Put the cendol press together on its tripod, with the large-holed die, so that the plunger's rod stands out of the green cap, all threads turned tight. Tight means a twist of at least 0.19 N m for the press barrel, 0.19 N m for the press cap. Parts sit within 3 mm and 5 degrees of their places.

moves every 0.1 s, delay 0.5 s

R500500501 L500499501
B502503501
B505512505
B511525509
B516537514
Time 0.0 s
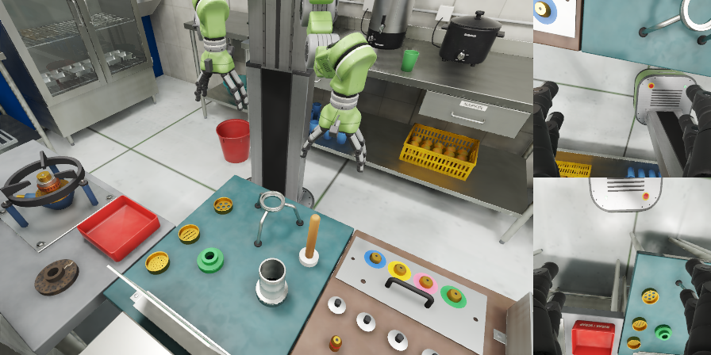C542 R466602457500600500592500460126t518426647i518574647m482574647r482426647e451568528 L544614401500600500408500540126t518574647i518426647m482426647r482574647e542572475

B520547518
B522554521
B525559522
B525559522
B524557522
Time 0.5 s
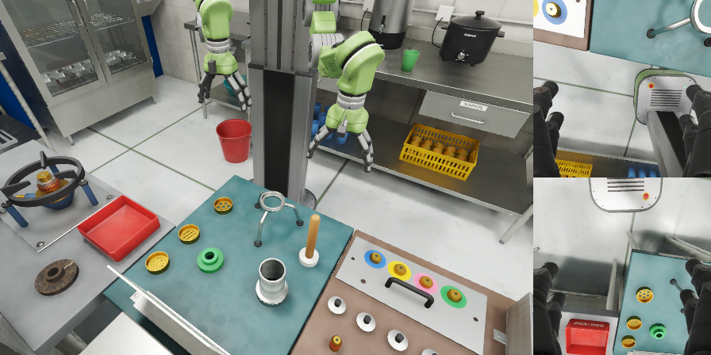C542 R472602451501600499593499463126t518426647i518574647m482574647r482426647e457568519 L553613396501600499407501538126t518574647i518426647m482426647r482574647e550572469

B521551520
B519544517
B515534513
R497499503 B510523509
B504510504
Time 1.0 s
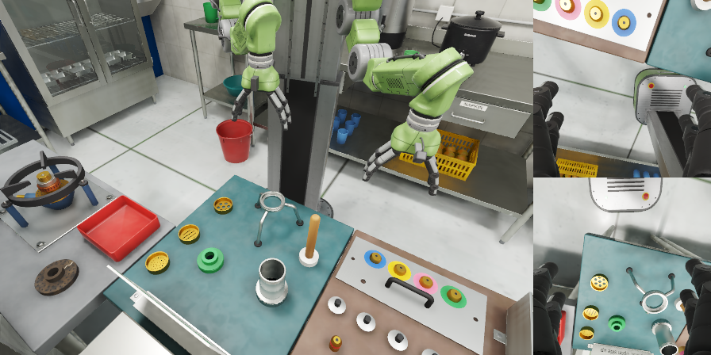C542 R503603424500600500595500470126t518426647i518574647m482574647r482426647e481568493 L587615376500600500405500530126t518574647i518426647m482426647r482574647e577572450

hold
hold
hold
hold
hold
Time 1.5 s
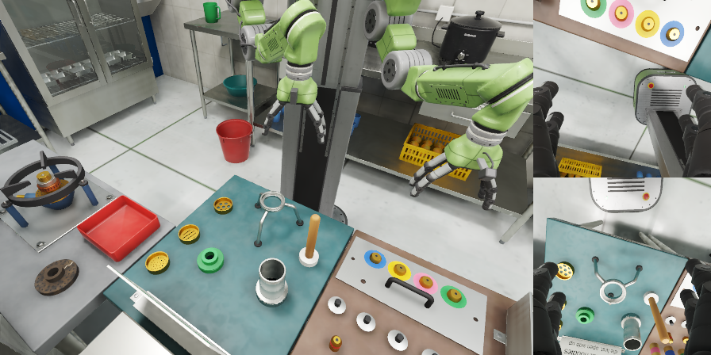C542 R520602412500600500597500474126t518426647i518574647m482574647r482426647e494568481 L606615367500600500403500526126t518574647i518426647m482426647r482574647e592572441

hold
hold
hold
hold
R494503499500498500500t500502500i500498500m500498500r500502500 L505499503500498500500
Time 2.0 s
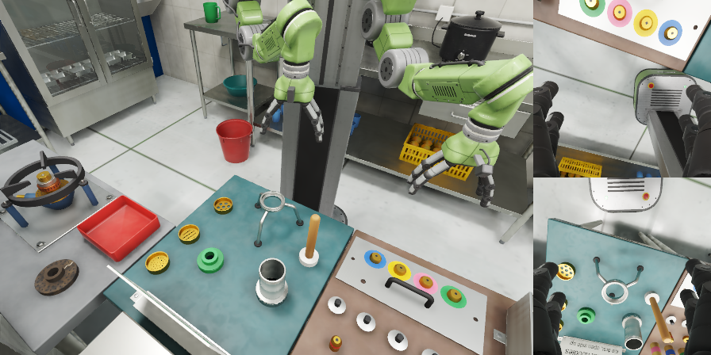C542 R518602413500600500597500474126t518426647i518574647m482574647r482426647e494568480 L604614368500600500403500526126t518574647i518426647m482426647r482574647e591572441

R489507494500495500500t500508500i500492500m500492500r500508500 L514499503500495500500
R482513488500491500500t500512500i500488500m500488500r500512500 L525500504500492500500
R476517483500488500500t500511500i500489500m500489500r500511500 L534500505500490500500
R469522480500486500500t500508500i500489500m500489500r500511500 L541500506500488500500
R464525478499484500500t500506500i500489500m500489500r500511500 L545499507500486500500
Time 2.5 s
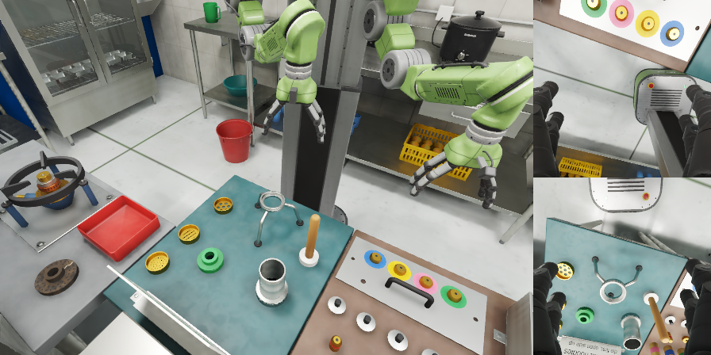C542 R518602413500600500597500474126t518426647i518574647m482574647r482426647e494567480 L605614368500600500403500526126t518574647i518426647m482426647r482574647e592572441

R461527480499483501500t500505500i500489500m500489500r500511500 L542499508500486499500
R460528484499483501500t500505500i500489500m500489500r500511500e499506495 L536499507500489499500e510502494
R459529490499483501500t500507500i500489500m500489500r500511500 L526499505500492499500e508503495
R458529496499483500500t500508500i500496500m500496500r500504500 L518498504500494499500
R457529503499482500500t500509500i500496500m500496500r500504500 L508499503
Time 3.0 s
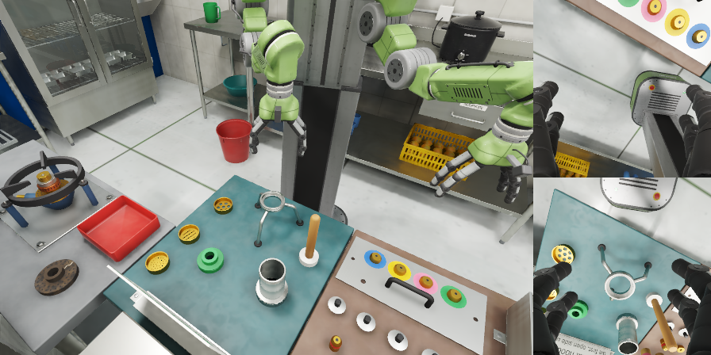C542 R507611405501600501600499493101t518441647i518558647m482558647r482442647e494571477 L621614370499600500400499509126t518574647i518426647m482426647r482574647e594571440

R457529508499482501500t500509500i500497500m500497500r500503500
R459532512499483501500t500500499i500494499m500494499r500506499 L499499501
R463533512499484501500t500510499i500478496m500478496r500522496
R473533509500485501500t500502500i500499500m500499500r500501500
R485531505500487501500t500503501
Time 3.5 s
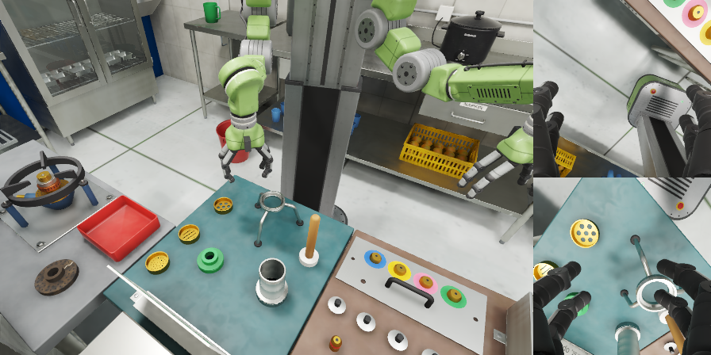C542 R486626398501600501597499524077t518451647i518544647m482544647r482456647e493576473 L636614373499600500400499492126t518574647i518426647m482426647r482574647e599571437

R494526503499492501500t500498500
R498518502499497501500
R500508502
hold
hold
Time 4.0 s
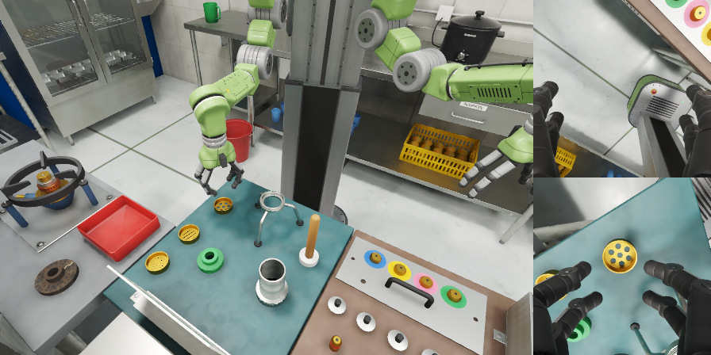C542 R468645403501600501585499553060t518460647i518536646m482536646r482464646e492581475 L636614373500600500400500492126t518574647i518426647m482426647r482574647e599571437

hold
hold
L500499502
L500499502
hold
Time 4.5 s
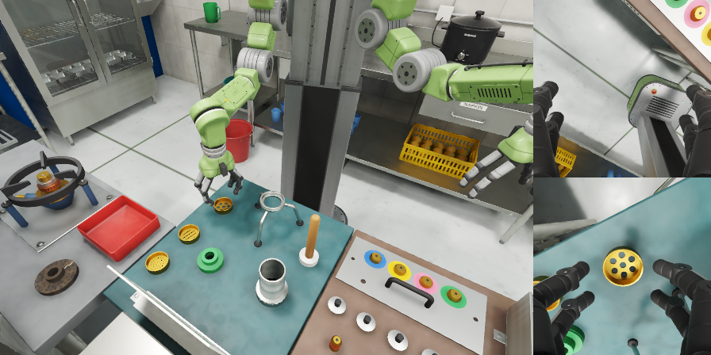C542 R467649403500600500583500555065t518459646i518540647m482540647r482460647e492583476 L636614373500600500400500492126t518574647i518426647m482426647r482574647e599571437

hold
R500505501
R501512501
R502519501
R501523501
R500521501
R500515501t500503500i500497500m500497500r500503500
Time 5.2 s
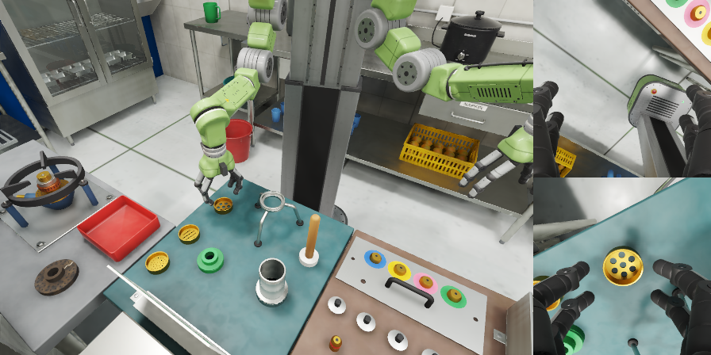C542 R467650403500600500583500555065t518459646i518540647m482540647r482460647e492583476 L636614373500600500400500492126t518574647i518426647m482426647r482574647e599571437

R500509501t500509500i500492500m500492500r500508500
Rt500512500i500488500m500488500r500512500
Rt500508500i500493500m500493500r500507500
Rt500505499i500492498m500492498r500508498
R499500501t500510498i500484496m500484496r500516496
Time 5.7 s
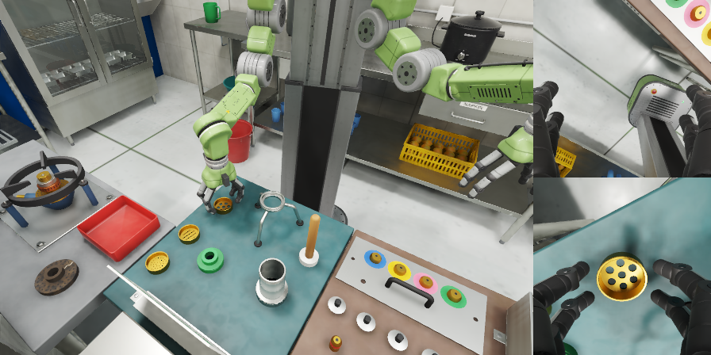C542 R468660403500600500583500555064t518460646i518540647m482540647r482460647e492586475 L636614373500600500400500492126t518574647i518426647m482426647r482574647e599571437

Rt500517495i500475492m500475492r500525492
Rt500517495
Rr500524492
R500495501
R500488501500499500500
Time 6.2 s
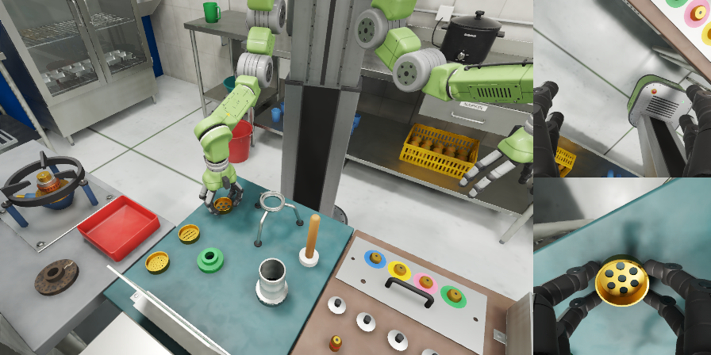C542 R468661403500600500583500555043t518470646i518529646m482529646r482471646e492587475 L636614373500600500400500492126t518574647i518426647m482426647r482574647e599571437

R501478500500496500500
R503468500500493500500
R508460498500489500500
R515456494500486500500
R524455490500485500500
R532460487501485500500
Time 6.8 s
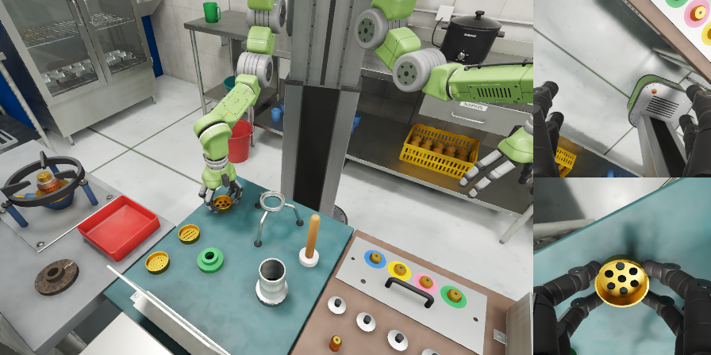C542 R468657403500600500582500557040t519472646i518528646m482528646r482472646e492585476 L636614373500600500400500492126t518574647i518426647m482426647r482574647e599571437

R538467484501484499500
R541472482500484499500
R543474482500484499500
R544476482500485500500
R540484484500486500500
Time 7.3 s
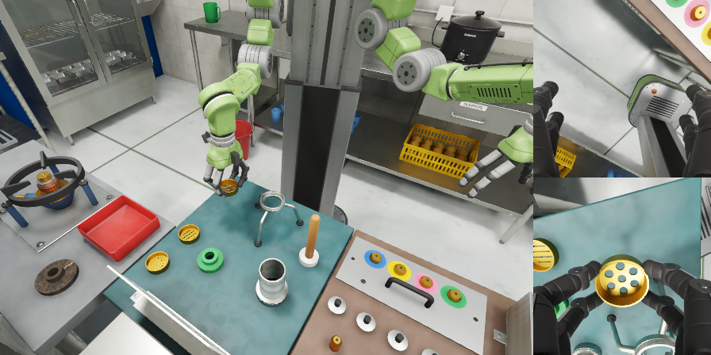C542 R477636399499600500566501575040t519472646i518528646m482528646r482472646e492579474 L636614373500600500400500492126t518574647i518426647m482426647r482574647e599571437

R533498487500488499500
R521510492500490499500
R509515497500494499500
R502512501499497499500
R499505501
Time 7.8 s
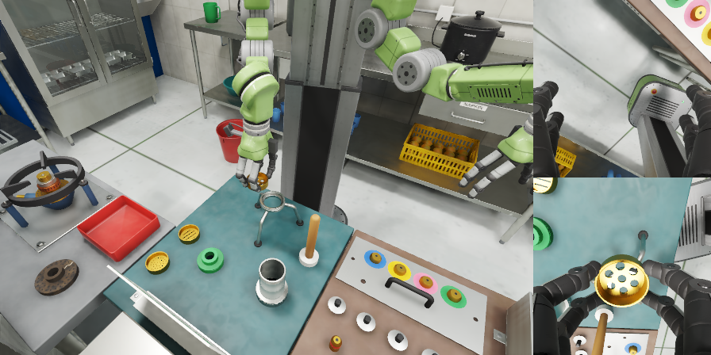C542 R497624390499600500546500589040t519472646i518528646m482528646r482472646e494574467 L636614373500600500400500492126t518574647i518426647m482426647r482574647e599571437

hold
hold
hold
R499505501
R499511501
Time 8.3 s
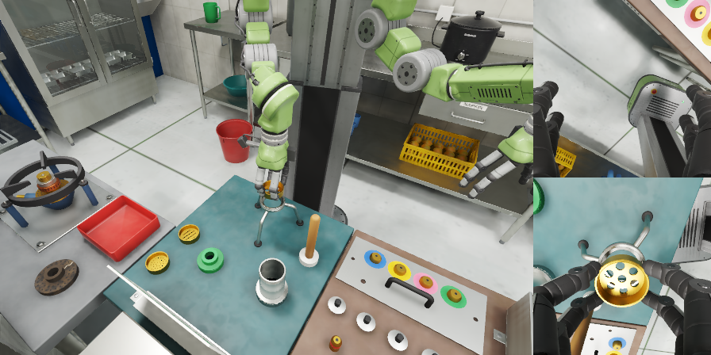C542 R505629387500600500534500594040t519472646i518528646m482528646r482472646e496576463 L636614373500600500400500492126t518574647i518426647m482426647r482574647e599571437

R499514502
R500512502
R500510501
R500508501
R499505501
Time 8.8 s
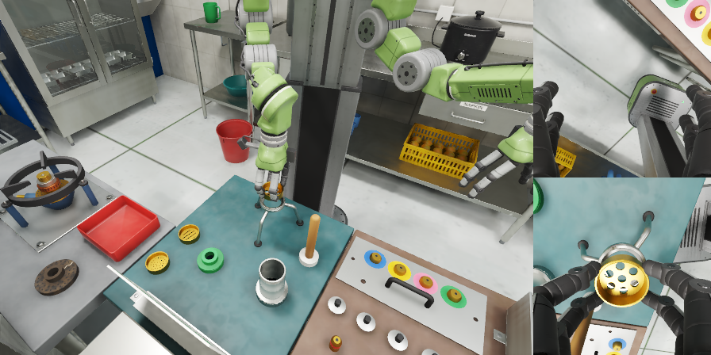C542 R505631387500600500534500594040t519472646i518528646m482528646r482472646e496577463 L636614373500600500400500492126t518574647i518426647m482426647r482574647e599571437

hold
hold
hold
hold
Rt500508498i500488497m500488497r500512497
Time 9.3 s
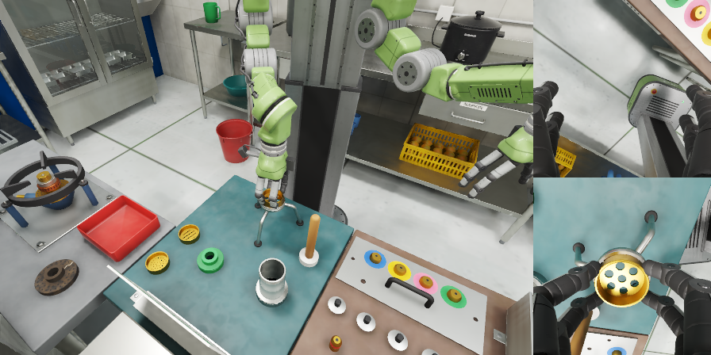C542 R505636387500600500534500594040t519472646i518528646m482528646r482472646e496579463 L636614373500600500400500492126t518574647i518426647m482426647r482574647e599571437

Rt500499500i500499500m500499500r500501500
Ri500501500m500501500r500499500
Rt500499500i500502500m500502500r500499500
Rt500499500i500502500m500502500r500499500
Rt500499500r500499500
Rt500499500i500501500m500501500r500499500
Rm500501500
R500496501t500495500i500505500m500507500r500495500
R500488501t500492500i500509500m500509500r500491500
R500479498500497500500
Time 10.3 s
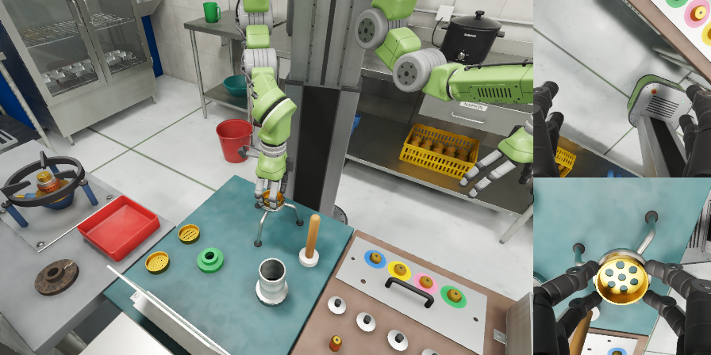C542 R505636387500600500534500594046t519469646i518531646m482531646r482469646e496579463 L636614373500600500400500492126t518574647i518426647m482426647r482574647e599571437

R499471492500492500500t499495500
R499472478500487500500t499499500i500501500m500501500r500499500
R499482462500483500500
R498492452500482500500
R498496448500481500500
R498497448500481500500
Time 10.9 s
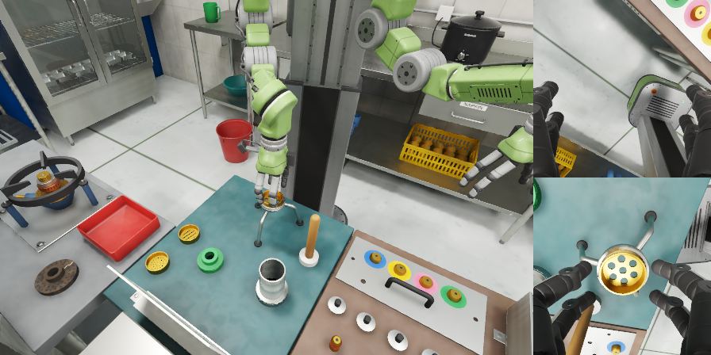C542 R505629385500600500529500596062t519461646i518539646m482539646r482461646e496576461 L636614373500600500400500492126t518574647i518426647m482426647r482574647e599571437

R498497448499481500500e502476450
R498497448498481500500
R499498448498481500500
R499506455498483500500
R499517467498485500500
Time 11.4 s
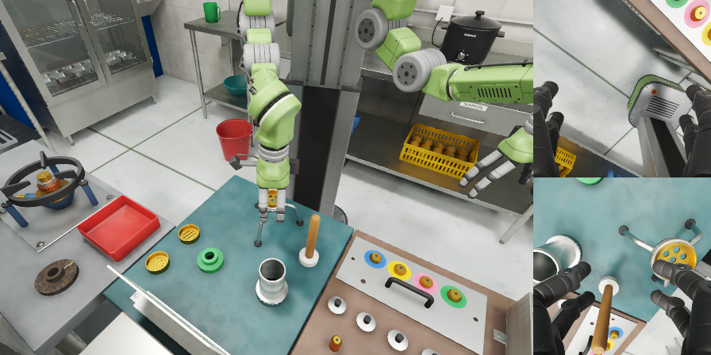C542 R504624361500600501497499600063t518461646i518539646m482539646r482461646e498567437 L636614372500600500400500492126t518574647i518426647m482426647r482574647e599571437

R499524481499488499500
R499521493499493499500
R499514500
hold
hold
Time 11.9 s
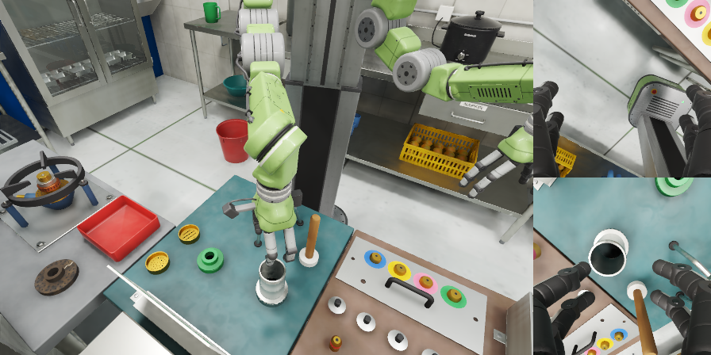C542 R504626337499600501466499594062t518461646i518539646m482539646r482461646e499554413 L636614373500600500400500492126t518574647i518426647m482426647r482574647e599571438

R500500501499500500500
hold
Re500507501 Le500499499
R499499502
hold
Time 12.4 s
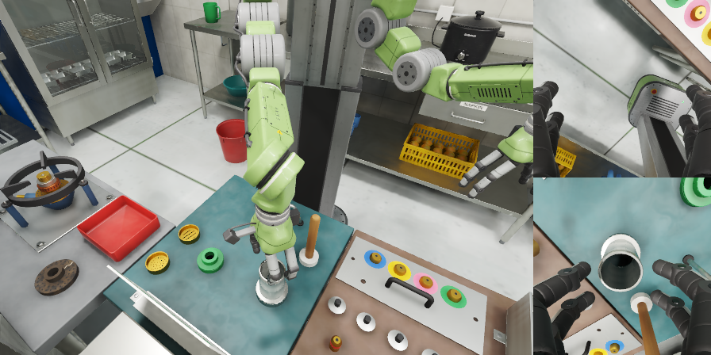C542 R504633335500600501461500592062t518461646i518539646m482539646r482461646e498555410 L636614373500600500400500492126t518574647i518426647m482426647r482574647e599571438

hold
R500504502
R500510501
R500515501
R500519501
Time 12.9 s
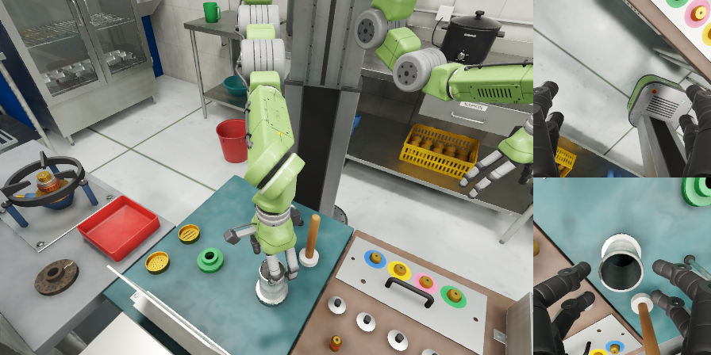C542 R504633335500600500460500592062t518461646i518539646m482539646r482461646e499557411 L636614373500600500400500492126t518574647i518426647m482426647r482574647e599571438

R500522502
R500523502t500503500i500497500m500497500r500503500
R500519502t500508500i500492500m500492500r500508500
R499513501t500512500i500488500m500488500r500512500
R499506502t500503500i500495500m500495500r500505500e500492495
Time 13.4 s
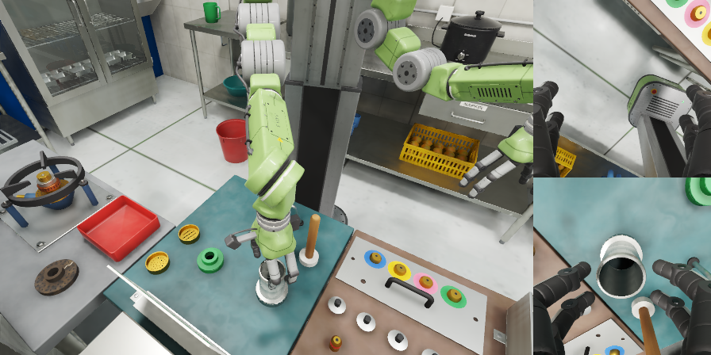C542 R504639335500600500461500592062t518461646i518539646m482539646r482461646e499558410 L636614373500600500400500492126t518574647i518426647m482426647r482574647e599571438

Rt500513497i500480495m500480495r500520495e500493498
Rt500524492i500465487m500465487r500535487
Rt500532487i500456479m500456479r500544479
Rt500530488i500459481m500459481
Rt500527489i500461483m500461483r500540482
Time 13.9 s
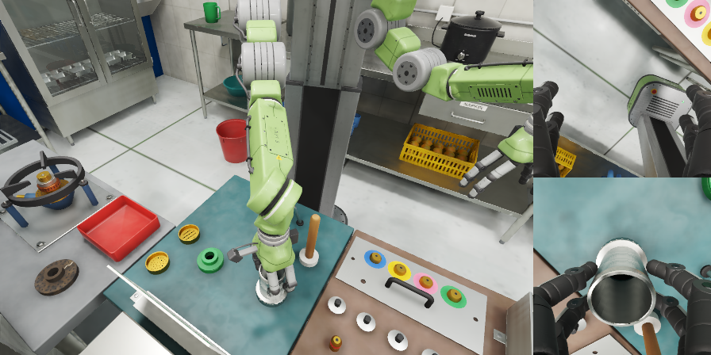C542 R504648335500600500460500592046t518469646i518531646m482531646r482469646e499558407 L636614373500600500400500492126t518574647i518426647m482426647r482574647e599571438

R499498502t500525490i500464484m500464484r500537484
Rt499524491i500465485m500466485r500535485
R499498503t499523492i500466486m500467486r500534486
Rt499522492m500467487
Ri500467487m500468487r500533487
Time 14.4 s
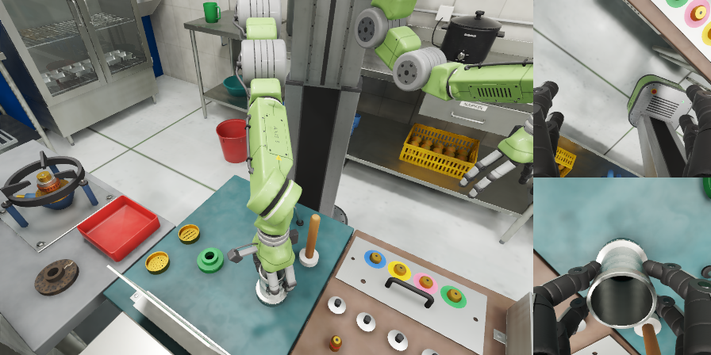C542 R504648335500600500461500592040t519472645i518528646m482528645r482472646e499556407 L636614373500600500400500492126t518574647i518426647m482426647r482574647e599571438

hold
R499494502
R499486502500499500500e500504505
R499475503500496500500e500505504 Le501504498
R500464506500492500500
R500457514500488500500
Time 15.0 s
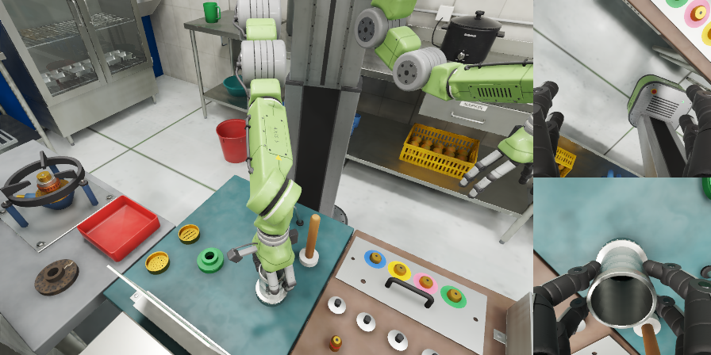C542 R504648335500600500460500592040t519472645i518528646m482528646r482471646e499557407 L636614373500600500400500492126t518574647i518426647m482426647r482574647e599571438

R501454524500485500500
R501456534500484500500
R502463543500484500500
R502472549501484500500
R502477552502484500500
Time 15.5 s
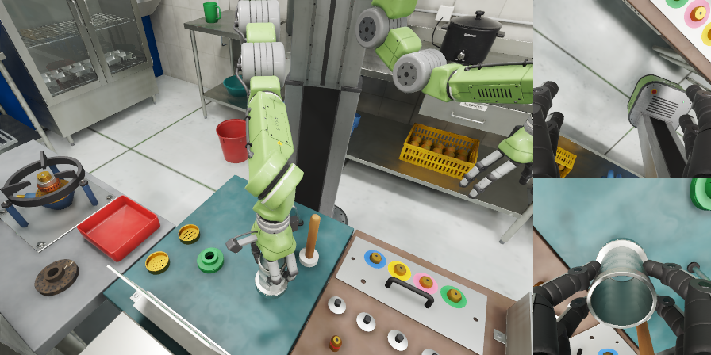C542 R504634337500600500451500587040t519472645i518528646m482528646r482471646e499560414 L636614373500600501400500492126t518574647i518426647m482426647r482574647e599572437

R502479553502484500500
R502480554501483500500
R502480554501483500500
R502481554502484500500e497500543
R502488549502485500500e497505538
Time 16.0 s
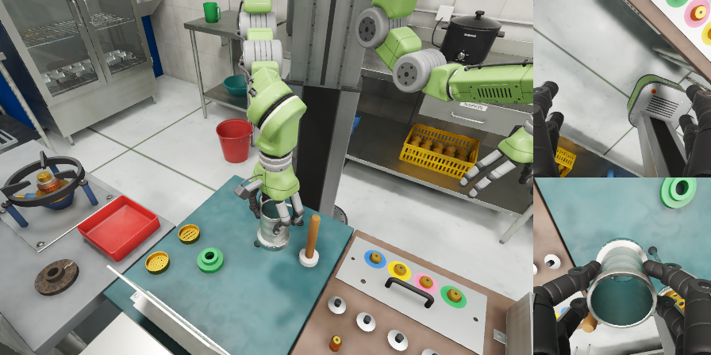C542 R505617358500600499429501570040t519472645i518528646m482528646r482471646e498564436 L636614373500600501400500492126t518574647i518426647m482426647r482574647e599572437

R501501541502486500500t499522493i501467487m501468488r501533487e497513532 Le500500499
R500512528501489501500i501467487m501468488r501533487
R500517514501493501500i501468487m501468488r501533487
R500513504i501468487m501468488r501533487
R500507501501499500500i501468487m501469488r501532487
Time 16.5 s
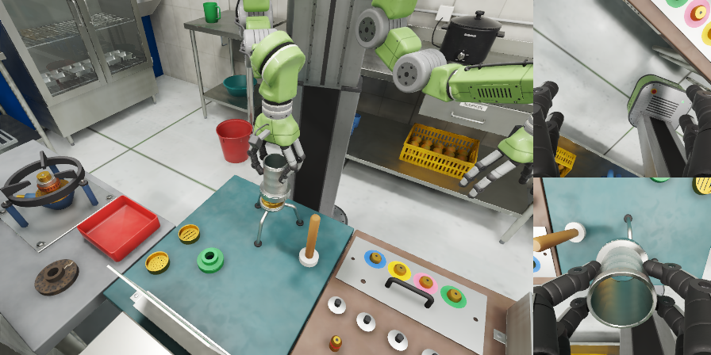C542 R506608383500600499413501550040t519472645i518528646m482528645r482471646e497564456 L636614373500600501400500492126t518574647i518426647m482426647r482574647e599572437

Ri501468488m501469488r501532488
Rt499521493i501468488m501469488r501532488
Ri501468488m501469489r501532488
R498499498i502469488m502469489r502532488
R495500491i502468487m502469488r502532487
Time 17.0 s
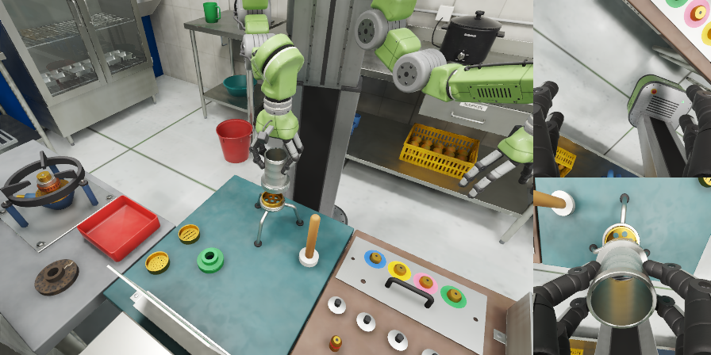C542 R507613392500600500407500537040t519472646i518528646m482528646r482471646e496570466 L636614373500600500400500492126t518574647i518426647m482426647r482574647e599572437

R494505488i502468488m502469488r502532488
R495512490i502468488m502469488r502532488
R497515494i502468488m502469488r502532488
R498513499i502468488m502469488r502532488
R499511502i502468488m502469488r502532488
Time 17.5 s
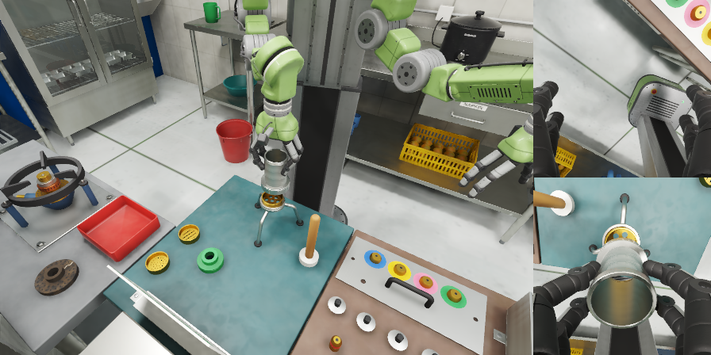C542 R506613390500600500407500537040t519472646i518528646m482528646r482471646e496570464 L636614373500600500400500492126t518574647i518426647m482426647r482574647e599572437

R499510502i502468488m502469488r502532488
R500506501i502468488m502469488r502532488
Ri502468488m502469488r502532488
Ri502468488m502469488r502532488
Ri502468488m502469488r502532488
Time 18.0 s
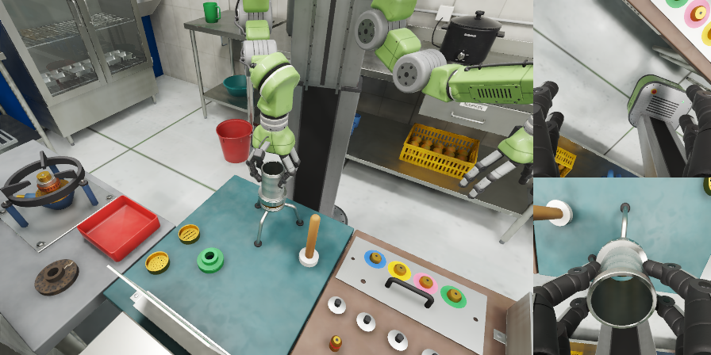C542 R505620387500600500407500537041t519472646i518528646m482528646r482471646e496573462 L636614373500600500400500492126t518574647i518426647m482426647r482574647e599572437

Ri502468488m502469488r502532488
R499501502500504500500i502468488m502469488r502532488
R499501502500511500500i502468488m502469488r502532488
R499502502500525500500i502468488m502469488r502532488
R499502502500541500500i502468488m502469488r502532488
R499502502500551500500i502468488m502469488r502532488
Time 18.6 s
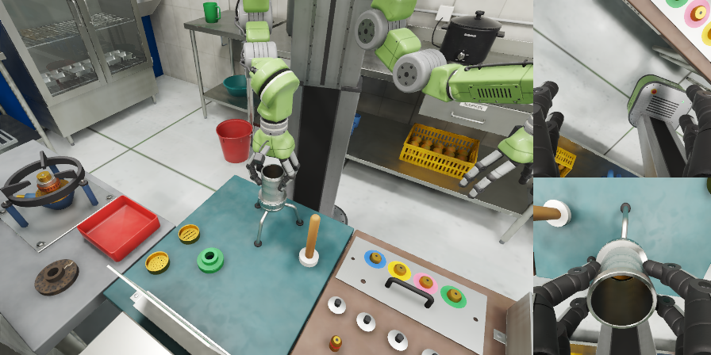C542 R505622387500600500407500537041t519472646i518528646m482528646r482471646e496574462 L636614373500600500400500492126t518574647i518426647m482426647r482574647e599572437

R499502502500554500500i502468487m502469488r502532487
R499502502500555500500i502468487m502469488r502532487
R499502502500555500500t499522492i502468487m502469488r502532487
R499501502500555500500i502468487m502469488r502533487
R499502502500555500500i502468487m502468488r502533487
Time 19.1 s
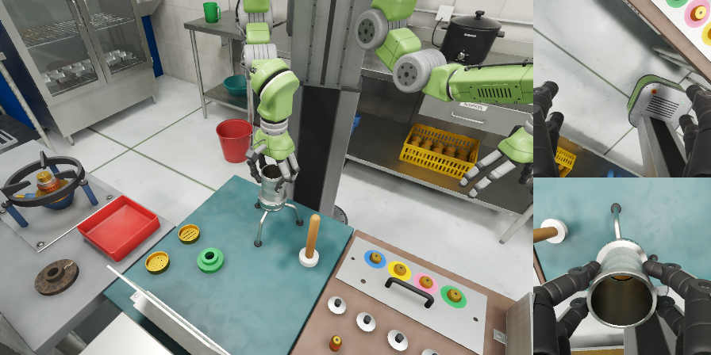C542 R505622387500600500431500572041t519472646i518528646m482528646r482471646e496577462 L636614373500600500400500492126t518574647i518426647m482426647r482574647e599572437

R499502502500556500500i502468487m502468488r502533487e500505500
R499501502500555500500i502468487m502468488r502533487
R499502502500555500500i502468488m502468488r502533487e500501500
R499502502500554500500i502468488m502468488r502533487
R499502502500555500500i502468488m502468488r502533487e500501499
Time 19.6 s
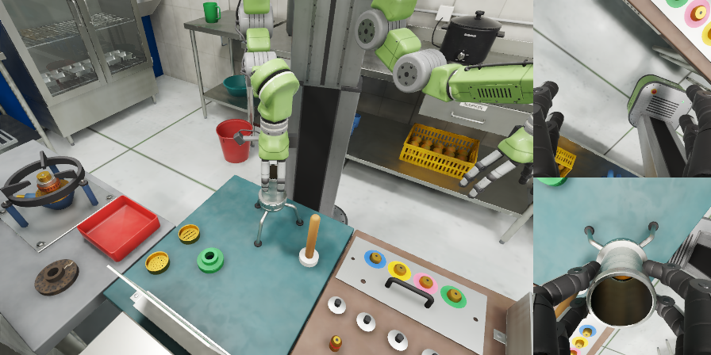C542 R505622387500600500511500599040t519472646i518528646m482528645r482471646e496581461 L636614373500600500400500492126t518574647i518426647m482426647r482574647e599572437

R499502502500555499500i502468488m502468488r502533487e500502499
R499502502500555500500i502468488m502468488r502533487e500501500
R499502502500555500500i502468487m502468487r502533487e500501500
R499502502500555500500i503468487m503468487r503533487e500501500
R499501502500556500500i503468488m503468488r503533487e500501500
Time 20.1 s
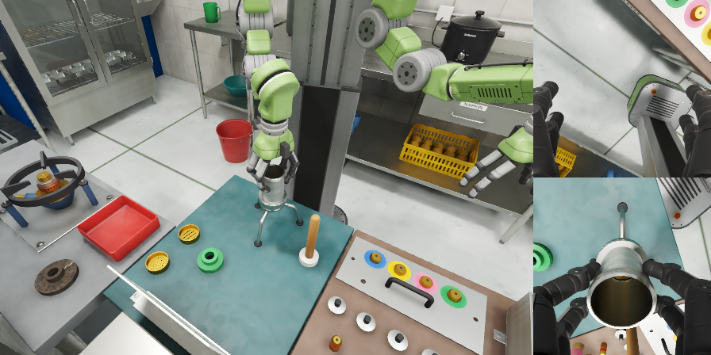C542 R505622387500600500593500538040t519472646i518528646m482528645r482471646e496583460 L636614373500600500400500492126t518574647i518426647m482426647r482574647e599571437

R499501502500555500500i503467487m503468487r503533487e500501500
R499502502500555499500i503467487m503468487r503533487e500501500
R499502502500555499500t499512497i501483495m501483495r501518495e500501500
R499501502500555500500t500501500i500500501m500500501r500501500e500500500
R499500502500554500500t500499500i500501500m500501500r500499500e500500500
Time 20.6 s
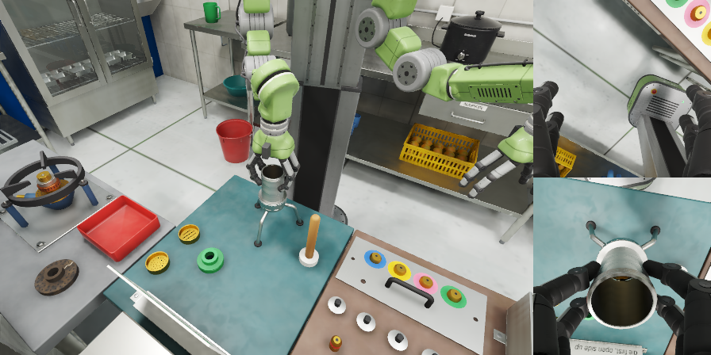C542 R505622387500600500583500444040t519472645i518528646m482528645r482471646e496583460 L636614373500600500400500492126t518574647i518426647m482426647r482574647e599571437

R499500502500555500500t500498500i500501500m500501500r500499500
R499500502500532500500t500498500i500501500m500501500r500498500
R499500502500489500500t500497500i500501500m500501500r500497500
R499499502500456500500t500493500i500506500m500506500r500492500
R500499502500444500500i500507500m500508500r500493500
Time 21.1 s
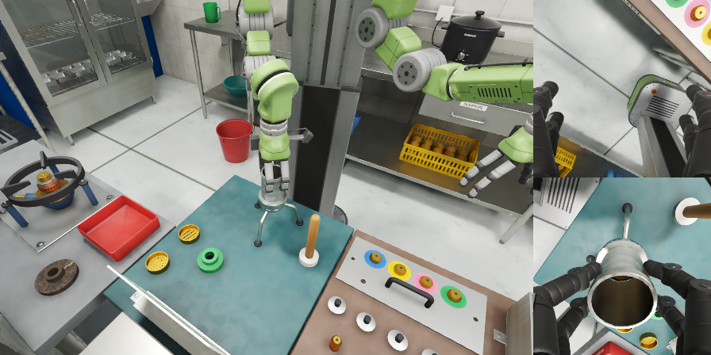C542 R505622387500600500509500400042t519471646i518530646m482529646r482471646e496583460 L636614373500600500400500492126t518574647i518426647m482426647r482574647e599571437

R500499501500443500500
R500500501500443500500i500502500m500503500
R499500500500443500500t500499501r500500501
R499500501500444500500m500499501
R499499501500444500500
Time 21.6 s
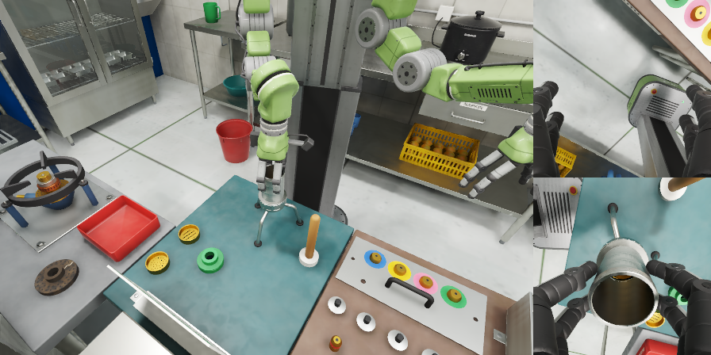C542 R505622387500600500501500400054t519465646i518535646m482534646r482465646e496582461 L636614373500600500400500492126t518574647i518426647m482426647r482574647e599571437

R500499502500444500500m500499500
R500499501500444500500
R500500501500443500500
R499499501500443500500
R499499501500444500500
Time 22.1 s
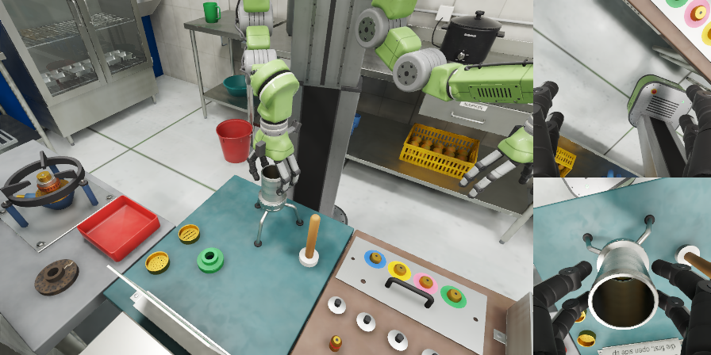C542 R505622387500600500580500440061t519462646i518538646m482539646r482462647e496578461 L636614373500600500400500492126t518574647i518426647m482426647r482574647e599571437

R499499501500444500500
R499500501500443500500
R499500502500443500500
R500499502500444500500e500497501
R500499501500444500500
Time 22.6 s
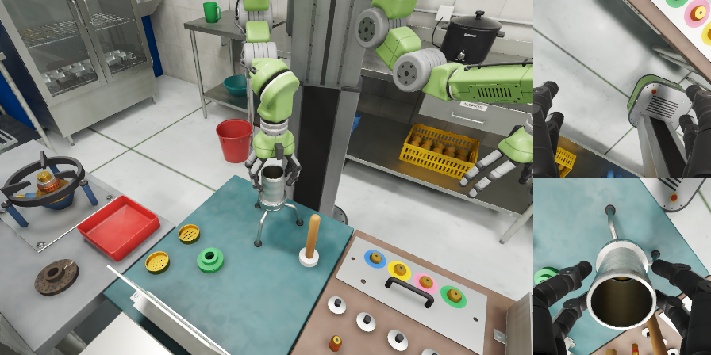C542 R505622387500600500589500545061t519462647i518538646m482538646r482462647e496573462 L636614373500600500400500492126t518574647i518426647m482426647r482574647e599571437

R500500501500444500500e500503500 Le500499500
R499500501500444499500
R499499501500444499500
R499499501500444500500
R500500501499443500500
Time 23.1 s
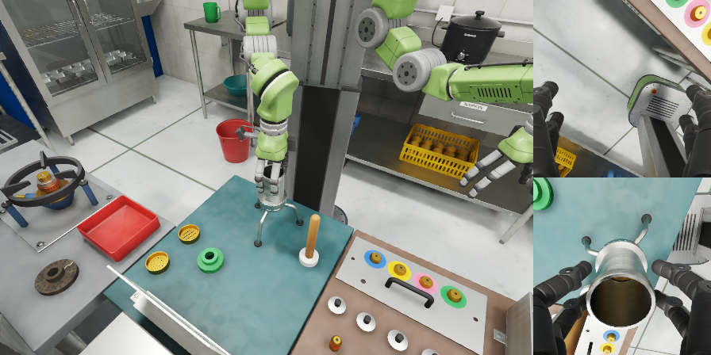C542 R505622387500600500518500598061t519462647i518538646m482538646r482462647e496570463 L636614373500600500400500492126t518574647i518426647m482426647r482574647e599571437

R500500502499443500500
R500499502500444500500
R499499501500444500500t500506500i500494500m500495500r500506500
R499500501500444500500t500511500i500489500m500489500r500511500
R499500501500456500500t500504500i500494500m500494500r500506499
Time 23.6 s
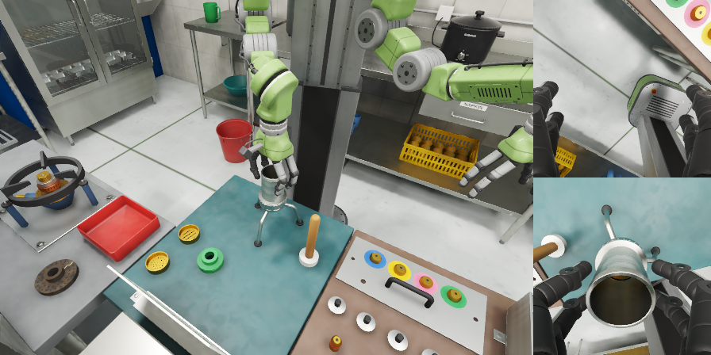C542 R505622387500600501427500568061t519462647i518538646m482538646r482462647e496568463 L636614373500600500400500492126t518574647i518426647m482426647r482574647e599571437

R500499501500477500500t500515496i500479495m500478495r500522494
Rt500525491i500463486m500465486r500536485
Rt500532487i500455479m500457479r500543479
Rt499529488i500458481m500460481r500539481
Rt499526490i500462484m500463484r500536484
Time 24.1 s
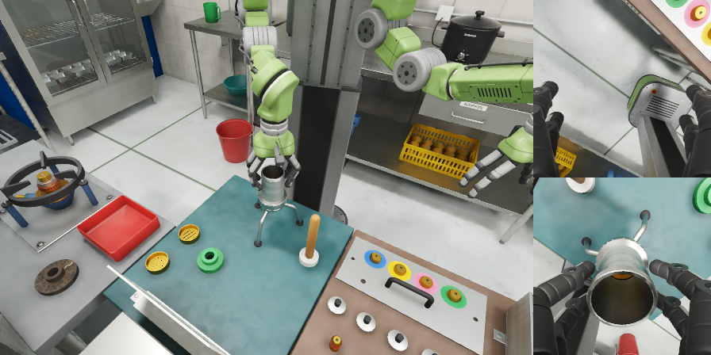C542 R505622387500600500404500473051t519467647i518534646m482534646r482467647e496564464 L636614373500600500400500492126t518574647i518426647m482426647r482574647e599571437

Rt499524492i500464486m500466486r500534486
R500498501t499522492i500466487m500467487r500532487
Ri500467487m500468487r500531488
Rt499521493i500468488m500469488r500530489
Rm500470488
hold
R500499501500502499500t499520493i500469488m500471489r500529489
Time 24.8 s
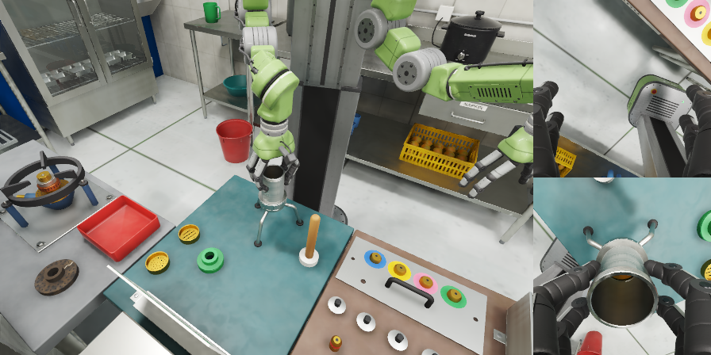C542 R505622387500600500411500454041t519472646i518529646m482528646r482473646e496565464 L636614373500600500400500492126t518574647i518426647m482426647r482574647e599571437

R500500501500508499500i500469489e500508499 Le500499500
R500501501500517500500
R500501501500534500500
R500501501500549500500
R500501501500556500500
R500501501500557500500
R500501501500558500500
R499501501500558500500
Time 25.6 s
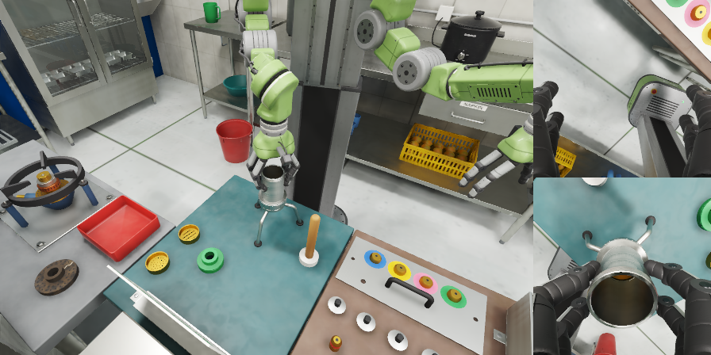C542 R505623387500600500402500479042t519472646i518529646m482528646r482473646e496568463 L636614373500600500400500492126t518574647i518426647m482426647r482574647e599571437

R499501501500558500500
R499501501500558500500
R499501501500558500500
R499501502500558500500
R499501502500558500500
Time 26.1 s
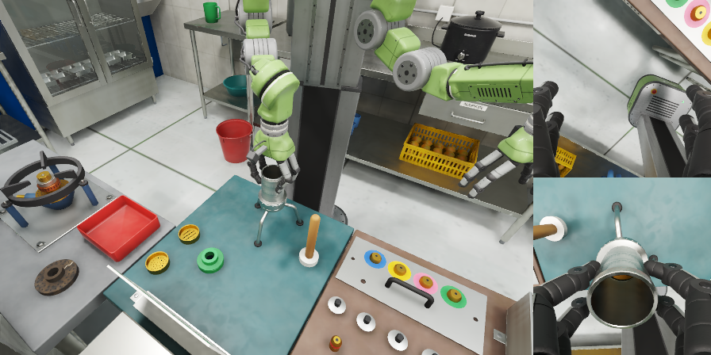C542 R505623387500600500431500572042t519472646i518529646m482528646r482473646e496573462 L636614373500600500400500492126t518574647i518426647m482426647r482574647e599571437

R499501502500558500500
R499501502500558500500i501468488m501470489r501529489
R499501502500557500500
R499501502500557500500
R499501503500558500500e500504500
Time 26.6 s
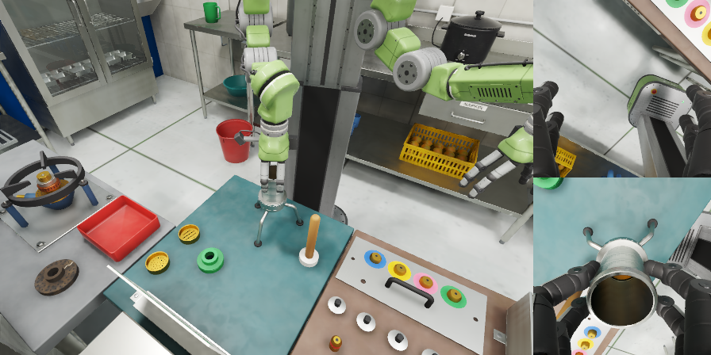C542 R505623387500600500517500598042t519471646i518529646m482528646r482473646e496577461 L636614373500600500400500492126t518574647i518426647m482426647r482574647e599571437

R500501503500558500500
R500501503501558500500e500501499
R500501502501558500500e500500499
R500501502500558500500e500499499
R500501502500558500500e500501500
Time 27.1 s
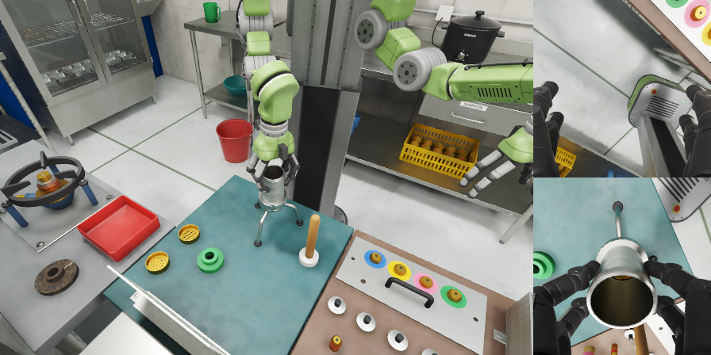C542 R505623387500600500597500526042t519471646i518529646m482528646r482473646e496583460 L636614373500600501400500492126t518574647i518426647m482426647r482574647e599571437

R500501502500558500500t499516495i501476492m501477492r501523493e500500500
R500501502500558500500t500505499i500491498m500492498r500508498e500499500
R501500502500557499500t500499500i500501500m500501500r500499500e500500500
R501499502500557499500t500499500r500499500e500500499
R501499502500550500500t500498500i500501500m500501500r500499500
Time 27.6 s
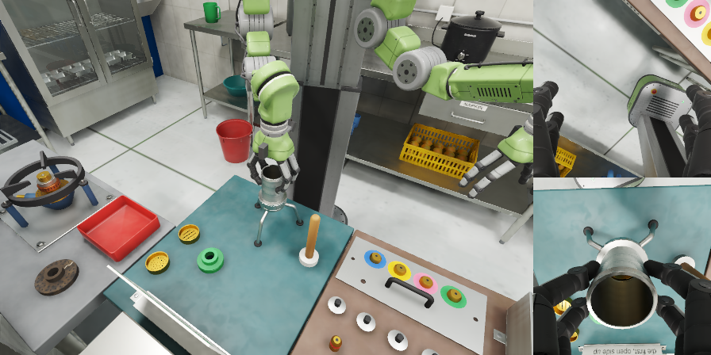C542 R505623387500600500578500437042t519471646i518529646m482527646r482473646e496583460 L636614373500600500400500492126t518574647i518426647m482426647r482574647e599570438

R501499502500512500500t500498500i500501500m500501500r500498500
R500499501500471500500t500494500i500505500m500505500r500494500
R500499501500448500500i500507500m500508500r500491500
R500499501500443500500t499495500i500506500m500508500r500493500
R499499502500443500500t499498501i500503501m500504501r500497501
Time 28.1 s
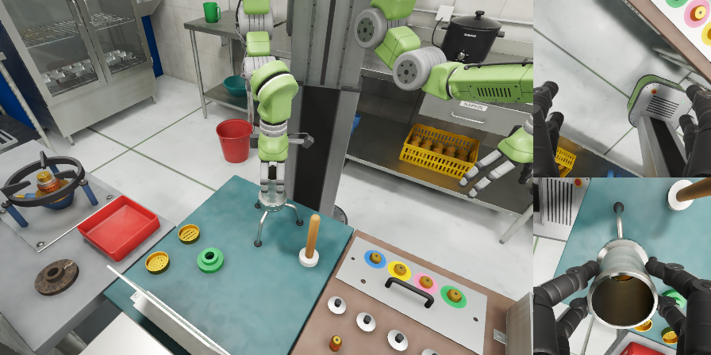C542 R505623387500600500479500402046t519469646i518532646m482531646r482470646e496584460 L636614373500600500400500492126t518574647i518426647m482426647r482574647e599570438

R499499501500444500500
R499500501500444500500m500499500
R500499501500444500500m500499500
R500499501500444500500t500499500
R499499501500444500500
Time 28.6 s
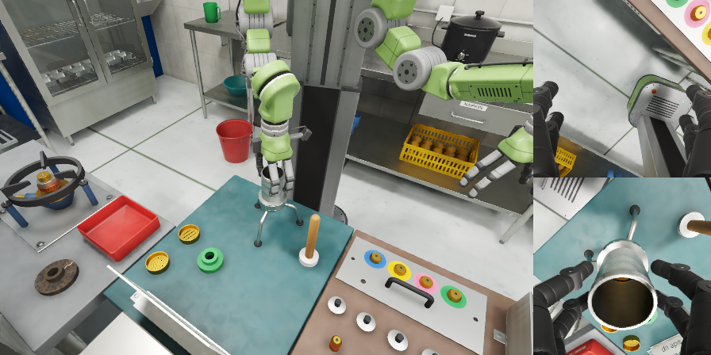C542 R505623387500600500545500411059t519463646i518538646m482539646r482462646e496581461 L636614373500600500400500492126t518574647i518426647m482426647r482574647e599570438

R499500501500444500500
R499500501500443500500
R500500501500443500500
R500499501500444500500
R499499501500444500500
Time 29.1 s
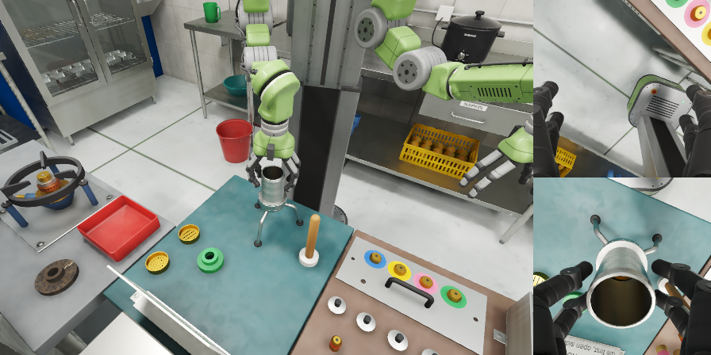C542 R505623387500600500600500501060t518462647i518538647m482538647r482462647e496576462 L636614373500600500400500492126t518574647i518426647m482426647r482574647e599570437

R499500502500443500500
R499499502500443500500e500499501
R500499501500444500500
R500500501500444499500
R500499501500444499500
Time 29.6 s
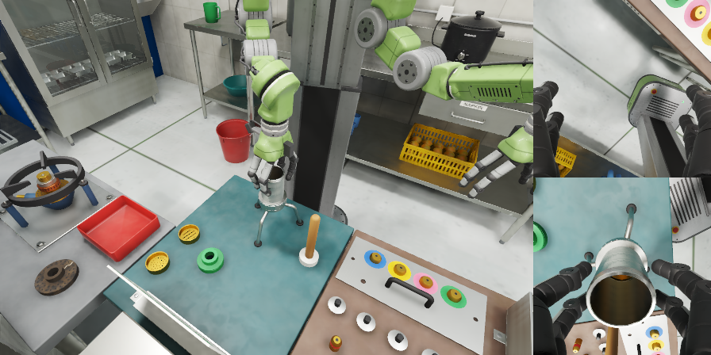C542 R505623387500600500561500579061t518462647i518538647m482538647r482462647e496572462 L636614373500600500400500492126t518574647i518426647m482426647r482574647e599570438

R499499501500444500500
R499499501499444500500
R499500502499444500500
R499500501500443500500
R500499501500443500500
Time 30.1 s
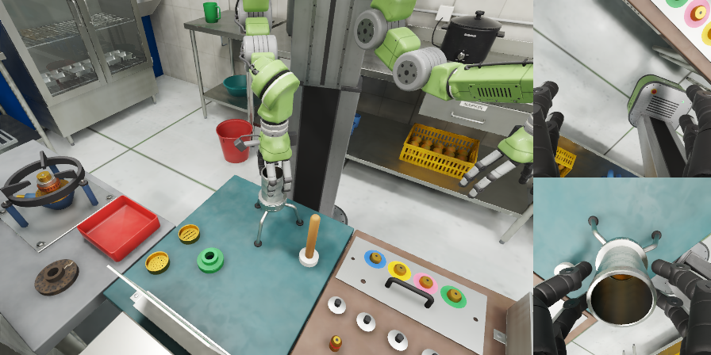C542 R505623387500600501464500593061t518462647i518538647m482538647r482462647e496570463 L636614373500600500400500492126t518574647i518426647m482426647r482574647e599571437

R500499501500444500500t500503500i500497500m500497500r500503500
R499500501500444500500t500509500i500492500m500492500r500509500
R499500501500447500500t500502500i500498500m500498500r500502500
R499500501500466500500t500510498i500486497m500486497r500514497
R500499502500487500500t500503500i500497500m500498500r500503500
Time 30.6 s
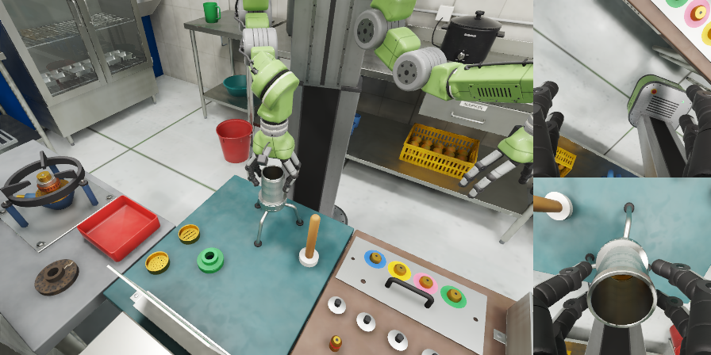C542 R505623387500600500402500519061t518462647i518538647m482538647r482462647e496565463 L636614373500600500400500492126t518574647i518426647m482426647r482574647e599571437

Rt500505500i500495500m500496500r500505500
Rt500509498i500485497m500486497r500514497
Rt500521493i500467488m500467489r500532488
Rt500529488i500456479m500457480r500542479
R499500501t500526490i500460482m500461483r500538483
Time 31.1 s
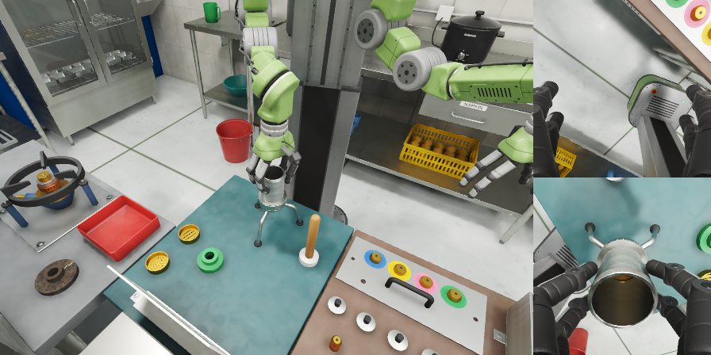C542 R505623387500600500419500442045t518470646i518531646m482531646r482470646e496565463 L636614373500600500400500492126t518574647i518426647m482426647r482574647e599571437

Rt500523492i500465486m500466486r500534486e499519499
Rt499521493i500468488m500468488r500532488e499519499
Rt499519494i500469489m500470489r500530489
Ri500470489m500471490r500529489e499510500
Rt499518494i500471490m500472490r500528490
R500501501500504499500i500472490
R500502501500512500500m500473490
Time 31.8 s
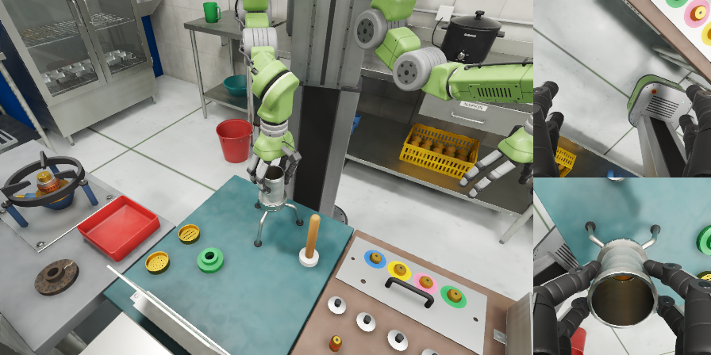C542 R505623387500600500419500442040t519472646i518529646m482528646r482473646e496566463 L636614373500600500400500492126t518574647i518426647m482426647r482574647e599571437

R500502502500525500500
R500502502500541500500
R499502501500552500500
R499502502500556500500
R499502502500556500500i500471490m500472490
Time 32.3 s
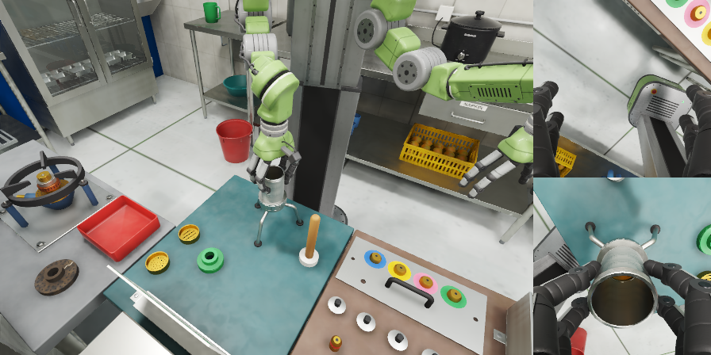C542 R505623387500600500416500445041t519472646i518529646m482528646r482472646e496569463 L636614373500600500400500492126t518574647i518426647m482426647r482574647e599571437

R499502502500556500500
R499502502500556500500
R499502502500556500500
R499502502500556500500i501470489m501471490r501529489
R499502502500557500500
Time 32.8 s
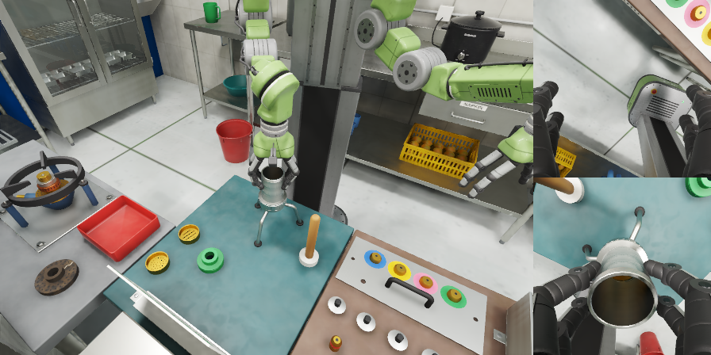C542 R505623387500600500402500521041t519472646i518529646m482528646r482472646e496574462 L636614373500600500400500492126t518574647i518426647m482426647r482574647e599571437

R499502502500556500500
R499502502500556500500
R499502502500556500500
R499502502501556500500
R499502502501556500500
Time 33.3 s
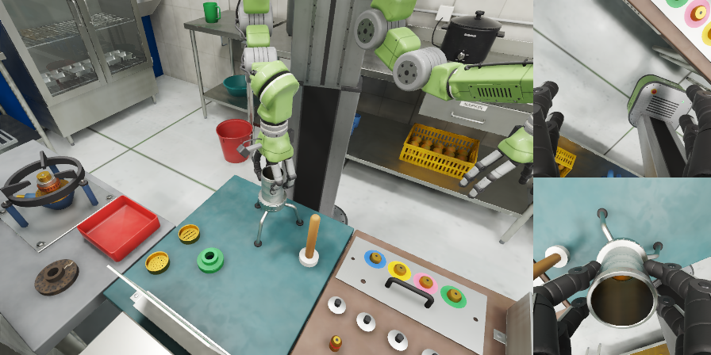C542 R505623387500600500465500594041t519472646i518529646m482528646r482472646e496579461 L636614373500600500400500492126t518574647i518426647m482426647r482574647e599571437

R500502502500556500500e500503500
R500502503500556500500
R500502503500556500500e500501500
R499503502500556500500e500501499
R500503502501557500500e500500500
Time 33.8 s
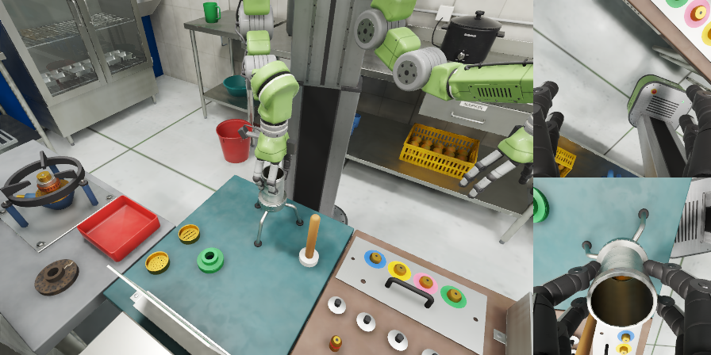C542 R505623387500600500551500586041t519472646i518529646m482528646r482472646e496583460 L636614373500600500400500492126t518574647i518426647m482426647r482574647e599571437

R500502503500557500500t499520493i501470489m501471489r501530488e500501499
R500502502500556500500e500501500
R500502502500556499500e500501500
R500502502500557499500e500501499
R500502502500557500500t500510498i501484496m501485496r501516496e500501500
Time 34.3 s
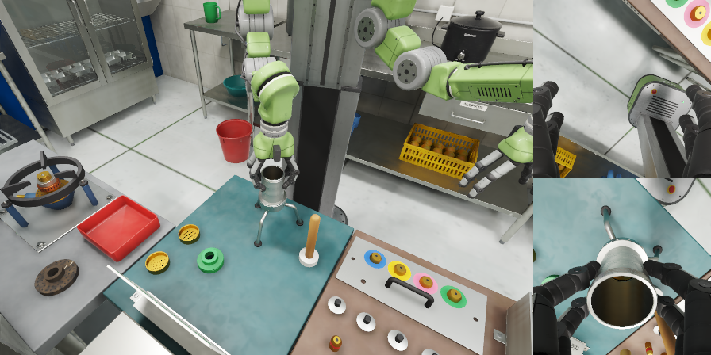C542 R505623387500600500600500504041t519472646i518529646m482528646r482472646e496584460 L636614373500600500400500492126t518574647i518426647m482426647r482574647e599570438

R500501502500556500500t500499500i500499500m500499500r500500501e500500500
R500501502500556499500i500501500m500501500r500499500e500500500
R500500502500556499500t500499500i500501500m500501500r500499500
R500500502500532500500t500499500i500501500m500501500r500499500
R500500501500489500500t500498500i500502500m500502500r500498500
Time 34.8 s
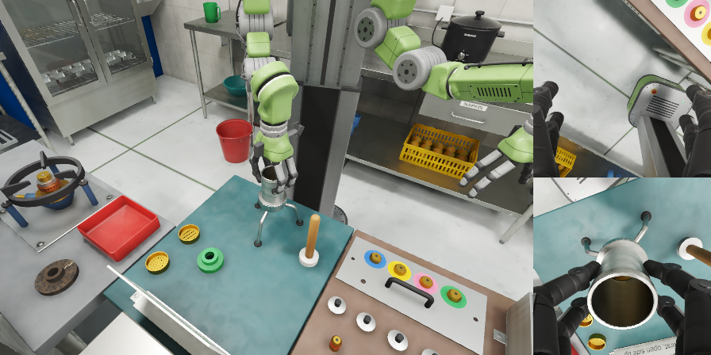C542 R505623387500600500557500418041t519472646i518529646m482528646r482472646e496584460 L636614373500600500400500492126t518574647i518426647m482426647r482574647e599570438

R500500502500457500500t500492500i500507500m500507500r500492500
R500499502500445500500i500508500m500508500r500492499
R499499502500443500500t500495500i500505500m500506500r500494500
R499499501500444500500m500502500r500498500
R499500501500444500500
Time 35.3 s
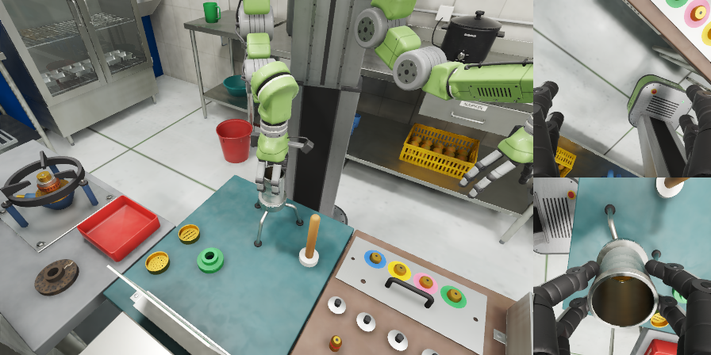C542 R505623387500600500475500403046t519469646i518532646m482531646r482469647e496584460 L636614373500600500400500492126t518574647i518426647m482426647r482574647e599570438

R500500500500443500500
R500500501500444500500
R500499501500443500500
R499499501500444500500
R499499501500444500500
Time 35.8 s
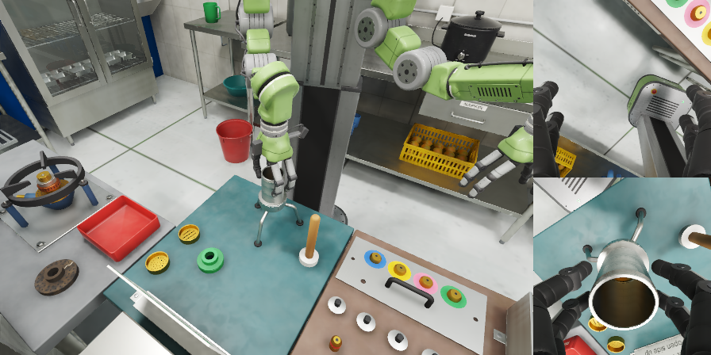C542 R505623387500600500566500425060t519462646i518538646m482539646r482462646e496580461 L636614373500600500400500492126t518574647i518426647m482426647r482574647e599570438

R499499501500444500500
R500499501500444500500
R500500501500443500500
R499500501500443499500
R499499501500444499500
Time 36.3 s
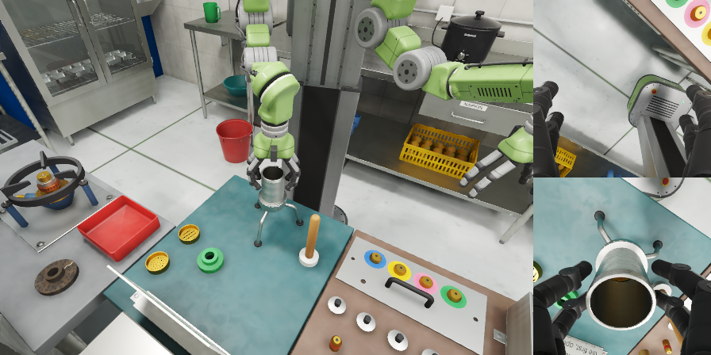C542 R505623387500600500600500507060t519462646i518538646m482539646r482462646e496577462 L636614373500600500400500492126t518574647i518426647m482426647r482574647e599570438

R499499502499444500500
R500499502499443500500e500499501
R500500501500444500500e500503500
R499500501500444500500e500502499
R499499501500443500500e500501500
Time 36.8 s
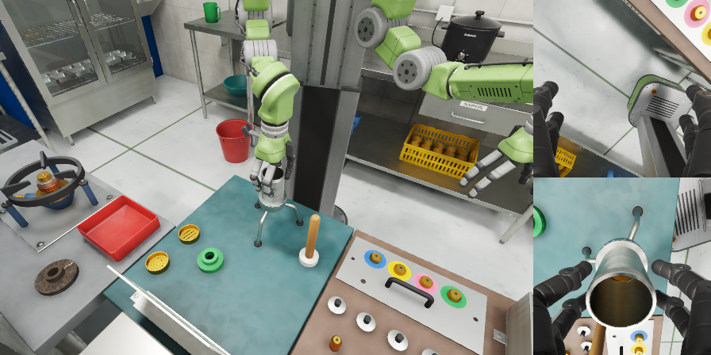C542 R505623387500600501538499593060t519462646i518538646m482539646r482462646e496571462 L636614373500600500400500492126t518574647i518426647m482426647r482574647e599570438

R499499501500443500500
R500500501500444500500e500501500 Le500499500
R500500502500444500500
R500499501500443500500
R499499501500443500500t500505500i500494500m500495500r500506500
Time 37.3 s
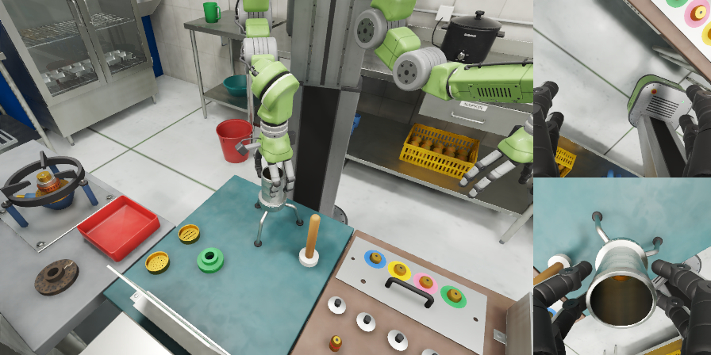C542 R505623387500600500441500581060t519462646i518538646m482539646r482462646e496571463 L636614373500600500400500492126t518574647i518426647m482426647r482574647e599571437

R499499501500444499500t500511500i500489500m500489500r500511500
R499500501500456499500t500504500i500494500m500494500r500506500
R499500501500477500500t500514497i500479495m500479495r500521495
Rt500523492i500465487m500466488r500534487
Rt499531487i500457479m500458480r500543479
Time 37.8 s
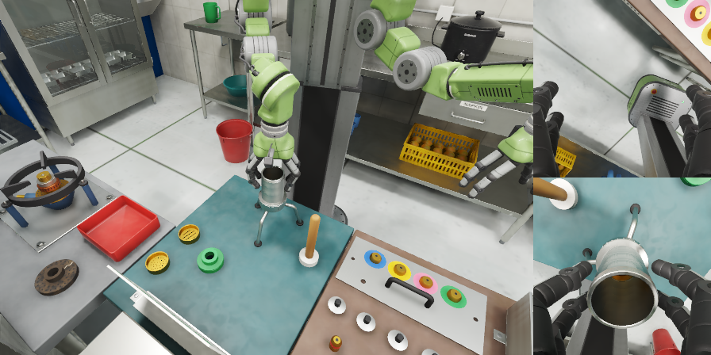C542 R505623387500600500400500503060t519462646i518538646m482539646r482462646e496570463 L636614373500600500400500492126t518574647i518426647m482426647r482574647e599570438

Rt499529488i500459480m500460481r500541480
R500499502499504500500t499526490i500462483m500463484r500538483
R500500502499511500500t499524491i500463484m500465485r500536484e500508500 Le500499500
R500501501500524500500i500464485m500466486r500535485
R500502501500539499500t499523492i500465486m500467487r500534486
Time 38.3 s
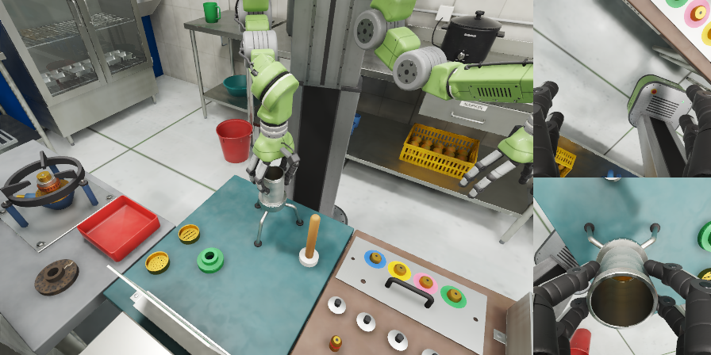C542 R505623387500600501416500445042t519471646i518529646m482528645r482472646e496567463 L636614373500600500400500492126t518574647i518426647m482426647r482574647e599570438

R500503501500548500500i500466486r500533486
R500503501500551500500
R500504501500552500500
R499504502500552500500t499522492m500468487
R499504502500552500500i500466487r500532487
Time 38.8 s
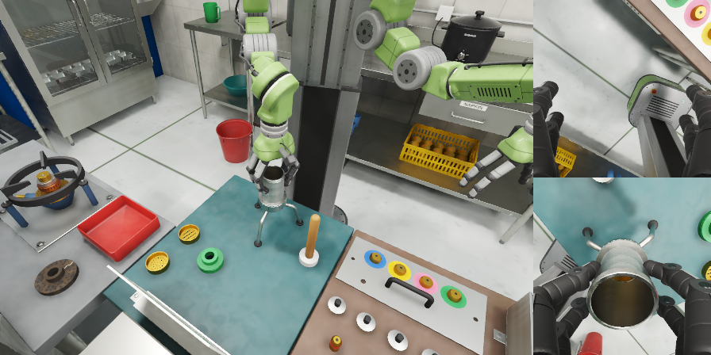C542 R505624387500600500408500460040t519472645i518529646m482528645r482472646e496569463 L636614373500600500400500492126t518574647i518426647m482426647r482574647e599570438

R499504502500551500500
R499504502500551500500
R499504502500552500500
R499504502500552500500t499523492i500466486m500467487r500533486
R499504502501552499500
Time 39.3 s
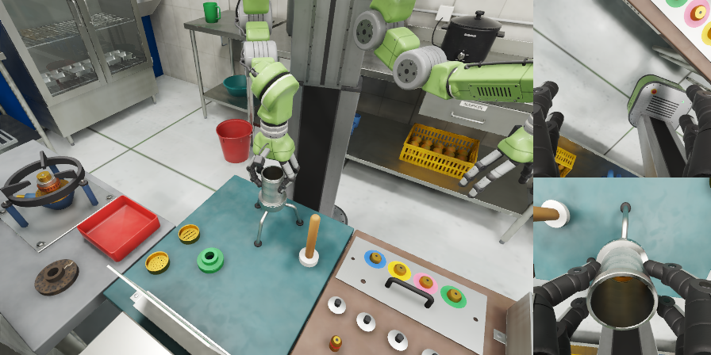C542 R505624387500600500416500554041t519472645i518529646m482528645r482472645e496575462 L636614373500600500400500492126t518574647i518426647m482426647r482574647e599570438

R499504502501549499500e500505499
R499504502500544500500e500505500 Le500498500
R499504502500538501500
R499504502500531500500
R499504502501524500500
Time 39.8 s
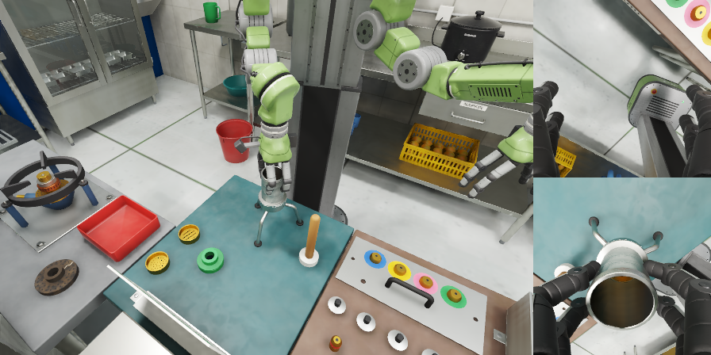C542 R505624387500600499492501600041t519472645i518529645m482528645r482472645e496580461 L636614373500600500400500492126t518574647i518426647m482426647r482574647e599570437

R499504502501520500500
R499504503500518500500
R499504503500516500500
R499504502501515500500
R499504502501515500500
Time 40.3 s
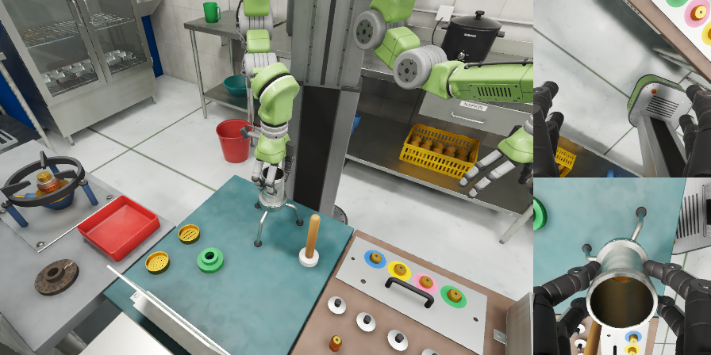C542 R505624387500600499553501585041t519472645i518529645m482528645r482472645e496582461 L636614373500600500400500492126t518574647i518426647m482426647r482574647e599570438

R500504503500516500500
R500504503500516500500
R499504502501513500500
R499504502501510500500
R500504503500508500500
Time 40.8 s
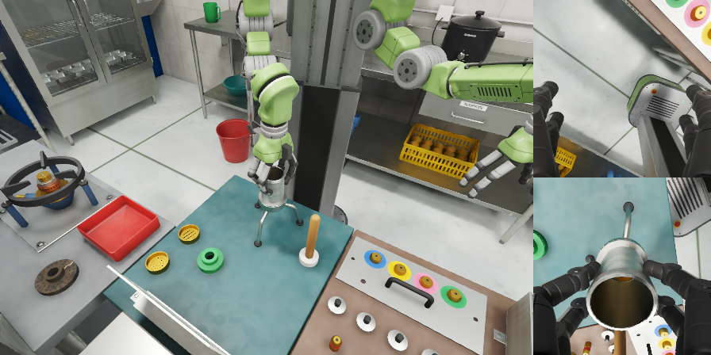C542 R505624387500600500576500565041t519472645i518529645m482528645r482472645e496583460 L636614373500600500400500492126t518574647i518426647m482426647r482574647e599570438

R500500501500499500500
hold
hold
hold
hold
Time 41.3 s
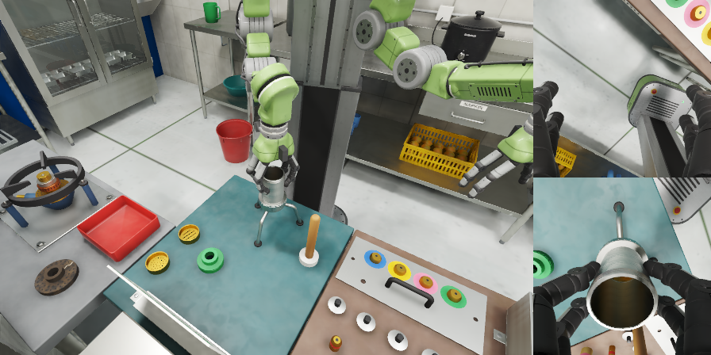C542 R505624387500600500589500547041t519472645i518528645m482528645r482473645e496584460 L636614373500600500400500492126t518574647i518426647m482426647r482574647e599570438

Rt499518494i500473491m500474491r500526491
Rt500506499i500490498m500491498r500509498
Rt500499500i500501500m500501500r500499500
Rt500499500i500501500m500501500r500499500
Rt500498500i500501500m500501500r500499500
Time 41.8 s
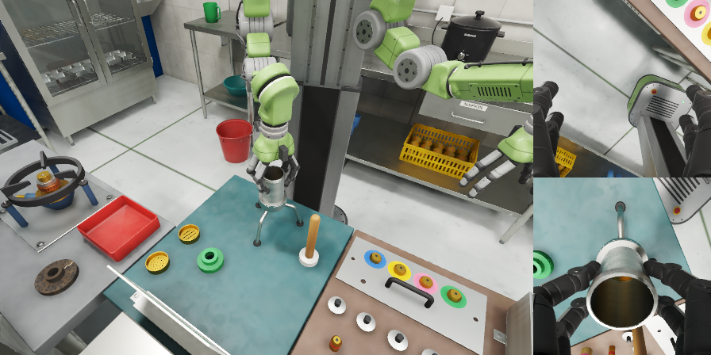C542 R505624387500600500588500547044t519470646i518530646m482529645r482471646e496584460 L636614373500600500400500492126t518574647i518426647m482426647r482574647e599570438

Ri500501500m500501500r500499500
R499498501t500498500i500502500m500502500r500498500
R499492501t499492500i500508500m500509500r500491500
R499483501t499491501i500509501m500510501r500491501
R500473501500497500500t499494501i500506501m500507501
R500467501500492500500
R502469499501479501500
R504475496502466502500t500503500i500497500m500497500r500503500
R509483491503459503500t500508500i500491500m500492500r500509500
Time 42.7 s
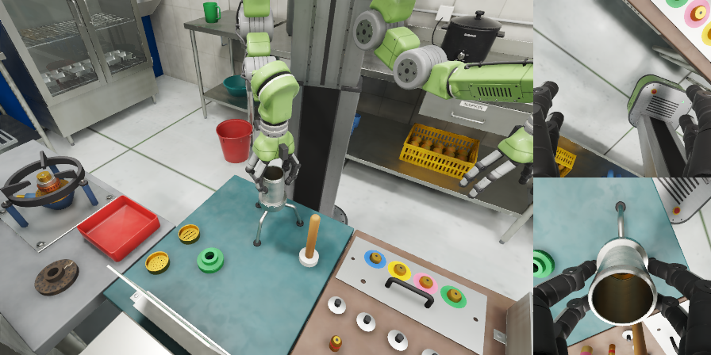C542 R505621386500600500588500547059t519462646i518538646m482537646r482464646e496582459 L636614373500600500400500492126t518574647i518426647m482426647r482574647e599570438

R512489487502458503500t500505500i500496500m500496500r500504500
R515495485501458502500t500509499i500487498m500487498r500513498
R516499485501458502500t500502500i500498500m500498500r500502500
R515501485500459503500t500505500i500495500m500496500r500504500
R515501485499459503500t500508498i500489498m500489498r500511498
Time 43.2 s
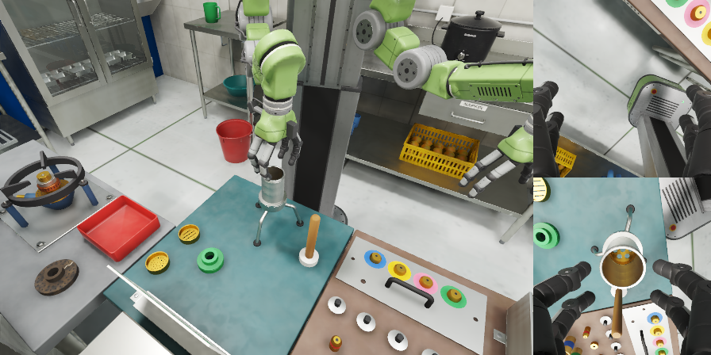C542 R506608385498600502566500575061t518462647i518539647m482538646r482462647e497571457 L636614373500600500400500492126t518574647i518426647m482426647r482574647e599570438

R515501485499458503500t500519494i500473491m500473491r500527491
R515501485498458503500t500501500i500498500m500498500r500502500
R515501485498458502500t500494503i500509503m500509503r500491503
R515501485498459502500
R514501485497459502500r500492502
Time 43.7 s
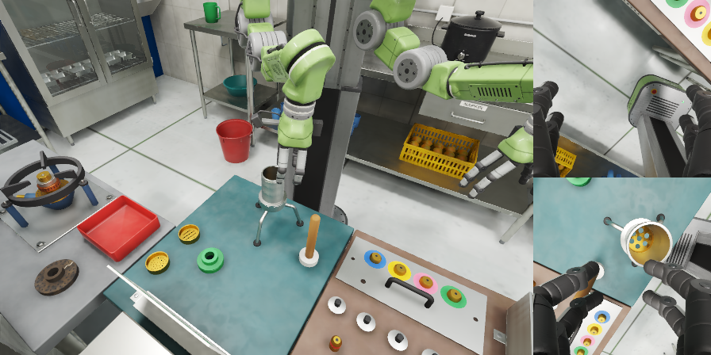C542 R515607376491600500489499599039t518472646i518528646m482528646r482473646e502563449 L636614373500600500400500492126t518574647i518426647m482426647r482574647e599570438

R514504486496459501500
R512509488496459501500
R510513490496459501500
R505515494497463500500
R502516497497468500500e495506506
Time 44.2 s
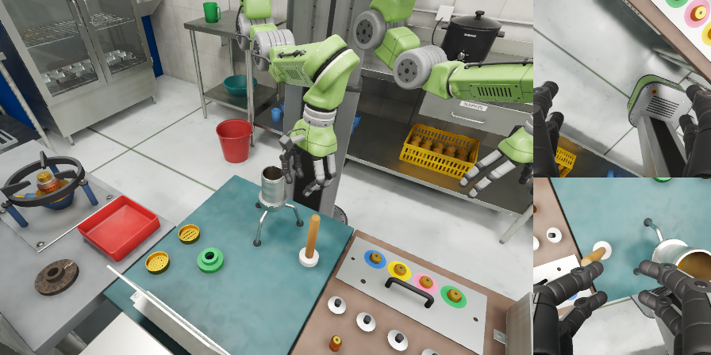C542 R522607368490599491429499570037t518473647i518526647m482527646r482474647e505562446 L636614373500600500400500492126t518574647i518426647m482426647r482574647e599570438

R500514500498480500500e496505506
R499513501499491499500e497505504
R499508501499497499500e499504502
hold
hold
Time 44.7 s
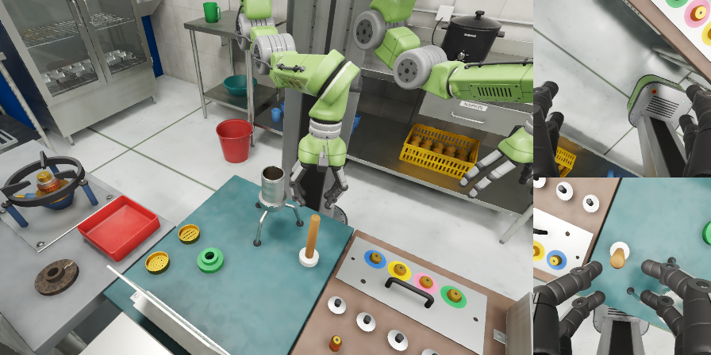C542 R528613362498598481400500507039t518473647i518528647m482528647r482472647e505565446 L636614373500600500400500492126t518574647i518426647m482426647r482574647e599570438

hold
R500504503
R500510503
R500517503
R499520502
R499524502
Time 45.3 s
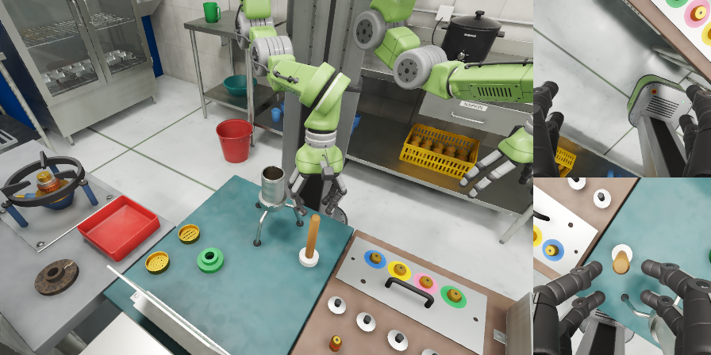C542 R528618361502598479400500493039t518473647i518528647m482528647r482472647e504566448 L636614373500600500400500492126t518574647i518426647m482426647r482574647e599570438

R499525501
R499520501
R499513501t500504500i500497500m500497500r500503500
R500507501t500510500i500491500m500492500r500509500
Rt500513500i500488500m500488500r500512500
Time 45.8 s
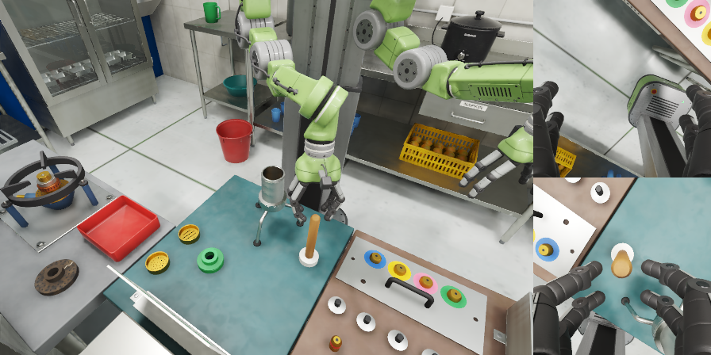C542 R528626362502598479400500493039t518473647i518528647m482528647r482472647e504569448 L636614373500600500400500492126t518574647i518426647m482426647r482574647e599570438

R499500501t500511500i500487500m500488500r500513500
Ri500494500m500495500r500506500
Rt500501499i500500499m500495500r500505500
Rt500506497i500493497m500496498r500504498
Rt500510496i500486495m500490496r500510496
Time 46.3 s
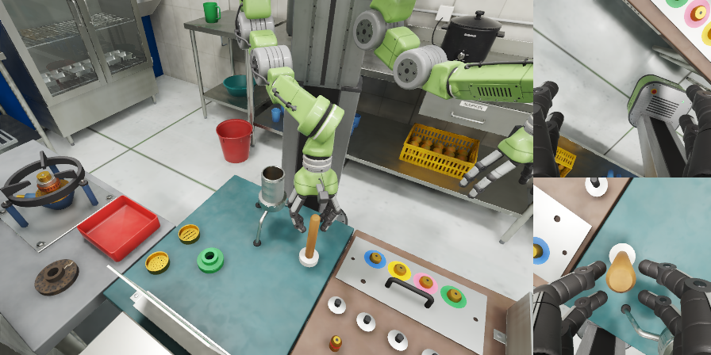C542 R528634362502598479400500493028t518479647i518523647m482524647r482477647e504573449 L636614373500600500400500492126t518574647i518426647m482426647r482574647e599570438

Rt500514495i500480493m500486494r500514493
Ri500480492r500512494
Rt500513495
Rr500507497
hold
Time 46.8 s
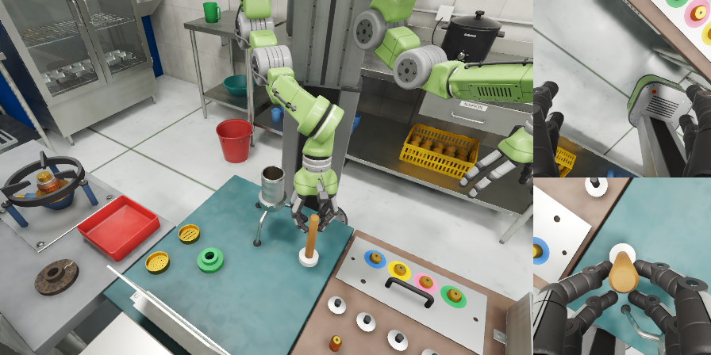C542 R528634362502598479400500493017t518485647i518518647m482513646r482488646e504573449 L636614373500600500400500492126t518574647i518426647m482426647r482574647e599570438

hold
R499497501 L499497501
R499490501e500489499 L499490501e500491499
R499481501e500480499 L499481501e500482500
R499474501e500475499 L500475502e500476500
R499474502e500476499 L499474502e500476499
R499475502e501476499 L499475502e500476499
R500481501e501479499 L499481501e500480499
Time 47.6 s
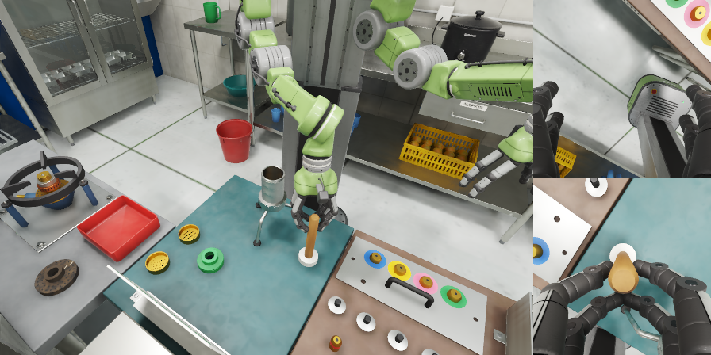C542 R528633362502598480400500493016t518486647i518517647m482507643r482495643e504571449 L636613373500600501400500492126t518574647i518426647m482426647r482574647e599568438

R500490501 L500490501
hold
L499499501
hold
hold
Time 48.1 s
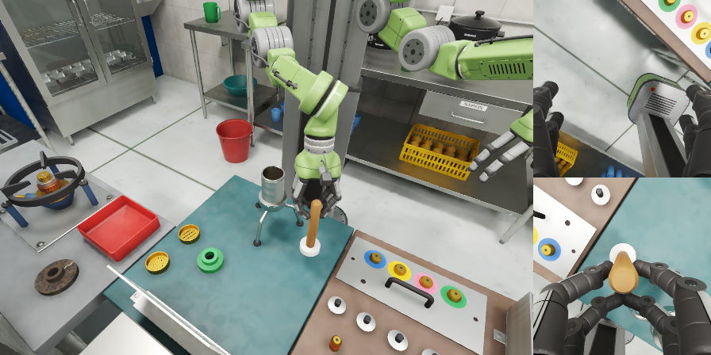C542 R528620362502598479400500493016t518486647i518517647m482507643r482495643e504559449 L636600373500600500400500492126t518574647i518426647m482426647r482574647e599556438

R499491502
R499482502500499500500
R499471501500497500500
R499461501500496500500
R498452503500496500500
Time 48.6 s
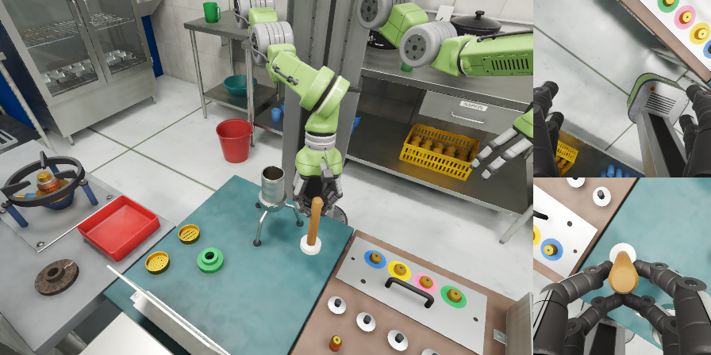C542 R528620362502598479400500493016t518486647i518517647m482507643r482495643e504558449 L636600373500600500400500492126t518574647i518426647m482426647r482574647e599555438

R495447506500496500500e499484498
R491446511500496500500e498490501
R486450517501496500500
R479457525501496501500
R473465532501495501500
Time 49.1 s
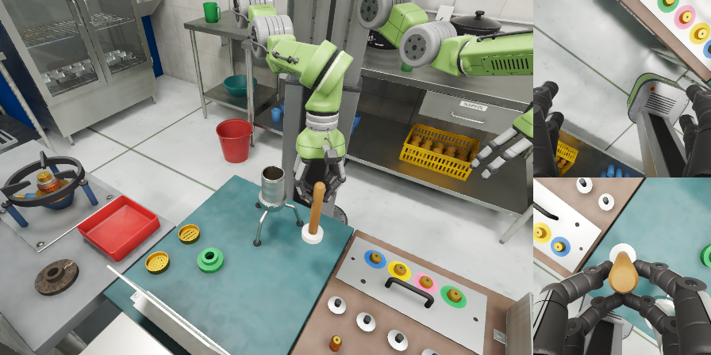C542 R528606362503598479401500489016t518486647i518517647m482507643r482495643e504555449 L636600373500600500400500492126t518574647i518426647m482426647r482574647e599555438

R468478539501495500500
R466489541501496500500
R468499538501496501500
R473504533501497501500
R480506525501498500500
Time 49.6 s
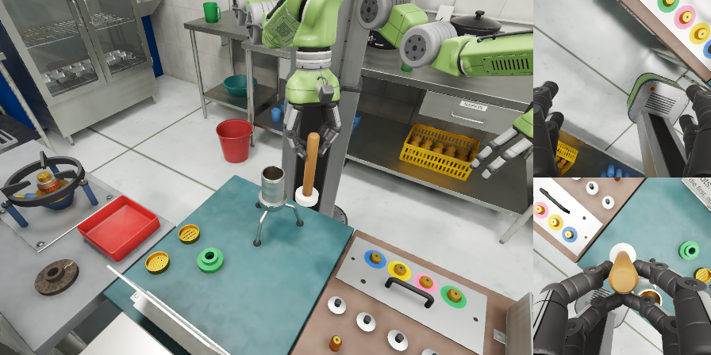C542 R520580372504598479402500481016t518486647i518517647m482507643r482495643e500548455 L636600373500600501400500492126t518574647i518426647m482426647r482574647e599556438

R486505517501498500500
R492503510
hold
hold
hold
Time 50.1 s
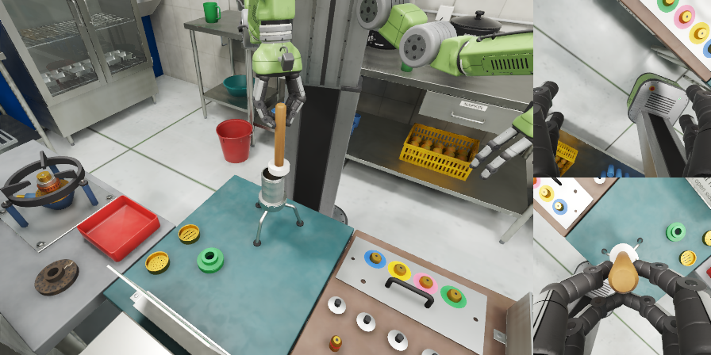C542 R506578388506598479403500475016t518486647i518517647m482507643r482495643e495554467 L636600373500600500400500492126t518574647i518426647m482426647r482574647e599556438

R500503501
R501507501
R501510501
R500509501
R499508501
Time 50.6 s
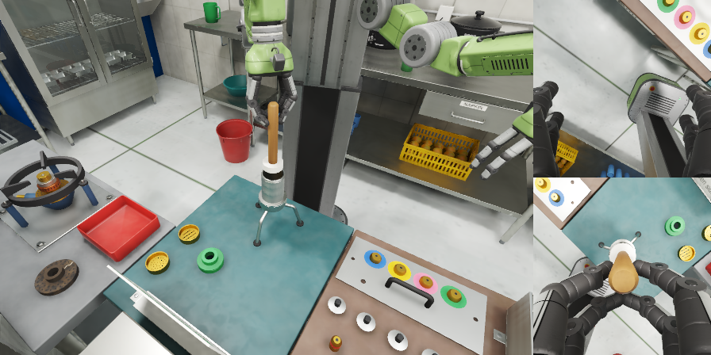C542 R504579391506598480404500474016t518486647i518517647m482507643r482495643e494555471 L636600373500600500400500492126t518574647i518426647m482426647r482574647e599556438

R499507502
R499507502
R499506501
hold
hold
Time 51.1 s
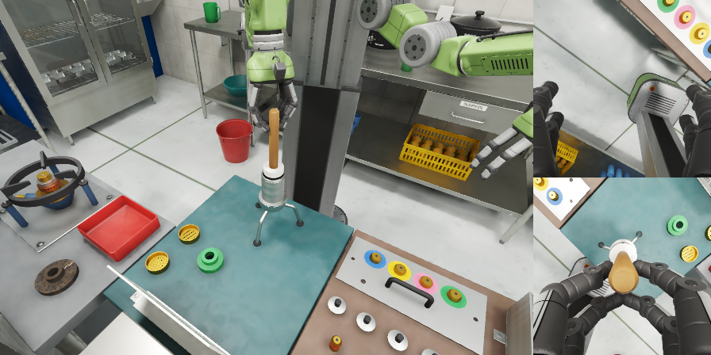C542 R504584391506598480404500474016t518486647i518517647m482507643r482495643e494558472 L636600373500600500400500492126t518574647i518426647m482426647r482574647e599556438

R500499502
hold
R500500502
R500506501
R499513501
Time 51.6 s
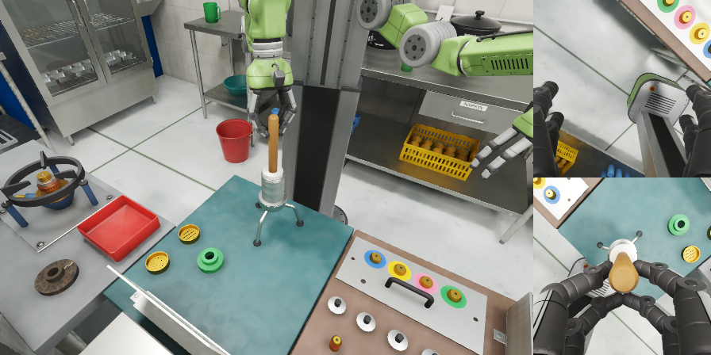C542 R504587391506598480404500474016t518486647i518517647m482507643r482495643e494560472 L636600373500600500400500492126t518574647i518426647m482426647r482574647e599556438

R499521502
R499526502e499508510
R500529502
R500529502
R499526502
R499521501
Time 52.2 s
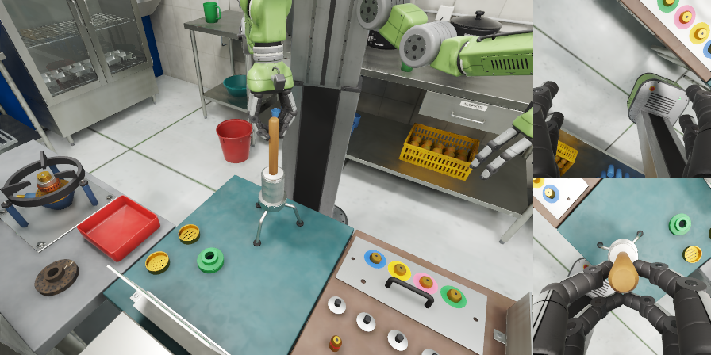C542 R504590391506598480404500474016t518486647i518517647m482507643r482495643e494563473 L636600373500600500400500492126t518574647i518426647m482426647r482574647e599556438

R499516501
R500511502
R500505502
hold
hold
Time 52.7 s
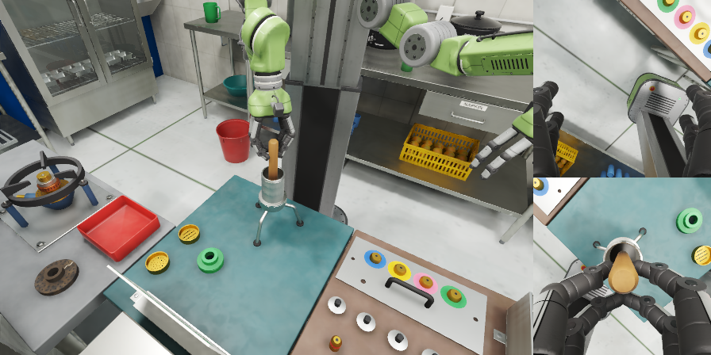C542 R504605391506598480404500474016t518486647i518517647m482507643r482495643e494568477 L636600373500600500400500492126t518574647i518426647m482426647r482574647e599555438

Rt500510496i500485495m500495498r500505498
Rt500503499i500495499m500498500r500502500
Rt500499500i500501500m500501500r500499500
Rt500499500i500501500m500501500r500499500
Rt500498500i500502500m500502500r500498500
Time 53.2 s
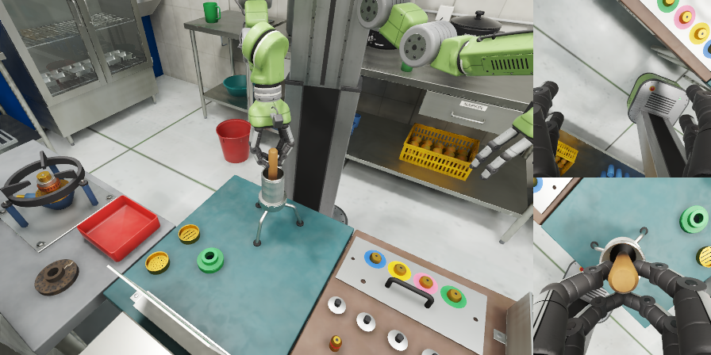C542 R504609391506598480404500474016t518486647i518517647m482507643r482495643e494569478 L636600373500600500400500492126t518574647i518426647m482426647r482574647e599555438

Rt500498500i500502500m500502500r500498500
Rt500495499i500504499m500506500r500493500
Rt500497499i500502499m500508501r500491501
Ri500500499m500509502r500490502
Rm500507502r500493502
Rt500497500i500501500m500507502r500493502
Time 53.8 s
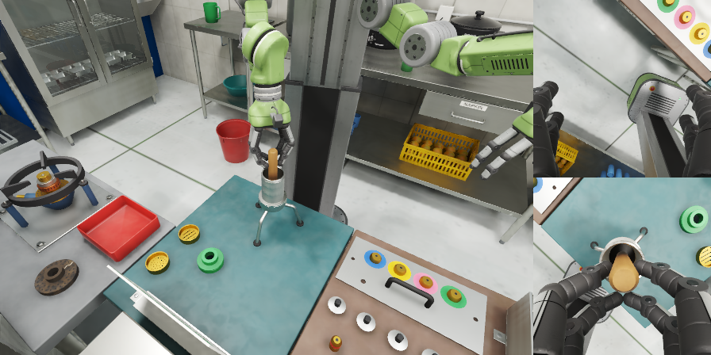C542 R504609391506598480404500474021t518483647i518520647m482509644r482492644e494569478 L636600373500600500400500492126t518574647i518426647m482426647r482574647e599555438

R499492501t500491500i500507500m500511501r500489501
R499483501t500486500i500513500m500515501r500485501
R500470501t500484500i500517500m500518500r500482500
R499461501t500485500i500517500m500517500r500483500
R493455494501499501500
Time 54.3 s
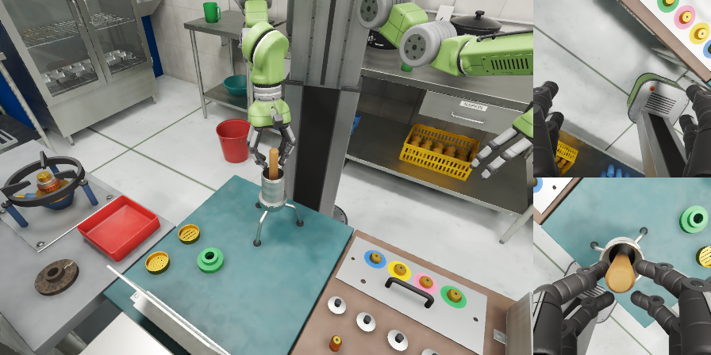C542 R504609391506598480404500474026t518480646i518522646m482518646r482482646e494569478 L636600373500600500400500492126t518574647i518426647m482426647r482574647e599555438

R484458486503498501500i500506500
R472475475504498501500
R463496467504498501500
R459509463503498501500
R459514463502497501500
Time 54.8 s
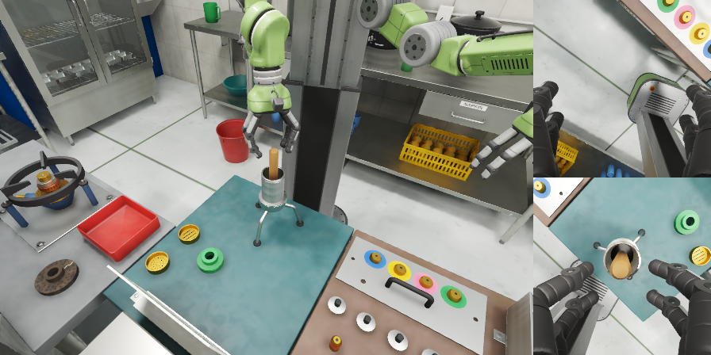C542 R503596391506598480404500474065t518459647i518540647m482540647r482460647e494562473 L636600373500600500400500492126t518574647i518426647m482426647r482574647e599555438

R460518465502497501500
R462522467502498502500e486495464
R465529469502498502500e486496468
R469536472501498502500
R475544477501498502500
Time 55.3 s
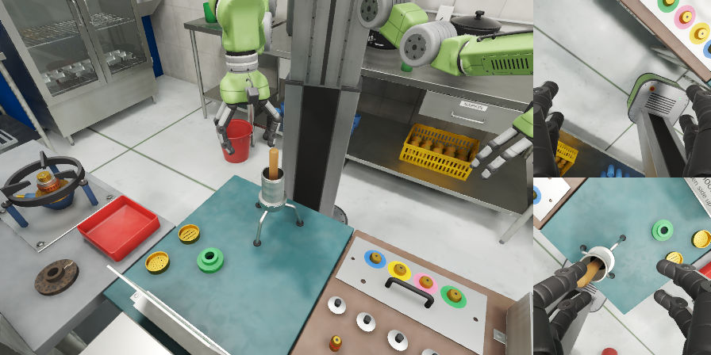C542 R489589378505599486405501470071t518457647i518544647m482544647r482457647e492555458 L636600373500600500400500492126t518574647i518426647m482426647r482574647e599555438

R481549483501498501500
R488554489502497501500
R494557494502497502500
R498558498501498502500
R500557501501498502500
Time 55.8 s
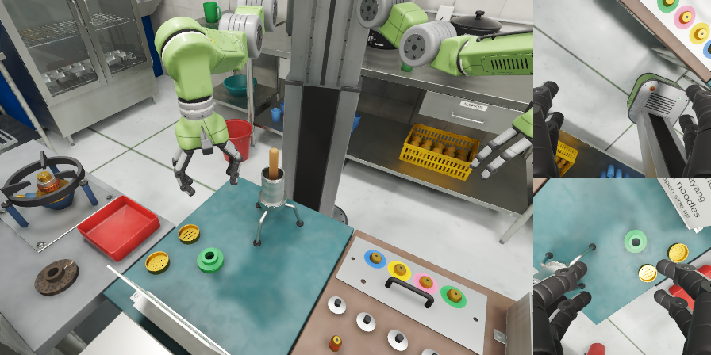C542 R469604359503600493406501466071t518457647i518544647m482544646r482457647e484553437 L636600373500600500400500492126t518574647i518426647m482426647r482574647e599555438

R501551501501498501500
R501544501501498501500
R501533501
R501523501
R501512501
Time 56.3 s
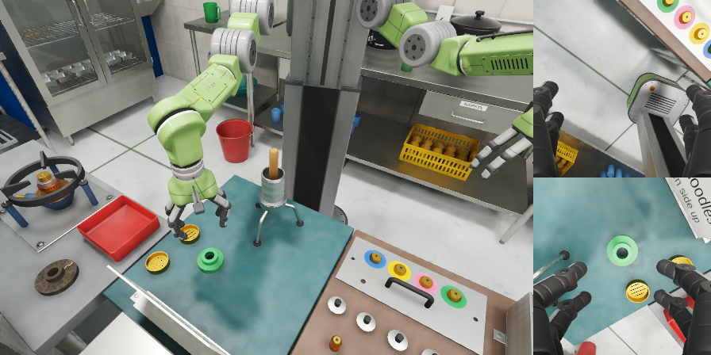C542 R464632355501600498408501462071t518457647i518544647m482544646r482457647e481560430 L636600373500600500400500492126t518574647i518426647m482426647r482574647e599555438

L500499502
hold
hold
R500505501
R500512501
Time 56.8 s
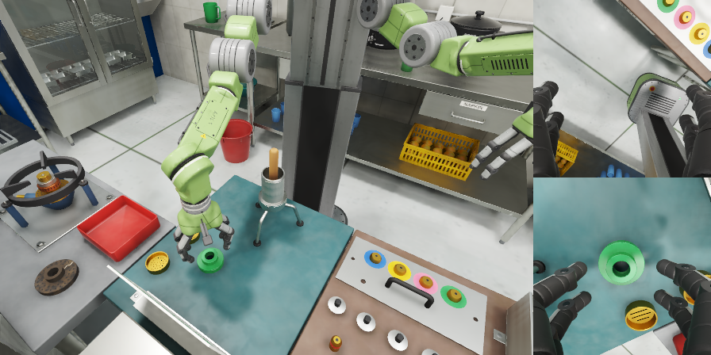C542 R465649355500600501409500460071t518457647i518544647m482544646r482457647e481562426 L636600373500600500400500492126t518574647i518426647m482426647r482574647e599555438

R500519502
R500522501500500500500
R500520501
R500515501t500503500i500497500m500497500r500503500
R500509502t500509500i500492500m500492500r500508500
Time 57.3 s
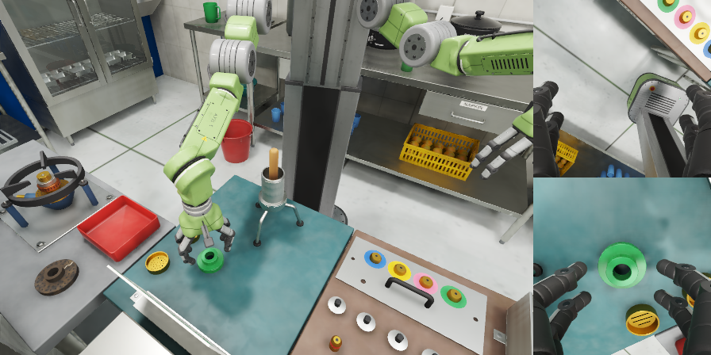C542 R465651355500600500409500460071t518457647i518544647m482544646r482457647e481562426 L636600373500600500400500492126t518574647i518426647m482426647r482574647e599555438

Rt500512500i500488500m500488500r500512500
Rt500503500i500495500m500495500r500505500
Rt500513497i500481496m500480496r500520496
Rt500525492i500465488m500463488r500535488
Rt500534488i500454480m500453480r500546480
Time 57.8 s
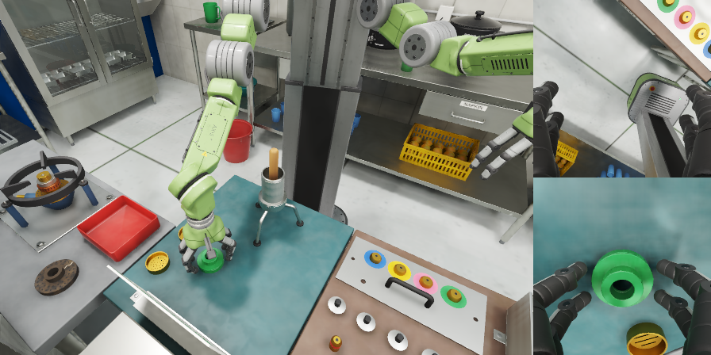C542 R465662355500600501409500460068t518458647i518542647m482542647r482458647e480561420 L636600373500600500400500492126t518574647i518426647m482426647r482574647e599555438

R499498501t500532489i500457482m500455481r500544481
R499491501t499530490i500459484m500457483r500543483
R500482502t499528491i500461485m500459484r500540484
R500469502500502500500t499526491i500463486m500461485r500539485
R500458502500503500500t499525492i500464487m500462486r500538486
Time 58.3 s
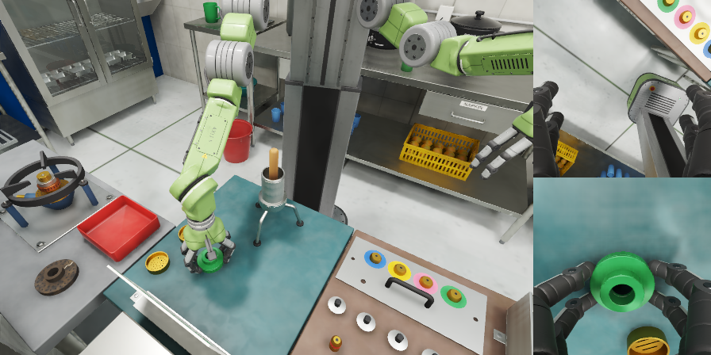C542 R465662355500600500409500460051t519466646i518533646m482535646r482466646e480561421 L636600373500600500400500492126t518574647i518426647m482426647r482574647e599555438

R500448501500504500500r500537487
R501444501500504500500i500465488m500463487r500536487
R502441501501504500500t499524493
R505442502501505500500
R513444503501505500500i500466488
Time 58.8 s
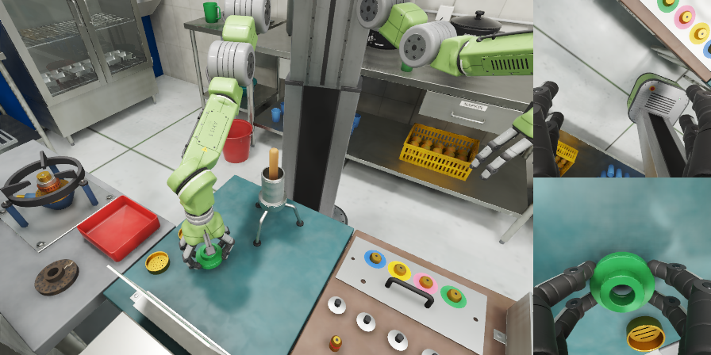C542 R465653355500600500408500461050t519467646i518533646m482534646r482466646e481562426 L636600373500600500400500492126t518574647i518426647m482426647r482574647e599555438

R522448505501504500500
R531452508501504500500
R537457511501505499500
R540462518501505499500m501464487r501535488
R539465525501504500500
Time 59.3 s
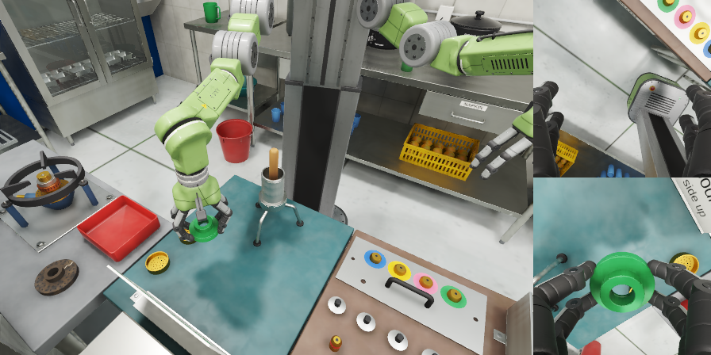C542 R466627355500600499405499467050t519467646i518533646m482534646r482466646e483558431 L636600373500600500400500492126t518574647i518426647m482426647r482574647e599555438

R536468533501504500500
R534471539501504499500
R532473542501505499500
R530476542501505500500e508494532
R526488537501504500500e506501528
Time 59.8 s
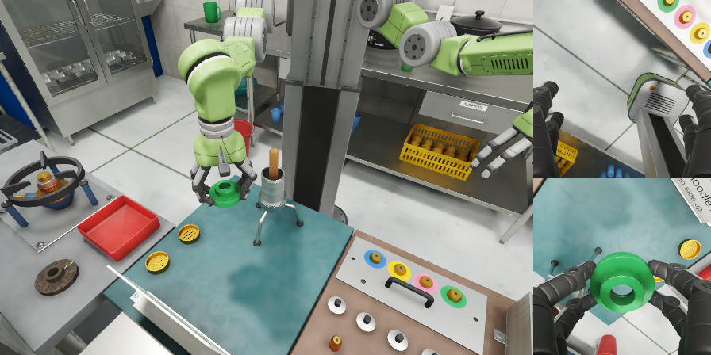C542 R484602361500600499403500476050t519467646i518533646m482534646r482466646e491551439 L636600373500600501400500492126t518574647i518426647m482426647r482574647e599555438

R522502530502503499500e504508522
R513512518502502499500
R505515507
R500511502501501500500
hold
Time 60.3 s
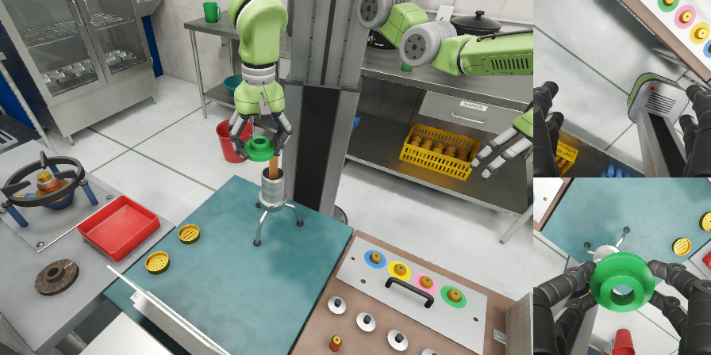C542 R500588381499600499401499484050t519467646i518533646m482534646r482466646e496549456 L636600373500600500400500492126t518574647i518426647m482426647r482574647e599555438

hold
Ri501466489m501464487r501535488
Ri501466489m501464487r501535488
Ri501466489m501464487r501535488
R500503501i501466488m501464487r501535488
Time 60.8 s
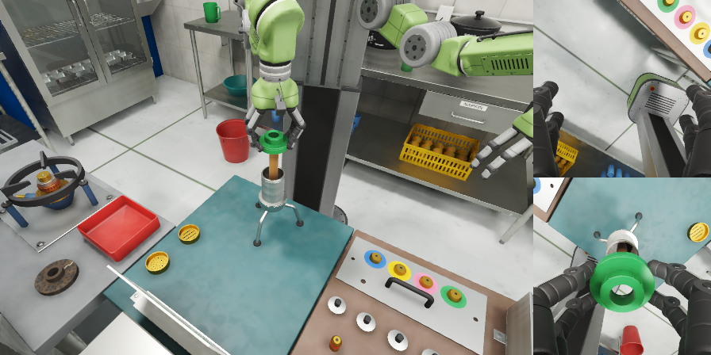C542 R505593387500600500401500486050t519467646i518533646m482534646r482466646e496553460 L636600373500600501400500492126t518574647i518426647m482426647r482574647e599556438

R500509500i501466488m501464487r501535488
R500516500i501466489m501464487r501535488
R499522501i501466489m501464487r501535488
R499525502i502466489m501464487r501535488
R499525502i502466488m502464487r502535488e499511504
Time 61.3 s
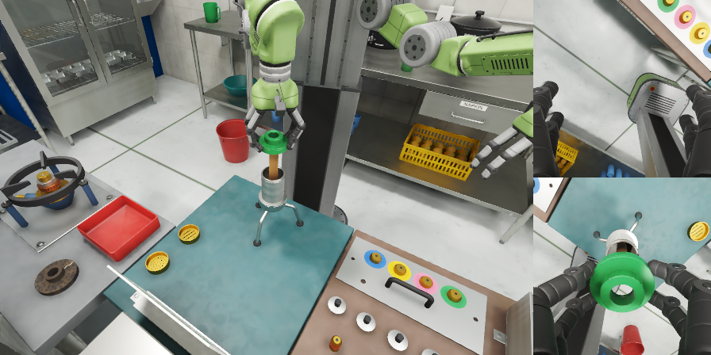C542 R505593387500600500401500487050t519467646i518533646m482534646r482466646e496553460 L636600373500600500400500492126t518574647i518426647m482426647r482574647e599556438

R500524501i502466488m502464487r502535488
R500522501i502466489m502464487r502535488
R500518501i502466489m502464487r502535488
R499513502i502466489m502464487r502535488
R499509501i502466489m502464487r502535488
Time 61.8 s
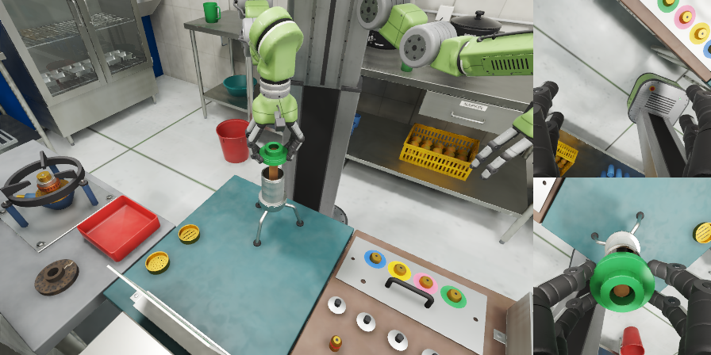C542 R505602387500600501401500487050t519467646i518533646m482534646r482466646e496559460 L636600373500600500400500492126t518574647i518426647m482426647r482574647e599556438

R499508501i502466489m502464487r502535488
R500505501i502466489m502464487r502535488
Ri502466489m502463487r502535488
Ri502466488m502464487r502535488
Ri502466488m502464487r502535488
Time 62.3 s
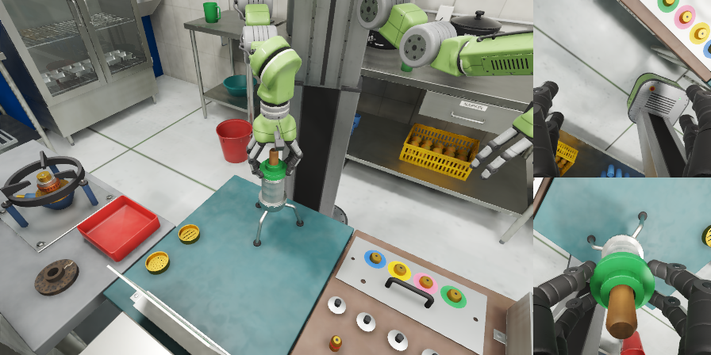C542 R505612387500600501401500487050t519467646i518533646m482534646r482466646e496564462 L636600373500600500400500492126t518574647i518426647m482426647r482574647e599556438

Ri502466488m502464487r502535487
R500502501500504500500i502466489m502464487r502535488
R500501501500511500500i502466488m502464487r502535487
R500501501500525500500t499523493i502466488m502464487r502535488
R500501501500541500500i502466488m502464487r502535488
R500501501500552500500i502466488m502463487r502535488
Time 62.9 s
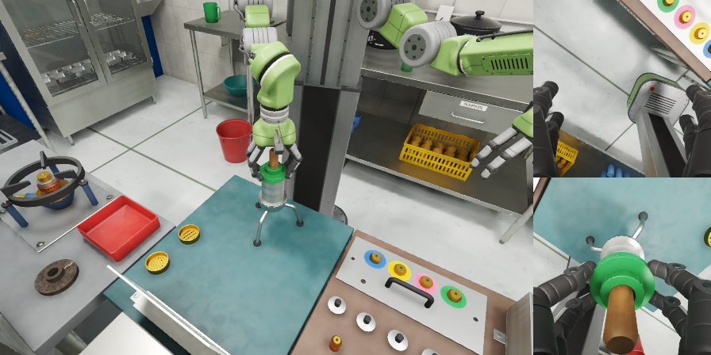C542 R505614387500600500401500487050t519467646i518533646m482534646r482466646e496565462 L636600373500600500400500492126t518574647i518426647m482426647r482574647e599556438

R500501501500555500500i502466488m502463487r502535488
R500501502499556500500i502466488m502463487r502535488
R500501501499556500500i502466488m502463487r502535488
R500501501500556500500i502466488m502463487r502535488
R500501501500556500500i502466488m502463487r502535488
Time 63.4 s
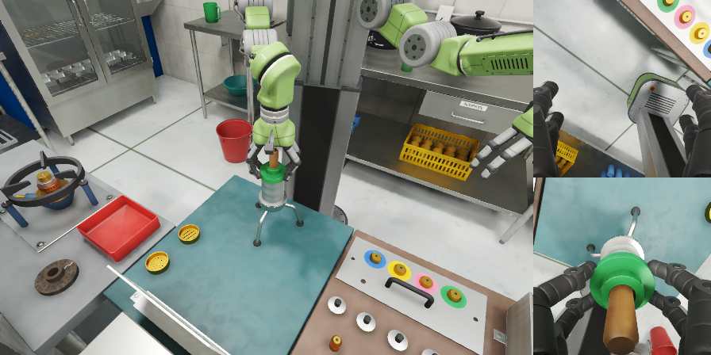C542 R505614387500600500404500529050t519467646i518533646m482535646r482467646e496567461 L636600373500600500400500492126t518574647i518426647m482426647r482574647e599556438

R501501501500557500500i503466488m502463487r502535488
R501501501500556500500i503466488m503463487r503535488
R500502501500556499500i503466488m503463487r503535488
R500502501500556500500i503466488m503463487r503535488
R500501501500556500500i503466489m503463487r503535488e500504499
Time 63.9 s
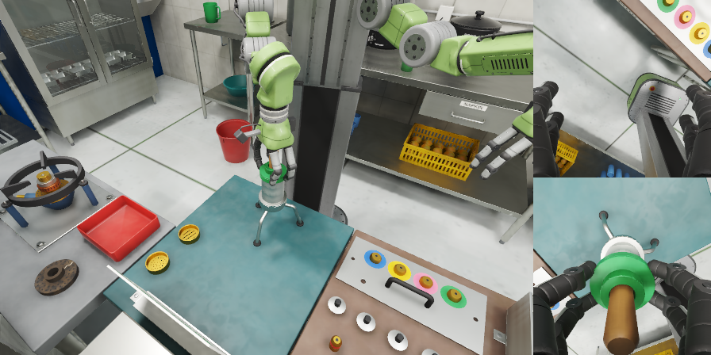C542 R505614387500600500463500593050t519467646i518533646m482535646r482467646e496571461 L636600373500600500400500492126t518574647i518426647m482426647r482574647e599556438

R501501500500556500500i503466488m503463487r503535488
R500502501500556500500i503466489m503463487r503535488e500502499
R500501501500557500500i503466489m503463487r503535488e500500499
R500501501500556500500i503466489m503463487r503535488e500499499
R500502500500556500500i503466489m503463487r503535488e500501498
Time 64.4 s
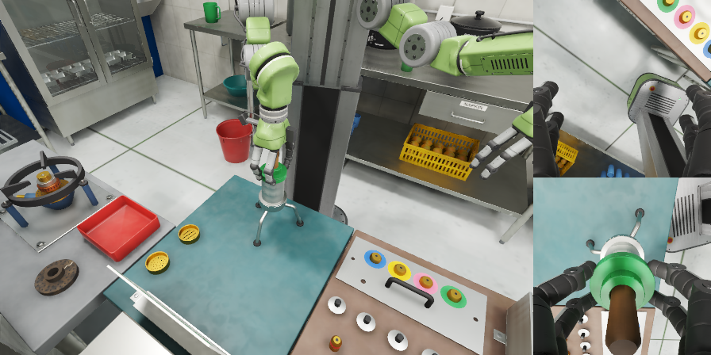C542 R505615387500600500566500575050t519467646i518533646m482534646r482466646e496576460 L636600373500600500400500492126t518574647i518426647m482426647r482574647e599556438

R500501500500556500500i503466489m503464487r503535488e500501498
R499501501500556500500i503466489m503464487r503535488e500500499
R499502500500556500500i503466489m503464487r503535488e500499500
R499501500500556500500i503467489m503464487r503535488
R499501500500556500500t499512498i502482496m502481496r502519496
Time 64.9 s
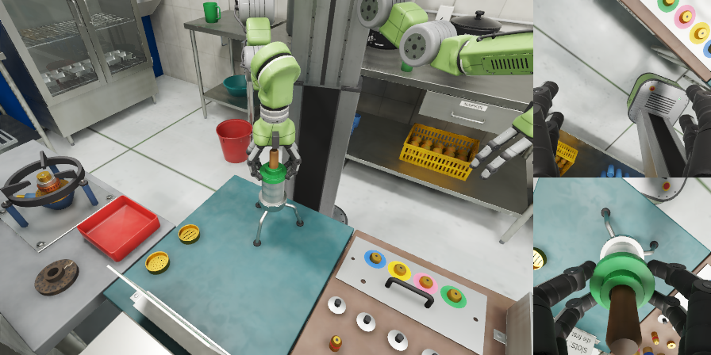C542 R505615387500600500600500496050t519467646i518533646m482534646r482466646e496576460 L636600373500600500400500492126t518574647i518426647m482426647r482574647e599555438

R499501500500556500500t499500500i500500501m500500501r500501500
R499500500500556500500t500499500i500501500m500501500r500499500
R499499501500556500500t500499500i500502500m500502500r500499500
R499499501500532499500t500499500i500502500m500502500r500499500
R499499501500490499500t500499500i500502500m500502500r500499500
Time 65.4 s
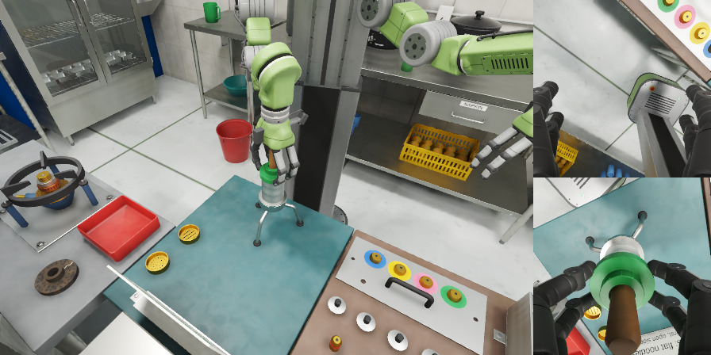C542 R505615387499600500551500414050t519467646i518533646m482534646r482466646e496576459 L636600373500600500400500492126t518574647i518426647m482426647r482574647e599555438

R500499502500457500500t500495500i500506500m500505500r500495500
R500499502499445500500t500494500m500504500r500495500
R500499501499443500500t499496500
R499500501500443500500r500499500
R499500501500444500500
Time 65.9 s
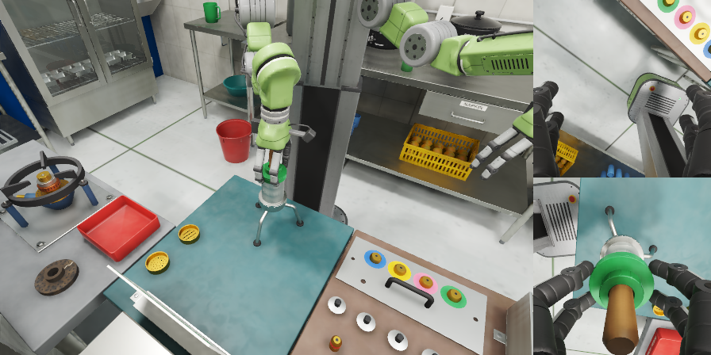C542 R505615387500600500466500406056t519463646i518535646m482537646r482463646e496579458 L636600373500600500400500492126t518574647i518426647m482426647r482574647e599555438

R499500501500444500500
R499499501500444500500
R500499501500443500500
R500499501500444500500
R500500502500444500500
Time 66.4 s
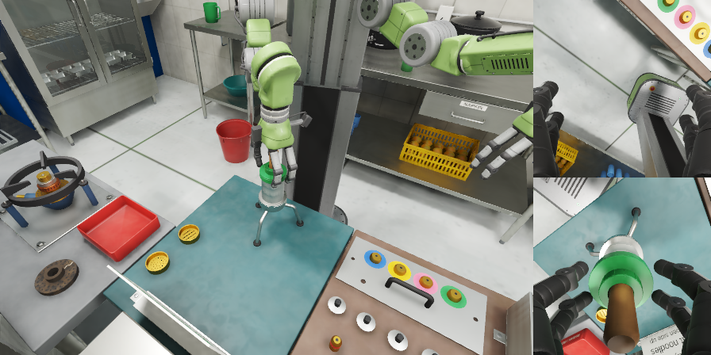C542 R505615387500600500561500421067t518458646i518541646m482541646r482458646e496576460 L636600373500600500400500492126t518574647i518426647m482426647r482574647e599555438

R499500502499444500500
R499500502499443500500
R499499501500443500500
R499499501500444500500
R499500501500444500500
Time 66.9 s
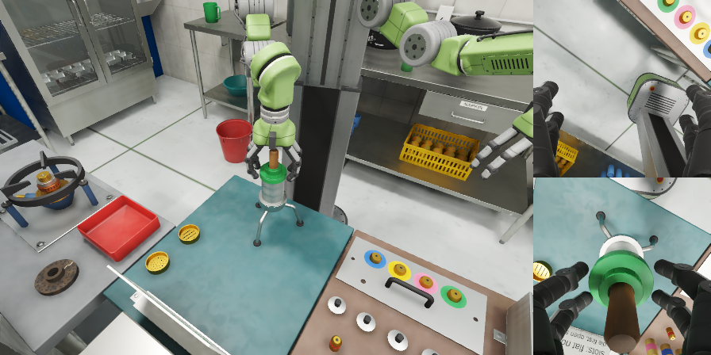C542 R505614387500600500600500509067t518458646i518541646m482541646r482458646e496571461 L636600373500600500400500492126t518574647i518426647m482426647r482574647e599555438

R499500501500444500500
R500499501500444500500
R500499501499444500500
R500499501499444500500
R499500502500444500500
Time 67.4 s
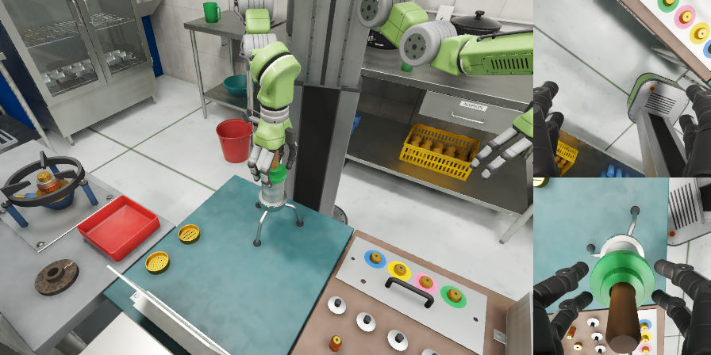C542 R505615387500600500545500590067t518458646i518541646m482541646r482458646e496567462 L636600373500600500400500492126t518574647i518426647m482426647r482574647e599555438

R499499501500443500500
R499499501500443500500
R500499501500443500500
R500500502500444500500
R499500502500444500500t500506500i500494500m500494500r500506500e500497501
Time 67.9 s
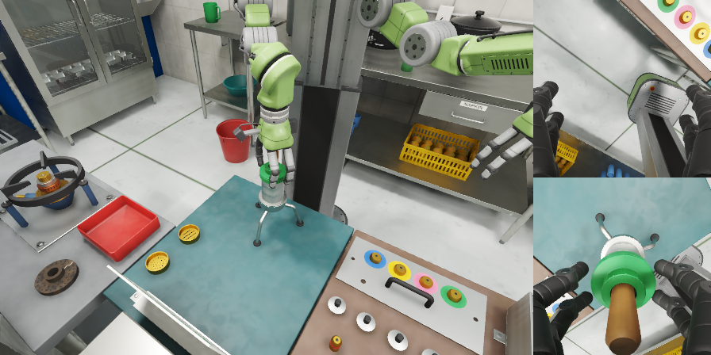C542 R505615387500600500457500590067t518458646i518541646m482541646r482458646e496564462 L636600373500600500400500492126t518574647i518426647m482426647r482574647e599555438

R499500501500444499500t500511500i500489500m500490500r500511500
R499499501500456499500t500508500i500488499m500488499r500512499
R499499501500477500500t500501500i500500501m500500501r500501500
Rt500510498i500486497m500485497r500515497
Rt500523494i500468490m500467490r500533490
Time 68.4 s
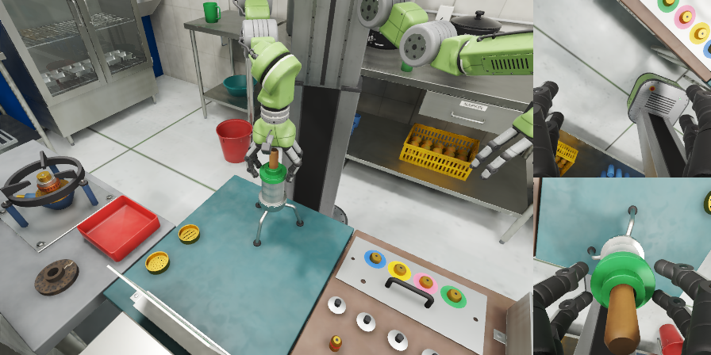C542 R505615387500600501400500500067t518458646i518541646m482541646r482458646e496559463 L636600373500600500400500492126t518574647i518426647m482426647r482574647e599555438

Rt500534488i500453479m500452479r500548480
R500500501500505500500m500454480r500546481
R500501501500512500500t500530489i500458483m500457482r500543483
R500502501499525500500t499527491i500461485m500460484r500540485
R500502501499540500500t499525492i500463486m500462486r500537487
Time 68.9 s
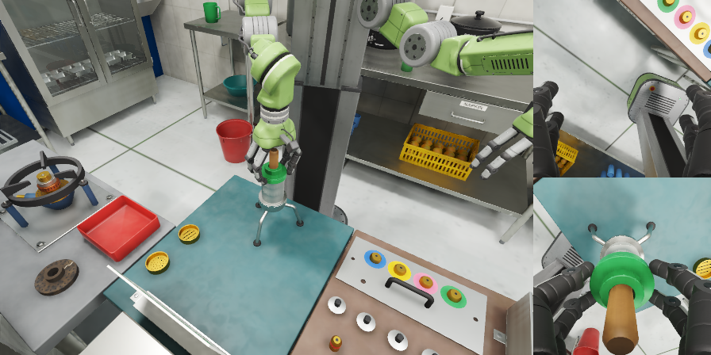C542 R505615387500600501412500452052t518466646i518534646m482535647r482465646e496558463 L636600373500600500400500492126t518574647i518426647m482426647r482574647e599555438

R500501501500550500500t499524493i500464487m500464487r500536488
R500501501500554500500i500465488r500535488
R500502501500555500500t499523493i500466488m500465488r500534489
R500502501500555500500
R500501501500555500500
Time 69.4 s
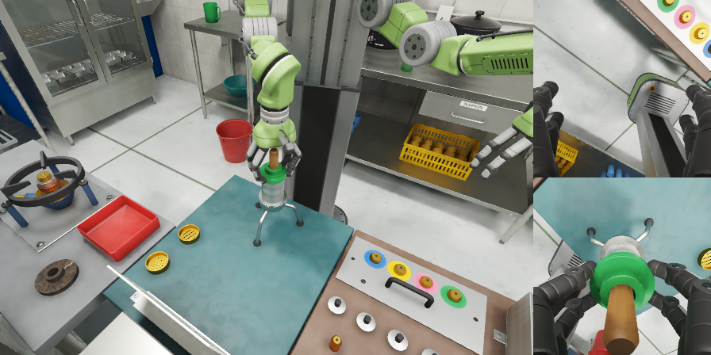C542 R505615387500600500403500475049t519468646i518533646m482534646r482466646e496560463 L636600373500600500400500492126t518574647i518426647m482426647r482574647e599555438

R500501501500555500500
R500502501500554500500
R500502501500555500500
R500501501500555500500
R500501501500554500500
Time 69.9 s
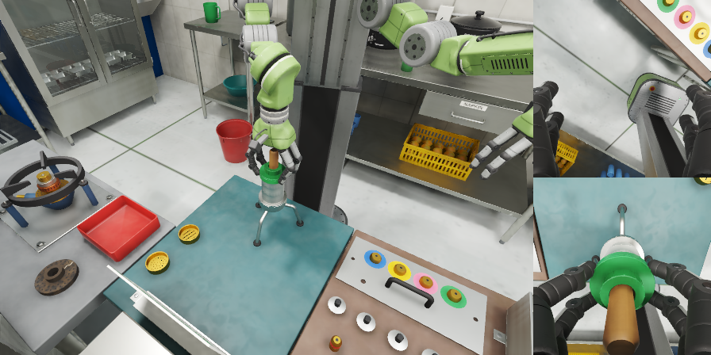C542 R505615387500600500424500565050t519468646i518533646m482534646r482466646e496565462 L636600373500600500400500492126t518574647i518426647m482426647r482574647e599555438

R500502501500554500500
R500502501500555500500
R500502501500555500500
R500502501500555500500
R500501500500554500500
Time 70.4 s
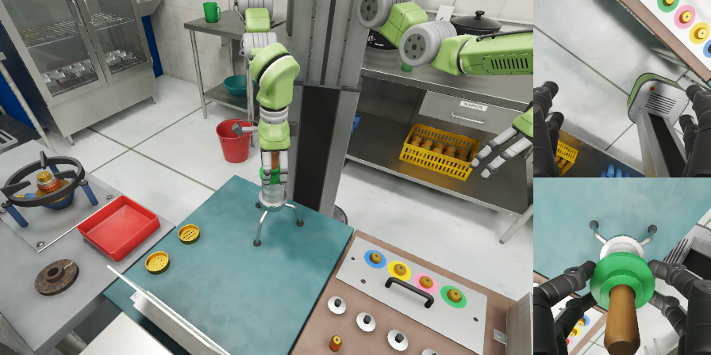C542 R505615387500600500501500600050t519467646i518533646m482534646r482466646e496568462 L636600373500600500400500492126t518574647i518426647m482426647r482574647e599555438

R500501500500555500500
R500502500500555500500
R500502501501555500500
R500502501501554500500e500503497
R500502500500555500500
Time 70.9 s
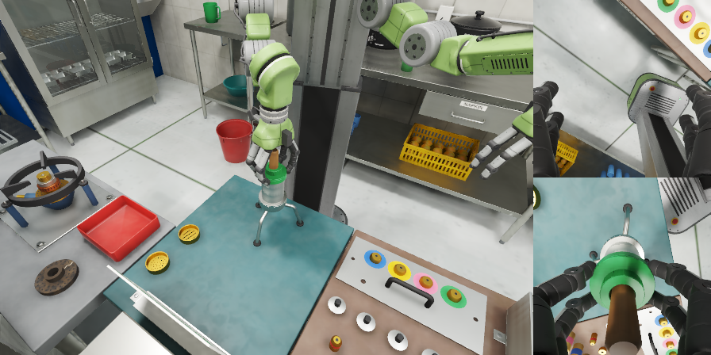C542 R505615387500600499583500556050t519467646i518533646m482534646r482466646e496573461 L636600373500600500400500492126t518574647i518426647m482426647r482574647e599555438

R500502500500555500500
R499502501500555500500
R499501501500554500500t499512498i501482496m501481496r501518496
R500501500500554500500t500499500i500499500m500499500r500501500
R499500500500555500500i500501500m500501500r500499500
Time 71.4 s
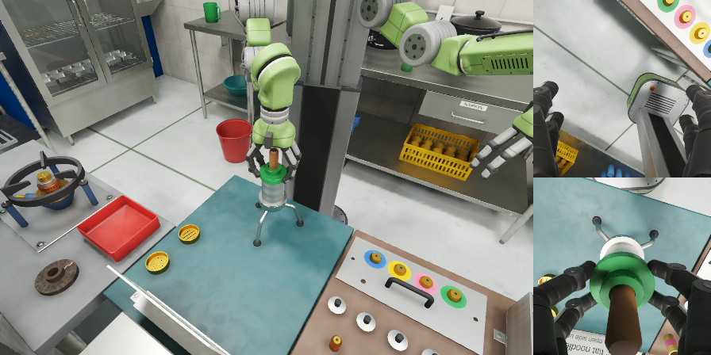C542 R505615387500600500589500454050t519467646i518533646m482534646r482466646e496577459 L636600373500600500400500492126t518574647i518426647m482426647r482574647e599555438

R499499501500555499500t500499500i500502500m500502500
R499499502500531499500i500502500m500502500r500499500
R500499502500489500500t500499500i500503500m500503500r500499500
R500499501500456500500t500495500i500507500m500507500r500495500
R500499501499445500500t499493500i500506500m500507500
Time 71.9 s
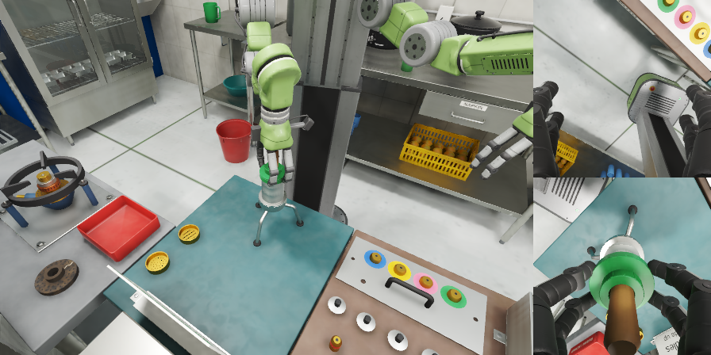C542 R505615387499600500512500401053t519465646i518534646m482534647r482464646e497580458 L636600373500600500400500492126t518574647i518426647m482426647r482574647e599555438

R499500501499444500500t499495500i500504500m500504500
R499500501500444500500t500499500m500501500r500499500
R499500501500443500500m500499500
R499499501500443500500
R499499501500444500500
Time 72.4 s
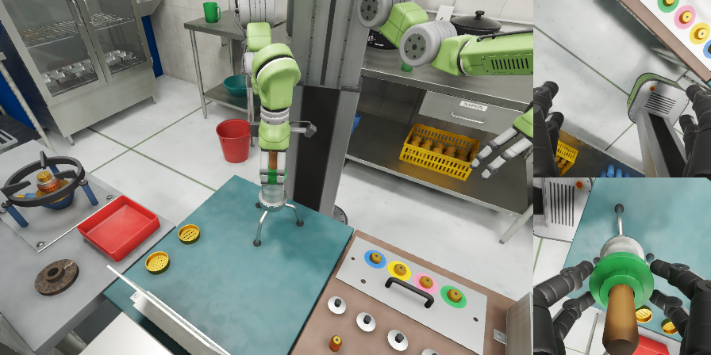C542 R505615387500600501514501401062t519461646i518539646m482540647r482460646e496579459 L636600373500600500400500492126t518574647i518426647m482426647r482574647e599555438

R500499502500444500500
R500500502500444500500
R499500501499444500500
R499500501500444500500
R499499501500444500500
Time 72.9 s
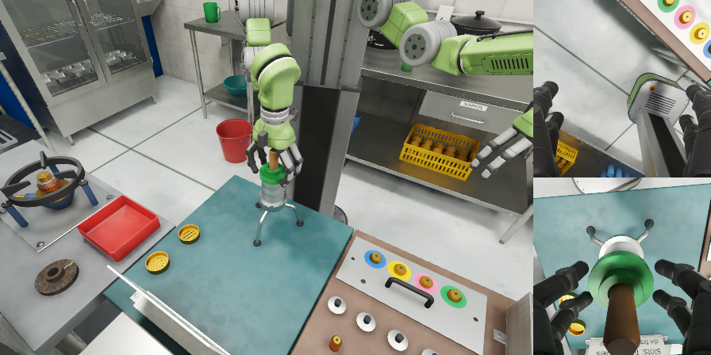C542 R505615387500600500587500450067t519458646i518542646m482542647r482459646e496576460 L636600373500600500400500492126t518574647i518426647m482426647r482574647e599555438

R500499502500444500500
R500499501500444500500
R500500501500444500500
R499500501500444500500
R499500502499443500500
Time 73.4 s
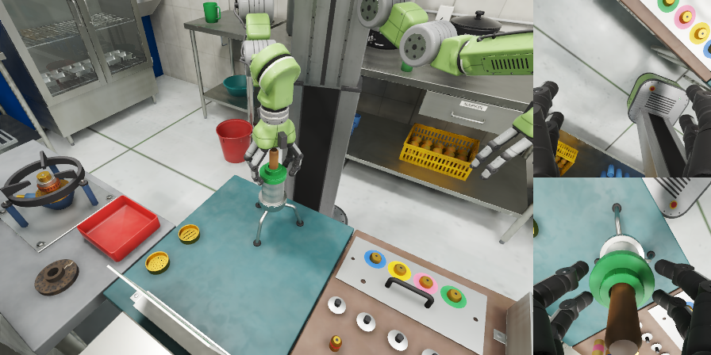C542 R505615387500600500583500556067t519458646i518542646m482542647r482459646e496571461 L636600373500600500400500492126t518574647i518426647m482426647r482574647e599555438

R499499501499443499500
R499499501500444500500
R499499501500444500500
R500500502500444500500
R500499501500444500500
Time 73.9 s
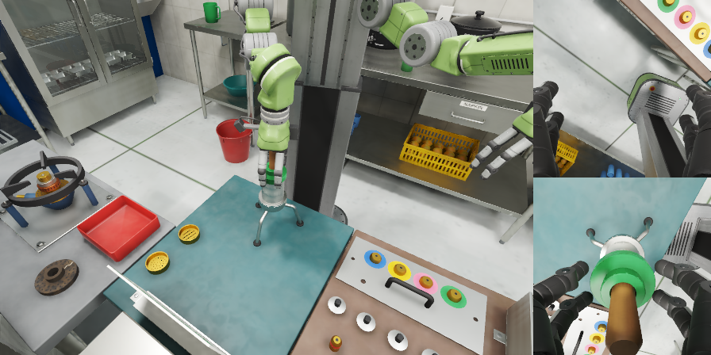C542 R505615387500600500496500600067t519458646i518542646m482542647r482459646e496567462 L636600373500600500400500492126t518574647i518426647m482426647r482574647e599555438

R500499501500443500500
R499499501500444500500
R499500502500444500500t500506500i500494500m500494500r500506500
R499500502500443499500t500511500i500489500m500489500r500511500
R500500501500455499500t500508499i500488499m500488499r500512499e500498500
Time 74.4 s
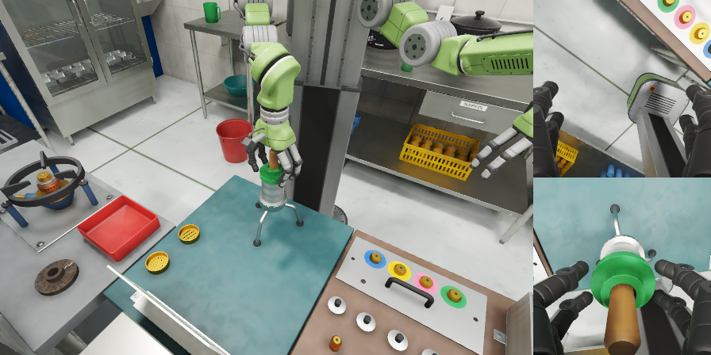C542 R505615387500600500419500558067t519458646i518542646m482542647r482459646e496563462 L636600373500600500400500492126t518574647i518426647m482426647r482574647e599555438

R499499501500478500500t500501500i500499500m500499500r500501500
R499499501500494500500t500510498i500485497m500485497r500515497
Rt500523494i500468490m500468490r500533490
Rt499534488i500453480m500453480r500548480
R500500501499505500500
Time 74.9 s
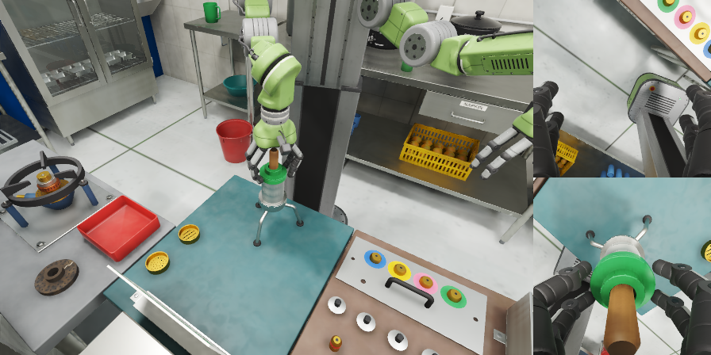C542 R505615387500600501412500453055t519465646i518536646m482536647r482464646e496559463 L636600373500600500400500492126t518574647i518426647m482426647r482574647e599555438

R500501501499512500500t499530489i500457483m500457482r500544482
R499502501500525500500t500528490i500460484m500459484r500541484
R499502501500540500500t500526492i500462486m500461486r500539486
R500502501500551500500t499525492i500463487m500463487r500538487
R500502501500555500500i500464487r500537487
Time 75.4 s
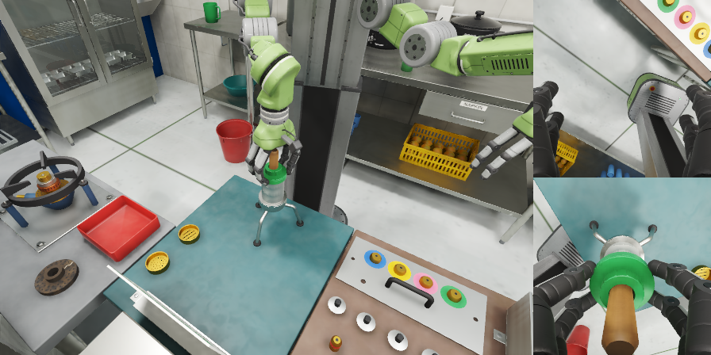C542 R505615387500600501417500444050t519467646i518533646m482534646r482466646e496559463 L636600373500600500400500492126t518574647i518426647m482426647r482574647e599555438

R500502501500556500500t499524493i500464488m500464488
R500502502500556500500i500465488r500536488
R500502502500556500500
R500502501500556500500
R500502501500556500500
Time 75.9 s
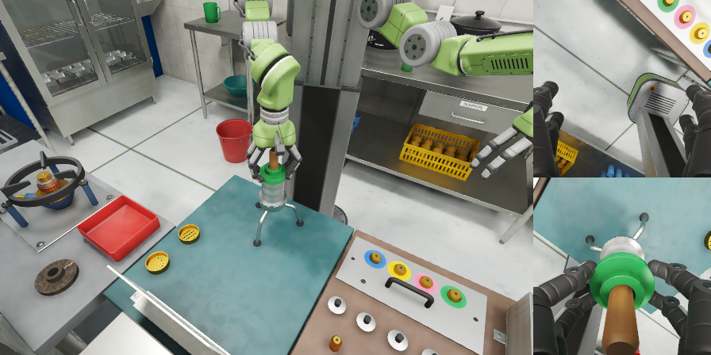C542 R505615387500600500400500503050t519468646i518534646m482534646r482466646e496563462 L636600373500600500400500492126t518574647i518426647m482426647r482574647e599555438

R500502501500555500500
R501502501500556500500
R501502501500556500500
R501502501500556500500
R500502501500555500500
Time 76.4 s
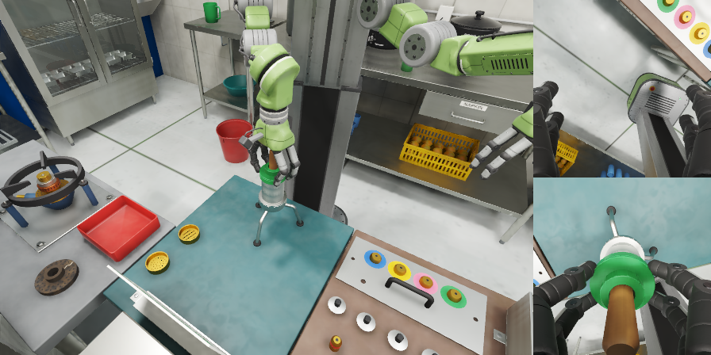C542 R505615387500600500440500580050t519468646i518534646m482534646r482466646e496566462 L636600373500600500400500492126t518574647i518426647m482426647r482574647e599555438

R500502501500556500500
R500502501500556500500
R500502500500556500500
R500502500500555499500
R500502500500555499500
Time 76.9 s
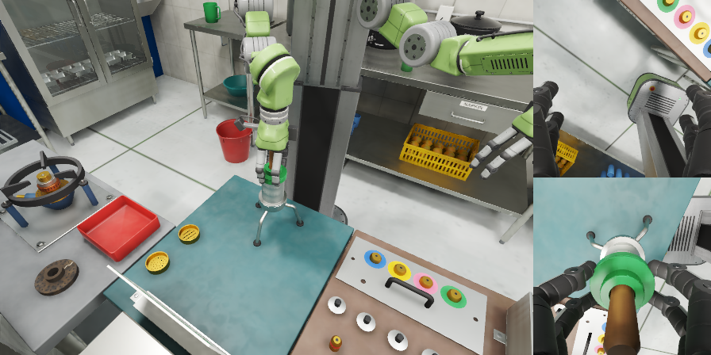C542 R505615387500600499543501590050t519467646i518534646m482534646r482466646e496572461 L636600373500600500400500492126t518574647i518426647m482426647r482574647e599555438

R500502500500556500500
R500502500501556500500e500503497
R500502500500555500500e500500499
R499502500500556500500e500499500
R499502501500556500500
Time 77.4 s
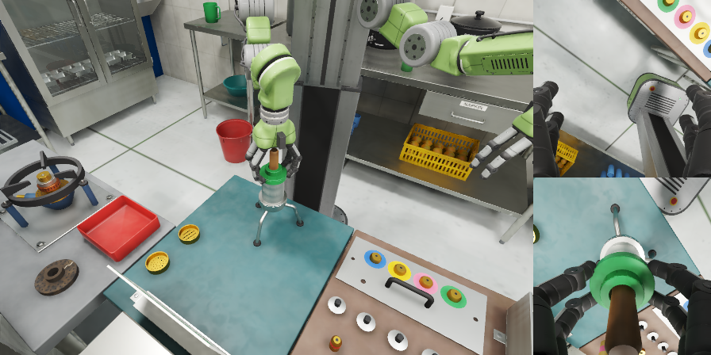C542 R505615387500600499597500524050t519467646i518534646m482534646r482466646e496575460 L636600373500600500400500492126t518574647i518426647m482426647r482574647e599555438

R499501501500556499500t500512497i500482496m500481496r500519496
R499501500500555499500t500499500i500499500m500499500r500501500
R499500500500556500500i500501500m500501500r500499500
R499500501500556500500t500499500i500502500m500502500r500499500
R500499502500532500500t500499500i500502500m500502500r500499500
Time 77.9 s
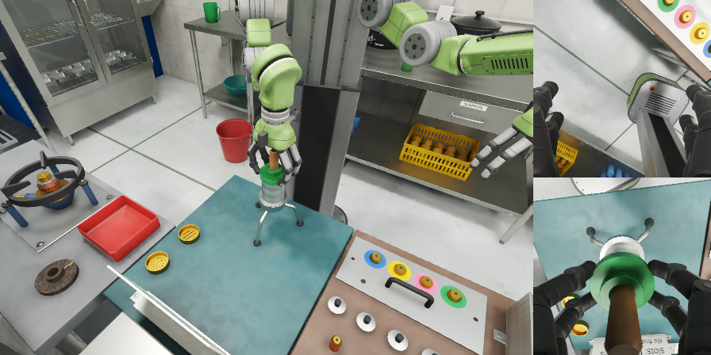C542 R505615387499600500573501432050t519467646i518534646m482534646r482466646e496577459 L636600373500600500400500492126t518574647i518426647m482426647r482574647e599555438

R500499501500488500500t500499500i500502500m500502500r500499500
R500499501500455500500t499494500i500506500m500506500r500495500
R499499501499444500500t499495500m500505500r500495500
R499500502499443500500r500497500
R499500502500443500500
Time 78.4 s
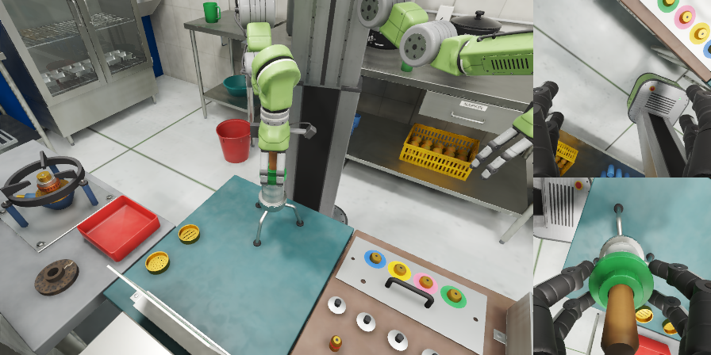C542 R505616387500600500475500403055t519464646i518536646m482536646r482463646e496580458 L636600373500600500400500492126t518574647i518426647m482426647r482574647e599555438

R499500501500443500500
R499499501500443500500
R500499501500443500500
R500499501500443500500
R500500501500443500500
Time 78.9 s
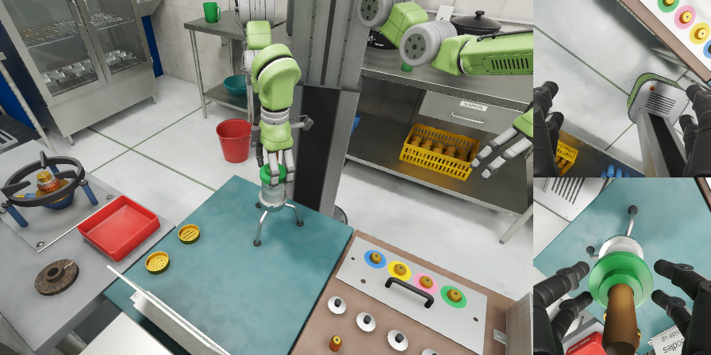C542 R505615387500600500543500410066t518459646i518541646m482541646r482458646e496578459 L636600373500600500400500492126t518574647i518426647m482426647r482574647e599555438

R499500501500443500500
R499500502500443500500
R499499501500443500500
R499499501500443500500
R499499501499443500500
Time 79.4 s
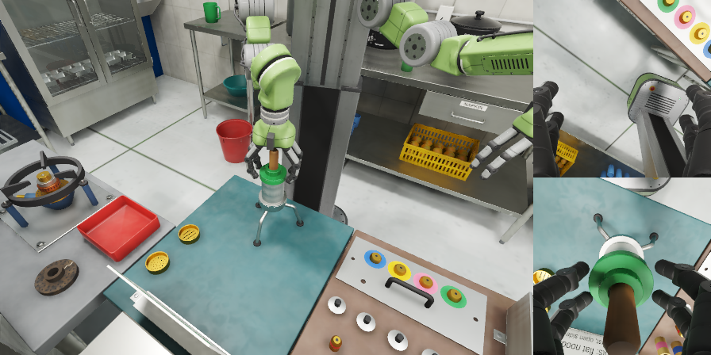C542 R505615387500600500600500500067t518459646i518542646m482541646r482458646e496573460 L636600373500600500400500492126t518574647i518426647m482426647r482574647e599555438

R500500502499443500500t500506500i500494500m500494500r500506500
R500500502500443500500t500511500i500489500m500489500r500511500
R500499501500455500500t500508499i500488499m500488499r500512499
R499499501500477500500t500518496i500473494m500473494r500527494
Rt500529491i500458485m500458484r500540485
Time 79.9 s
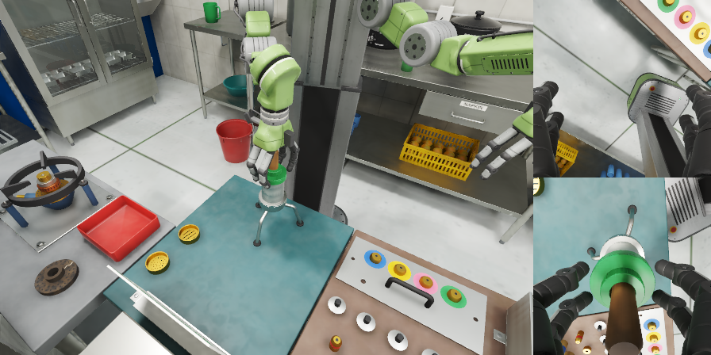C542 R505615387500600500551500586067t518459646i518542646m482541646r482458646e496569461 L636600373500600500400500492126t518574647i518426647m482426647r482574647e599555438

Rt500533488i500455481m500455480r500543481
R499499501500500500500t500532489i500457482m500456481r500542482
Rt499529490i500459483m500459483r500539484
Rt499528491i500460485m500461485r500538486
R499500501499504500500t499526492i500462486m500462486r500536487
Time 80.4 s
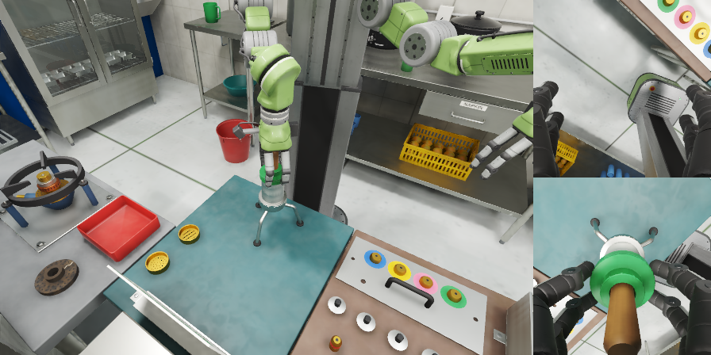C542 R505616387500600500482500598053t519465646i518534646m482534646r482467646e496567462 L636600373500600500400500492126t518574647i518426647m482426647r482574647e599555438

R499501501499511500500m500463486r500535487
R499502501500524500500i500463487
R499502501500538499500
R499503501500547500500
R499503501500551500500
R499504501500551500500
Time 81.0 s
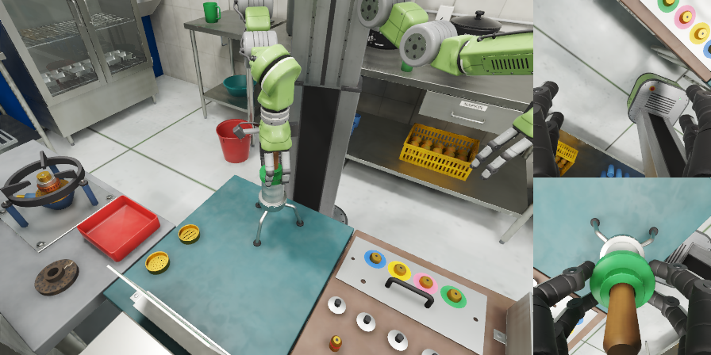C542 R505616387500600500486500599052t519466646i518534646m482534646r482468646e496567462 L636600373500600500400500492126t518574647i518426647m482426647r482574647e599555438

R499504501500551500500
R499504502500551500500
R499504502500551500500m500464487r500534488
R499504502500551500500
R500504502500551500500
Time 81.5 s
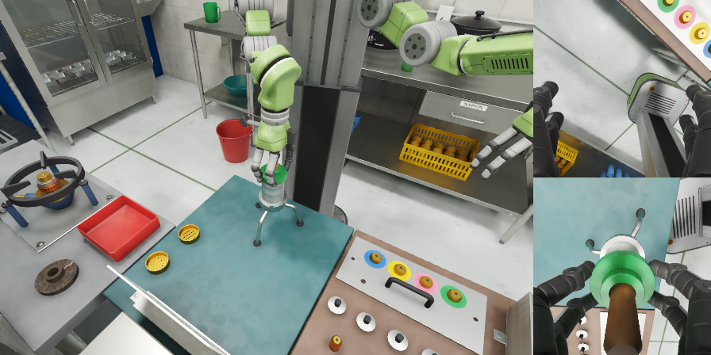C542 R505616387500600500563500578052t519466646i518534646m482534646r482468646e496571461 L636600373500600500400500492126t518574647i518426647m482426647r482574647e599555438

R500504502500549500500
R500504502500544500500
R500504502501538500500
R500504502501531500500
R500504501500525500500
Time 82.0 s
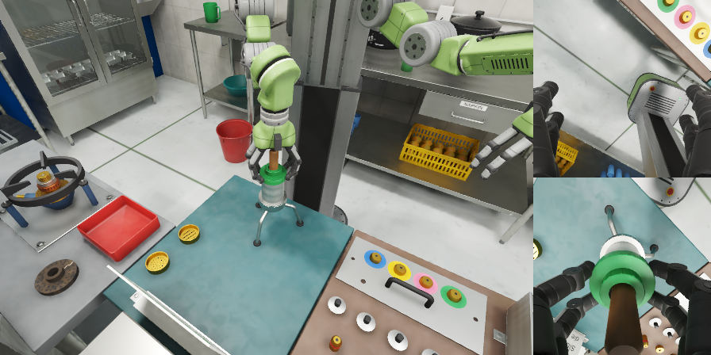C542 R505616387500600500600500508052t519466646i518534646m482533646r482467646e496574460 L636600373500600500400500492126t518574647i518426647m482426647r482574647e599555438

R501504501500520500500
R501504502500517500500
R500504502500516500500i501463487m501463487r501535488
R501504501501515500500
R501504501501515500500
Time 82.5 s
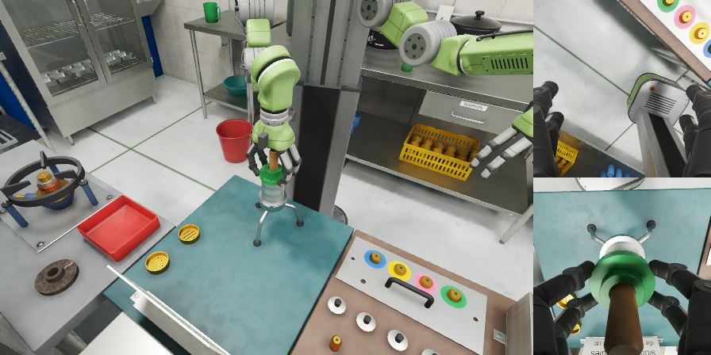C542 R505616387500600500580500440052t519466646i518534646m482533646r482467646e496577459 L636600373500600500400500492126t518574647i518426647m482426647r482574647e599555438

R501504501500515500500
R500504502500515500500e500499503 Le500501500
R500504502500515500500i501463487m501463487r501536487
R501504501500515499500
R501504501500515499500
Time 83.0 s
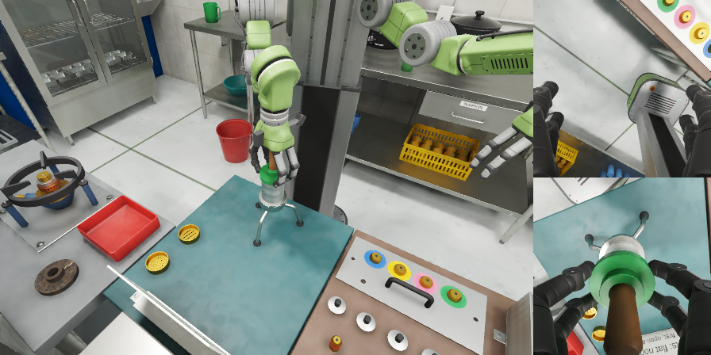C542 R505616387499600500559500420052t519466646i518534646m482533646r482467646e496578459 L636600373500600500400500492126t518574647i518426647m482426647r482574647e599555438

R501504501501515500500
R501504501501513500500
R501504501500509500500
R500504501500507500500
R500504501500506500500
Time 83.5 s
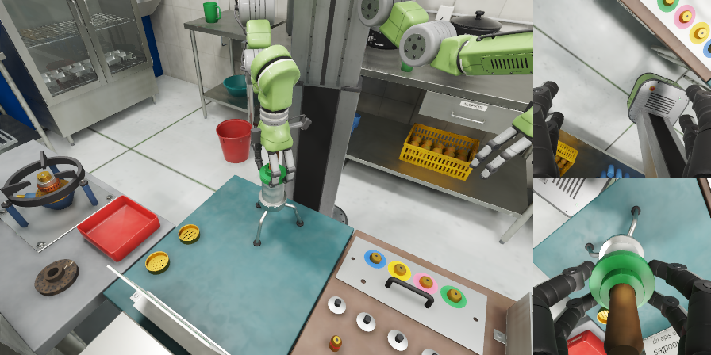C542 R505616387500600499539499408052t519466646i518534646m482533646r482467646e496578459 L636600373500600500400500492126t518574647i518426647m482426647r482574647e599555438

R501504501500506500500
R501504501500505500500
R500504501501506500500
R500504501501506499500
R501504501500506500500
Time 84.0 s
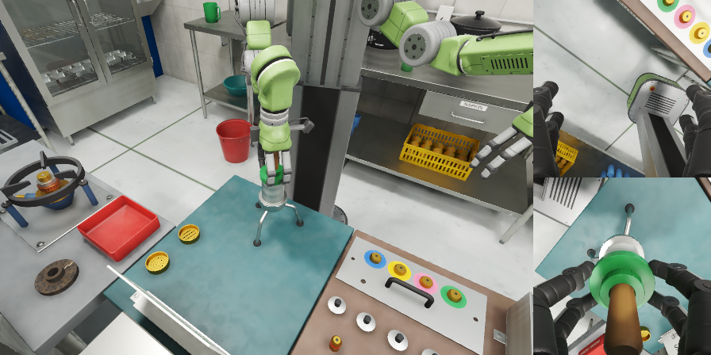C542 R505616387500600500523500403052t519466646i518534646m482533646r482467646e496579459 L636600373500600500400500492126t518574647i518426647m482426647r482574647e599555438

R501504501500506500500
R500504501500506500500i501463486m501463486r501536487
R500504501500506500500
R500504501500508500500i501463487m501463487r501536488
R500504501501512500500t499527491i501463486m501463486r501536487
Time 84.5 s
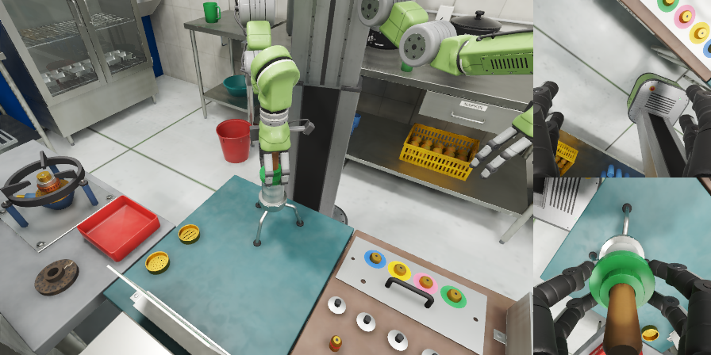C542 R505616387500600500514500401052t519466646i518534646m482533646r482467646e496579459 L636600373500600500400500492126t518574647i518426647m482426647r482574647e599555438

R499500500500498500500i501463486m501463486r501536487
Ri501463486m501463486r501536487
Rt499527492i501463487m501463486r501536487
Ri501463487m501464487r501536487
Ri501463487m501464487r501536487
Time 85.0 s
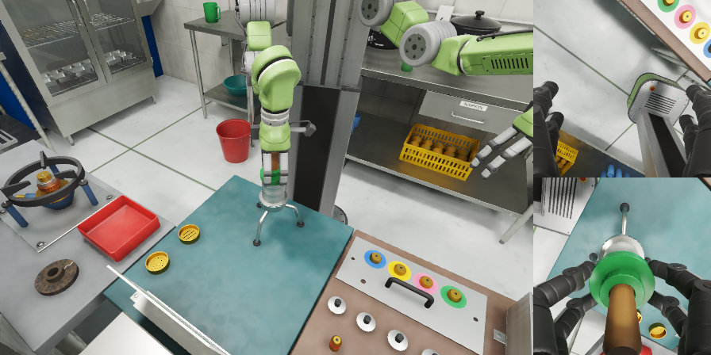C542 R505616387500600500503500400051t519466646i518533646m482533646r482467646e496579458 L636600373500600500400500492126t518574647i518426647m482426647r482574647e599555438

Rt500518495i501474493m501475493r501525493
Rt500504499i500494499m500494499r500506499
Rt500499500i500501500m500501500r500499500
Rt500499500i500501500m500501500r500499500
Rt500499500i500502500m500502500r500499500
Rt500499500i500502500m500502500r500499500
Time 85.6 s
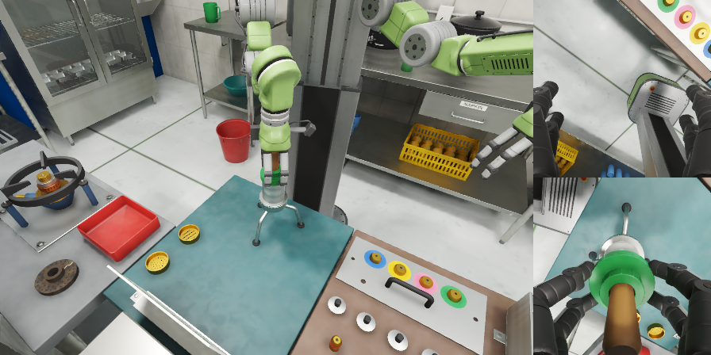C542 R505616386500600500509500400055t519464646i518535646m482534646r482465646e496579459 L636600373500600500400500492126t518574647i518426647m482426647r482574647e599555438

R500498502t500496500i500504500m500505500r500496500
R500490501t499492500i500508500m500509500r500491500
R499481501t499494501i500507501m500507501r500492501
R496469501500497500500i500504501r500495501
R489463500500494500500
R472465498500490500500t500501500
R457472496500487499500
R449478495500486500500
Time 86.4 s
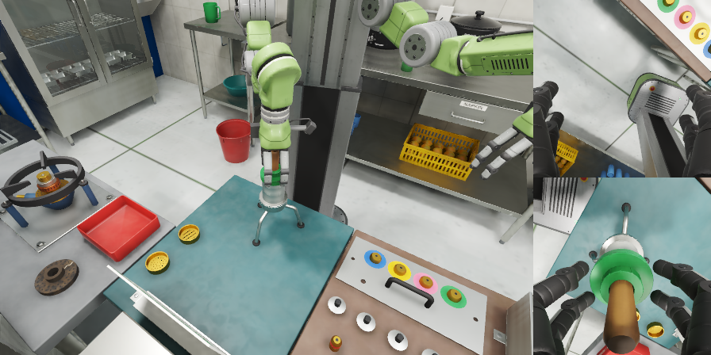C542 R505614386499600500509500400068t519457646i518541646m482541646r482459646e496578459 L636600373500600500400500492126t518574647i518426647m482426647r482574647e599555438

R448482494500487500500
R452486495500489501500
R459488496500490501500
R471491498500492501500
R482494499500495501500
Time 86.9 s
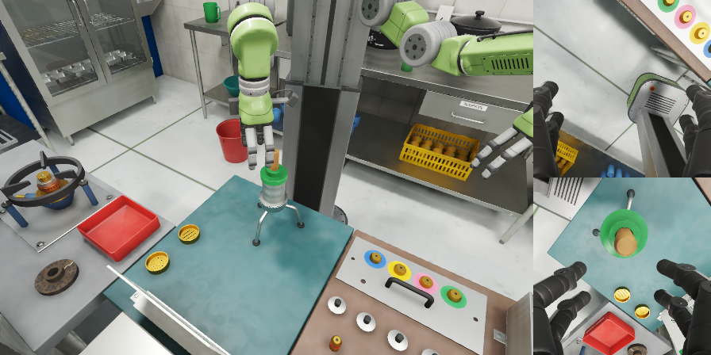C542 R490597385500600500527500404072t518456647i518544647m482544647r482456647e492562456 L636600373500600500400500492126t518574647i518426647m482426647r482574647e599555438

R492497500
Re501485505
Re502486506
hold
hold
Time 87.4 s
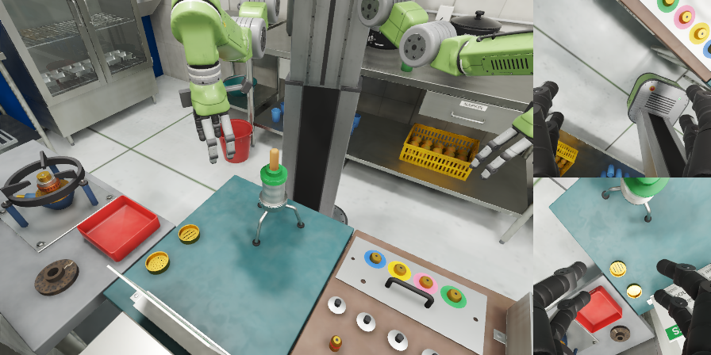C542 R472592382500600500541500409071t518456647i518544647m482544647r482456647e488556453 L636600373500600500400500492126t518574647i518426647m482426647r482574647e599555438

hold
hold
hold
hold
hold
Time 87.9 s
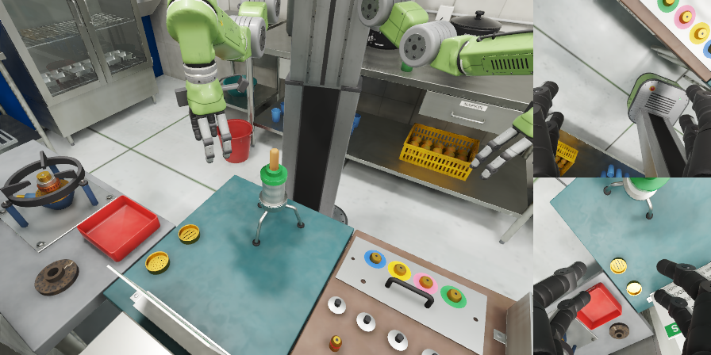C542 R471591382500600500542500409071t518456647i518544647m482544647r482456647e487556452 L636600373500600500400500492126t518574647i518426647m482426647r482574647e599555438

hold
hold
hold
hold
hold
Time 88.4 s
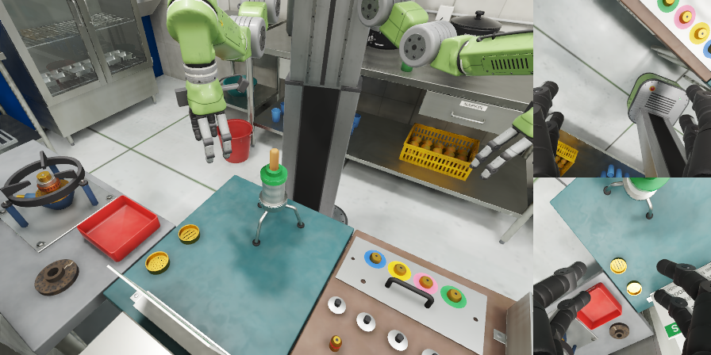C542 R471591382500600500542500409071t518456647i518544647m482544647r482456647e487556452 L636600373500600500400500492126t518574647i518426647m482426647r482574647e599555438

done
